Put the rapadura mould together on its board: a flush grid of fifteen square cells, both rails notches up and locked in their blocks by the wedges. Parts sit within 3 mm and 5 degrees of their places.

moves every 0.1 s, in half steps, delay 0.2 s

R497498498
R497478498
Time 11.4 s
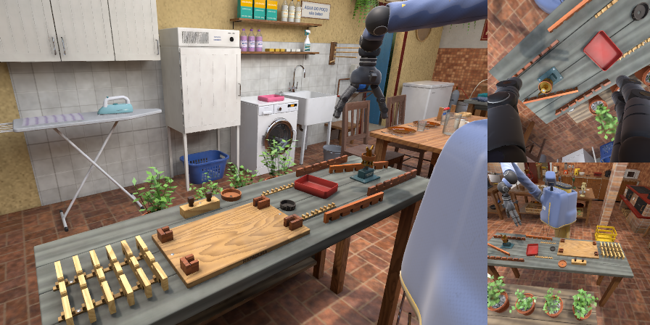C520 R612556549500600500400500507152t500408677i515590678m485590678e706459485

R498448496t500501500i500499500m500499500e477468462
R502428497500494500500t500509500i500491500m500491500e471452438
R509422497500484500500t500512500i500488500m500488500
R518448497500474500500t500511500i500489500m500489500
R525484502500466500500t500509499i500490499m500490499
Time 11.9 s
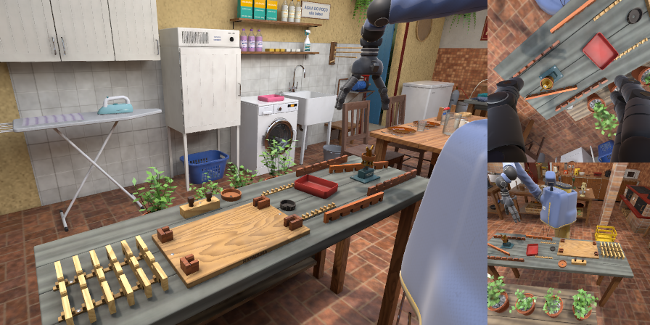C520 R613544549499600500400499502143t500416677i515582679m485582679e702451474

R528514504500462500500t500507500i500489500m500489500
R528526504500460500500t500506500i500489500m500489500
R527530498501460498500t500506500i500489500m500489500
R525532497501460498500t500507500i500489500m500489500e518498497
R524532499500462500500t500507500i500489500m500489500e520498499
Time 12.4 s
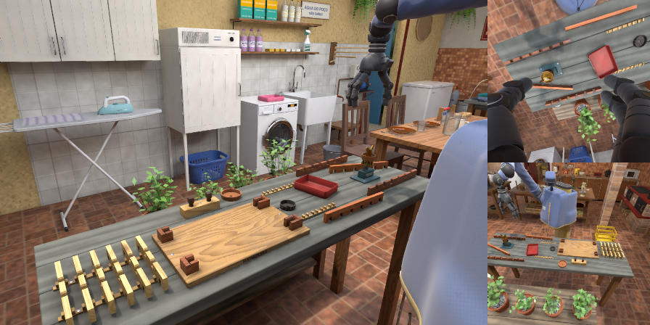C520 R620545550499600500404499472118t500427677i515567678m485567678e706449472

R526530500500462500500t500508500i500489500m500489500
R528532501500460500500t500508500i500488500m500488500
R526532500500460500500t500509500i500488500m500488500
R528532501500462500500t500509500i500488500m500488500
R526530500500462500500t500509500i500488500m500488500
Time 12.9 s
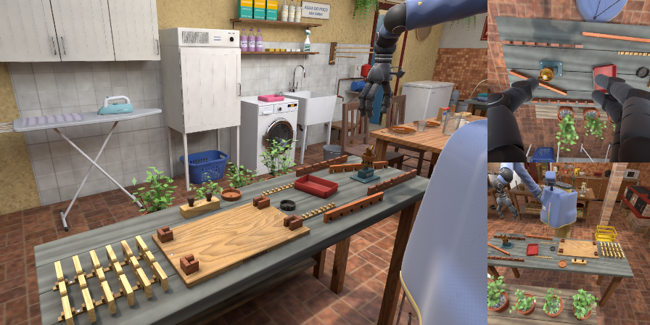C520 R627554551500600500420500440090t500438677i515551678m485551678e711449471

R526530500500462500500t500509500i500488500m500488500
R526532500500462500500t500511500i500488500m500488500
R526532500502460501500t500511500i500487500m500487500
R526532500502460501500t500512500i500487500m500487500e527516517
R528530501500462500500t500512500i500494500m500494500e526516519
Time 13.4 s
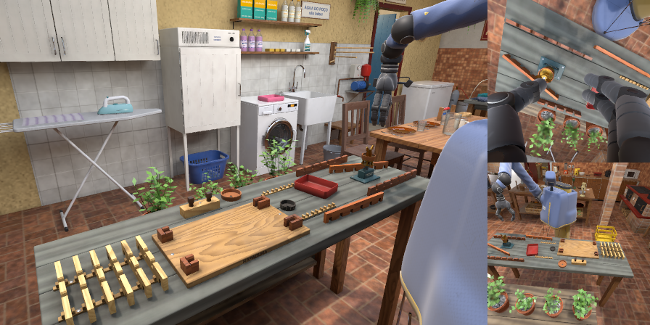C520 R635563551500600499446499416058t500453677i515533678m485533678e716449471

R528532501500462500500t500513500i500494500m500494500
R526530500501460498500t500513500e520512513
R524530499501460498500t500506499i500498499m500498499e528520523
R526532500500462500500t500508497i500492497m500492497
R528532501500462500500t500505500i500499500m500499500e522514514
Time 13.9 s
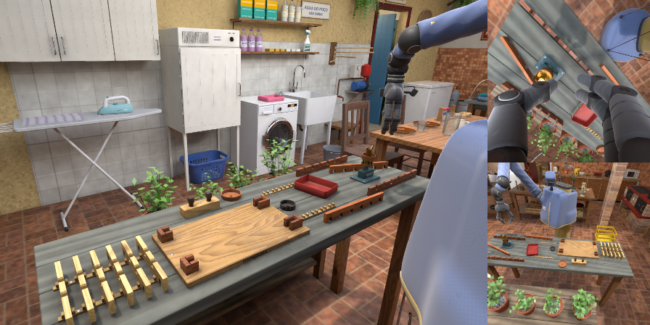C520 R643572552500600500480500402028t500471677i515522678m485522678e722451474

R526530500500462500500t500508498i500495499m500495499e528522520
R526530500500460500500t500516495i500489497m500489497e528522520
R528532501500460500500t500500501i500502501m500502501e521516516
R526532500501462498500e526522522
R524534499501462498500e530528527
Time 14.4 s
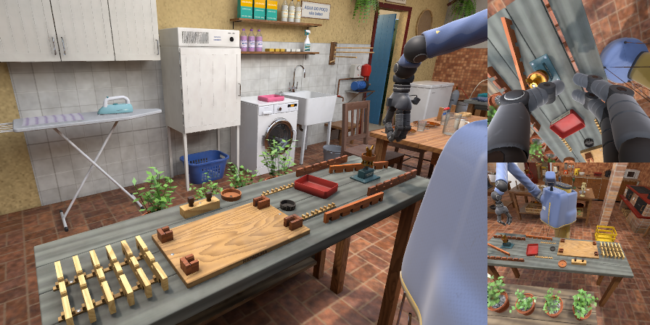C520 R650581553500600500515500401006t500485673i515514676m485514676e730456478

R528540501500462500500e525524521
R528554501500462500500t500499500e530534531
R526570500500462500500e535546542
R520588499500470500500e524552548
R510602499500482500500e523570560
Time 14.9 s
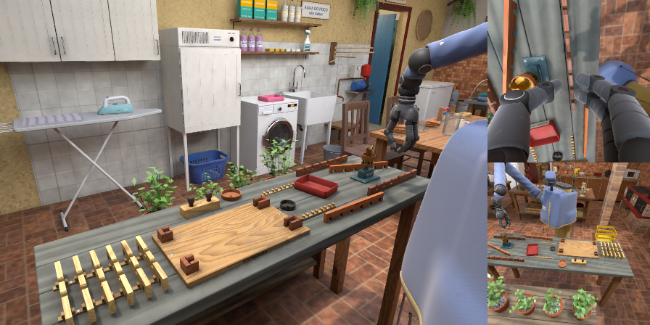C520 R659595554500600500551500414021t500477677i515521678m485521678e739464486

R501596498e526578564
R499578497e517564551
R499546497503500499500
R497516498
hold
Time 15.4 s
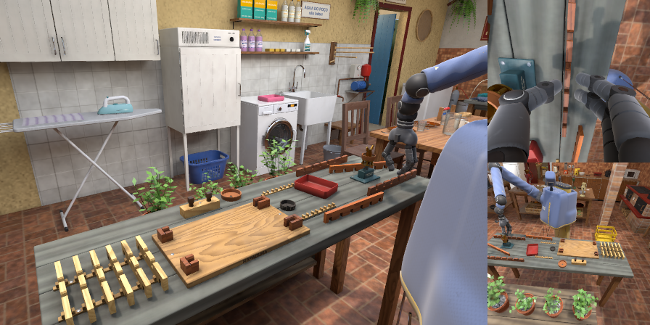C520 R661616554500600499558499419021t500477677i515521678m485521678e743478497

hold
hold
hold
hold
R496496495
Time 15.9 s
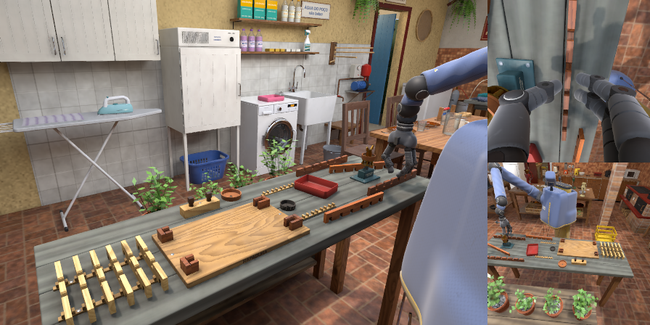C520 R660617554500600500558500419021t500477677i515521678m485521678e743479498

hold
R497496498
hold
hold
R498518499
R499536502
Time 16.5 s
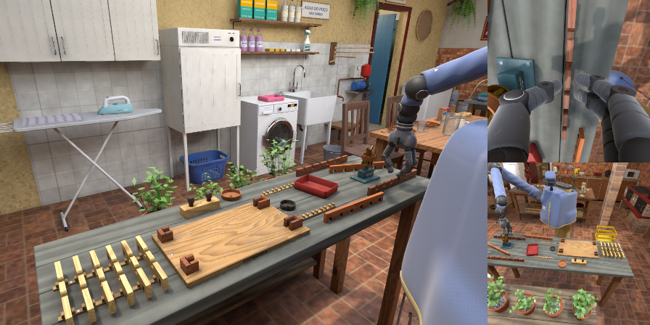C520 R660617554500600500558500419021t500477677i515521678m485521678e743479498

R499544502499500502500
R500534500t500504500i500495500m500495500
R499520497t500505500
R498508496t500505500i500494500m500494500
Rt500505500i500494500m500494500
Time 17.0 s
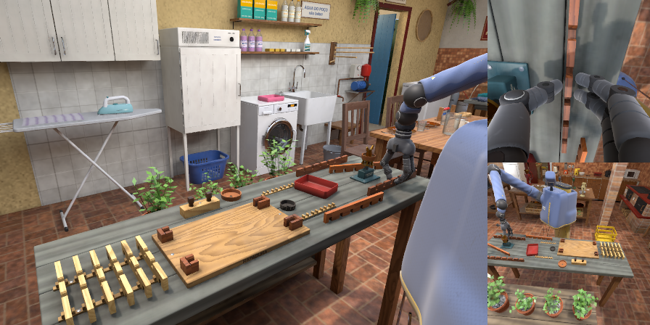C520 R660626554499600500558500419017t500479677i515519678m485519678e743484502

Rt500505500i500494500m500494500
Rt500499500i500498500m500498500
R498498499t500505498i500496498m500496498
R498494499t500511495i500492496m500492496
R498472499t500516493i500489495m500489495
R499444497e501470477
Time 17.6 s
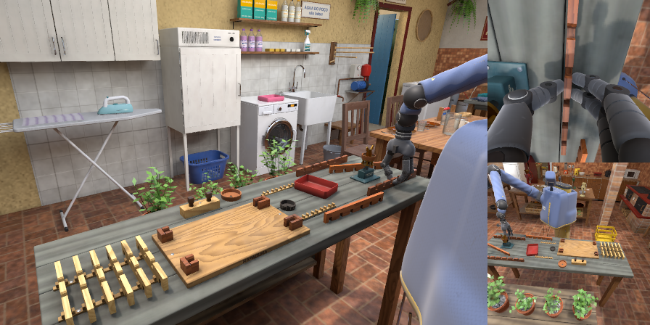C520 R660626554499600500558500419008t500483677i515513678m485513678e743485502

R498414496t500515494
R498396496
R498388499
R498386499e497448453
R498386499e491448451
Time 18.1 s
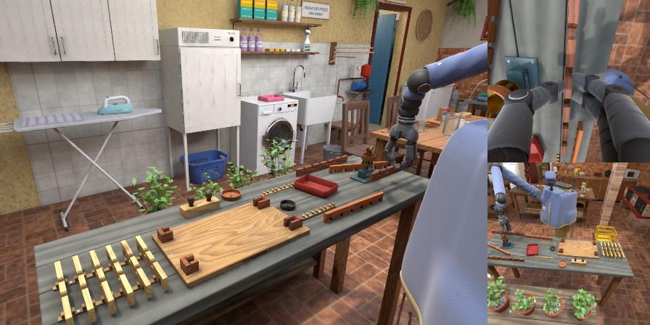C520 R660605554499600500558501419006t500484676i515513678m485513678e745474493

R497390498e489452455
R497410498
R498432499
R498464499
R498486499
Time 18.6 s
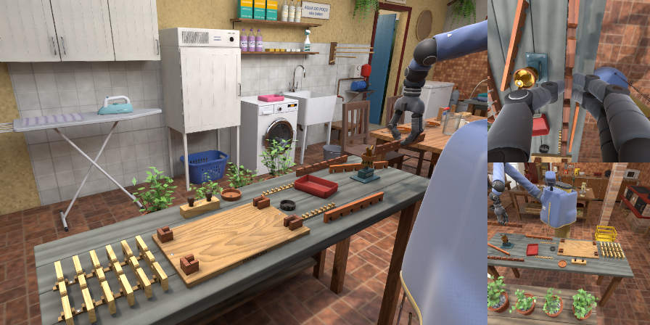C520 R660582554499600500558501419006t500484676i515513678m485513678e743463482

hold
hold
B499502504
B494508514
B488516529
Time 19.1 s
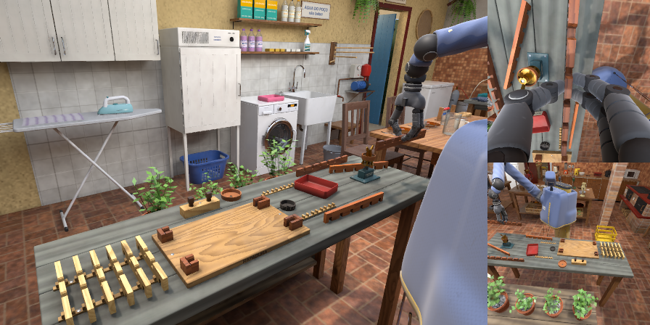C520 R660579554499600500558500419006t500484676i515513678m485513678e743461481

B482525544
B476531556
B471536566
B469539572
B468541574
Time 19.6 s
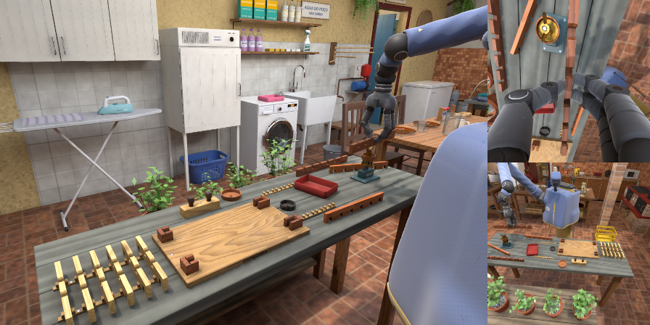C520 R623579546499600499569500428006t500484676i515513678m485513678e720461484

B469540573
B471537568
B475532559
B480526547
B487518533
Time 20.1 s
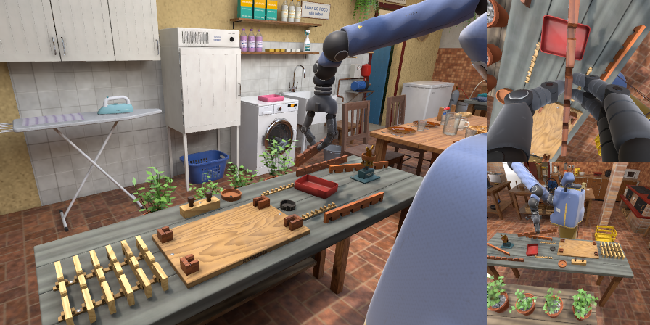C520 R562579518500600500585500448006t500484676i515513678m485513678e670461483

B494510517
hold
hold
hold
hold
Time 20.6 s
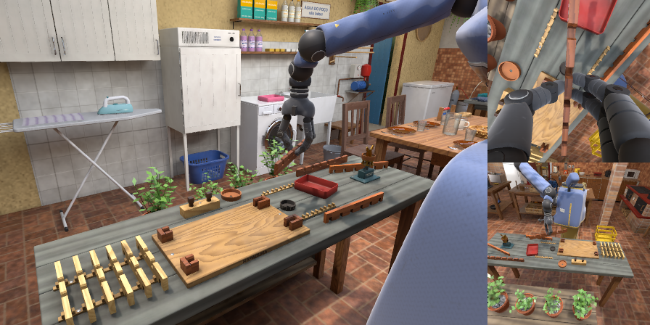C520 R544579507500600500589500455006t500484676i515513678m485513678e651461480

hold
hold
hold
R482508472500506500500
R466520442500510500500
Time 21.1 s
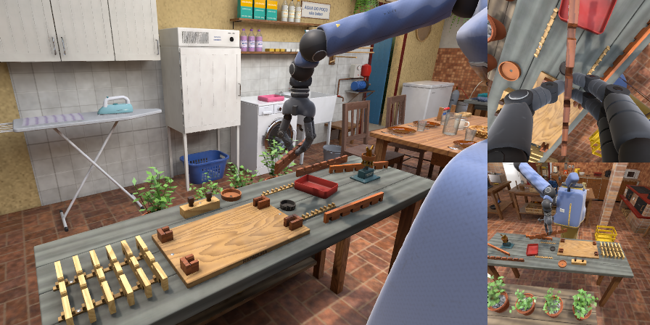C520 R544579506499600500589500455006t500484676i515513678m485513678e651461480

R450530418499514497500
R444534409499518497500
R440536405499518497500e438520508
R440538405500518500500e435520506
R443536404500518500500e433522504
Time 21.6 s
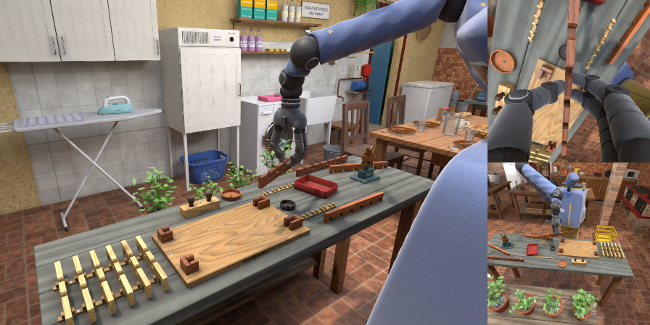C520 R534586490501600499583499445006t500484676i515513678m485513678e642464481

R443538404498520499500e429526507
R442538406498520499500e424530504
R440538405498518499500e422530500
R443538404498518499500e422532495
R443536404498518499500e419534493
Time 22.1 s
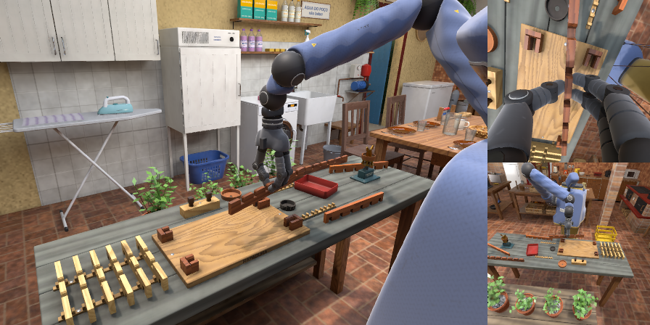C520 R519597465502600499573498431006t500484676i515513678m485513678e623469481

R442538406498518499500e418536490
R444538409497518501500e420536487
R457540427500514500500e434536491
R472536451500510500500e452532498
R487524475
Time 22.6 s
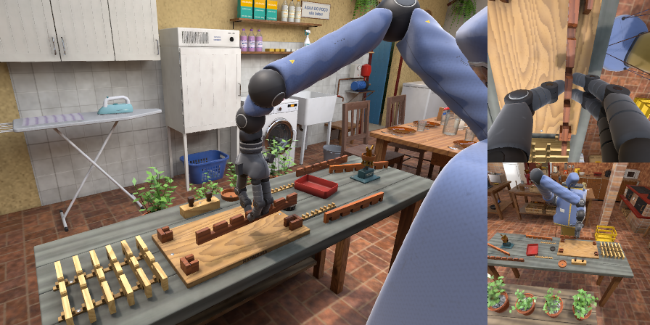C520 R504607441503600497560496420006t500484676i515513678m485513678e601477477

R495506492
hold
hold
R500510496500500504500
R500522493498500506500
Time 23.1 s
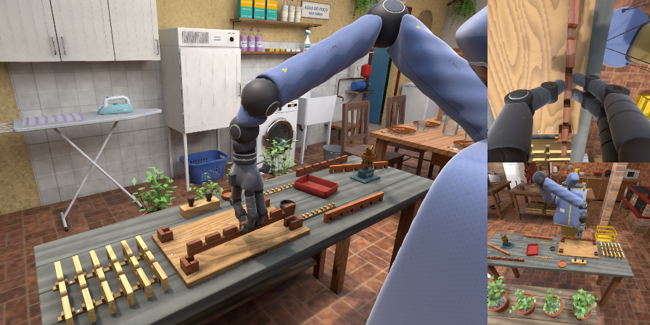C520 R501611437503600497558496419006t500484676i515513678m485513678e595481477

R502530494500500504500
R499530497
R499530497
R499530497t500511496i500491497m500491497
R499520497t500504499i500497499m500497499
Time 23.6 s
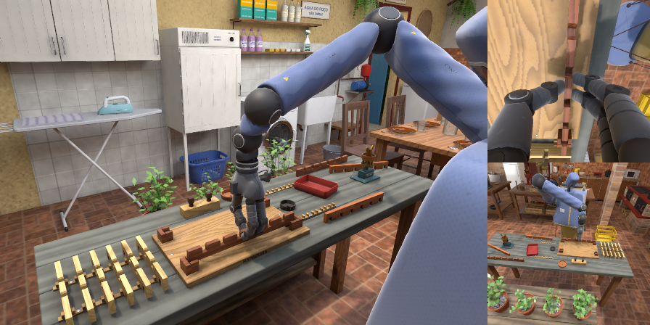C520 R501618436500600497558497419006t500484676i515513678m485513678e594485480

R498508499t500499500i500501500m500501500
Rt500498500i500502500m500502500
Rt500497500i500503500m500503500
Rt500496500i500504500m500504500
Rt500495500i500506500m500506500
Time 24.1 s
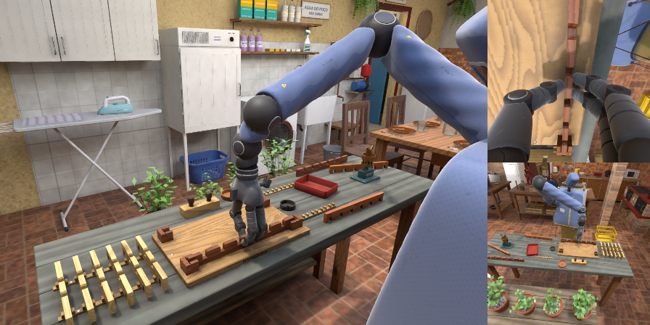C520 R501622436500600497558497419011t500482677i515515678m485515679e592488481

Rt500497500
hold
R499494497
R499478497
R503460502t500501500i500498500m500498500e517476492
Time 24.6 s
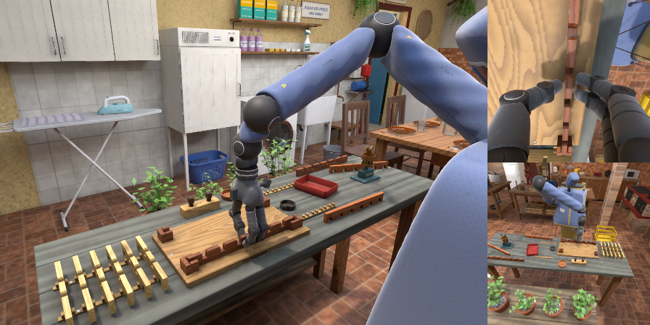C520 R501622436500600497558497419021t500477677i515521678m485521679e592488481

R516450522e537468498
R529450547
R543466573t500501500
R553484588
R555496595e573496535
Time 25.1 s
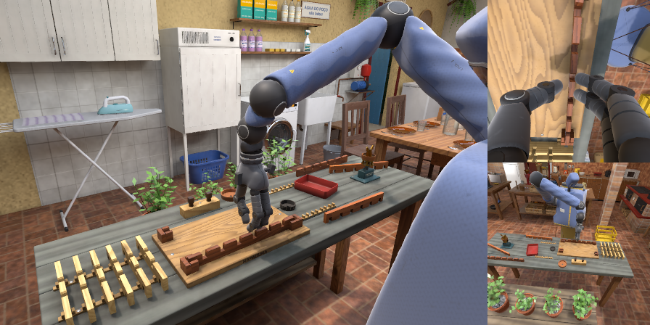C520 R507611445500600497558498419018t500478677i515520678m485520679e604481482

R555498595
R555498595503498499500
R555500595
R554500597e563502524
R554500594e561500520
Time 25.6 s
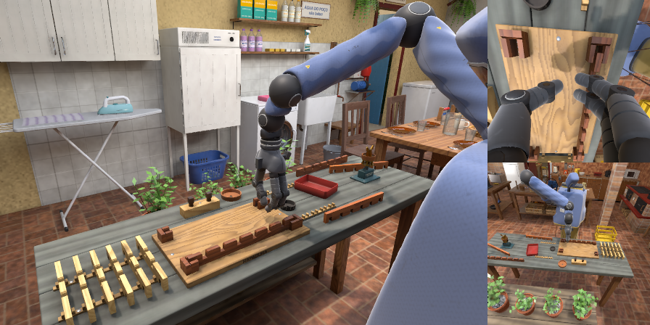C520 R520611469500600497559498419018t500479677i515519678m485519678e619481490

R554500594e559502519
R554500594e556504520
R554500597e553506517
R554500597e552506515
R554500594503500499500e548508514
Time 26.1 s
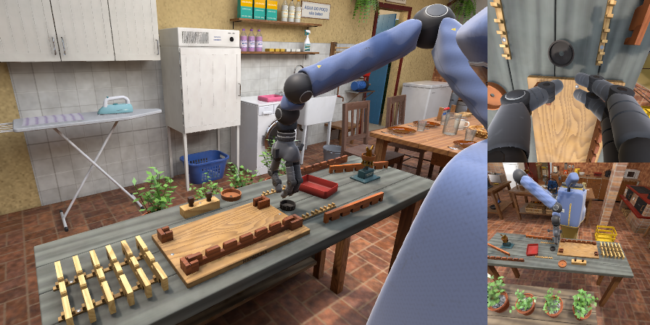C520 R535612494500600497559498419018t500479677i515519678m485519678e636481495

R554500594e545508512
R554500594e540510512
R555500595e541516514
R555498595e545536529
R554500594503500499500e545544534
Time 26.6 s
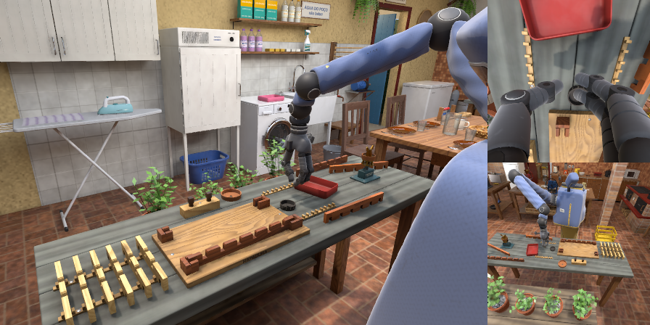C520 R551613523500600497559498419018t500479677i515519678m485519678e652483499

R554502597e544552535
R554500594e535542527
R554498594e525528516
R554498594e515516510
R553498596503500499500e515530517
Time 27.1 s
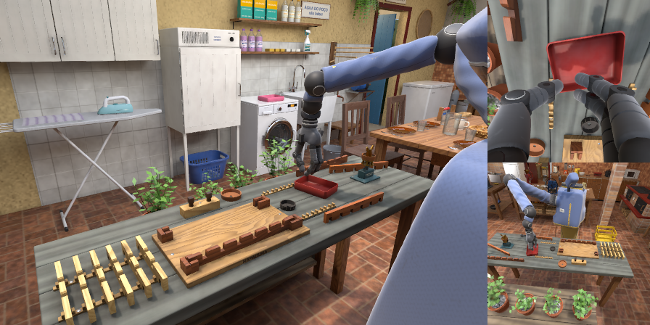C520 R564613546499600498559499419018t500479677i515519678m485519678e662492506

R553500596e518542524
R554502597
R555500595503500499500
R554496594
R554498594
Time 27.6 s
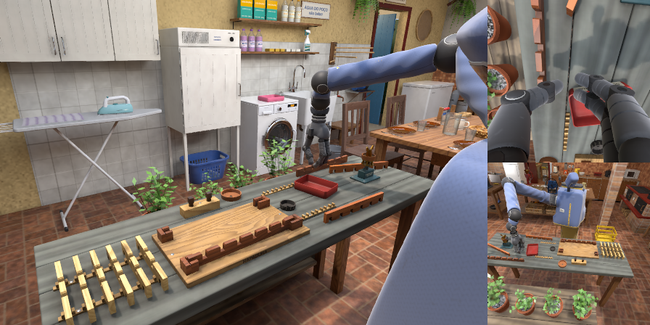C520 R579614572499600498559499419018t500479677i515519678m485519678e667499509

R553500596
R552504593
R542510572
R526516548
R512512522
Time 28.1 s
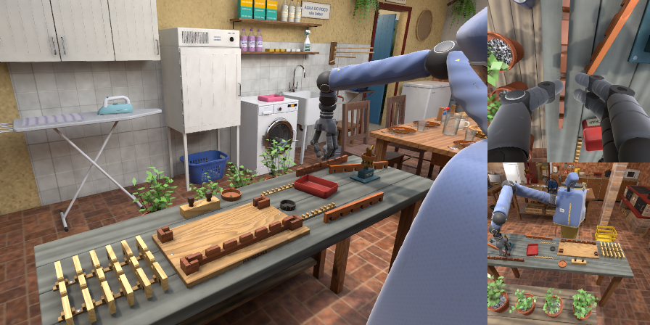C520 R593615598499600498559499419018t500479677i515519678m485519678e663504512

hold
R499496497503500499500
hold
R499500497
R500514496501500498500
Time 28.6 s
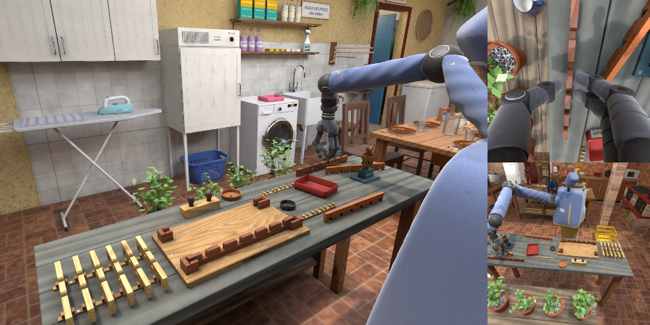C520 R596617602500600500559500419018t500479677i515519678m485519678e662507514

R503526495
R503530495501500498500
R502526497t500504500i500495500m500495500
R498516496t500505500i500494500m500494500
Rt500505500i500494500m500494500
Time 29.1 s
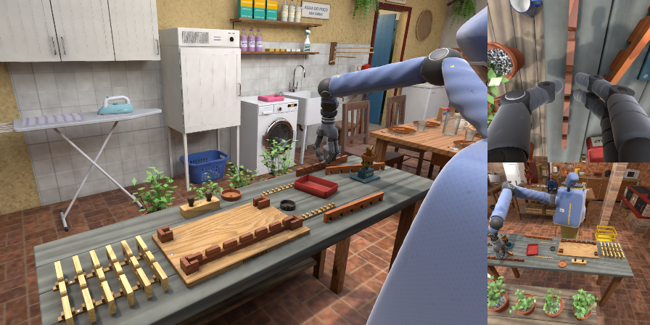C520 R596623602501600500559500419018t500479677i515519678m485519679e662510515

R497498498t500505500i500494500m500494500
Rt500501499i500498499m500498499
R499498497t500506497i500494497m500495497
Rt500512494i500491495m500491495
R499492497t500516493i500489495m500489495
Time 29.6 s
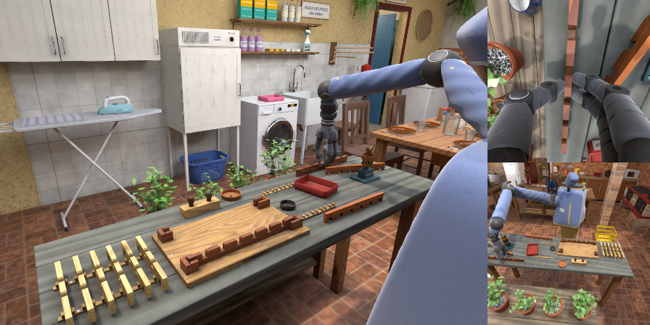C520 R596625602501600500559500419009t500483677i515514678m485514678e662511515

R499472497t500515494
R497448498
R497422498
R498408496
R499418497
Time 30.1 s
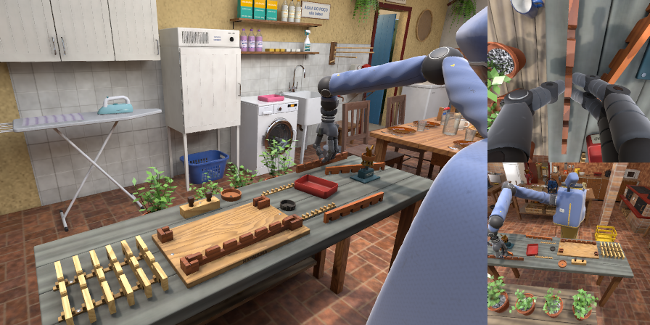C520 R596618602500600500559500419007t500484676i515513678m485513678e662509514

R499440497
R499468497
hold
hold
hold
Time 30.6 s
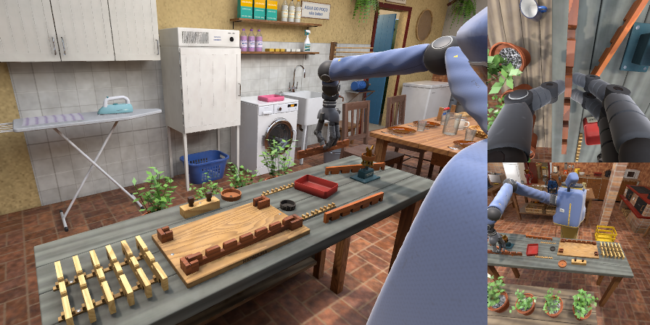C520 R596603602500600500559500419007t500484676i515513678m485513678e660501510

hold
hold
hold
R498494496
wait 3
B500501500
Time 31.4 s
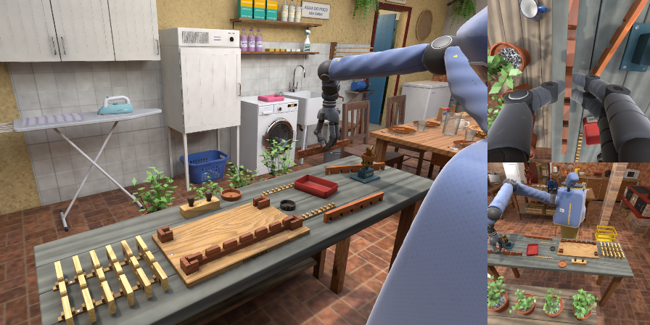C520 R596603602501600500559500419007t500484676i515513678m485513678e660501510

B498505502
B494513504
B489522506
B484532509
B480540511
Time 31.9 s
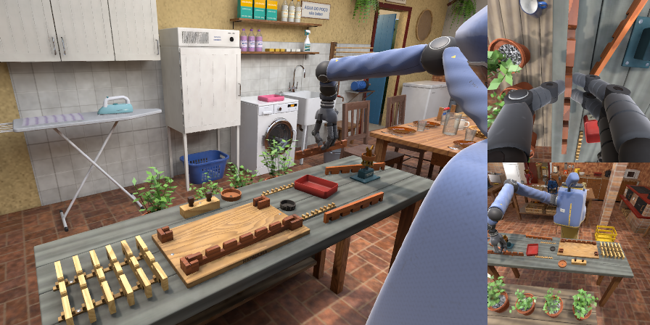C520 R592604599500600500560500420007t500484676i515513678m485513678e657501509

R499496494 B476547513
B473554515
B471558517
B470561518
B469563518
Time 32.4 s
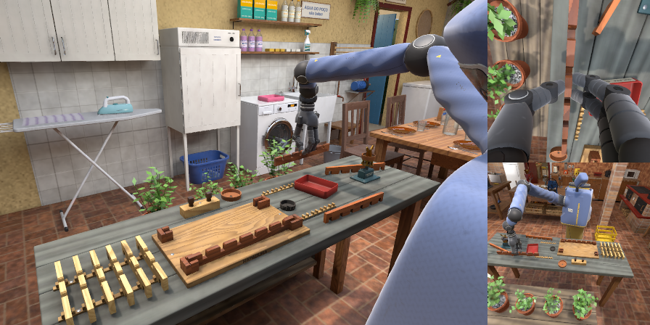C520 R563603577501600500563500423007t500484676i515513678m485513678e635500491

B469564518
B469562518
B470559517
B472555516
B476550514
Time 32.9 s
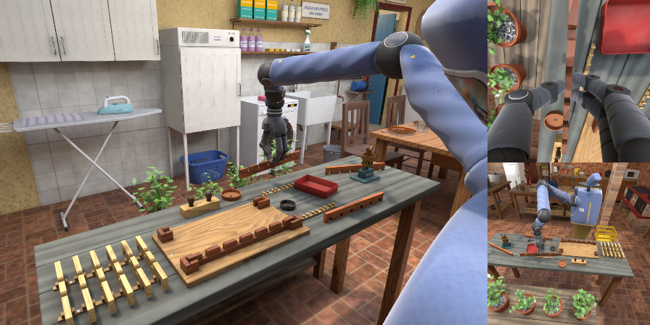C520 R525603545501600500568500427007t500484676i515513678m485513678e603501465

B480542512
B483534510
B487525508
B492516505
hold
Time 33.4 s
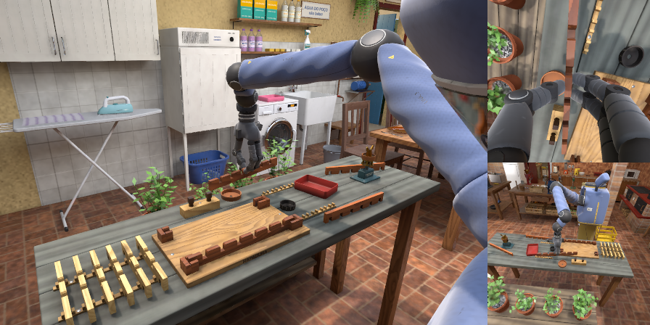C520 R500603522501600500571500430007t500484676i515513678m485513678e580501443

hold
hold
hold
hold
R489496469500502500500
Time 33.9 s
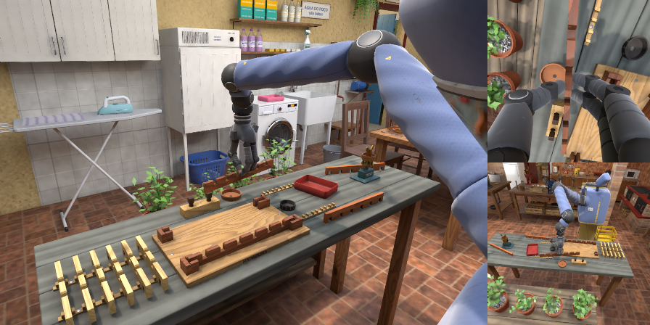C520 R498604519501600500572500430007t500484676i515513678m485513678e576501439

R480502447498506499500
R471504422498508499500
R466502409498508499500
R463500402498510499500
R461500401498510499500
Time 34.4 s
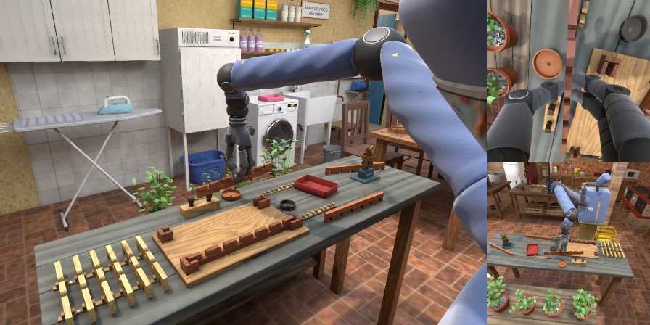C520 R493604507501600500569499427007t500484676i515513678m485513678e578500439

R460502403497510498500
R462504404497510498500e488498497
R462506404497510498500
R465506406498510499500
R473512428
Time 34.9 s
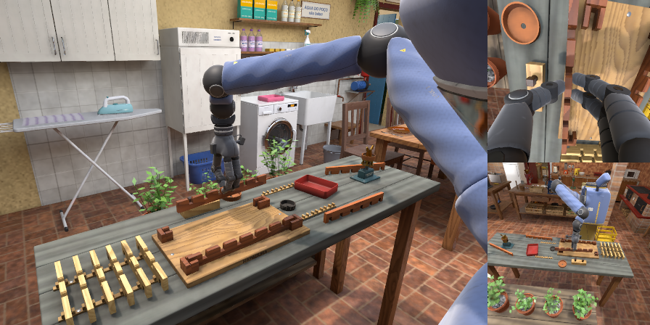C520 R483606483503600499562497421006t500484676i515513678m485513678e580498438

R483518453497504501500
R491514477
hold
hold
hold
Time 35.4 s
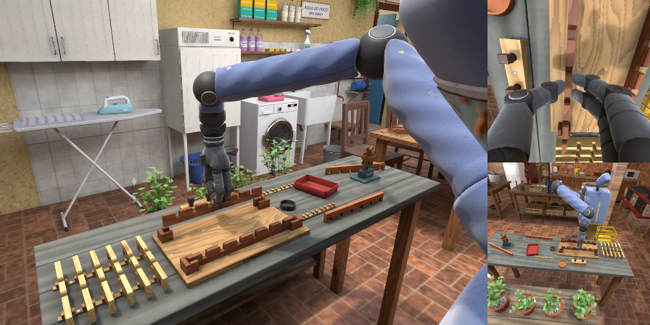C520 R478610469503600497558496419006t500484676i515513678m485513678e579499439

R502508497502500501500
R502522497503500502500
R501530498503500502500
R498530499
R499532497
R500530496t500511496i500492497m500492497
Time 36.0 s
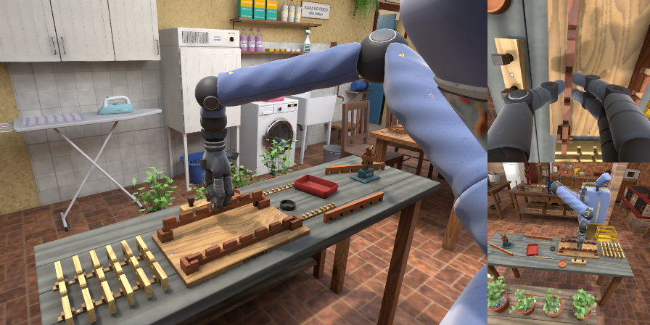C520 R478614469502600499558498419006t500484676i515513678m485513678e580501440

R500520496t500504499i500497499m500497499e497512505
R499506497t500499500i500501500m500501500
Rt500498500i500502500m500502500
Rt500497500i500503500m500503500
Rt500496500i500504500m500504500
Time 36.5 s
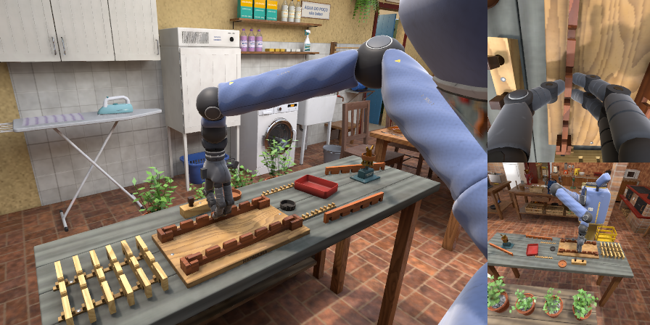C520 R478621469501600499558498419008t500483677i515514678m485514678e580504442

R499498497t500495500i500505500m500505500
Rt500497500
R499492497m500503500
R499476497
R499460497t500499500i500502500m500502500
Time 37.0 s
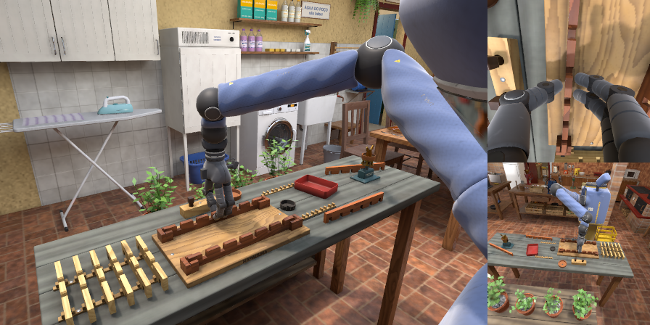C520 R478621469501600499558498419019t500478677i515520678m485519678e580504442

R490456505500490500500i500502500m500502500
R477464514500480500500
R465476521500472500500t500499500
R462486526502468501500
R461492527502466501500
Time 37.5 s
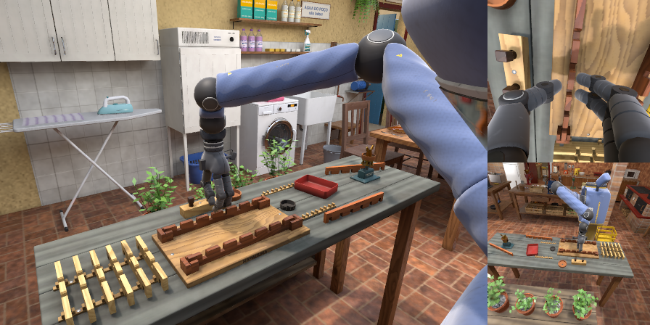C520 R475613472501600499566498425023t500477677i515522678m485522678e575500439

R461492527502466501500
R459492526502464501500e441498484
R460494529502464501500
R458492528502466501500
R461494527502466501500
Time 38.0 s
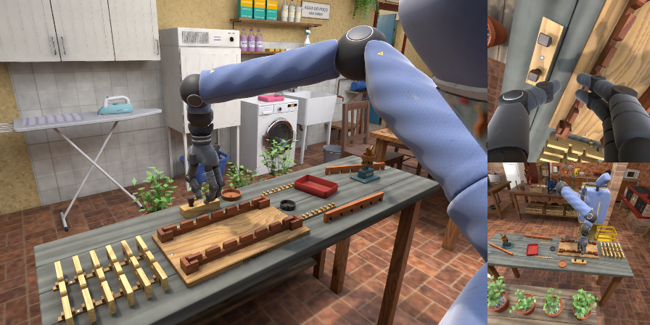C520 R466611479501600499584499446024t500476677i515522678m485522678e565499436

R461496527502466501500
R462500526502466501500
R468508520502472501500e454528497
R478514512502482501500e470538509
R491512506500492500500e486532510
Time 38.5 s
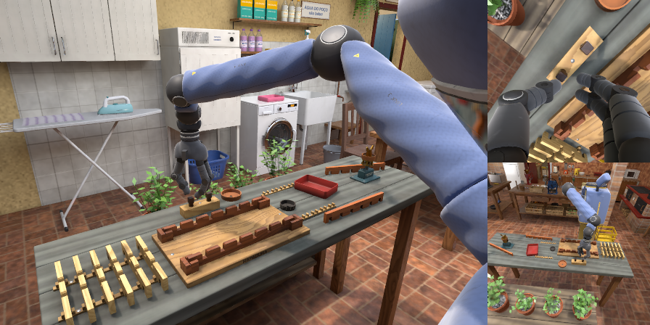C520 R456611487501600500597499475024t500476677i515522678m485522678e551500431

hold
hold
hold
R499506497499500502500
R499518497
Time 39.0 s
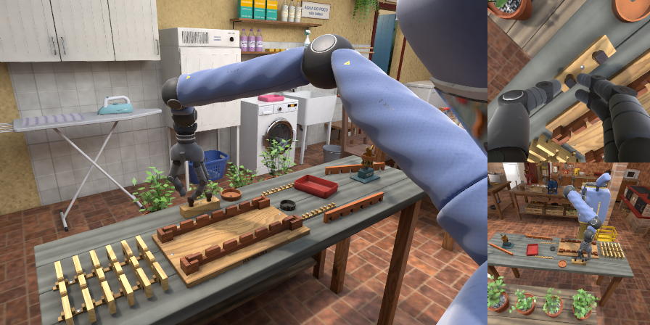C520 R453613489500600500599500483024t500476677i515522678m485522678e548504433

R499524497499498502500
R498522496t500504500i500496500m500496500
R498512496502500501500t500505500i500495500m500495500
R499504497t500505500i500495500m500495500
Rt500505500i500495500m500495500
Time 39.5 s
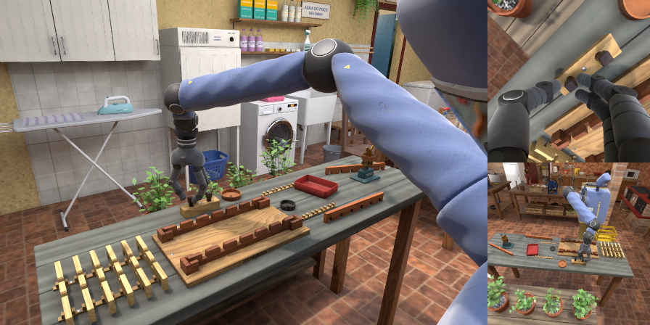C520 R453618489499600499599500484023t500477677i515522678m485522678e549507434

R500498496t500505500i500495500m500495500
Rt500502500i500495500m500495500
R499498497t500502499i500498499m500498499
R499496497t500507497i500495498m500496498
R499482497t500512495i500493497m500493497
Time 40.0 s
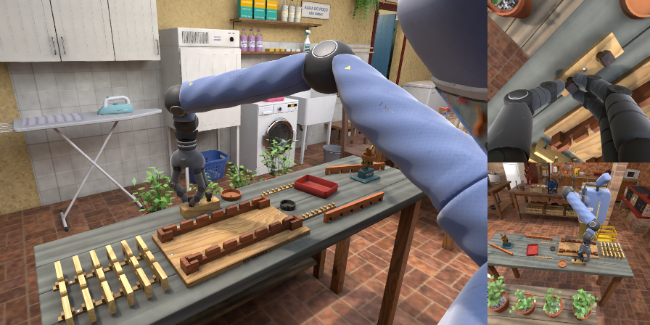C520 R453619489499600500599501484011t500482677i515516679m485516679e549507435

R500464496t500512495i500492497m500492497
R500452496t500512495i500491496m500491496
R505450496t500511496i500490496m500491497
R528454501
R561460506499500497500
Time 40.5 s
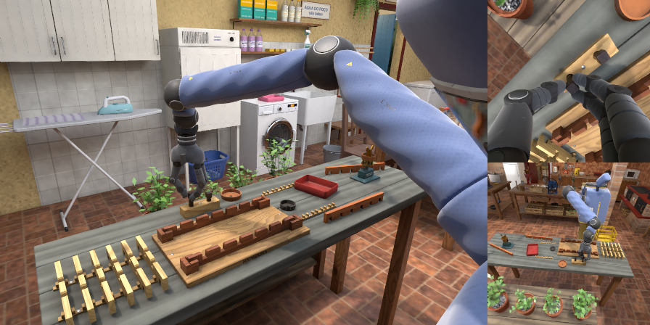C520 R453613489499600500599501484009t500484676i515515678m485515678e549504433

R591468511
R607478511499500497500
R616484512
R614486511500500496500
R614486511499500494500e581482504
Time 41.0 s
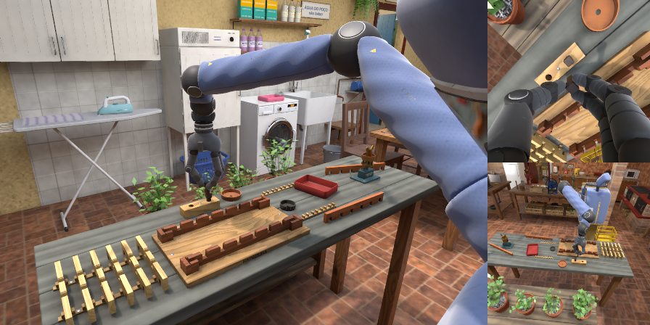C520 R473604491500600500599500484009t500484676i515515678m485515678e570496435

R613486513e577484502
R613484513500500496500
R611488512500500496500
R589500510
R562510507
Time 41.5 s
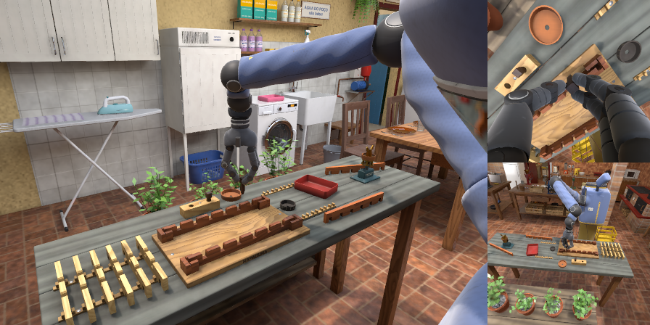C520 R500602495503600500599497484009t500484676i515515678m485515678e590491436

R531510501499500497500
R508502498
hold
hold
R502506497
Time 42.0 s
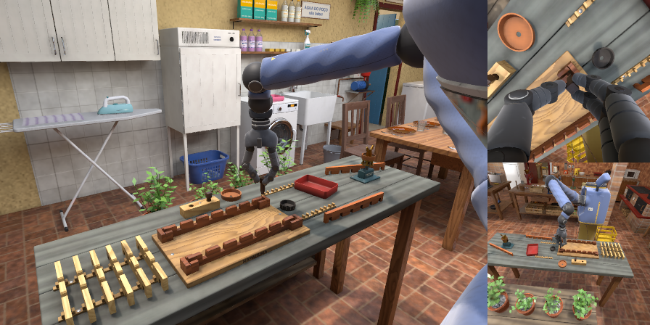C520 R514603497504600500599496484009t500484676i515515678m485515678e601491436

R502516497500502500500
R500524496
R498526496
R498526496
R499526497
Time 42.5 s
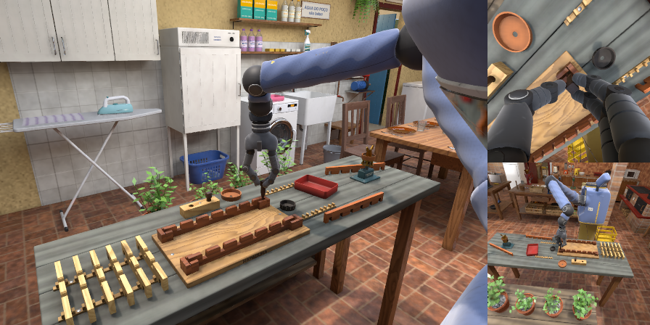C520 R515607497504600499598496483009t500484676i515515678m485515678e601493437

R499524497e499516509
R499522497t500508497i500493498m500493498e497514508
R499514497t500503499i500498499m500498499e498512506
R499506497t500499500i500501500m500501500e500510504
Rt500498500i500502500m500502500
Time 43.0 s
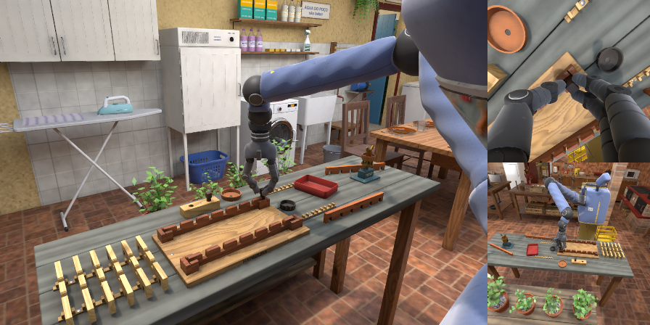C520 R515615497504600499598496483009t500484676i515515678m485515678e601497439

Rt500497500i500503500m500503500
Rt500496500i500504500m500504500
Rt500494500i500506500m500506500
Rt500496500i500504500
Rm500503500
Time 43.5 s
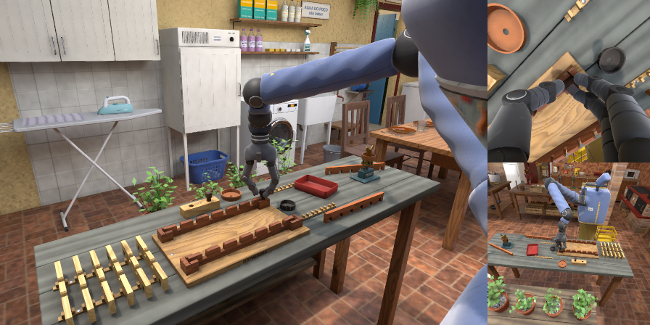C520 R515615497504600499598496483016t500480677i515518678m485518678e601497439

hold
R499498497500500500500
hold
R499488497
R499468497
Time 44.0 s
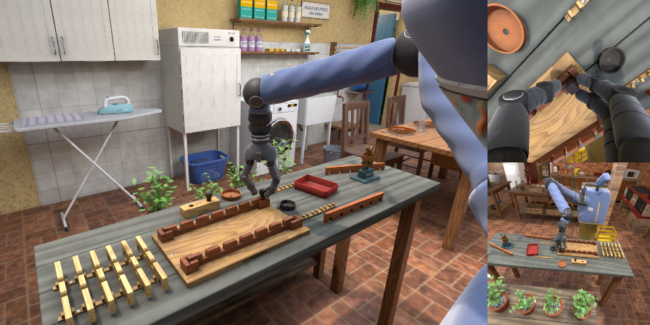C520 R515615497504600499598496483024t500476677i515522678m485523678e601497439

R488450497
R466444497
R436458499500500500500
R406484502501500503500
R387506501
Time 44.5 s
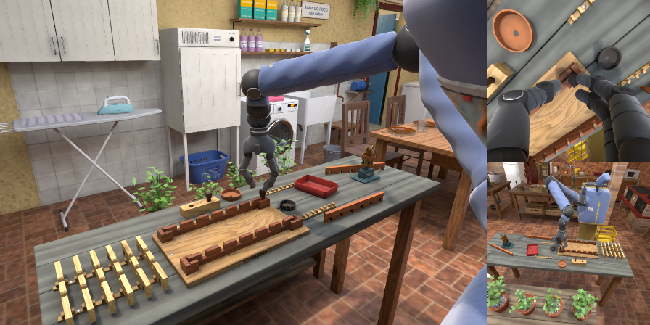C520 R510606497504600499598496483024t500476677i515522678m485523678e595493437

R384514504e390526501
R382512503502500504500e388526497
R385512502
R399516502502498504500
R423524501
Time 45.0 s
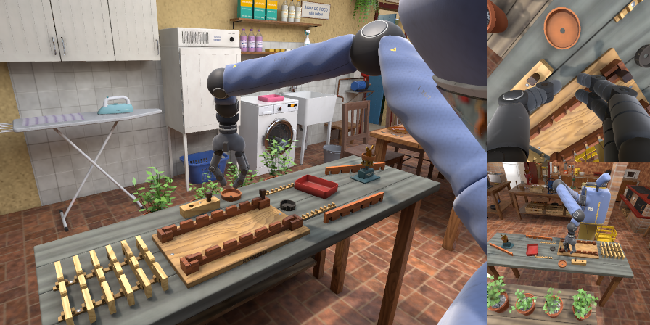C520 R484608498502600499598498483024t500476677i515522678m485523678e573497437

R455522500
R482512498
hold
hold
hold
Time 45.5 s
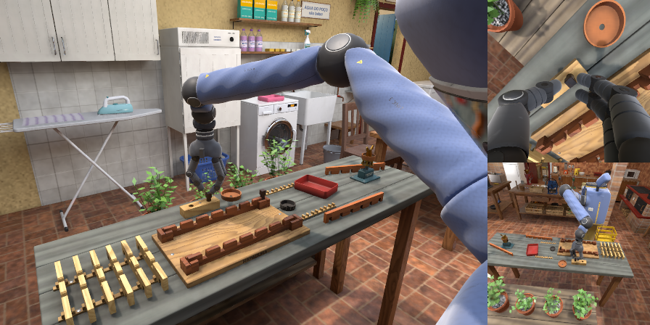C520 R467613499501600500599499484024t500476677i515522678m485523678e557503436

R499508497499500502500
R501518498498500503500
R501524498
R501522498t500504500i500495500m500495500
R499514497t500505500
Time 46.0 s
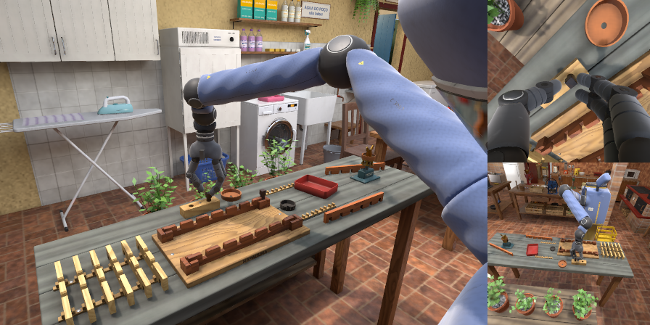C520 R467615499500600499599500484024t500476677i515522678m485523678e558505437

R499506497t500505500i500494500m500495500
Rt500505500i500494500m500494500
Rt500505500i500494500m500494500
Rt500499500i500498500m500494500
Rt500503499i500497499m500498499
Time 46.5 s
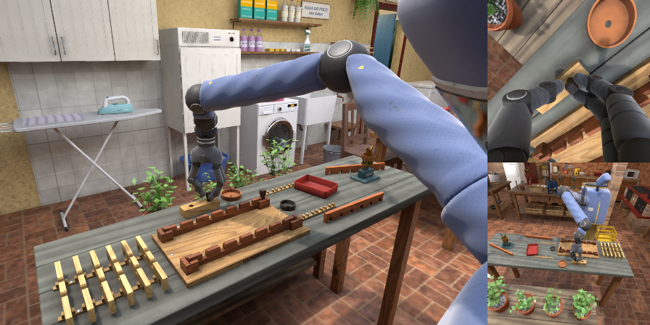C520 R467619499499600499599501484012t500482677i515516679m485517679e559507438

R499494497t500508496i500495497m500495497
R500480496t500512495i500493497m500494497
R500464496t500509496i500495497m500495497
R499452497t500509497i500494498m500494498
R503452495
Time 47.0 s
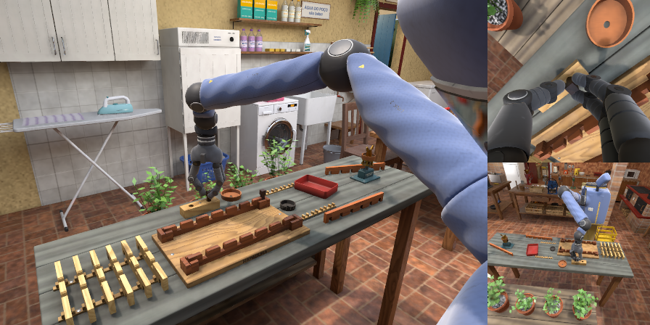C520 R467617499499600499599501484009t500483676i515515678m485515678e559506438

R521450485i500493498m500493498
R545448474
R573458461499500497500t500509497i500492497m500492497
R590472453
R596486450499500497500t500511496i500491497m500491497e598476503
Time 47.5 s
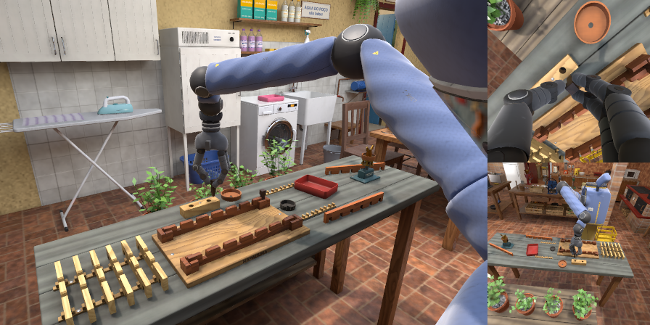C520 R473605496499600499599501484009t500483676i515515678m485515678e565498436

R596492450499500497500e597480501
R595494449
R596494450498500496500
R599494449
R597494448498500496500
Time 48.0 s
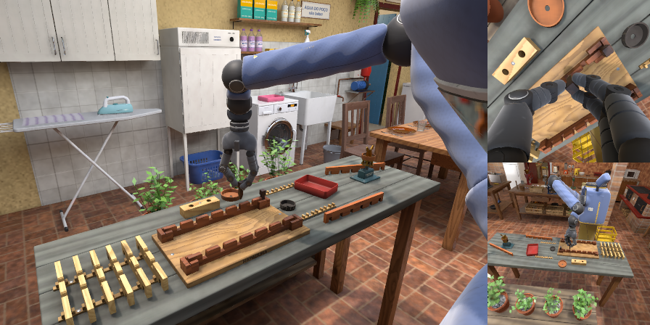C520 R498602484500600500599500484009t500484676i515515678m485515678e593491436

R597494448e591494487
R596494450500500496500
R596494450
R591496451498500496500
R573506461
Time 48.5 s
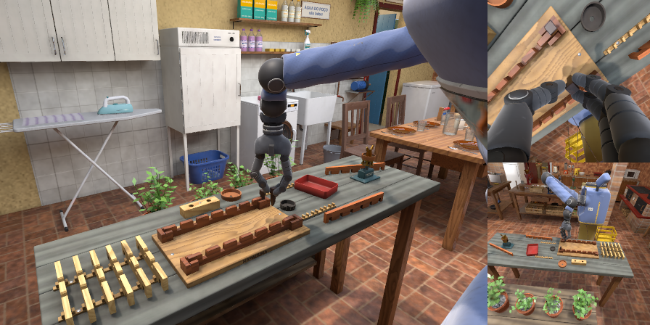C520 R524601471502600500599498484009t500484676i515515678m485515678e620489432

R548516474
R523512486
R507504493499500497500
hold
hold
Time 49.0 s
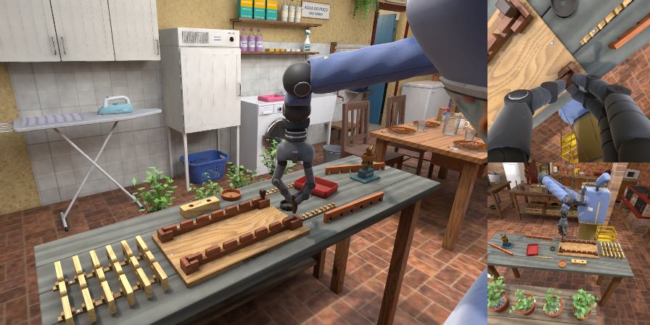C520 R538603464504600499599496484009t500484676i515515678m485515678e636492430

R501506498501502498500
R501516498503502499500e497506505
R499524497
R499524497
R500526496
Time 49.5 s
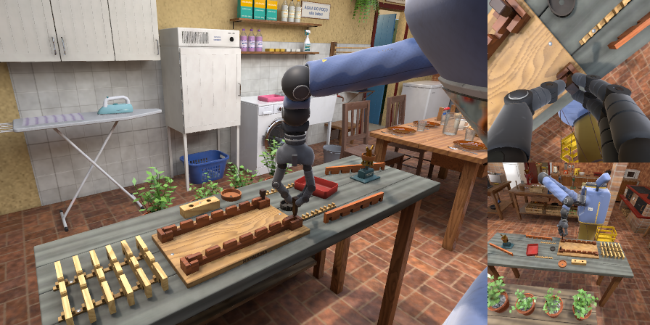C520 R538606464505600500598495483009t500484676i515515678m485515678e635492430

R499526497
R498526496
R498522496t500508496i500493497m500493497
R499514497t500503499i500498499m500498499
Rt500499500i500501500m500501500
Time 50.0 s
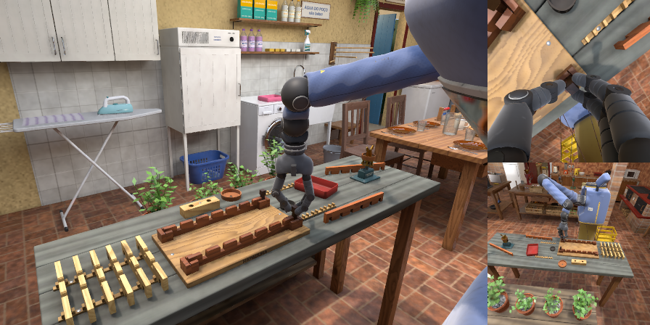C520 R538614464505600500598495483009t500484676i515515678m485515678e635495433

Rt500498500i500502500m500502500
Rt500497500i500503500m500503500
R499500497t500496500i500504500m500504500
Rt500494500i500507500m500506500
Rt500496500i500505500
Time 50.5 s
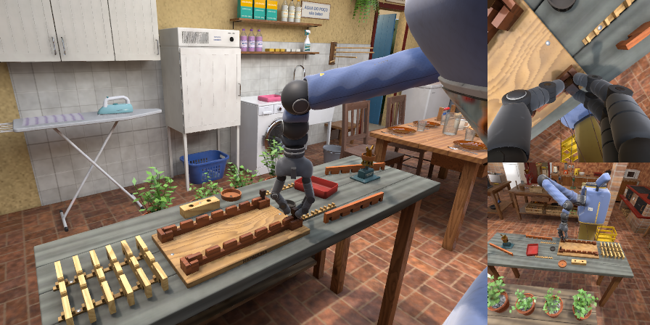C520 R538615464505600500598496483015t500480676i515518678m485518678e635497434

Rm500503500
Rm500501500
R499490497
R499472497
R494454494i500499500m500499500e500480488
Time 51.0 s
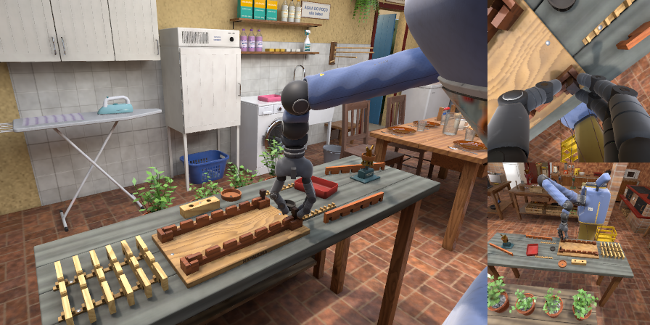C520 R538615464505600500598496483024t500476676i515523678m485523678e635497434

R478444486500496500500t500504499i500497499m500497499e484470488
R454448475500490500500t500501500i500499500m500499500e465468492
R426470464500482500500t500504499i500496499m500496499e442478501
R408492455500478500500t500499500i500500501m500500501e424486508
R403502452499478502500t500504499i500497499m500497499e417490511
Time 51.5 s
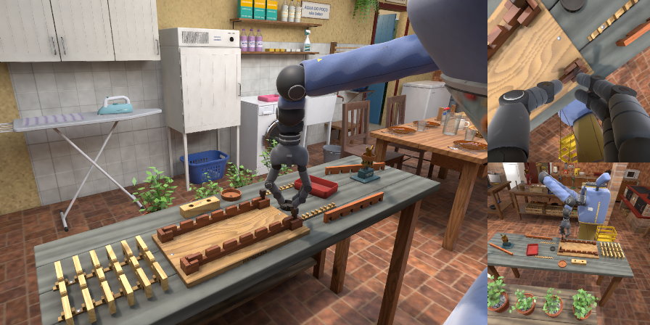C520 R532604461504600501599496488021t500478676i515521678m485521678e632490431

R404502450499478502500t500499500i500501500m500501500e418490509
R404502450499478502500t500504499i500496499m500496499e419494507
R404504450499478502500t500507498i500494498m500494498e416498505
R403502452498478503500t500510497i500492498m500492498e418498502
R403502452498478503500t500497502i500502501m500502501e416498501
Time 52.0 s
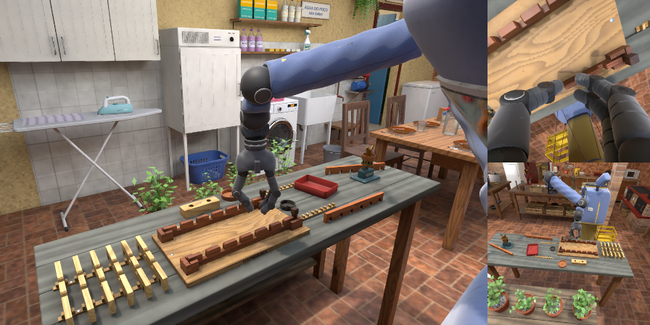C520 R506605449504600501600496508015t500480675i515518677m485519677e609486432

R403502452501478503500i500505502
R403502452501478503500
R403504452501476503500
R403502452499476502500t500499500e413502487
R403502452498478503500e411502483
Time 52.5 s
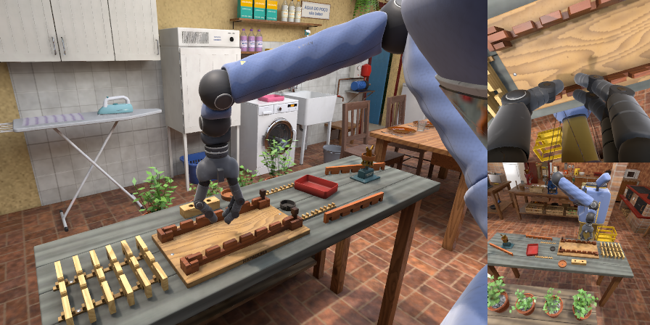C520 R480607437503600501596497528016t500480677i515519678m485519678e586484431

R404502450499478502500
R404504450501478503500
R403506452501478503500
R404510453500478504500
R415518458499480502500
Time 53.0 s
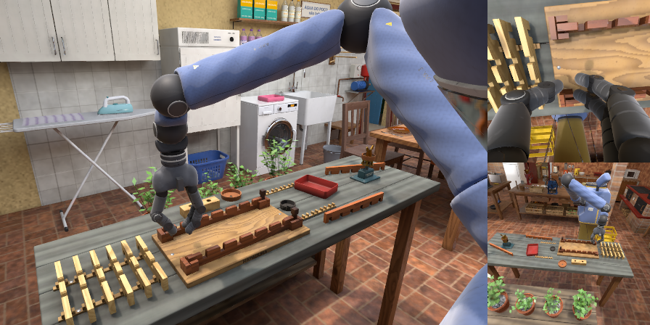C520 R455608424502600501588498547017t500479677i515519678m485519678e561484425

R443530470499486502500e441522488
R470536483
R493522493501498503500
hold
hold
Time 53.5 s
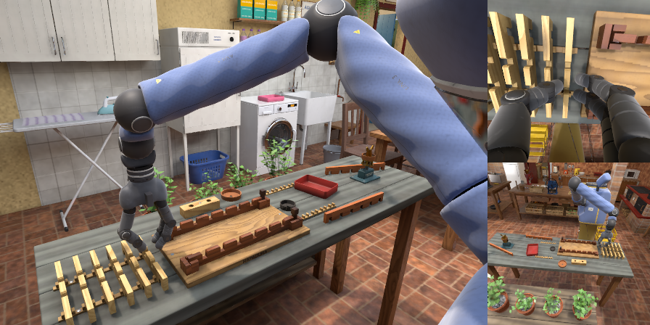C520 R439615417501600500582499558017t500479677i515519678m485519678e544488421

hold
R497516498
R497532498
R497538498499500502500
R499528497t500504500i500496500m500496500
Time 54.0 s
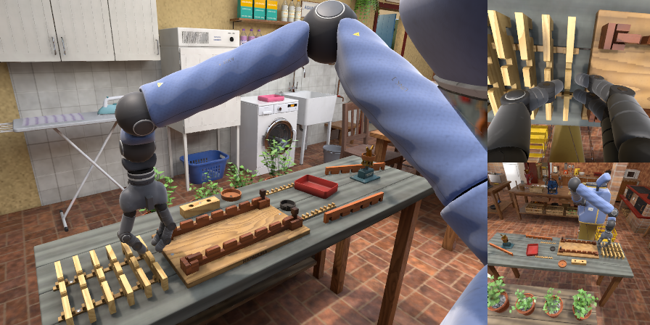C520 R439618417500600500581500558017t500479677i515519678m485519678e543490422

R501516498t500505500i500495500m500495500
R500506496t500505500i500495500
Rt500505500i500495500m500495500
Rt500501500i500499500m500499500
Rt500506497i500496498m500496498
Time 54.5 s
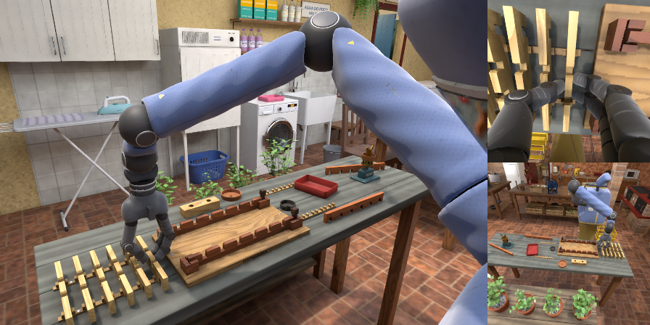C520 R439623417499600500581501558010t500483677i515515678m485515678e542494424

Rt500511495i500492497m500492497
Rt500515493i500489495m500489495
hold
R499486497i500489495
R499466497i500489496
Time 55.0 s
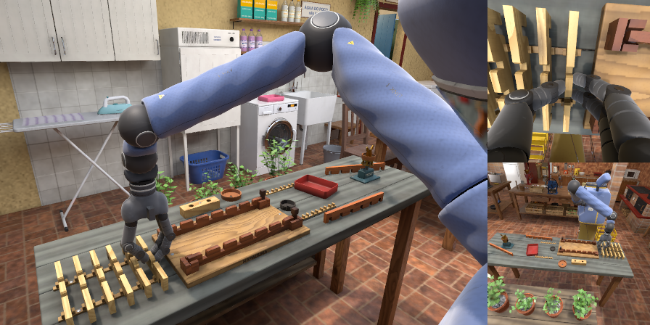C520 R439623417499600500581501558007t500485676i515514678m485514678e542494424

R508446503
R525438513501500498500
R544442528502500497500
R561458542502500497500e550470499
R572470551502500497500
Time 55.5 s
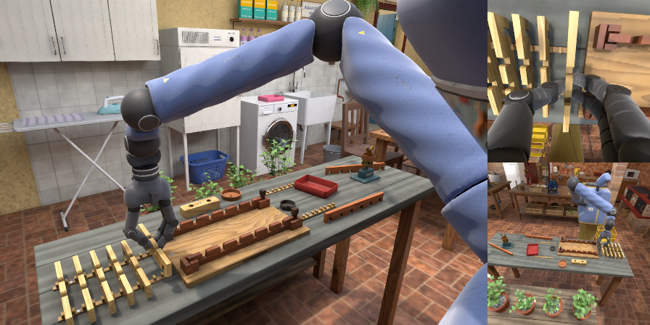C520 R442613419500600500581500558007t500485676i515514678m485514678e547489423

R575478553503500495500
R565488544
R547502530502500497500
R527510517502500497500
hold
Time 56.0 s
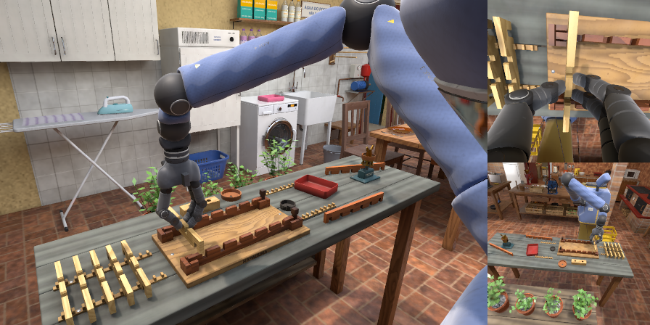C520 R461608432502600502581497558007t500485676i515514678m485514678e563483425

hold
hold
R500496496
hold
R499498497
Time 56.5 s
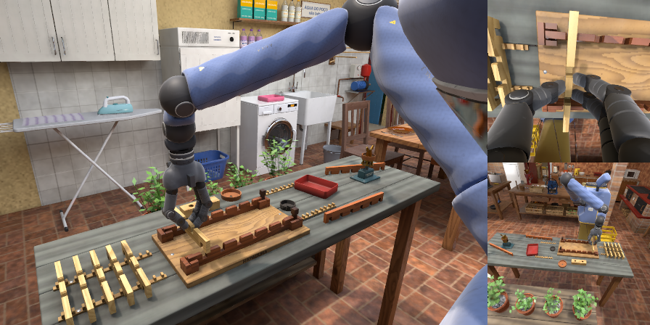C520 R462609433503600503581496558007t500485676i515514678m485514678e564483425

R498508499
R499516497502500501500
R499524497
R499524497
R499526497
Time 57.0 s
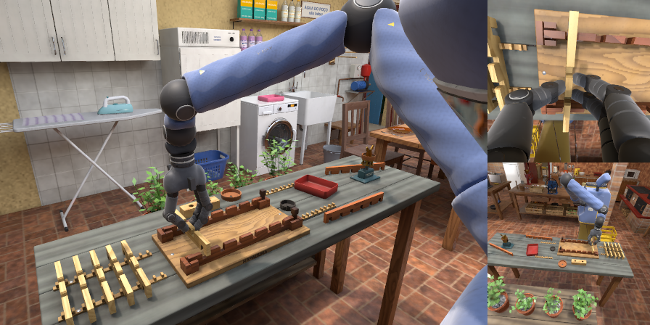C520 R462612433503600503581496558007t500485676i515514678m485514678e563484426

R499526497
R499526497
R499522497t500510496i500492497m500492497
R499514497t500503499i500497499m500497499
R499506497t500499500i500501500m500501500
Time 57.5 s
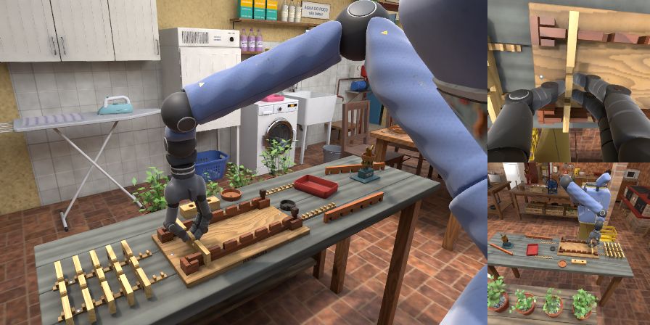C520 R462619433503600503581496558007t500485676i515514678m485514678e562488428

Rt500498500i500502500m500502500
Rt500497500i500503500m500503500
R499500497t500497500i500503500m500503500
hold
R499494497i500502500e497498498
R499476497t500499500m500501500e502488494
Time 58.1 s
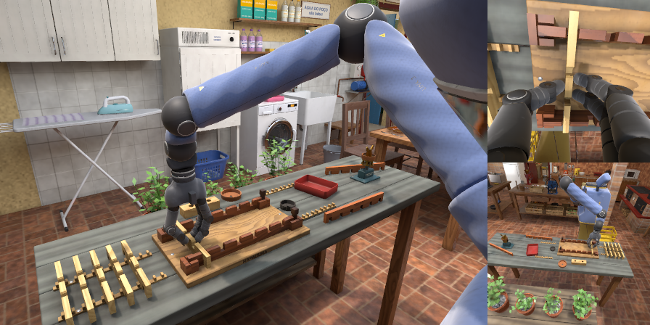C520 R462621433503600503581496558013t500481676i515517678m485517678e561490429

R496460495i500501500m500501500e504482491
R484456485t500499500e493484486
R465464473499500502500e475490484
R443478459
R429490447497500501500
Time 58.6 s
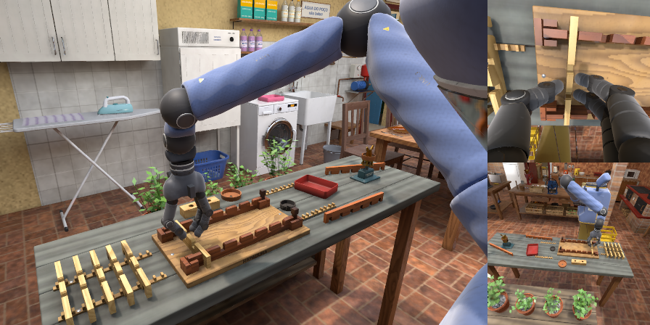C520 R460614432502600503581496558017t500479676i515519678m485519678e560485426

R424500441497500501500
R422498443
R424500444498500503500
R429502445
R446510458
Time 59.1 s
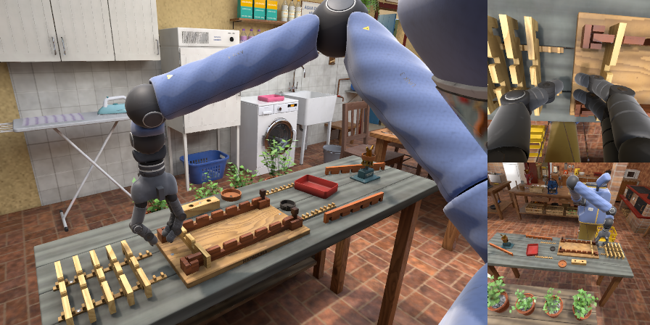C520 R443613420502600502581498558017t500479676i515519678m485519678e547487421

R463516472499500502500e465516492
R483512486
hold
R500498496
hold
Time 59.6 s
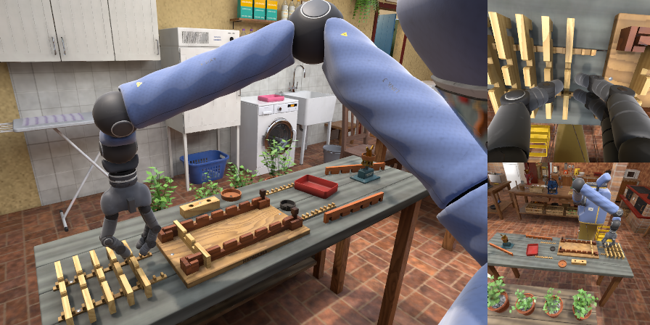C520 R431616411501600500581499558017t500479676i515519678m485519678e535490417

hold
hold
R498514499
R498530499501500503500
R498538499
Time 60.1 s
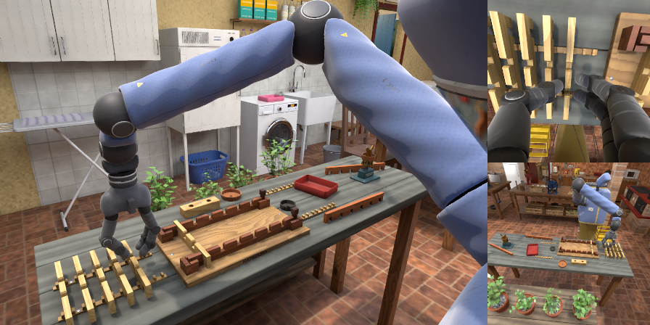C520 R431616411500600500581500558017t500479676i515519678m485519678e535491418

R499530497t500504500i500496500m500496500
R499518497i500495500
R499506497t500505500i500495500m500495500
Rt500505500i500495500m500495500
Rt500499500i500499500m500495500
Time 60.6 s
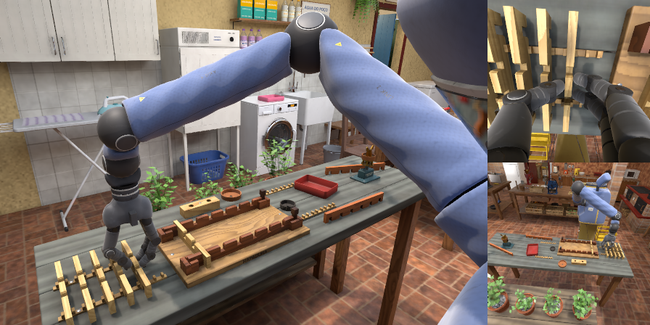C520 R431624411499600500581501558011t500482676i515516678m485516678e534495420

Rt500503499i500497499m500498499
Rt500509496i500493497m500495497
Rt500515494i500490496m500492496
Rt500515494i500489496m500490496
R499486497i500489495
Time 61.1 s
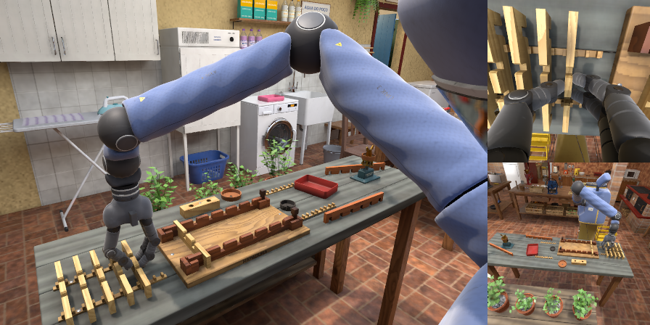C520 R431624411499600500581501558008t500484676i515514678m485514678e534495420

R499466497m500489496
R511450505
R531448518
R552456533501500498500
R570464547e559474512
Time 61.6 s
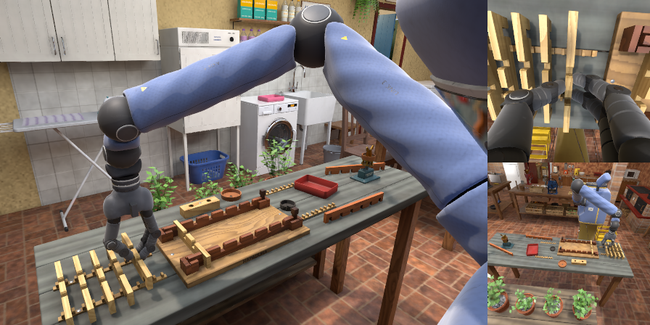C520 R433616413499600500581501558007t500485676i515514678m485514678e539490420

R578472552502500497500
R580474556
R580476556500500496500
R580474556500500496500
R581480555502500497500
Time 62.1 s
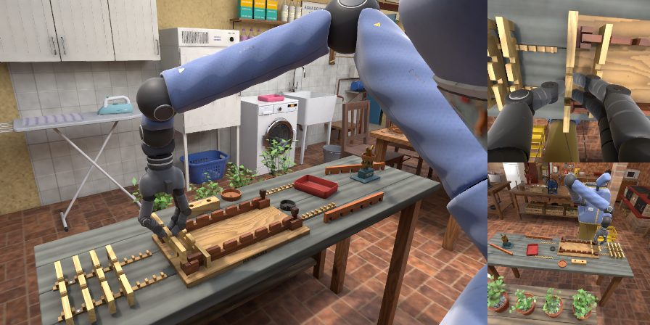C520 R451609426500600501581499558007t500485676i515514678m485514678e554485423

R580486554502500497500e566488509
R571500545
R547516530502500497500
R524520515
R507512504
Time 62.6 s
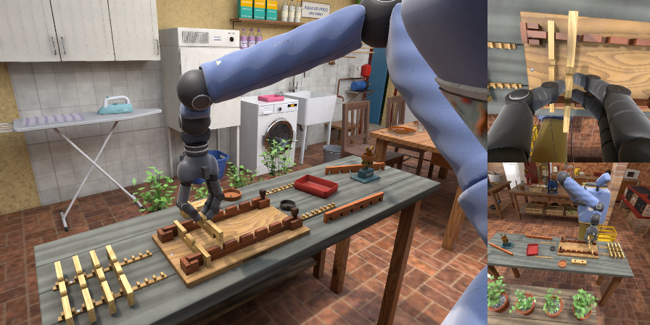C520 R471607440502600502581497558007t500485676i515514678m485514678e573481426

hold
hold
hold
R499506497499502502500
R498516499498502503500
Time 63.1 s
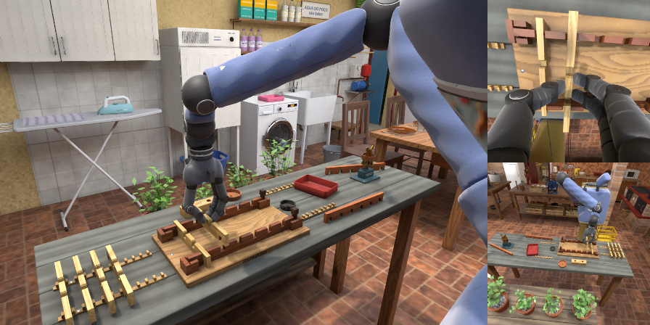C520 R473609441503600503581496558007t500485676i515514678m485514678e574483428

R498524499
R499526497
R500526496
R499524497
R499524497
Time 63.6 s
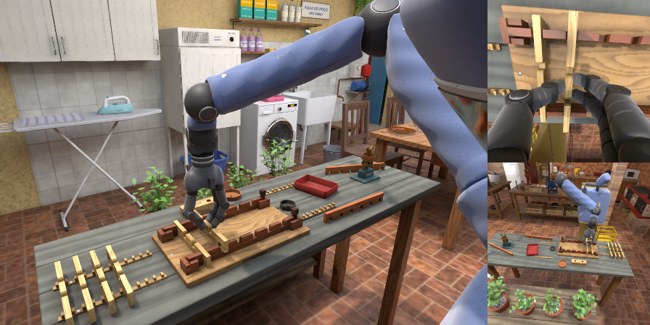C520 R473616441502600502582498557007t500485676i515514678m485514678e574487431

R499522497t500510496i500492497m500492497
R501514498t500503499i500497499m500497499
R501506498t500499500i500501500m500501500
Rt500498500i500502500m500502500
Rt500497500i500503500m500503500
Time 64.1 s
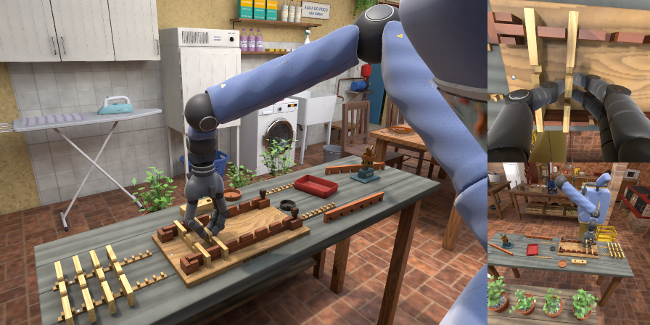C520 R473621441502600502582498557008t500484676i515514678m485514678e573490432

Rt500497500i500503500m500503500
hold
R499494497i500502500m500502500
R499476497t500499500
R496460495i500501500m500501500e501480487
R482454484i500501500
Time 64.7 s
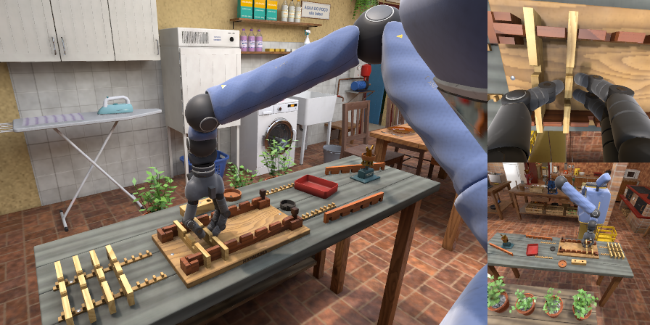C520 R473621441502600502582498557016t500480677i515518678m485518678e573490432

R465464470
R440478457
R423492446
R417498440499500502500
R417498437e426510481
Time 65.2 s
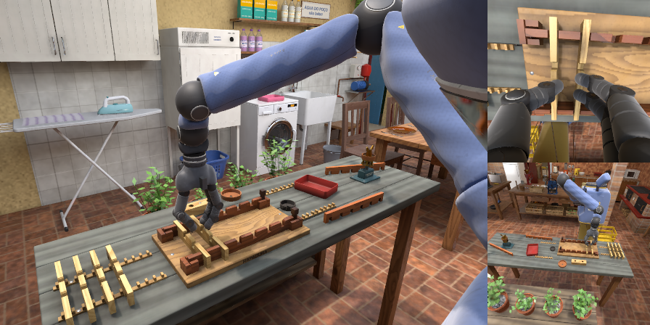C520 R466612436501600502582498557017t500479677i515519678m485519678e568485428

R418498438e424508477
R417498437499498502500e421510475
R417498437
R417498437
R418498438499500502500
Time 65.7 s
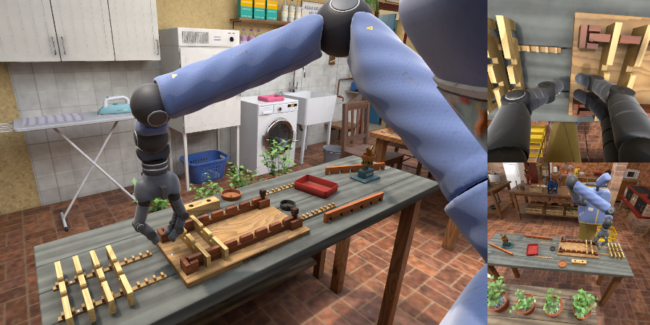C520 R442612419501600501581499558017t500479677i515519678m485519678e544487420

R422500443
R442510458
R465520473
R485516486
hold
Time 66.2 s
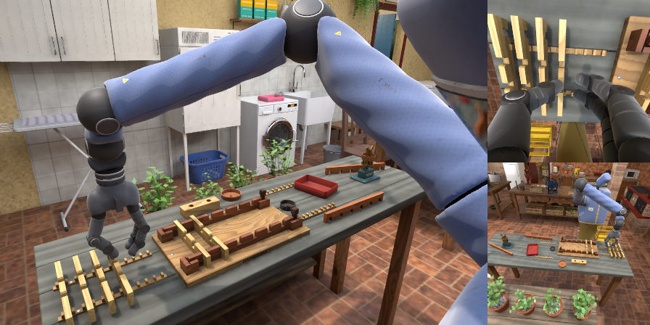C520 R425613406501600500581499558017t500479677i515519678m485519678e530490414

hold
hold
R499514497499500502500
R498530499
R500536500
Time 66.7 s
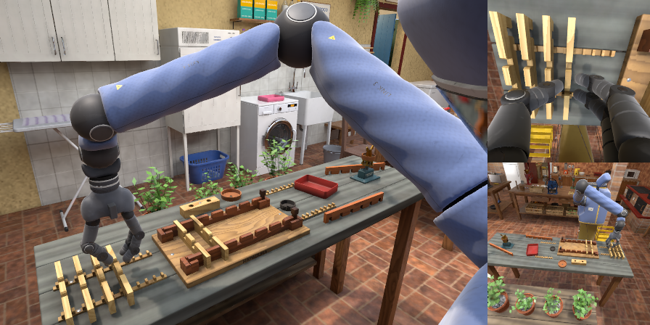C520 R423616405500600500581500558017t500479677i515519678m485519678e528492414

R499530497t500504500i500496500m500496500
R500516496t500505500i500495500m500495500
R500506496t500505500i500495500m500495500
Rt500505500i500495500m500495500
Rt500501500i500499500m500499500
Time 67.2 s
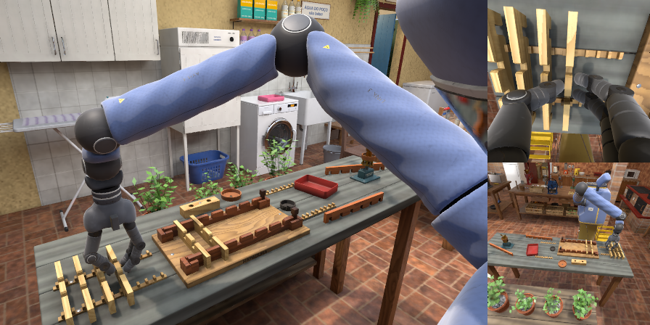C520 R423623405500600499581501558012t500482677i515517678m485517678e527496416

Rt500506497i500496498m500496498
Rt500511495i500492496m500492496
R499496497t500515493i500489495m500489495
R499476497
R503456499e509476489
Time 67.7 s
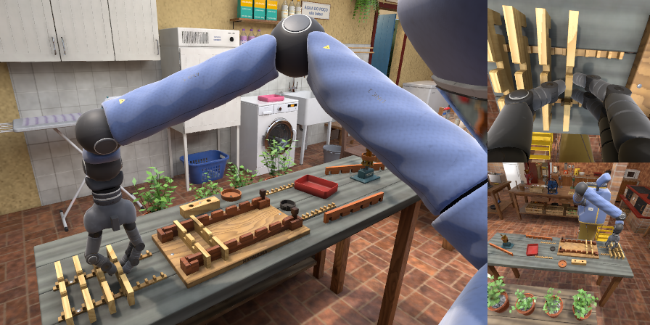C520 R423623405500600500581501558008t500484676i515515678m485515678e527496416

R521448511e527468496
R542452527
R565464544501500498500
R577474554
R584482558501500498500
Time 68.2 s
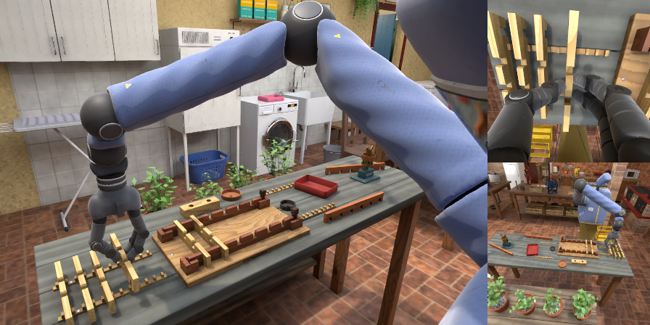C520 R427614408499600500581501558007t500485676i515514678m485514678e533490416

R584482558501500498500
R583480556502500497500e571484519
R583482556e569484515
R583480556e570486514
R584482558502500497500
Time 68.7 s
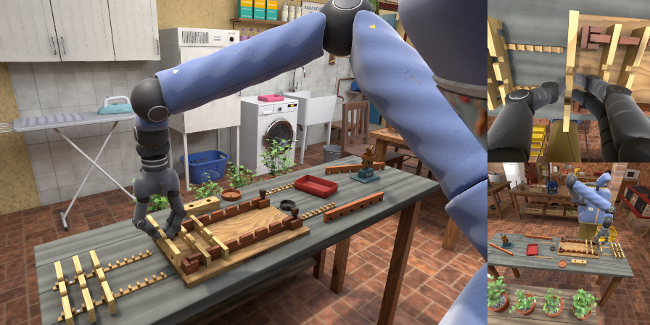C520 R450609425500600501581499558007t500485676i515514678m485514678e557484424

R584482558
R584484558
R583490556502500497500
R580498554e566524530
R558512540e549536534
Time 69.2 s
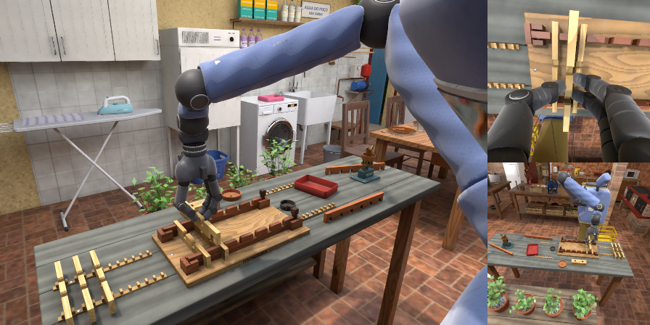C520 R471605439501600502581498558007t500485676i515514678m485514678e574482427

R536526525
R515520510
hold
hold
hold
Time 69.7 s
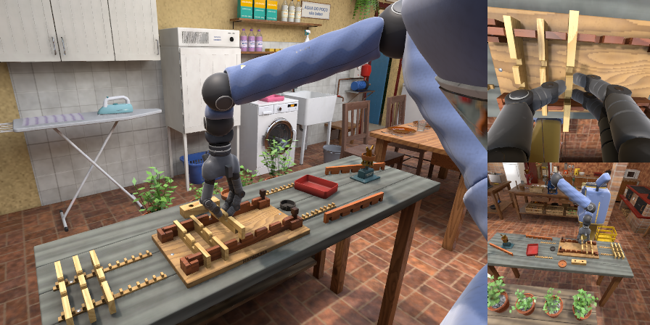C520 R484609449503600502581497558007t500485676i515514678m485514678e586487432

hold
R499510497
R499524497
R499534497
R499534497
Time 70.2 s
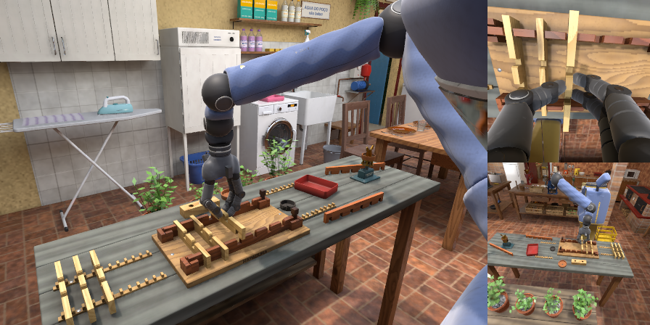C520 R484610449503600503581496558007t500485676i515514678m485514678e586487433

R499532497
R500530496t500510496i500492497m500492497
R499520497t500503499i500497499m500497499
R499508497t500499500i500501500m500501500
Rt500498500i500502500m500502500
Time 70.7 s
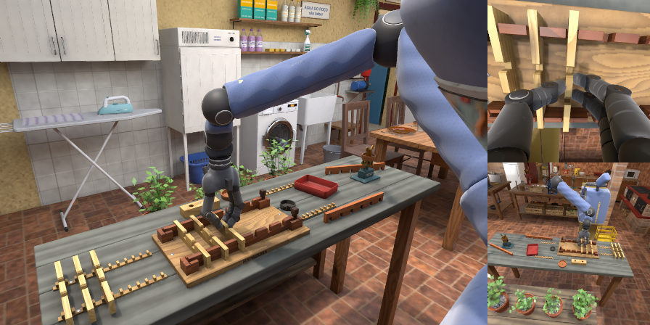C520 R484619449503600503581496558007t500485676i515514678m485514678e584492436

Rt500497500i500503500m500503500
Ri500503500m500503500
Rt500498500
R499494497
R499478497t500498500i500501500m500501500
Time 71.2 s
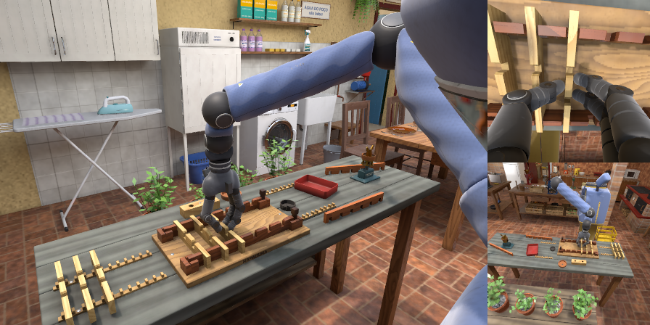C520 R484621449503600503581496558013t500482676i515517678m485517678e584493436

R496458495m500501500
R477448480i500501500
R453450463500500500500e461476480
R426466445e435484479
R411484436499500502500e421496483
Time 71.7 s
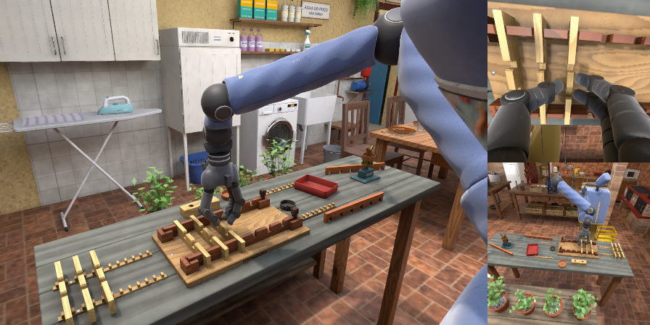C520 R482614448502600503581496558017t500479676i515519678m485519678e584490434

R405498430
R407502431
R407500431499500502500
R407500431
R407502431499500502500
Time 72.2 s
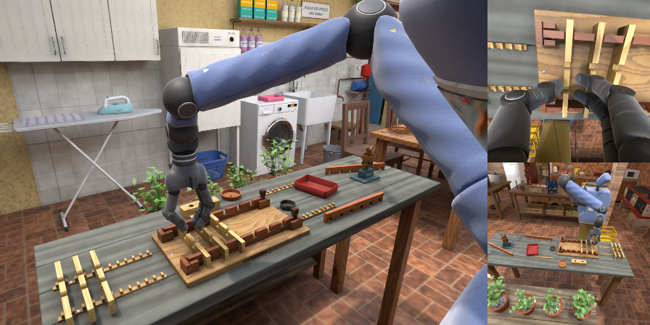C520 R460611432502600502581497558018t500479676i515520678m485519678e564488429

R407502431e414514471
R407502431498500503500e415514467
R407502431
R407504431
R409506434
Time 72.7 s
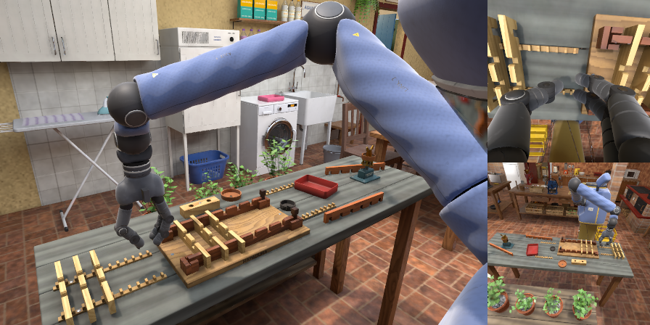C520 R436611414501600501581498558018t500479676i515520678m485519678e540490421

R428514446
R451520461501500503500
R477514480
hold
R501498498499500502500
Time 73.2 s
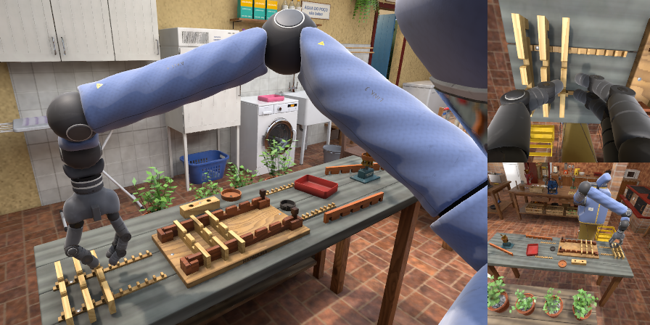C520 R416615400501600500581499558018t500479676i515520678m485519678e521495411

hold
hold
hold
hold
R499500497
hold
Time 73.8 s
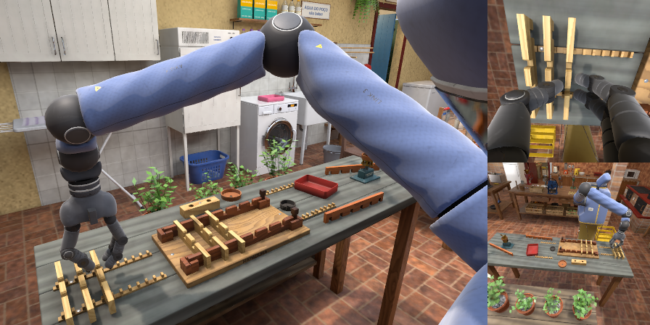C520 R415616399500600500581500558018t500479676i515520678m485519678e521496412

hold
hold
R501514498
R499530497
R498536499
R498528499t500503500i500496500m500496500
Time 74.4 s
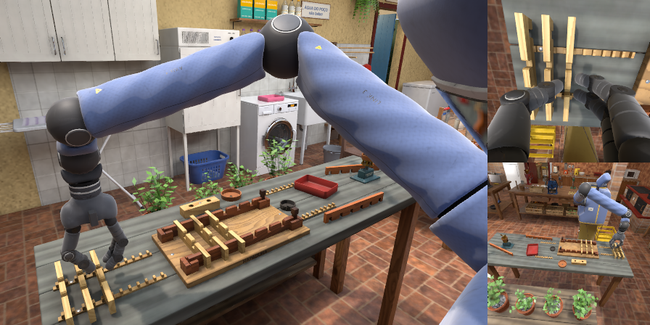C520 R415618399500600500582500558018t500479676i515520678m485519678e521497412

R499516497t500504500i500495500m500495500
R500506496t500504500
Rt500504500i500495500m500495500
Rt500499500i500495500m500495500
R499500497t500502499i500498499m500498499
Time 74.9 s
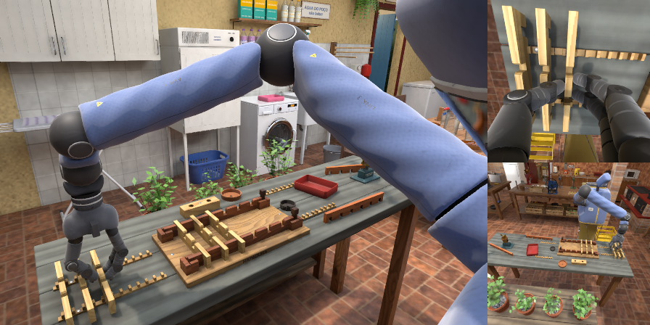C520 R415623399500600500581500558010t500482676i515515678m485515678e519501413

Rt500508497i500496498m500496498
Rt500514494i500493496m500493496
Rt500515494i500491496m500491496
R501486498i500490496m500490496
R501466498
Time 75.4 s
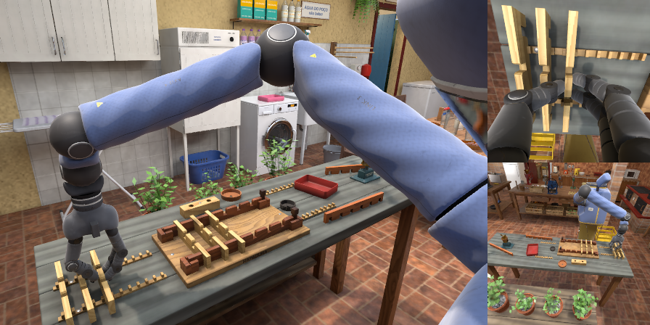C520 R414624399500600500582500558007t500484676i515514678m485514678e519501414

R511448505
R530442517
R553448536e552464515
R572464551501500498500
R584476558
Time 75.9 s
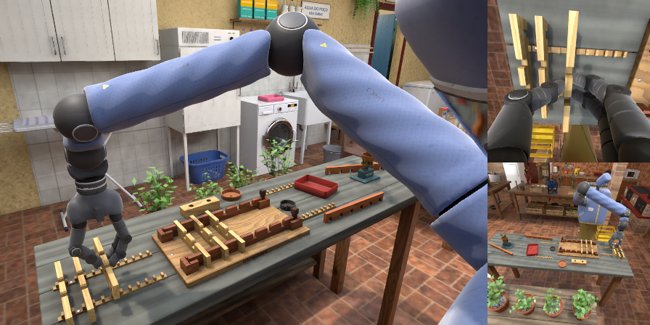C520 R419614402500600500582500558007t500484676i515514677m485514678e524496413

R586484558
R586486558
R585488560501500498500
R585488560502500497500
R585488560e572488520
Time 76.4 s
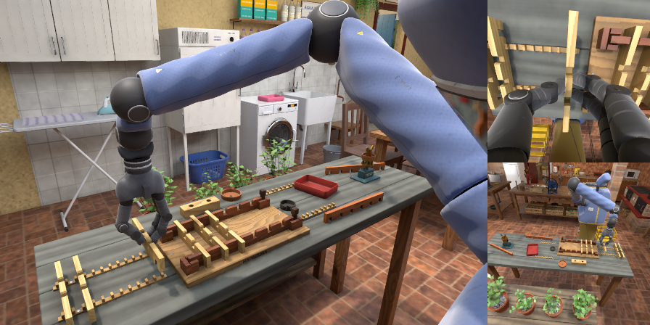C520 R440609418500600501582500558007t500484676i515514677m485514678e545489422

R585488557e575488517
R586488558
R585486560502500497500
R585486560
R584488558
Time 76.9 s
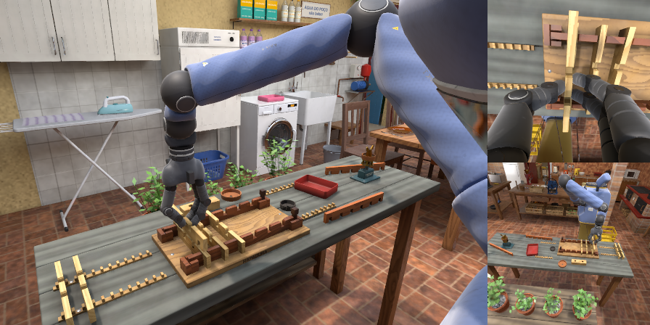C520 R463606434501600501582499558007t500484676i515514677m485514678e566486428

R585488560e572496510
R586492558
R585500557502500497500
R571512548
R546524532
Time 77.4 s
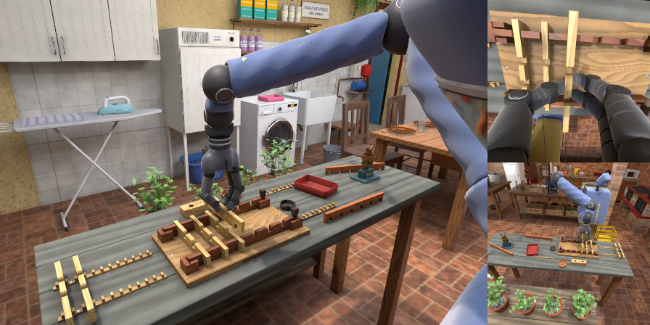C520 R486605450502600502581498558007t500484676i515514677m485514678e587485431

R524524515
R508512503
R501500498
hold
hold
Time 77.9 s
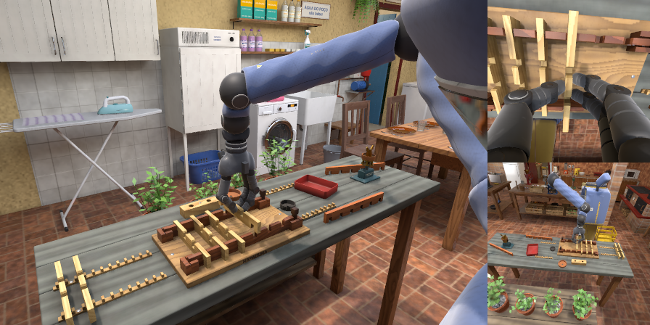C520 R495609457503600503581496558007t500484676i515514677m485514678e596488434

R499506497
R501516498
R501524498
R499524497e495514508
R498526496e495514508
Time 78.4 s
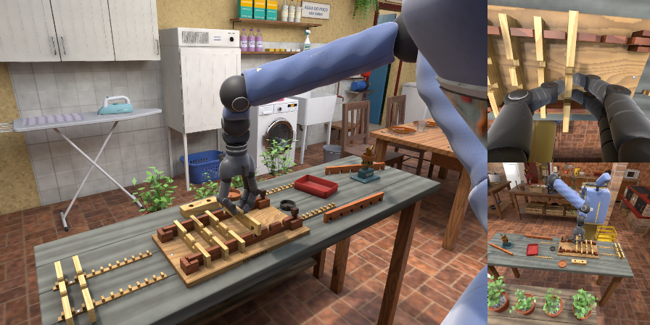C520 R495612457503600503581496558007t500484676i515514677m485514678e596489435

R498524496
R499524497
R501522498t500510496i500492497m500492497e504532519
R501514498t500503499i500497499m500497499
R499506497t500499500i500501500m500501500
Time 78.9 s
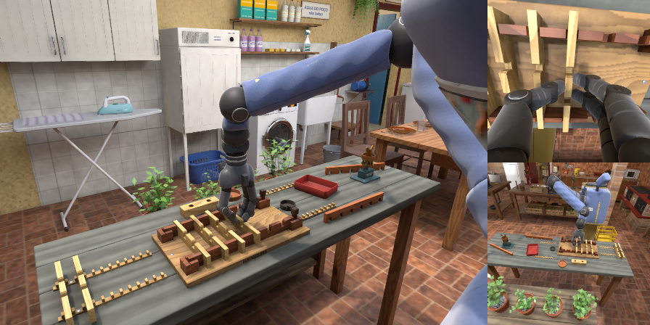C520 R495619457503600503581496558007t500484676i515514677m485514678e594492436

Rt500498500i500502500m500502500
Rt500497500i500503500m500503500
hold
hold
R501478498i500502500m500502500
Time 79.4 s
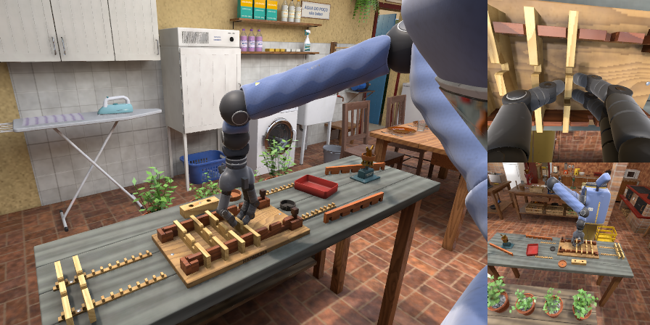C520 R495621457503600503581496558012t500481676i515516678m485516678e594495438

R496458495t500499500i500502500m500502500
R475446479m500502500
R451450461
R428466446500500500500i500501500
R412482437e424492489
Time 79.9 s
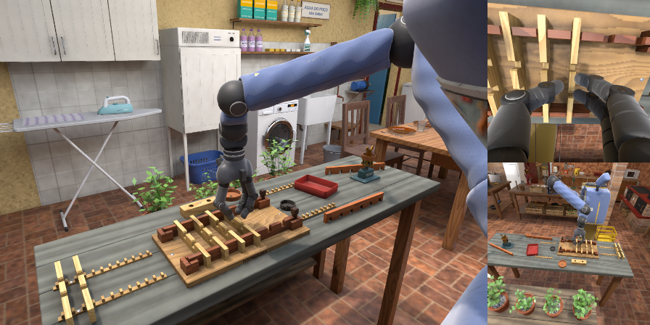C520 R492613455503600503581496558016t500480676i515519678m485519678e594492436

R406496432499500502500e415498488
R407500431
R408500429
R408500432499500502500
R407500431
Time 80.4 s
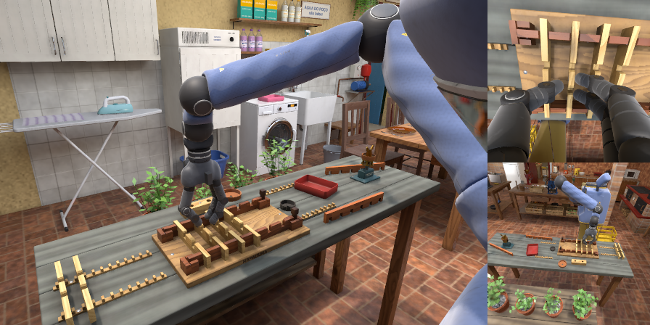C520 R469610439502600502581497558017t500480676i515519678m485519678e575489432

R407502431e413510477
R405500430499500502500e411510472
R407502431e414514471
R407502431499500502500e415516469
R407500431e415516467
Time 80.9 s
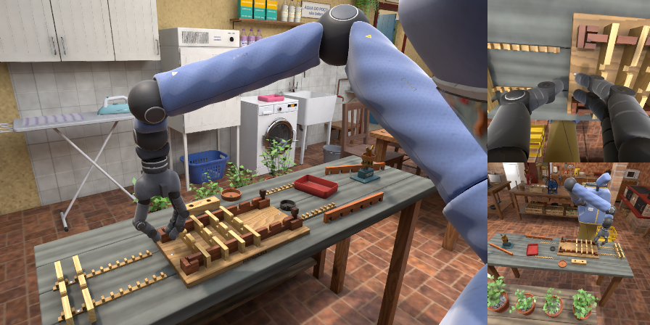C520 R442611419502600501582498558017t500480676i515519678m485519678e546491424

R407500431499500502500e415518462
R407502431e415520458
R408504432501500503500e416522453
R410504433e419522453
R428512446e434524462
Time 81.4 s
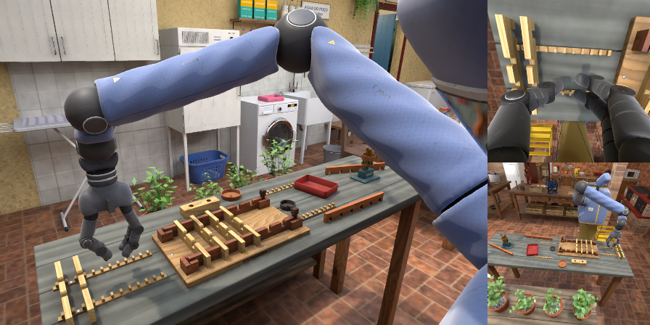C520 R420612403501600500582499558017t500480676i515519678m485519678e528494415

R450518463499500502500e453526477
R477516480
hold
hold
R501496498
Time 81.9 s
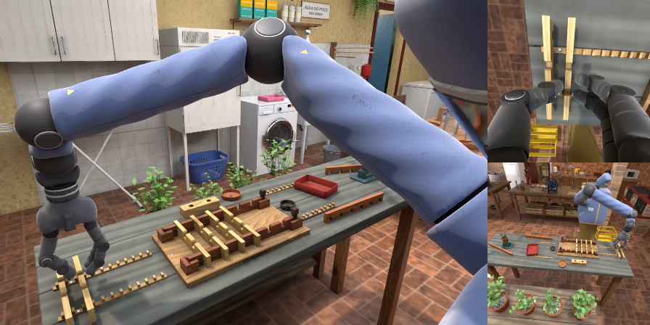C520 R406616393501600500582499558017t500480676i515519678m485519678e513499406

R499500497
R500514500499498502500
R501530498
R501534498
R499530497t500503500i500496500m500497500
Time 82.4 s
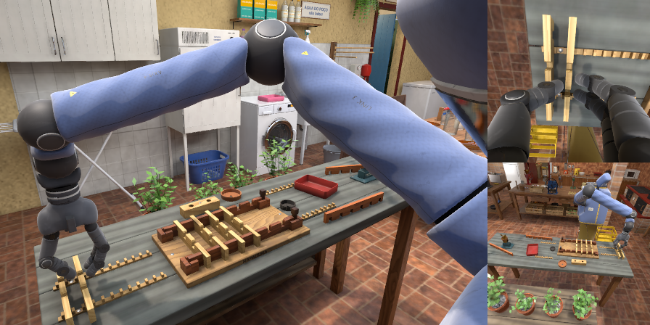C520 R406618393500600500581500558017t500480676i515519678m485519678e513500407

R499516497t500504500m500496500
R501506498i500496500m500496500
Rt500504500i500496500m500496500
Rt500499500i500495500m500496500
R499498497t500499500i500499500m500501500
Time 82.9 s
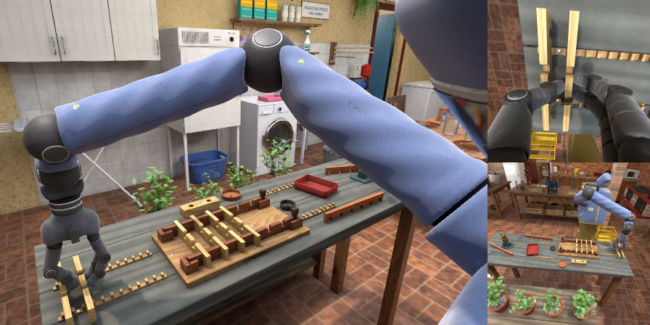C520 R406623393500600499581501559010t500483676i515516678m485516678e512504409

Rt500505498i500497498m500497498
R499496497t500512495i500494497m500493497
R501476498t500515494i500491496m500490496
R504456500
R525442513
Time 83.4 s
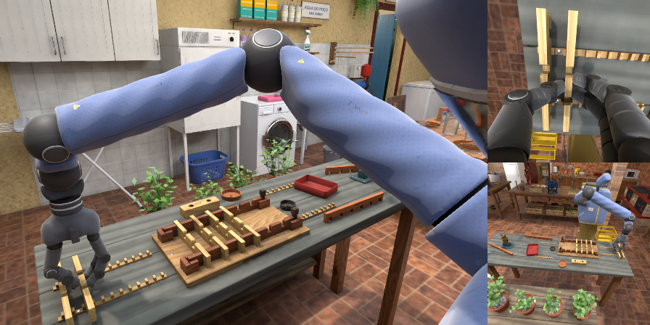C520 R406622393500600499581501559007t500484675i515514677m485514677e512503409

R549442531i500490496m500490496
R574454552
R589472562501500498500
R595484566
R595488566e585482542
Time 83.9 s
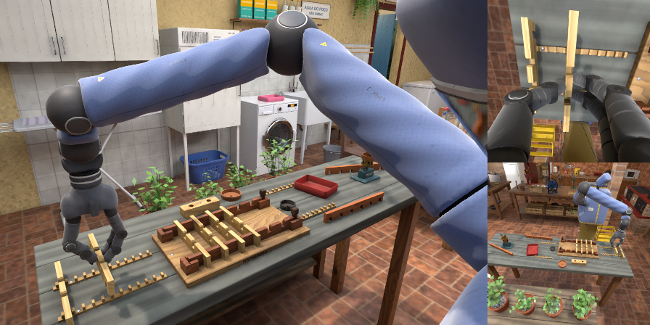C520 R418611401499600500581501559007t500485675i515514677m485514677e523495413

R595490566
R595490563501500498500
R594488565502500497500
R594488565
R594488565e582490524
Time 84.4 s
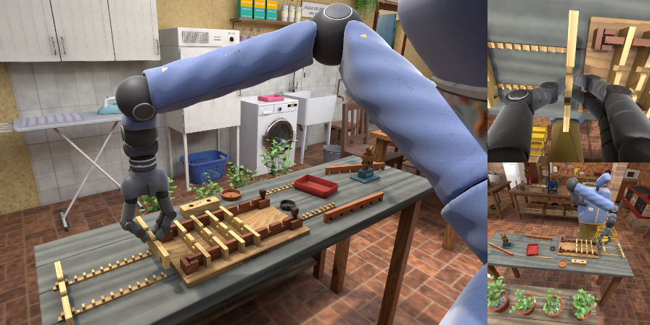C520 R443608419500600501581500559007t500485675i515514677m485514677e547491424

R594490565e584492521
R595488563
R597490564502500497500
R594488565
R591488566e577496509
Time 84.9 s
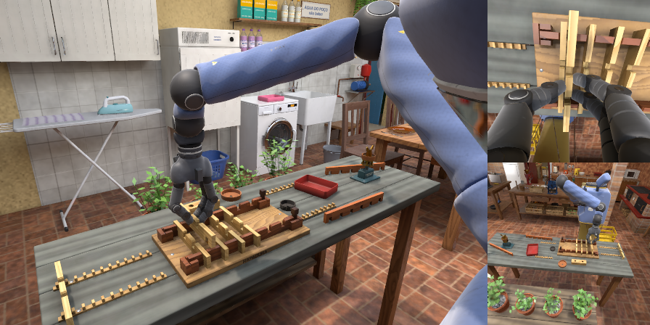C520 R471606439501600501581499559007t500485675i515514677m485514677e576488432

R594490565
R594490565502502497500
R594496565
R589502562e568510505
R570518547e550514508
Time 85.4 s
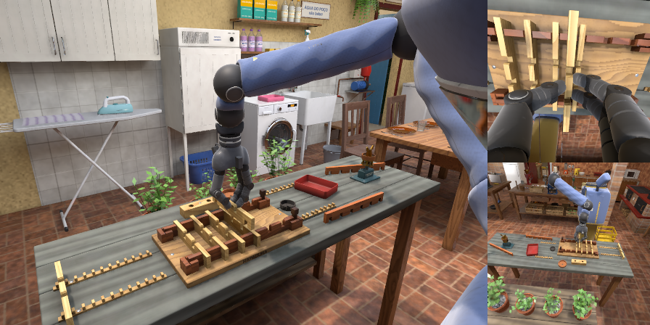C520 R493604455502600502581497558007t500485675i515514677m485514677e594487434

R544528528
R519522512
hold
hold
hold
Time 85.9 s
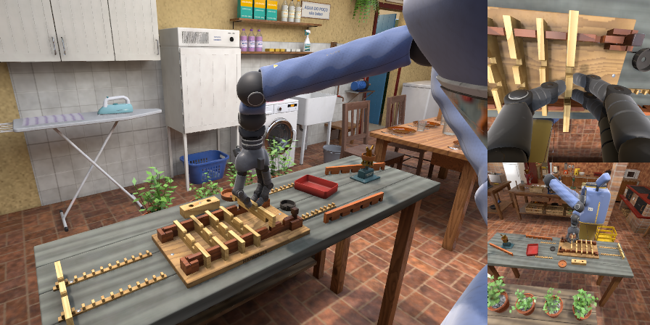C520 R506609465502600502581497558007t500485675i515514677m485514677e606491435

hold
R499508497501500498500
R499518497
R499524497499500497500
R499524497
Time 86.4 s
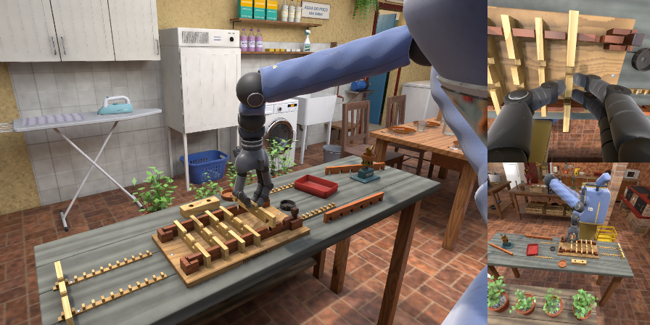C520 R506611465503600503581496558007t500485675i515514677m485514677e606491435

R499524497
R499524497
R499524497502500501500
R499522497t500509496i500493497m500492497
R500514496t500503499i500497499m500497499
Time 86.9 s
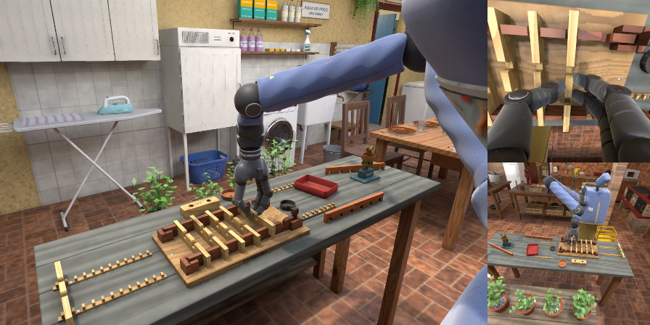C520 R506618465504600503581495558007t500485675i515514677m485514677e604495438

R499506497t500499500i500501500m500501500
Rt500498500i500502500m500502500
Rt500497500i500503500m500503500
Rt500498500
hold
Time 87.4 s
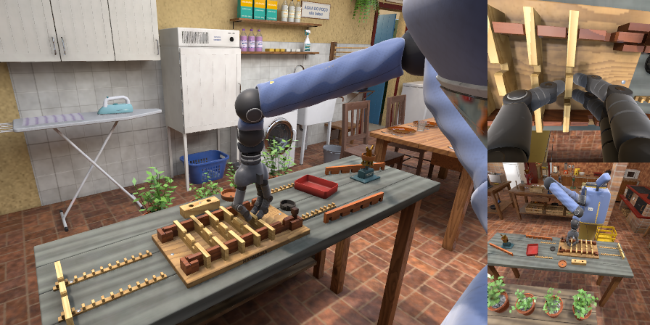C520 R506621465504600503581495558011t500483676i515516678m485516677e604496439

Rt500499500i500502500m500501500
Rm500502500
Rt500498500
R498496496t500498501
Rm500501501
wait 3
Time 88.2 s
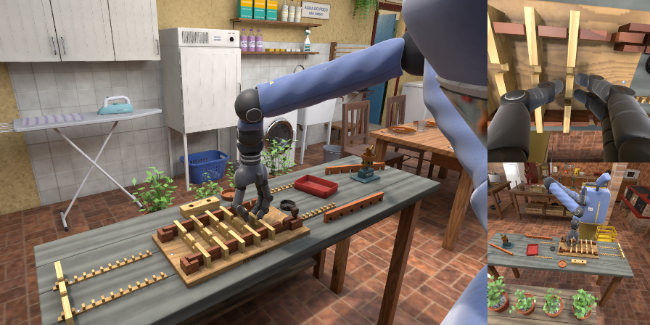C520 R506621465504600503581495558018t500479677i515519678m485520678e604496439

R499476497
R496456495t500499500i500502501m500501500
R477444480e484472485
R453450463e462472485
R428464446500500500500e441482488
R412484437e428494494
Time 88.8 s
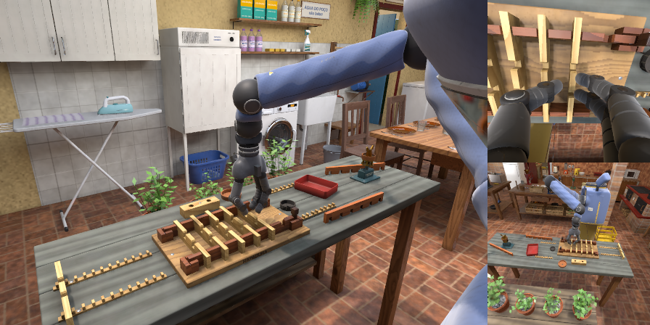C520 R503613463503600503581496558020t500478677i515520678m485521678e603493437

R408496432e419500496
R407498431499500502500e419502496
R408500432e419506493
R408500432e418506490
R407500431e417508489
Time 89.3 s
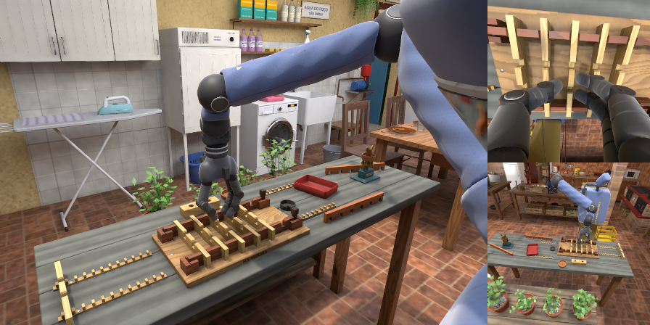C520 R480610446503600503581496558020t500478677i515521679m485521678e584489434

R405500430499500502500e416508486
R407500431e418512483
R408502432499500502500e416512479
R408500432e417512478
R408500432e415512474
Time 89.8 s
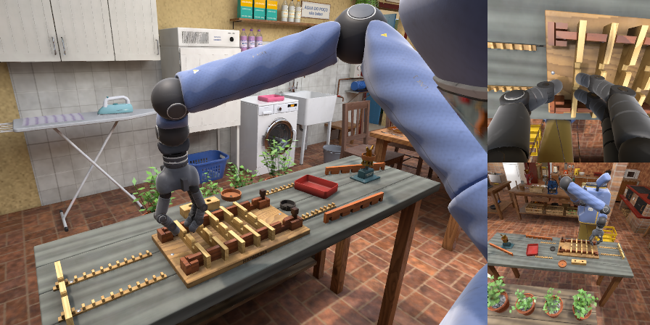C520 R456611429503600502581497558020t500478677i515521679m485521678e561490429

R407500431498500503500e415516469
R407500431
R408500432
R407500431501498503500
R407502431
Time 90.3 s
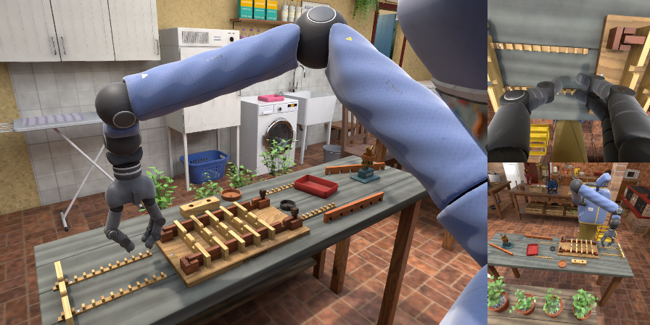C520 R431611411502600500582498558020t500478677i515521679m485521678e539492421

R408502432
R408500432
R410502433501500503500
R428512446
R452520464
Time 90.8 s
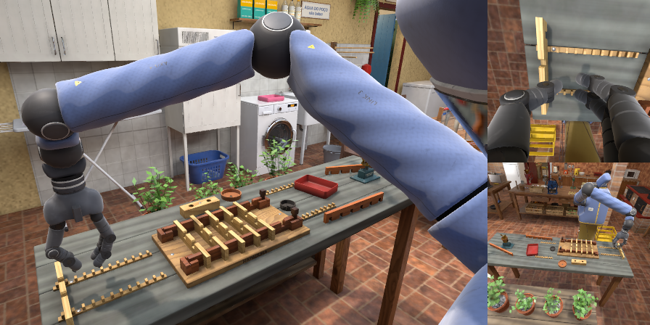C520 R407612394501600501581499558020t500478677i515521679m485521678e516496407

R478516483
R493504493
hold
R504496498499500502500
hold
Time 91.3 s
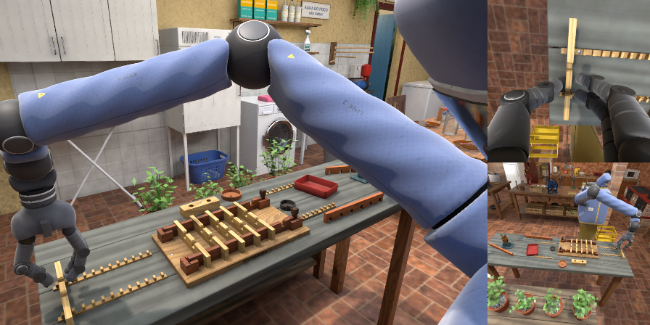C520 R398615387500600501581499558020t500478677i515521679m485521678e505501400

R501502498
R499516497
R499530497
R500534500
R500530500t500505500i500495500m500495500
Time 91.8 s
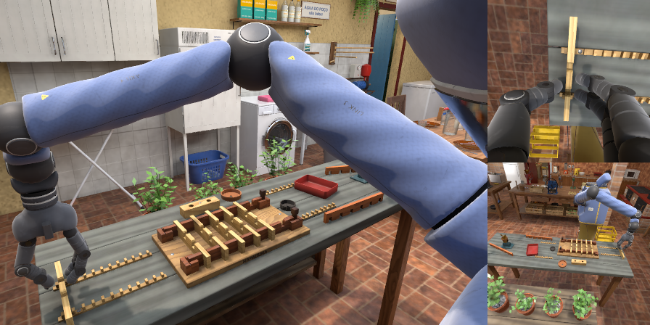C520 R398619387500600500581500558020t500478677i515521679m485521678e505503401

R501516498i500494500m500494500
R502506497t500505500i500494500
Rt500505500i500494500m500494500
Rt500505500i500494500m500494500
Rt500501499i500498499m500498499
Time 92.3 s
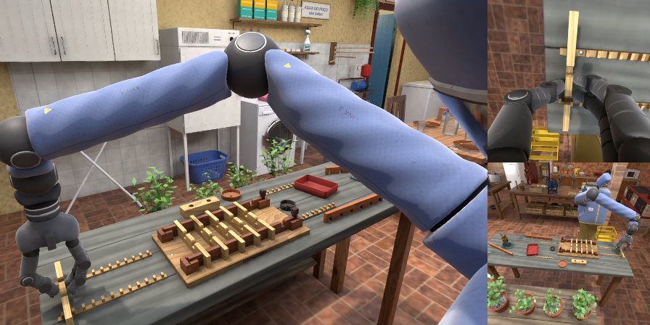C520 R398623387500600500581500558010t500483677i515516679m485516679e504505402

Rt500506497i500495497m500495497
R501496498t500512494i500491495m500491495
R499476497t500516493i500488495m500489495
R504454500
R525440513
R549442531t500514494e549458520
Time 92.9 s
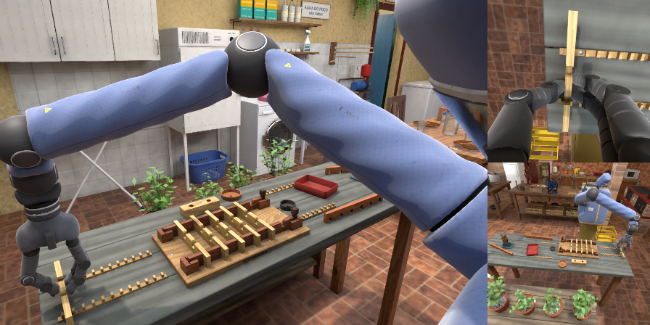C520 R398622387500600500581500558007t500484676i515513678m485513678e505505402

R575456550
R589472562
R596486569
R594490568501500498500
R595490566
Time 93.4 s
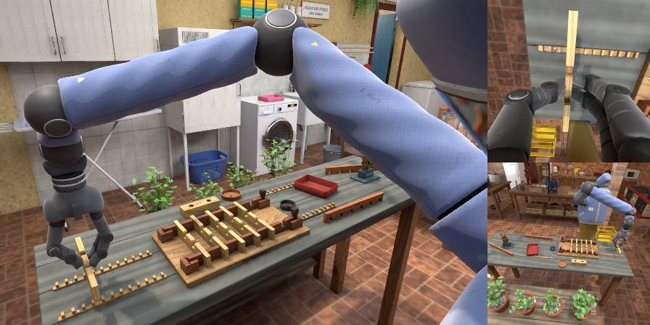C520 R412610397499600500581500558007t500484676i515513678m485513678e520495409

R593490562
R595490563
R594490565500500496500e579488532
R594490565e580486527
R592490564e583490527
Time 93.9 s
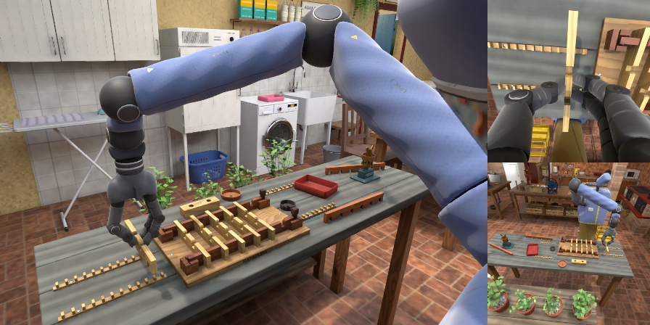C520 R437608415499600501581500559007t500484676i515513678m485513678e544491423

R594490565e585494526
R594490565501500498500
R594490565
R594492565
R592490564502500497500
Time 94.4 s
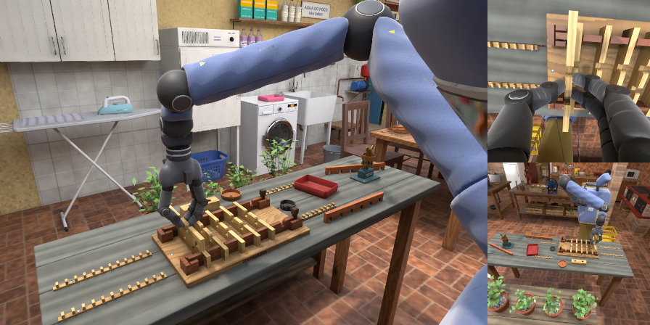C520 R462606433501600501581499559007t500484676i515513678m485513678e568488430

R592490564e576496508
R592490564e578496505
R594490565e579502506
R594490565e577506506
R594490565e573506504
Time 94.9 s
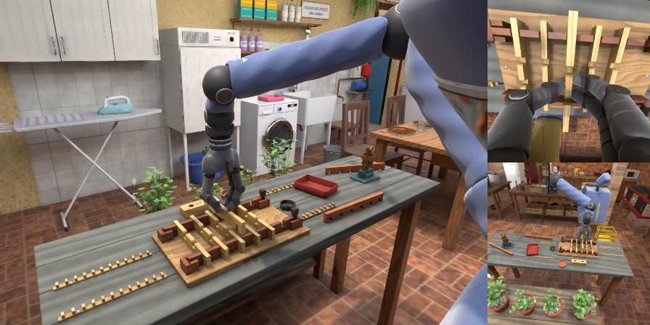C520 R487605451502600502581498559007t500484676i515513678m485513678e590487433

R592496564e570510502
R589506562502500497500
R568520546
R543528530
R519522512
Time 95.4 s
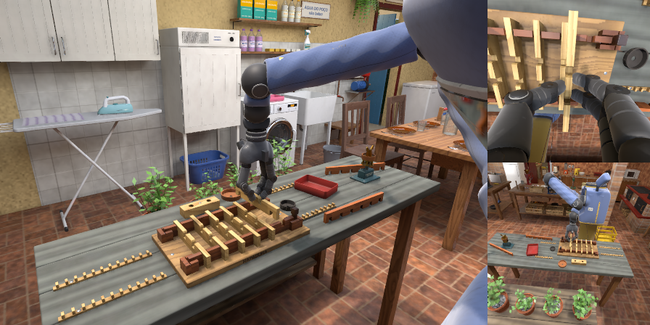C520 R511604469502600502581497559007t500484676i515513678m485513678e611489434

hold
R499496494
hold
hold
R501506498501502503500
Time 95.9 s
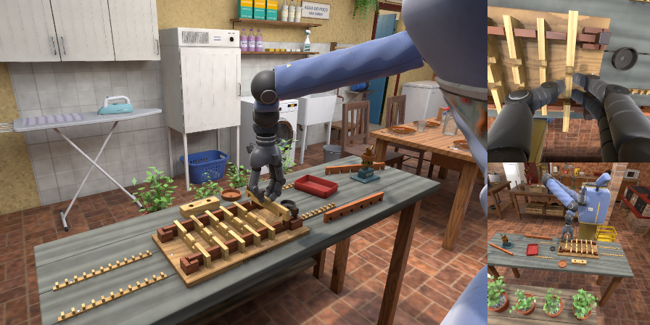C520 R517609473503600503581496559007t500484676i515513678m485513678e614492435

R501514498500502504500
R502522497
R499524497499500502500
R499526497
R499524497
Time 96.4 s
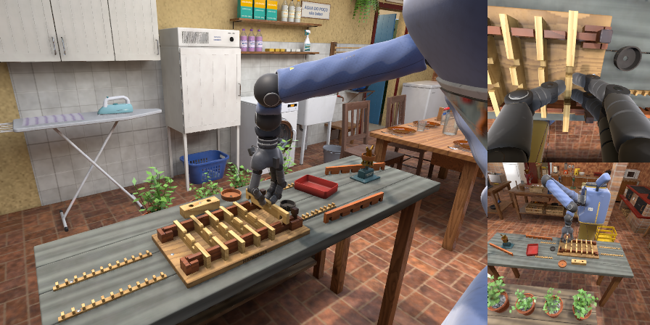C520 R518612473501600502582498558007t500484676i515513678m485513678e616494436

R499524497
R499522497t500511496i500492497m500492497
R499516497t500504499i500497499m500497499e497508505
R499506497t500499500i500501500m500501500
Rt500498500i500502500m500502500
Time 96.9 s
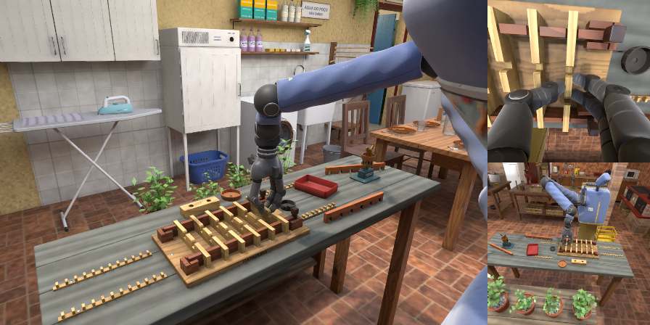C520 R517619473501600502582498558007t500484676i515513678m485513678e616498439

Rt500497500i500503500m500503500
Rt500497500i500503500m500503500
hold
R499492497i500503500m500502500
R499474497m500502500
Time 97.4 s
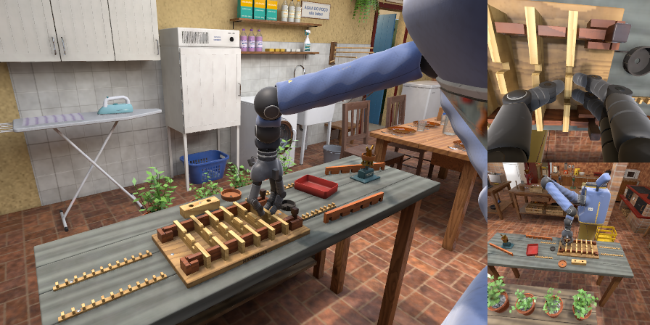C520 R517620473501600502582498558014t500480677i515517678m485517678e616498439

R499450497
R499426497
R499410497
R499400497e501456472
R499400497e497454472
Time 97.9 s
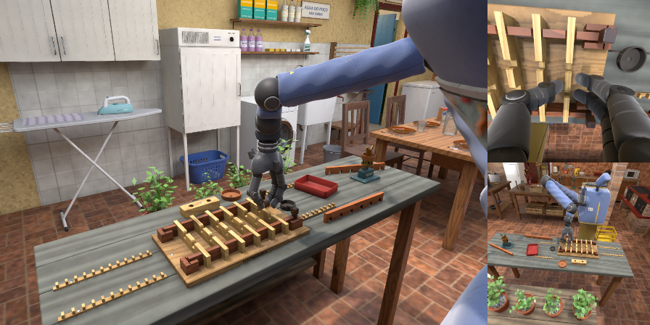C520 R518612473501600502582498558017t500480677i515519678m485519678e617494436

R498418496e495464478
R499440497
R500468500
R499488497
hold
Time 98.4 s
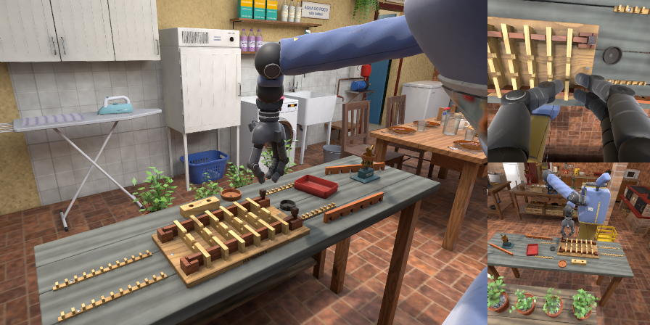C520 R517590473501600502582498558017t500480677i515520678m485519678e618484429

hold
hold
B503496497
B510489492
B518480486
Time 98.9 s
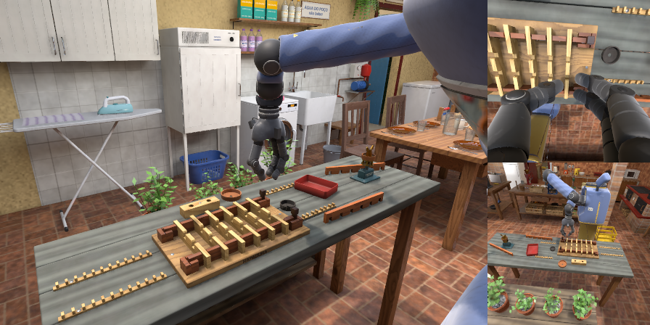C520 R518589473501600502582498558017t500480677i515520678m485519678e617483429

B524472481
B530464475
B535458471
B539453467
B541449465
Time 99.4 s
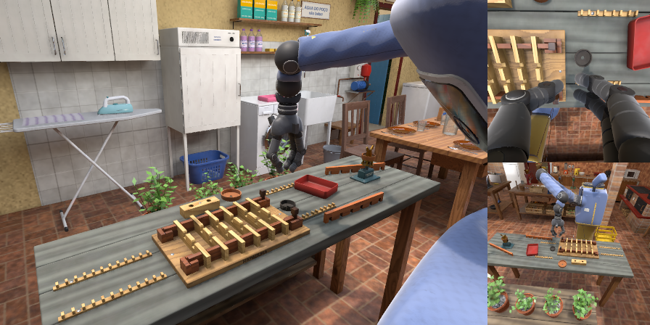C520 R537589493501600502585498552017t500480677i515520678m485519678e631484440

B543446463
B544446463
B544447463
B542449464
B539452467
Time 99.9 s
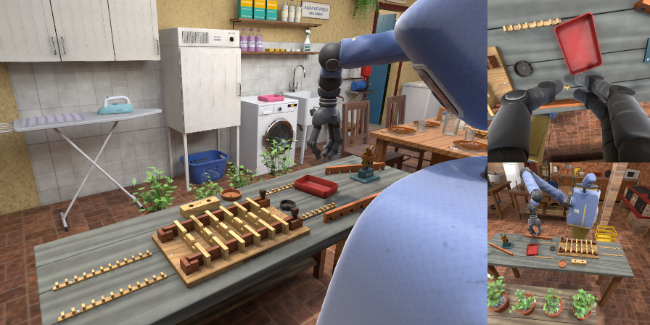C520 R577589526501600502591498541017t500480677i515520678m485519678e663483462

B534458471
B529464475
B524472480
B517480486
B510489492
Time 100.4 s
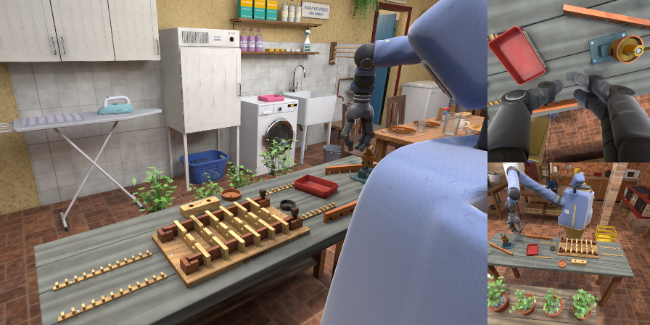C520 R614589550501600501595498531017t500480677i515520678m485519678e694483477

hold
hold
hold
hold
hold
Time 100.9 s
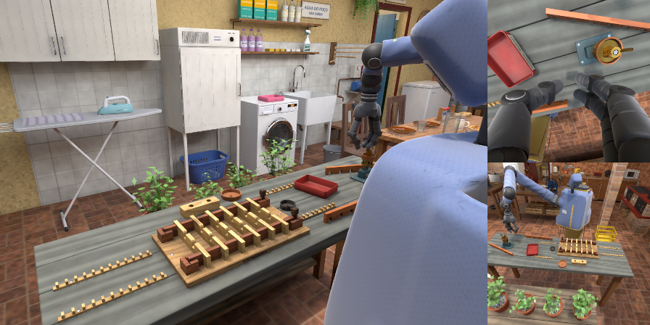C520 R620588553502600502596498529017t500480677i515520678m485519678e702483480

R506480509500510500500
R511464516500520500500t500498500i500501500m500501500
R516464527500530500500
R522476533500536500500t500499500
R525486540500540500500
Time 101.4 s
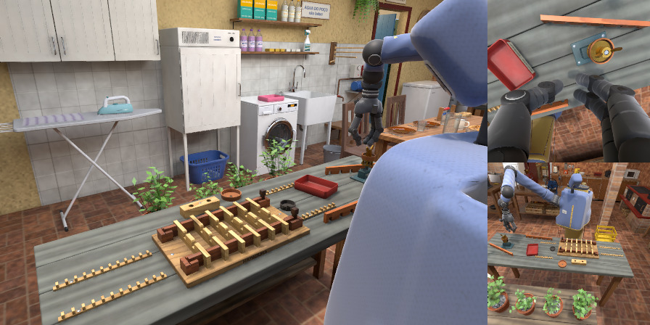C520 R623585556501600501598498520018t500479677i515520678m485520678e701482480

R525492540500540500500e491508511
R524496537501540498500e481492504
R522494536503540499500e479490503
R522494536503540499500e486504510
R526498538502540501500e494518517
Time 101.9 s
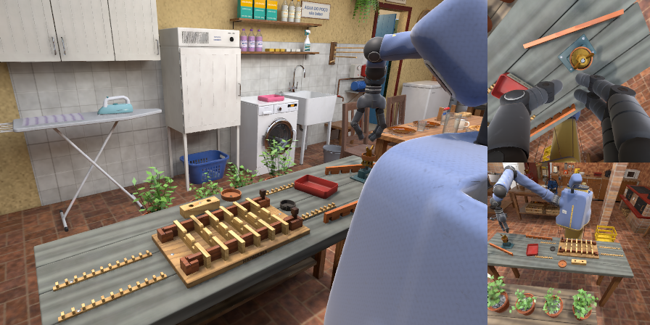C520 R629582567501600500599499484020t500478677i515520678m485520678e699483481

R527500539500540500500
R526502538500540500500
R522500536501540498500
R522500536503540499500
R524502537503540499500
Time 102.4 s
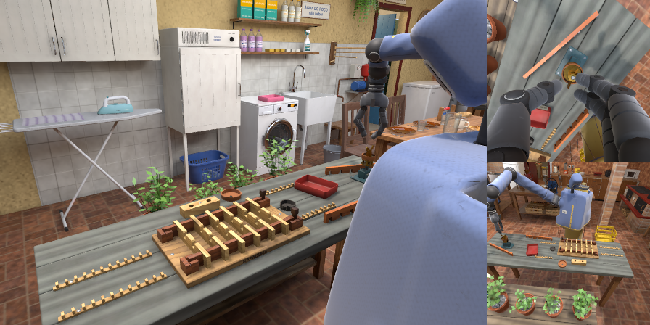C520 R636583578501600500586499449020t500478677i515520678m485520678e696485484

R526506538500540500500
R524514537500540500500
R523520538500538500500
R524526537503540499500
R524534537503540499500
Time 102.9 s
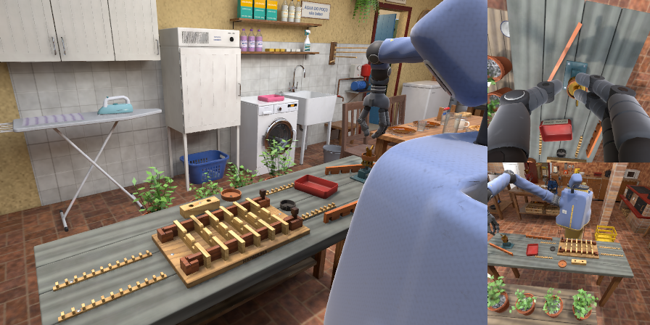C520 R643586588500600499562499422020t500478677i515520678m485520678e694490489

R525552535501540498500e491544530
R522570536500538500500e491552532
R519590529502530501500
R516600520502522501500
R509590508503514499500
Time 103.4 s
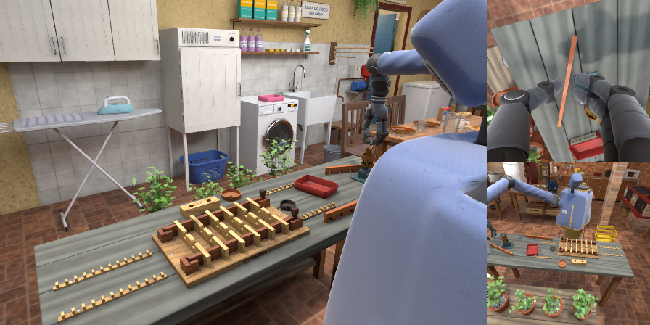C520 R649600598500600499531499405020t500478677i515520678m485520678e692500496

R502566501
R497532498
hold
R498496496500500500500
hold
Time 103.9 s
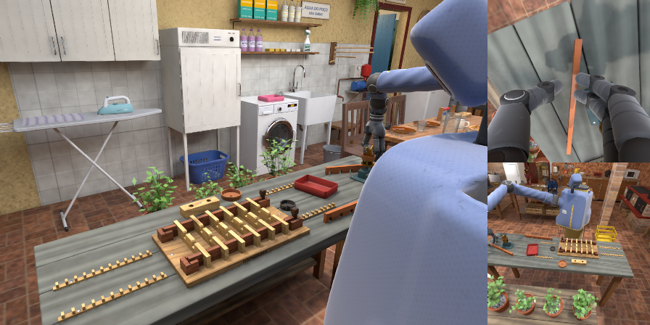C520 R651618601500600500523500403020t500478677i515520678m485520678e696512500

R498500496
R489508484
R481518471
R483524475
R491526487t500504500i500495500m500496500
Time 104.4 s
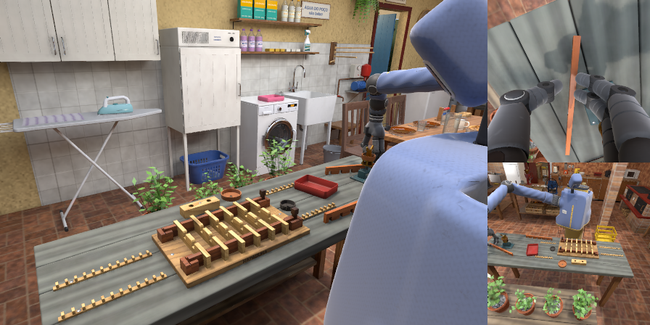C520 R650620599500600500523500403020t500478677i515520678m485520678e697512500

R496518495499498502500t500505500i500494500m500495500
R498508496t500505500m500495500
Rt500505500i500494500m500495500
Rt500501500i500494500m500495500
Ri500499500m500498500
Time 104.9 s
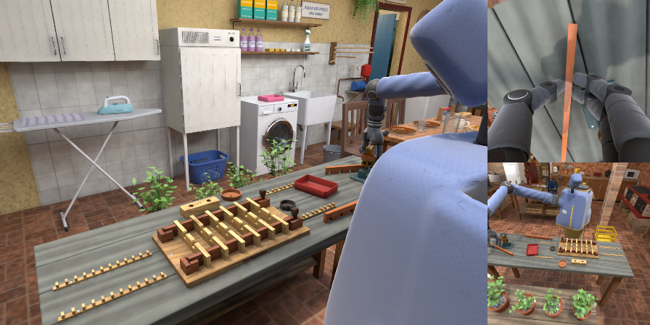C520 R648625597499600499524500403010t500483677i515515679m485516678e699515501

Rt500506497i500495497m500496498
Rt500513495i500492496m500493497
Rt500517493i500489495m500490495
R499496497t500515494
R501496498i500488496m500489496
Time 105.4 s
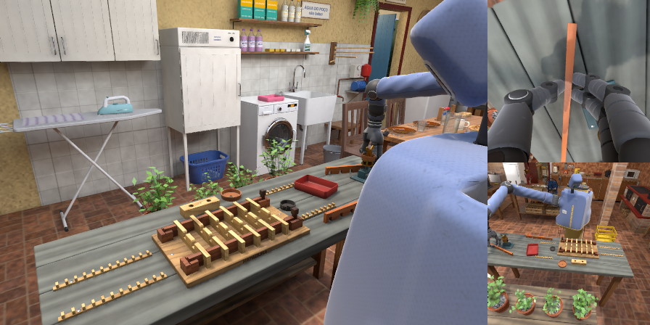C520 R648625596499600499524500403007t500484676i515514678m485514678e699515501

Ri500488495
hold
hold
R499480497
R497462501
R474444519e453480510
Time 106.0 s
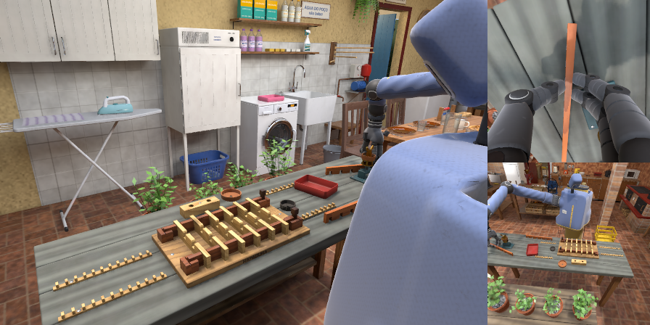C520 R649625597499600499524499403007t500484676i515513678m485514678e699515501

R447440535e417480523
R420436529500498500500
R406442509500496500500
R403448481501496498500
R402460456500496500500
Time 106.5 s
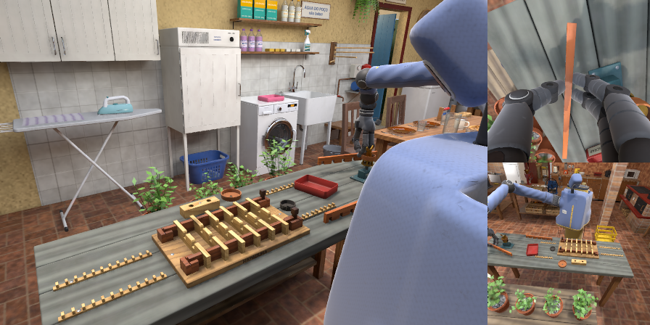C520 R637611602499600499525499403006t500484676i515513678m485514678e687509503

R408474436500494500500
R413482425500494500500e486480496
R414488419498494499500e481462485
R416490415497494501500e481464485
R419492412497492501500e487480491
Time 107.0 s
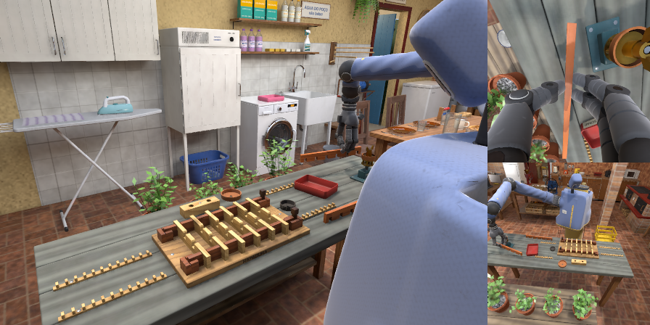C520 R613604589500600500529500404006t500484676i515513678m485514678e679502502

R422492414499494502500e492492497
R421492416499494502500e488494500
R420492413497494501500e481494500
R419492412497494501500e475494503
R418492414497494501500e472494503
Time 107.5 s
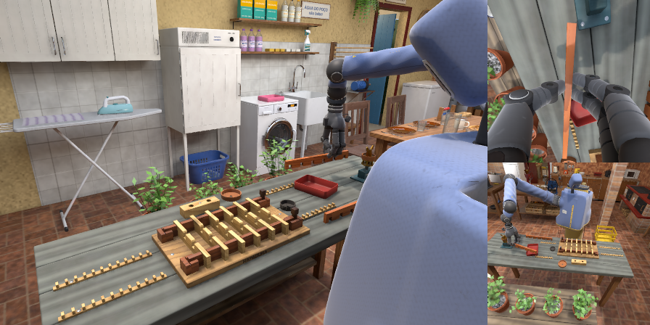C520 R590603565501600499535499406006t500484676i515513678m485514678e674494498

R419492415499494502500e469494504
R421492416499494502500i500489496m500489495e464492501
R419492415497494501500e450470489
R419492415497494501500e444468488
R418490414497492501500e448480493
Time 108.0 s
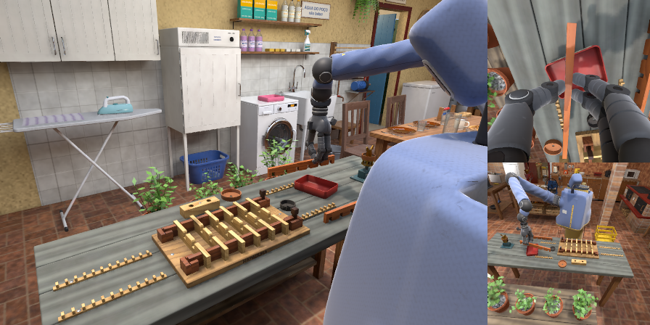C520 R571602545501600499540499408006t500484676i515513678m485514678e668491498

R420492413499494502500e451494499
R421494416499494502500
R421494416498494499500
R419494415498494499500
R418492414499494502500e438496496
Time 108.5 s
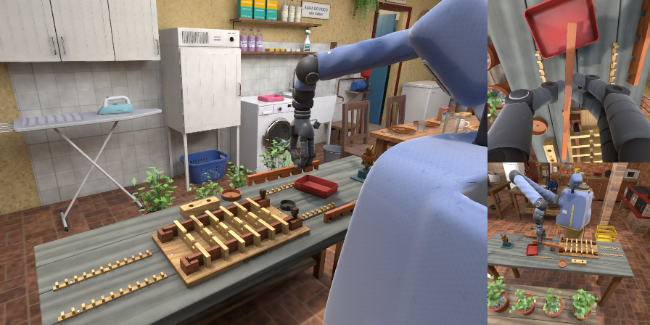C520 R550600523501600498545498411006t500484676i515513678m485514678e653485495

R420492413499494502500
R422492414497494501500
R419492415497494501500
R419492415497494501500
R419494415500494500500e424496485
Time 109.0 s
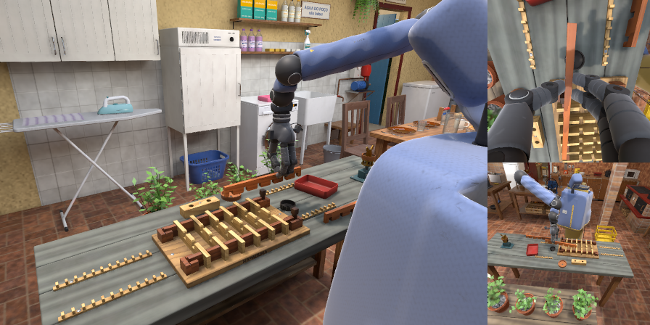C520 R529599501502600497550497413006t500484676i515513678m485514678e636483493

R419494415500494500500e422496481
R419492415499492502500e423498479
R421496416497492501500e423506479
R423512420e421514483
R432532425499496502500
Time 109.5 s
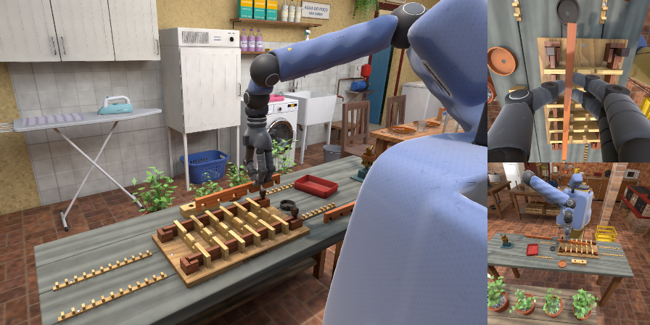C520 R506598477503600497556496417006t500484676i515513678m485514678e611482487

R453546448499496502500
R477550473
R494534491
hold
hold
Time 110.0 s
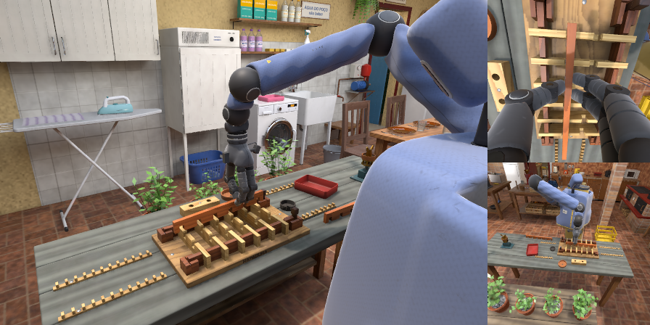C520 R496608466503600496558495418006t500484676i515513678m485514678e598487486

hold
R511506505500500504500
R523516512497500508500
R523524512
R509526504500500504500
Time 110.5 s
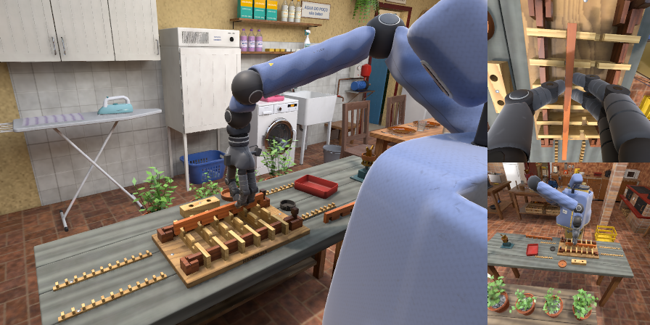C520 R497609466501600496558496418006t500484676i515513678m485514678e599489487

R500528496
R498526496t500511496i500492497m500491496
R498516496t500504499i500497499m500497499
R498506499t500499500i500501500m500501500
R498506499t500498500i500502501m500502500
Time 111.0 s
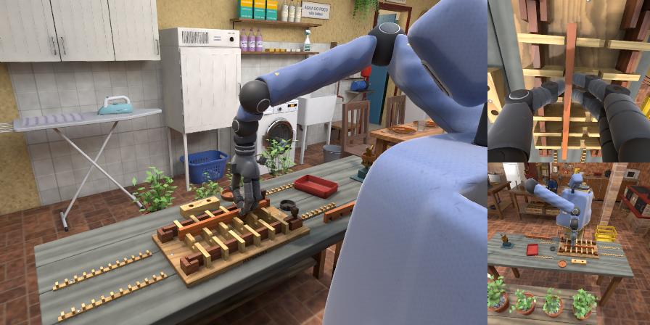C520 R499616467498600495558497418007t500484676i515513678m485514678e603494493

R498506499500500500500t500497499i500504501m500504500
Rt500497499i500506501m500505500
Rt500496499i500509501m500505500
Rt500498500i500510502
R501498498i500510503
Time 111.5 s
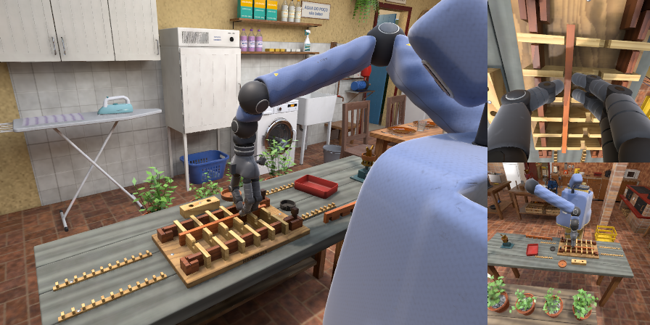C520 R499617467499600495558497418014t500480676i515514676m485518678e602494493

R502478497i500511503
R506458499i500510503e514474490
R525454506i500502501
R550464515i500497500
R578482526501502498500i500495499
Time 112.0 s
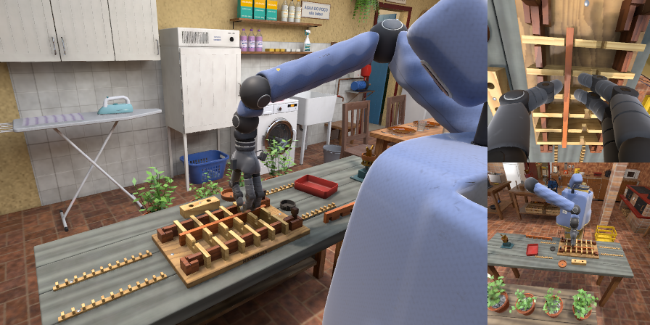C520 R500611468499600496558497418022t500478676i515525679m485520678e604492492

R594494534
R602502534e597496519
R603504533e599496516
R603502533501502498500e598498513
R602502534e600502512
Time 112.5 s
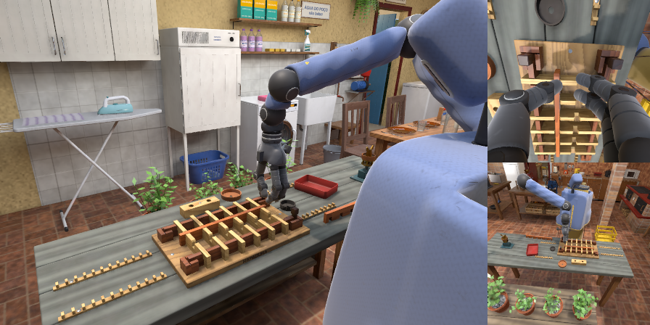C520 R525609477499600496557498418020t500478676i515521678m485520678e630487496

R600504536e600504507
R600504536501500498500
R602502534504500498500
R602502534
R600502533501502498500e598508492
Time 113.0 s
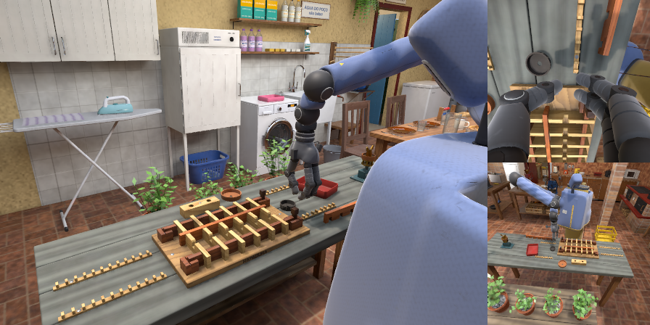C520 R549610486498600497556499417020t500478676i515521678m485520678e652488497

R600504533501502498500e599508487
R600504533e598512484
R602504534502502497500e597516482
R600502536e597518479
R595506533e592520478
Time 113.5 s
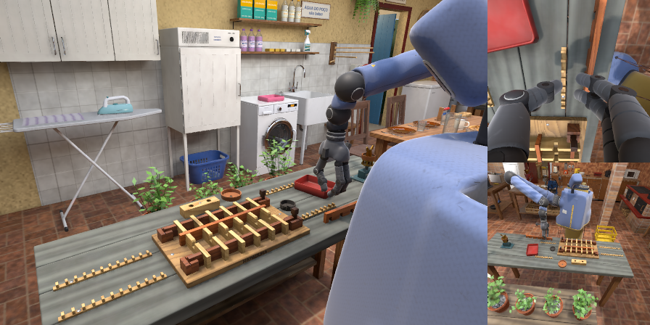C520 R576612495499600499555500417020t500478676i515521678m485520678e679490495

R574512526e571520486
R549520517e544520495
R522514507
R507504500
hold
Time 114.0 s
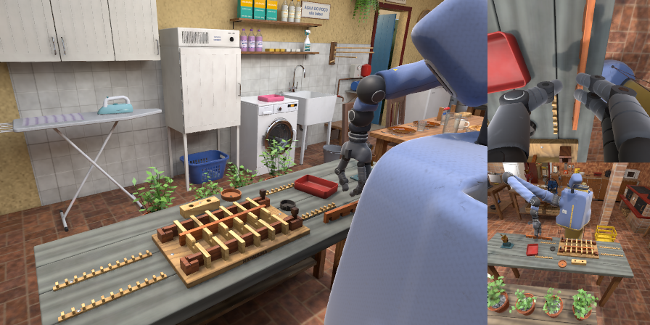C520 R596616503499600499555499416020t500478676i515521678m485520678e700495490

hold
R507510485503502499500
R513522475
R517528470502500501500
R513526475
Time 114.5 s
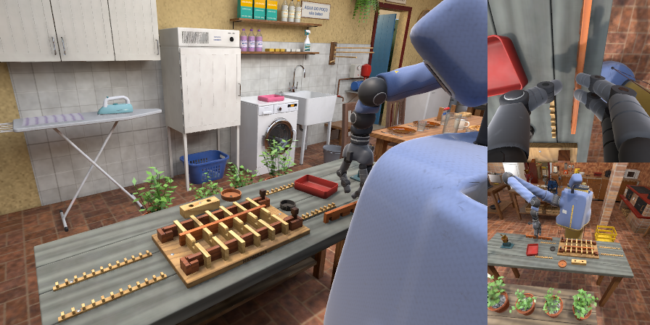C520 R598617501500600500554500416020t500478676i515521678m485520678e700496490

R506526483
R501524491t500504500i500496500m500496500
R498514496i500495500m500495500
R498506499t500505500i500495500m500495500
Rt500505500i500495500m500495500
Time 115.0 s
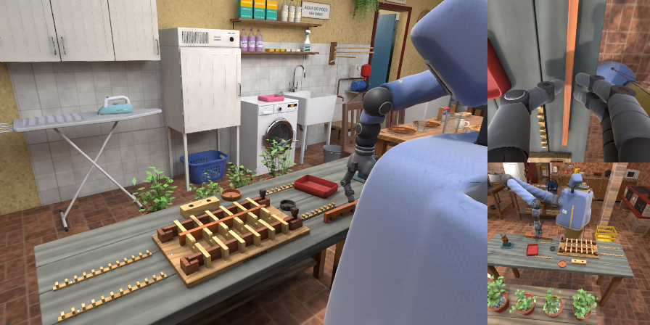C520 R600625497500600500554501416015t500481676i515518678m485518678e702501492

R499498497t500504500i500495500m500495500
Rt500499500i500495500m500499500
Rt500503499i500498499m500497499
R498496499t500509496i500495497m500493497
R498480499t500516494i500492496m500490496
R498460496t500515493i500490495m500489495e508478484
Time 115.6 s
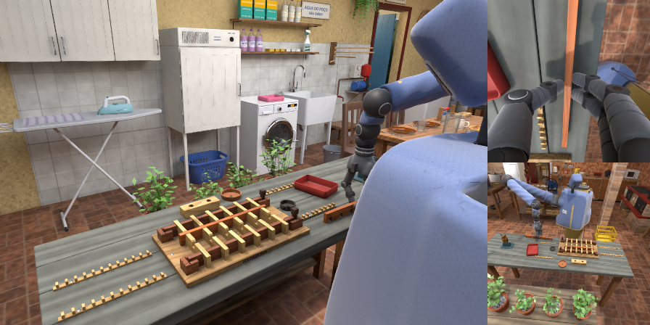C520 R600625497499600500554501416010t500482677i515514679m485514679e702501492

R487436491t500514494i500489496m500488495e501462477
R472420484e488456478
R446422473e463456488
R426436464e437456498
R410452459498498499500e419460505
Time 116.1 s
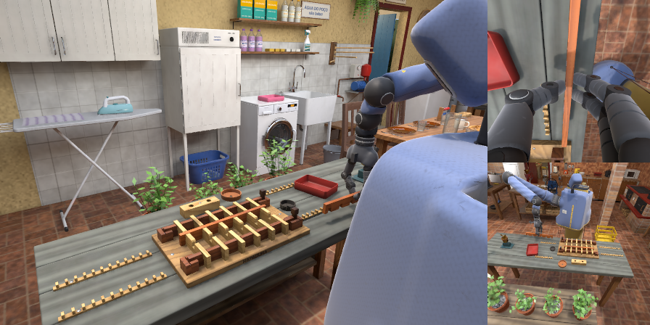C520 R598613496499600501554501416006t500485676i515514678m485514678e702493488

R405462456498498499500
R403472455
R403478452498500499500e404480512
R401484451e401482510
R400488452498498499500e402486508
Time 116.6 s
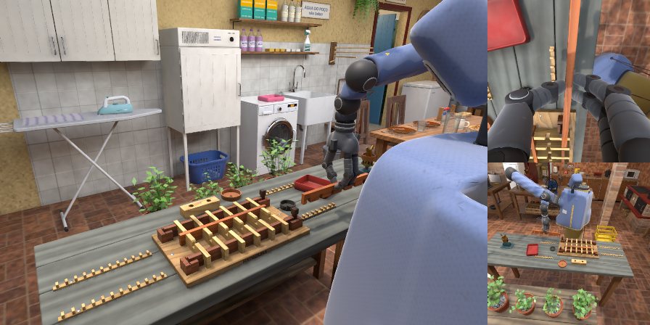C520 R575601486500600500555500417006t500485676i515514678m485514678e680483489

R400492452e402492508
R400492452e402494504
R401494451e402496501
R399494450499498502500e401500498
R400494452e402502494
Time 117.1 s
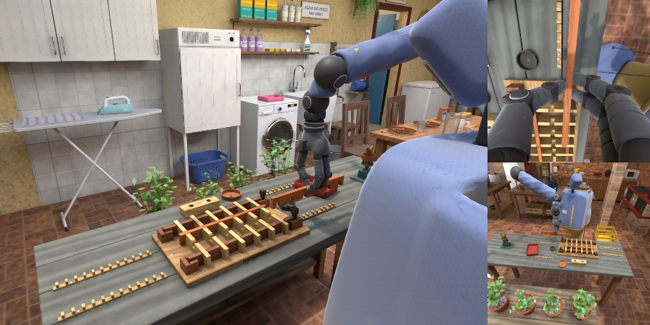C520 R550599474502600499556498417006t500485676i515514678m485514678e652478490

R400496452497498501500e399504490
R401498451e400504486
R399498450
R401500451500498500500
R402508453
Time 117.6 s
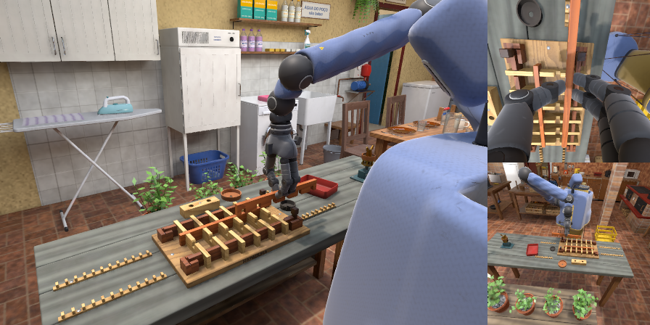C520 R523598461503600498557497418006t500485676i515514678m485514678e624477487

R402520453e401520477
R409530456e409526479
R438540467499500502500e432530492
R467542481
R490528494
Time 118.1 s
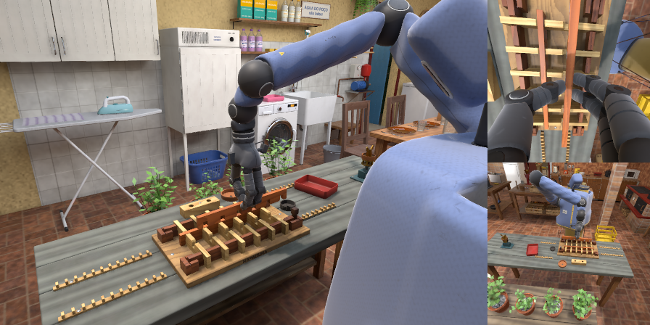C520 R498602449503600497557496418006t500485676i515514678m485514678e597481480

hold
R501498498
hold
hold
R501498498
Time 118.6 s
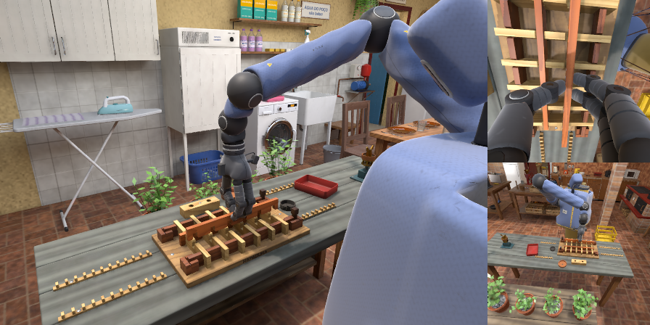C520 R494609447503600497557496418006t500485676i515514678m485514678e591485481

R503498499
R503500499
hold
hold
hold
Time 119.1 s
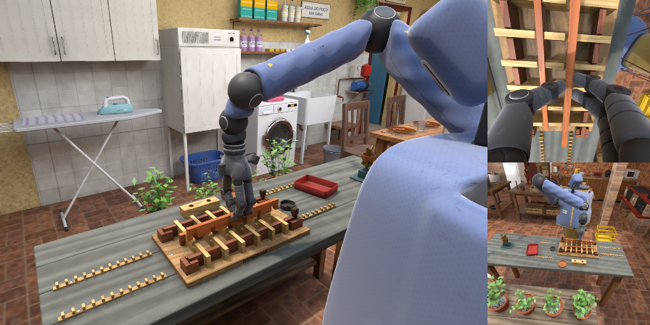C520 R494609447503600497557496418006t500485676i515514678m485514678e592485481

R498506499500498500500
R498514499499496502500
R498522499
R499524497
R499524497
R499520497t500510496i500491496m500491496
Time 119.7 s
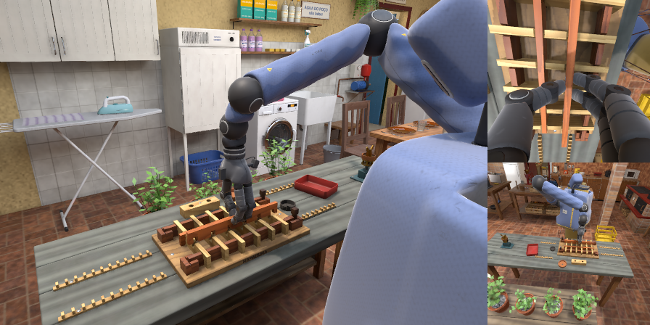C520 R494613447502600496559496419006t500485676i515514678m485514678e591487482

R499514497t500503499i500497499m500497499
R501506498t500499500i500501500m500501500
Rt500498499i500503500m500502500
Rt500498499i500504500m500504500
Rt500497500i500506501m500506501
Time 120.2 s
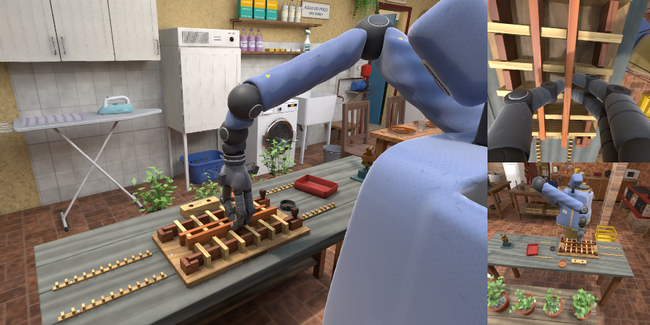C520 R494616447502600496559496419009t500483677i515514678m485514678e590490484

Rt500496500i500507501m500508501
Ri500507502m500505501
Rt500498500i500508502m500502500
Ri500507502
Ri500507502
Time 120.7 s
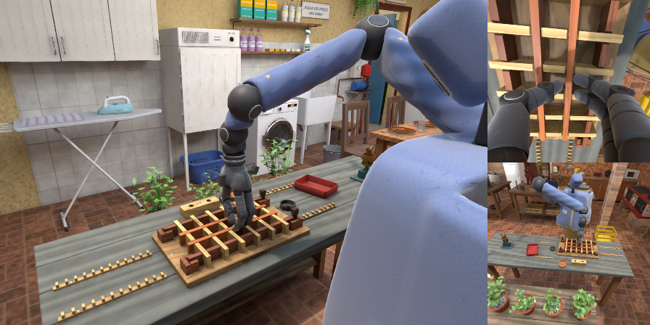C520 R494617447502600496559496419019t500478676i515518677m485521678e590490484

R499494497t500494501i500513502m500506500
R499474497t500485500i500523501m500515500
R501446498t500478500i500529499m500522500
R505420496t500474500i500524499m500527500e527456480
R511408490t500473500i500522499m500528500e533446474
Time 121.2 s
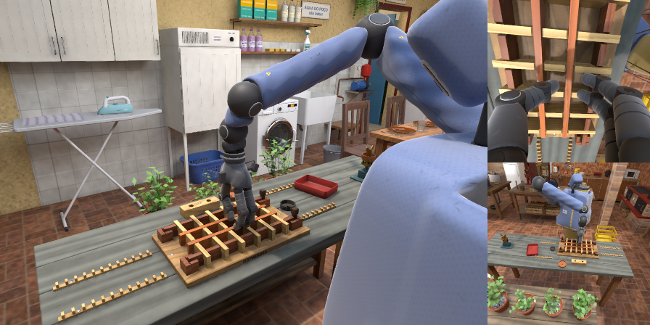C520 R494613447502600496559496419041t500469677i515535679m485529678e590489483

R518402479t500472500i500521500m500528500
R529404469t500475500i500524500m500528499
R540412459t500472500i500521501m500522500
R546426454t500476499i500523499m500524499
R543444459t500485500
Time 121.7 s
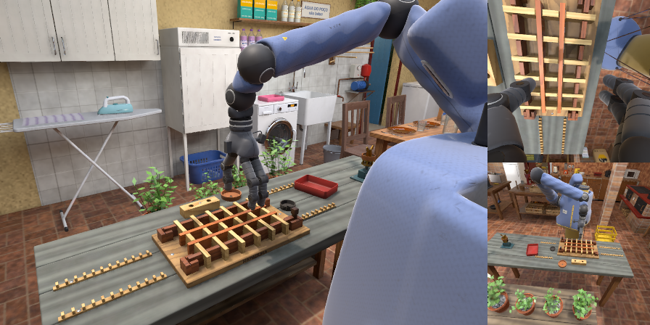C520 R500587442501600497559497419128t500424677i515575679m485574679e602473476

R529464469i500509499
R514482483t500498500
hold
hold
hold
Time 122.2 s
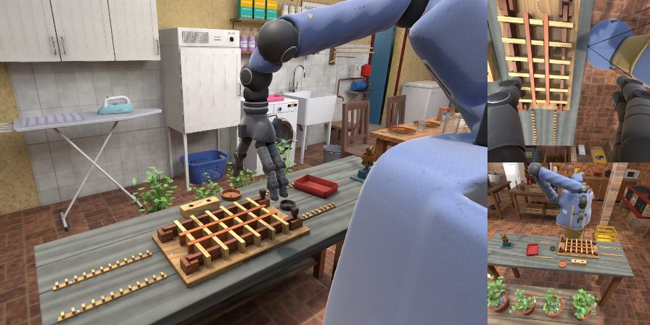C520 R507579436501600497559496419152t500408677i515591678m485591678e609469475

hold
hold
R498498496
hold
R498498496
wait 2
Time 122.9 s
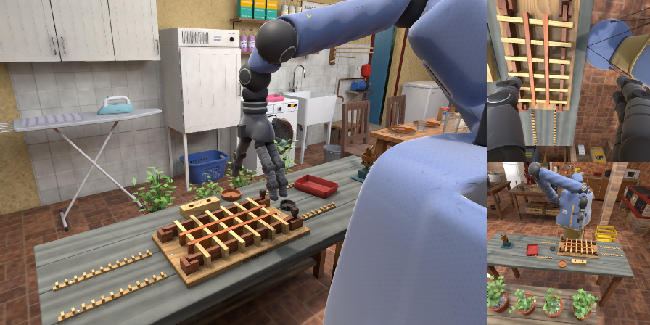C520 R506579435502600496559496419152t500408677i515591678m485591678e608469474

hold
hold
hold
hold
hold
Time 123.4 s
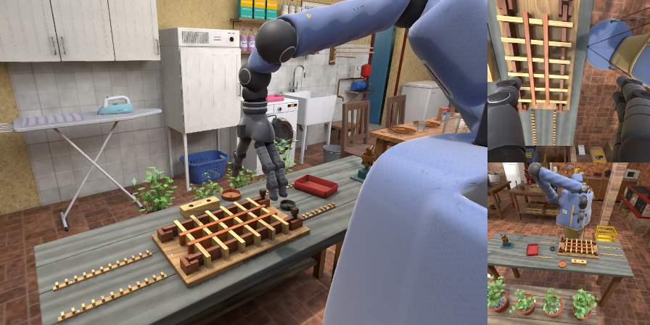C520 R506579435502600496559496419152t500408677i515591678m485591678e608469474

hold
hold
hold
hold
hold
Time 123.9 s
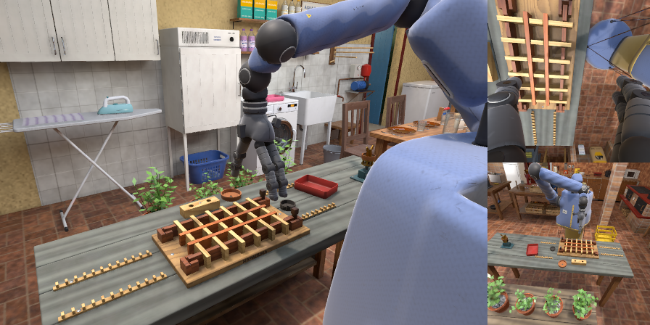C520 R506579435502600496559496419152t500408677i515591678m485591678e608469474

done
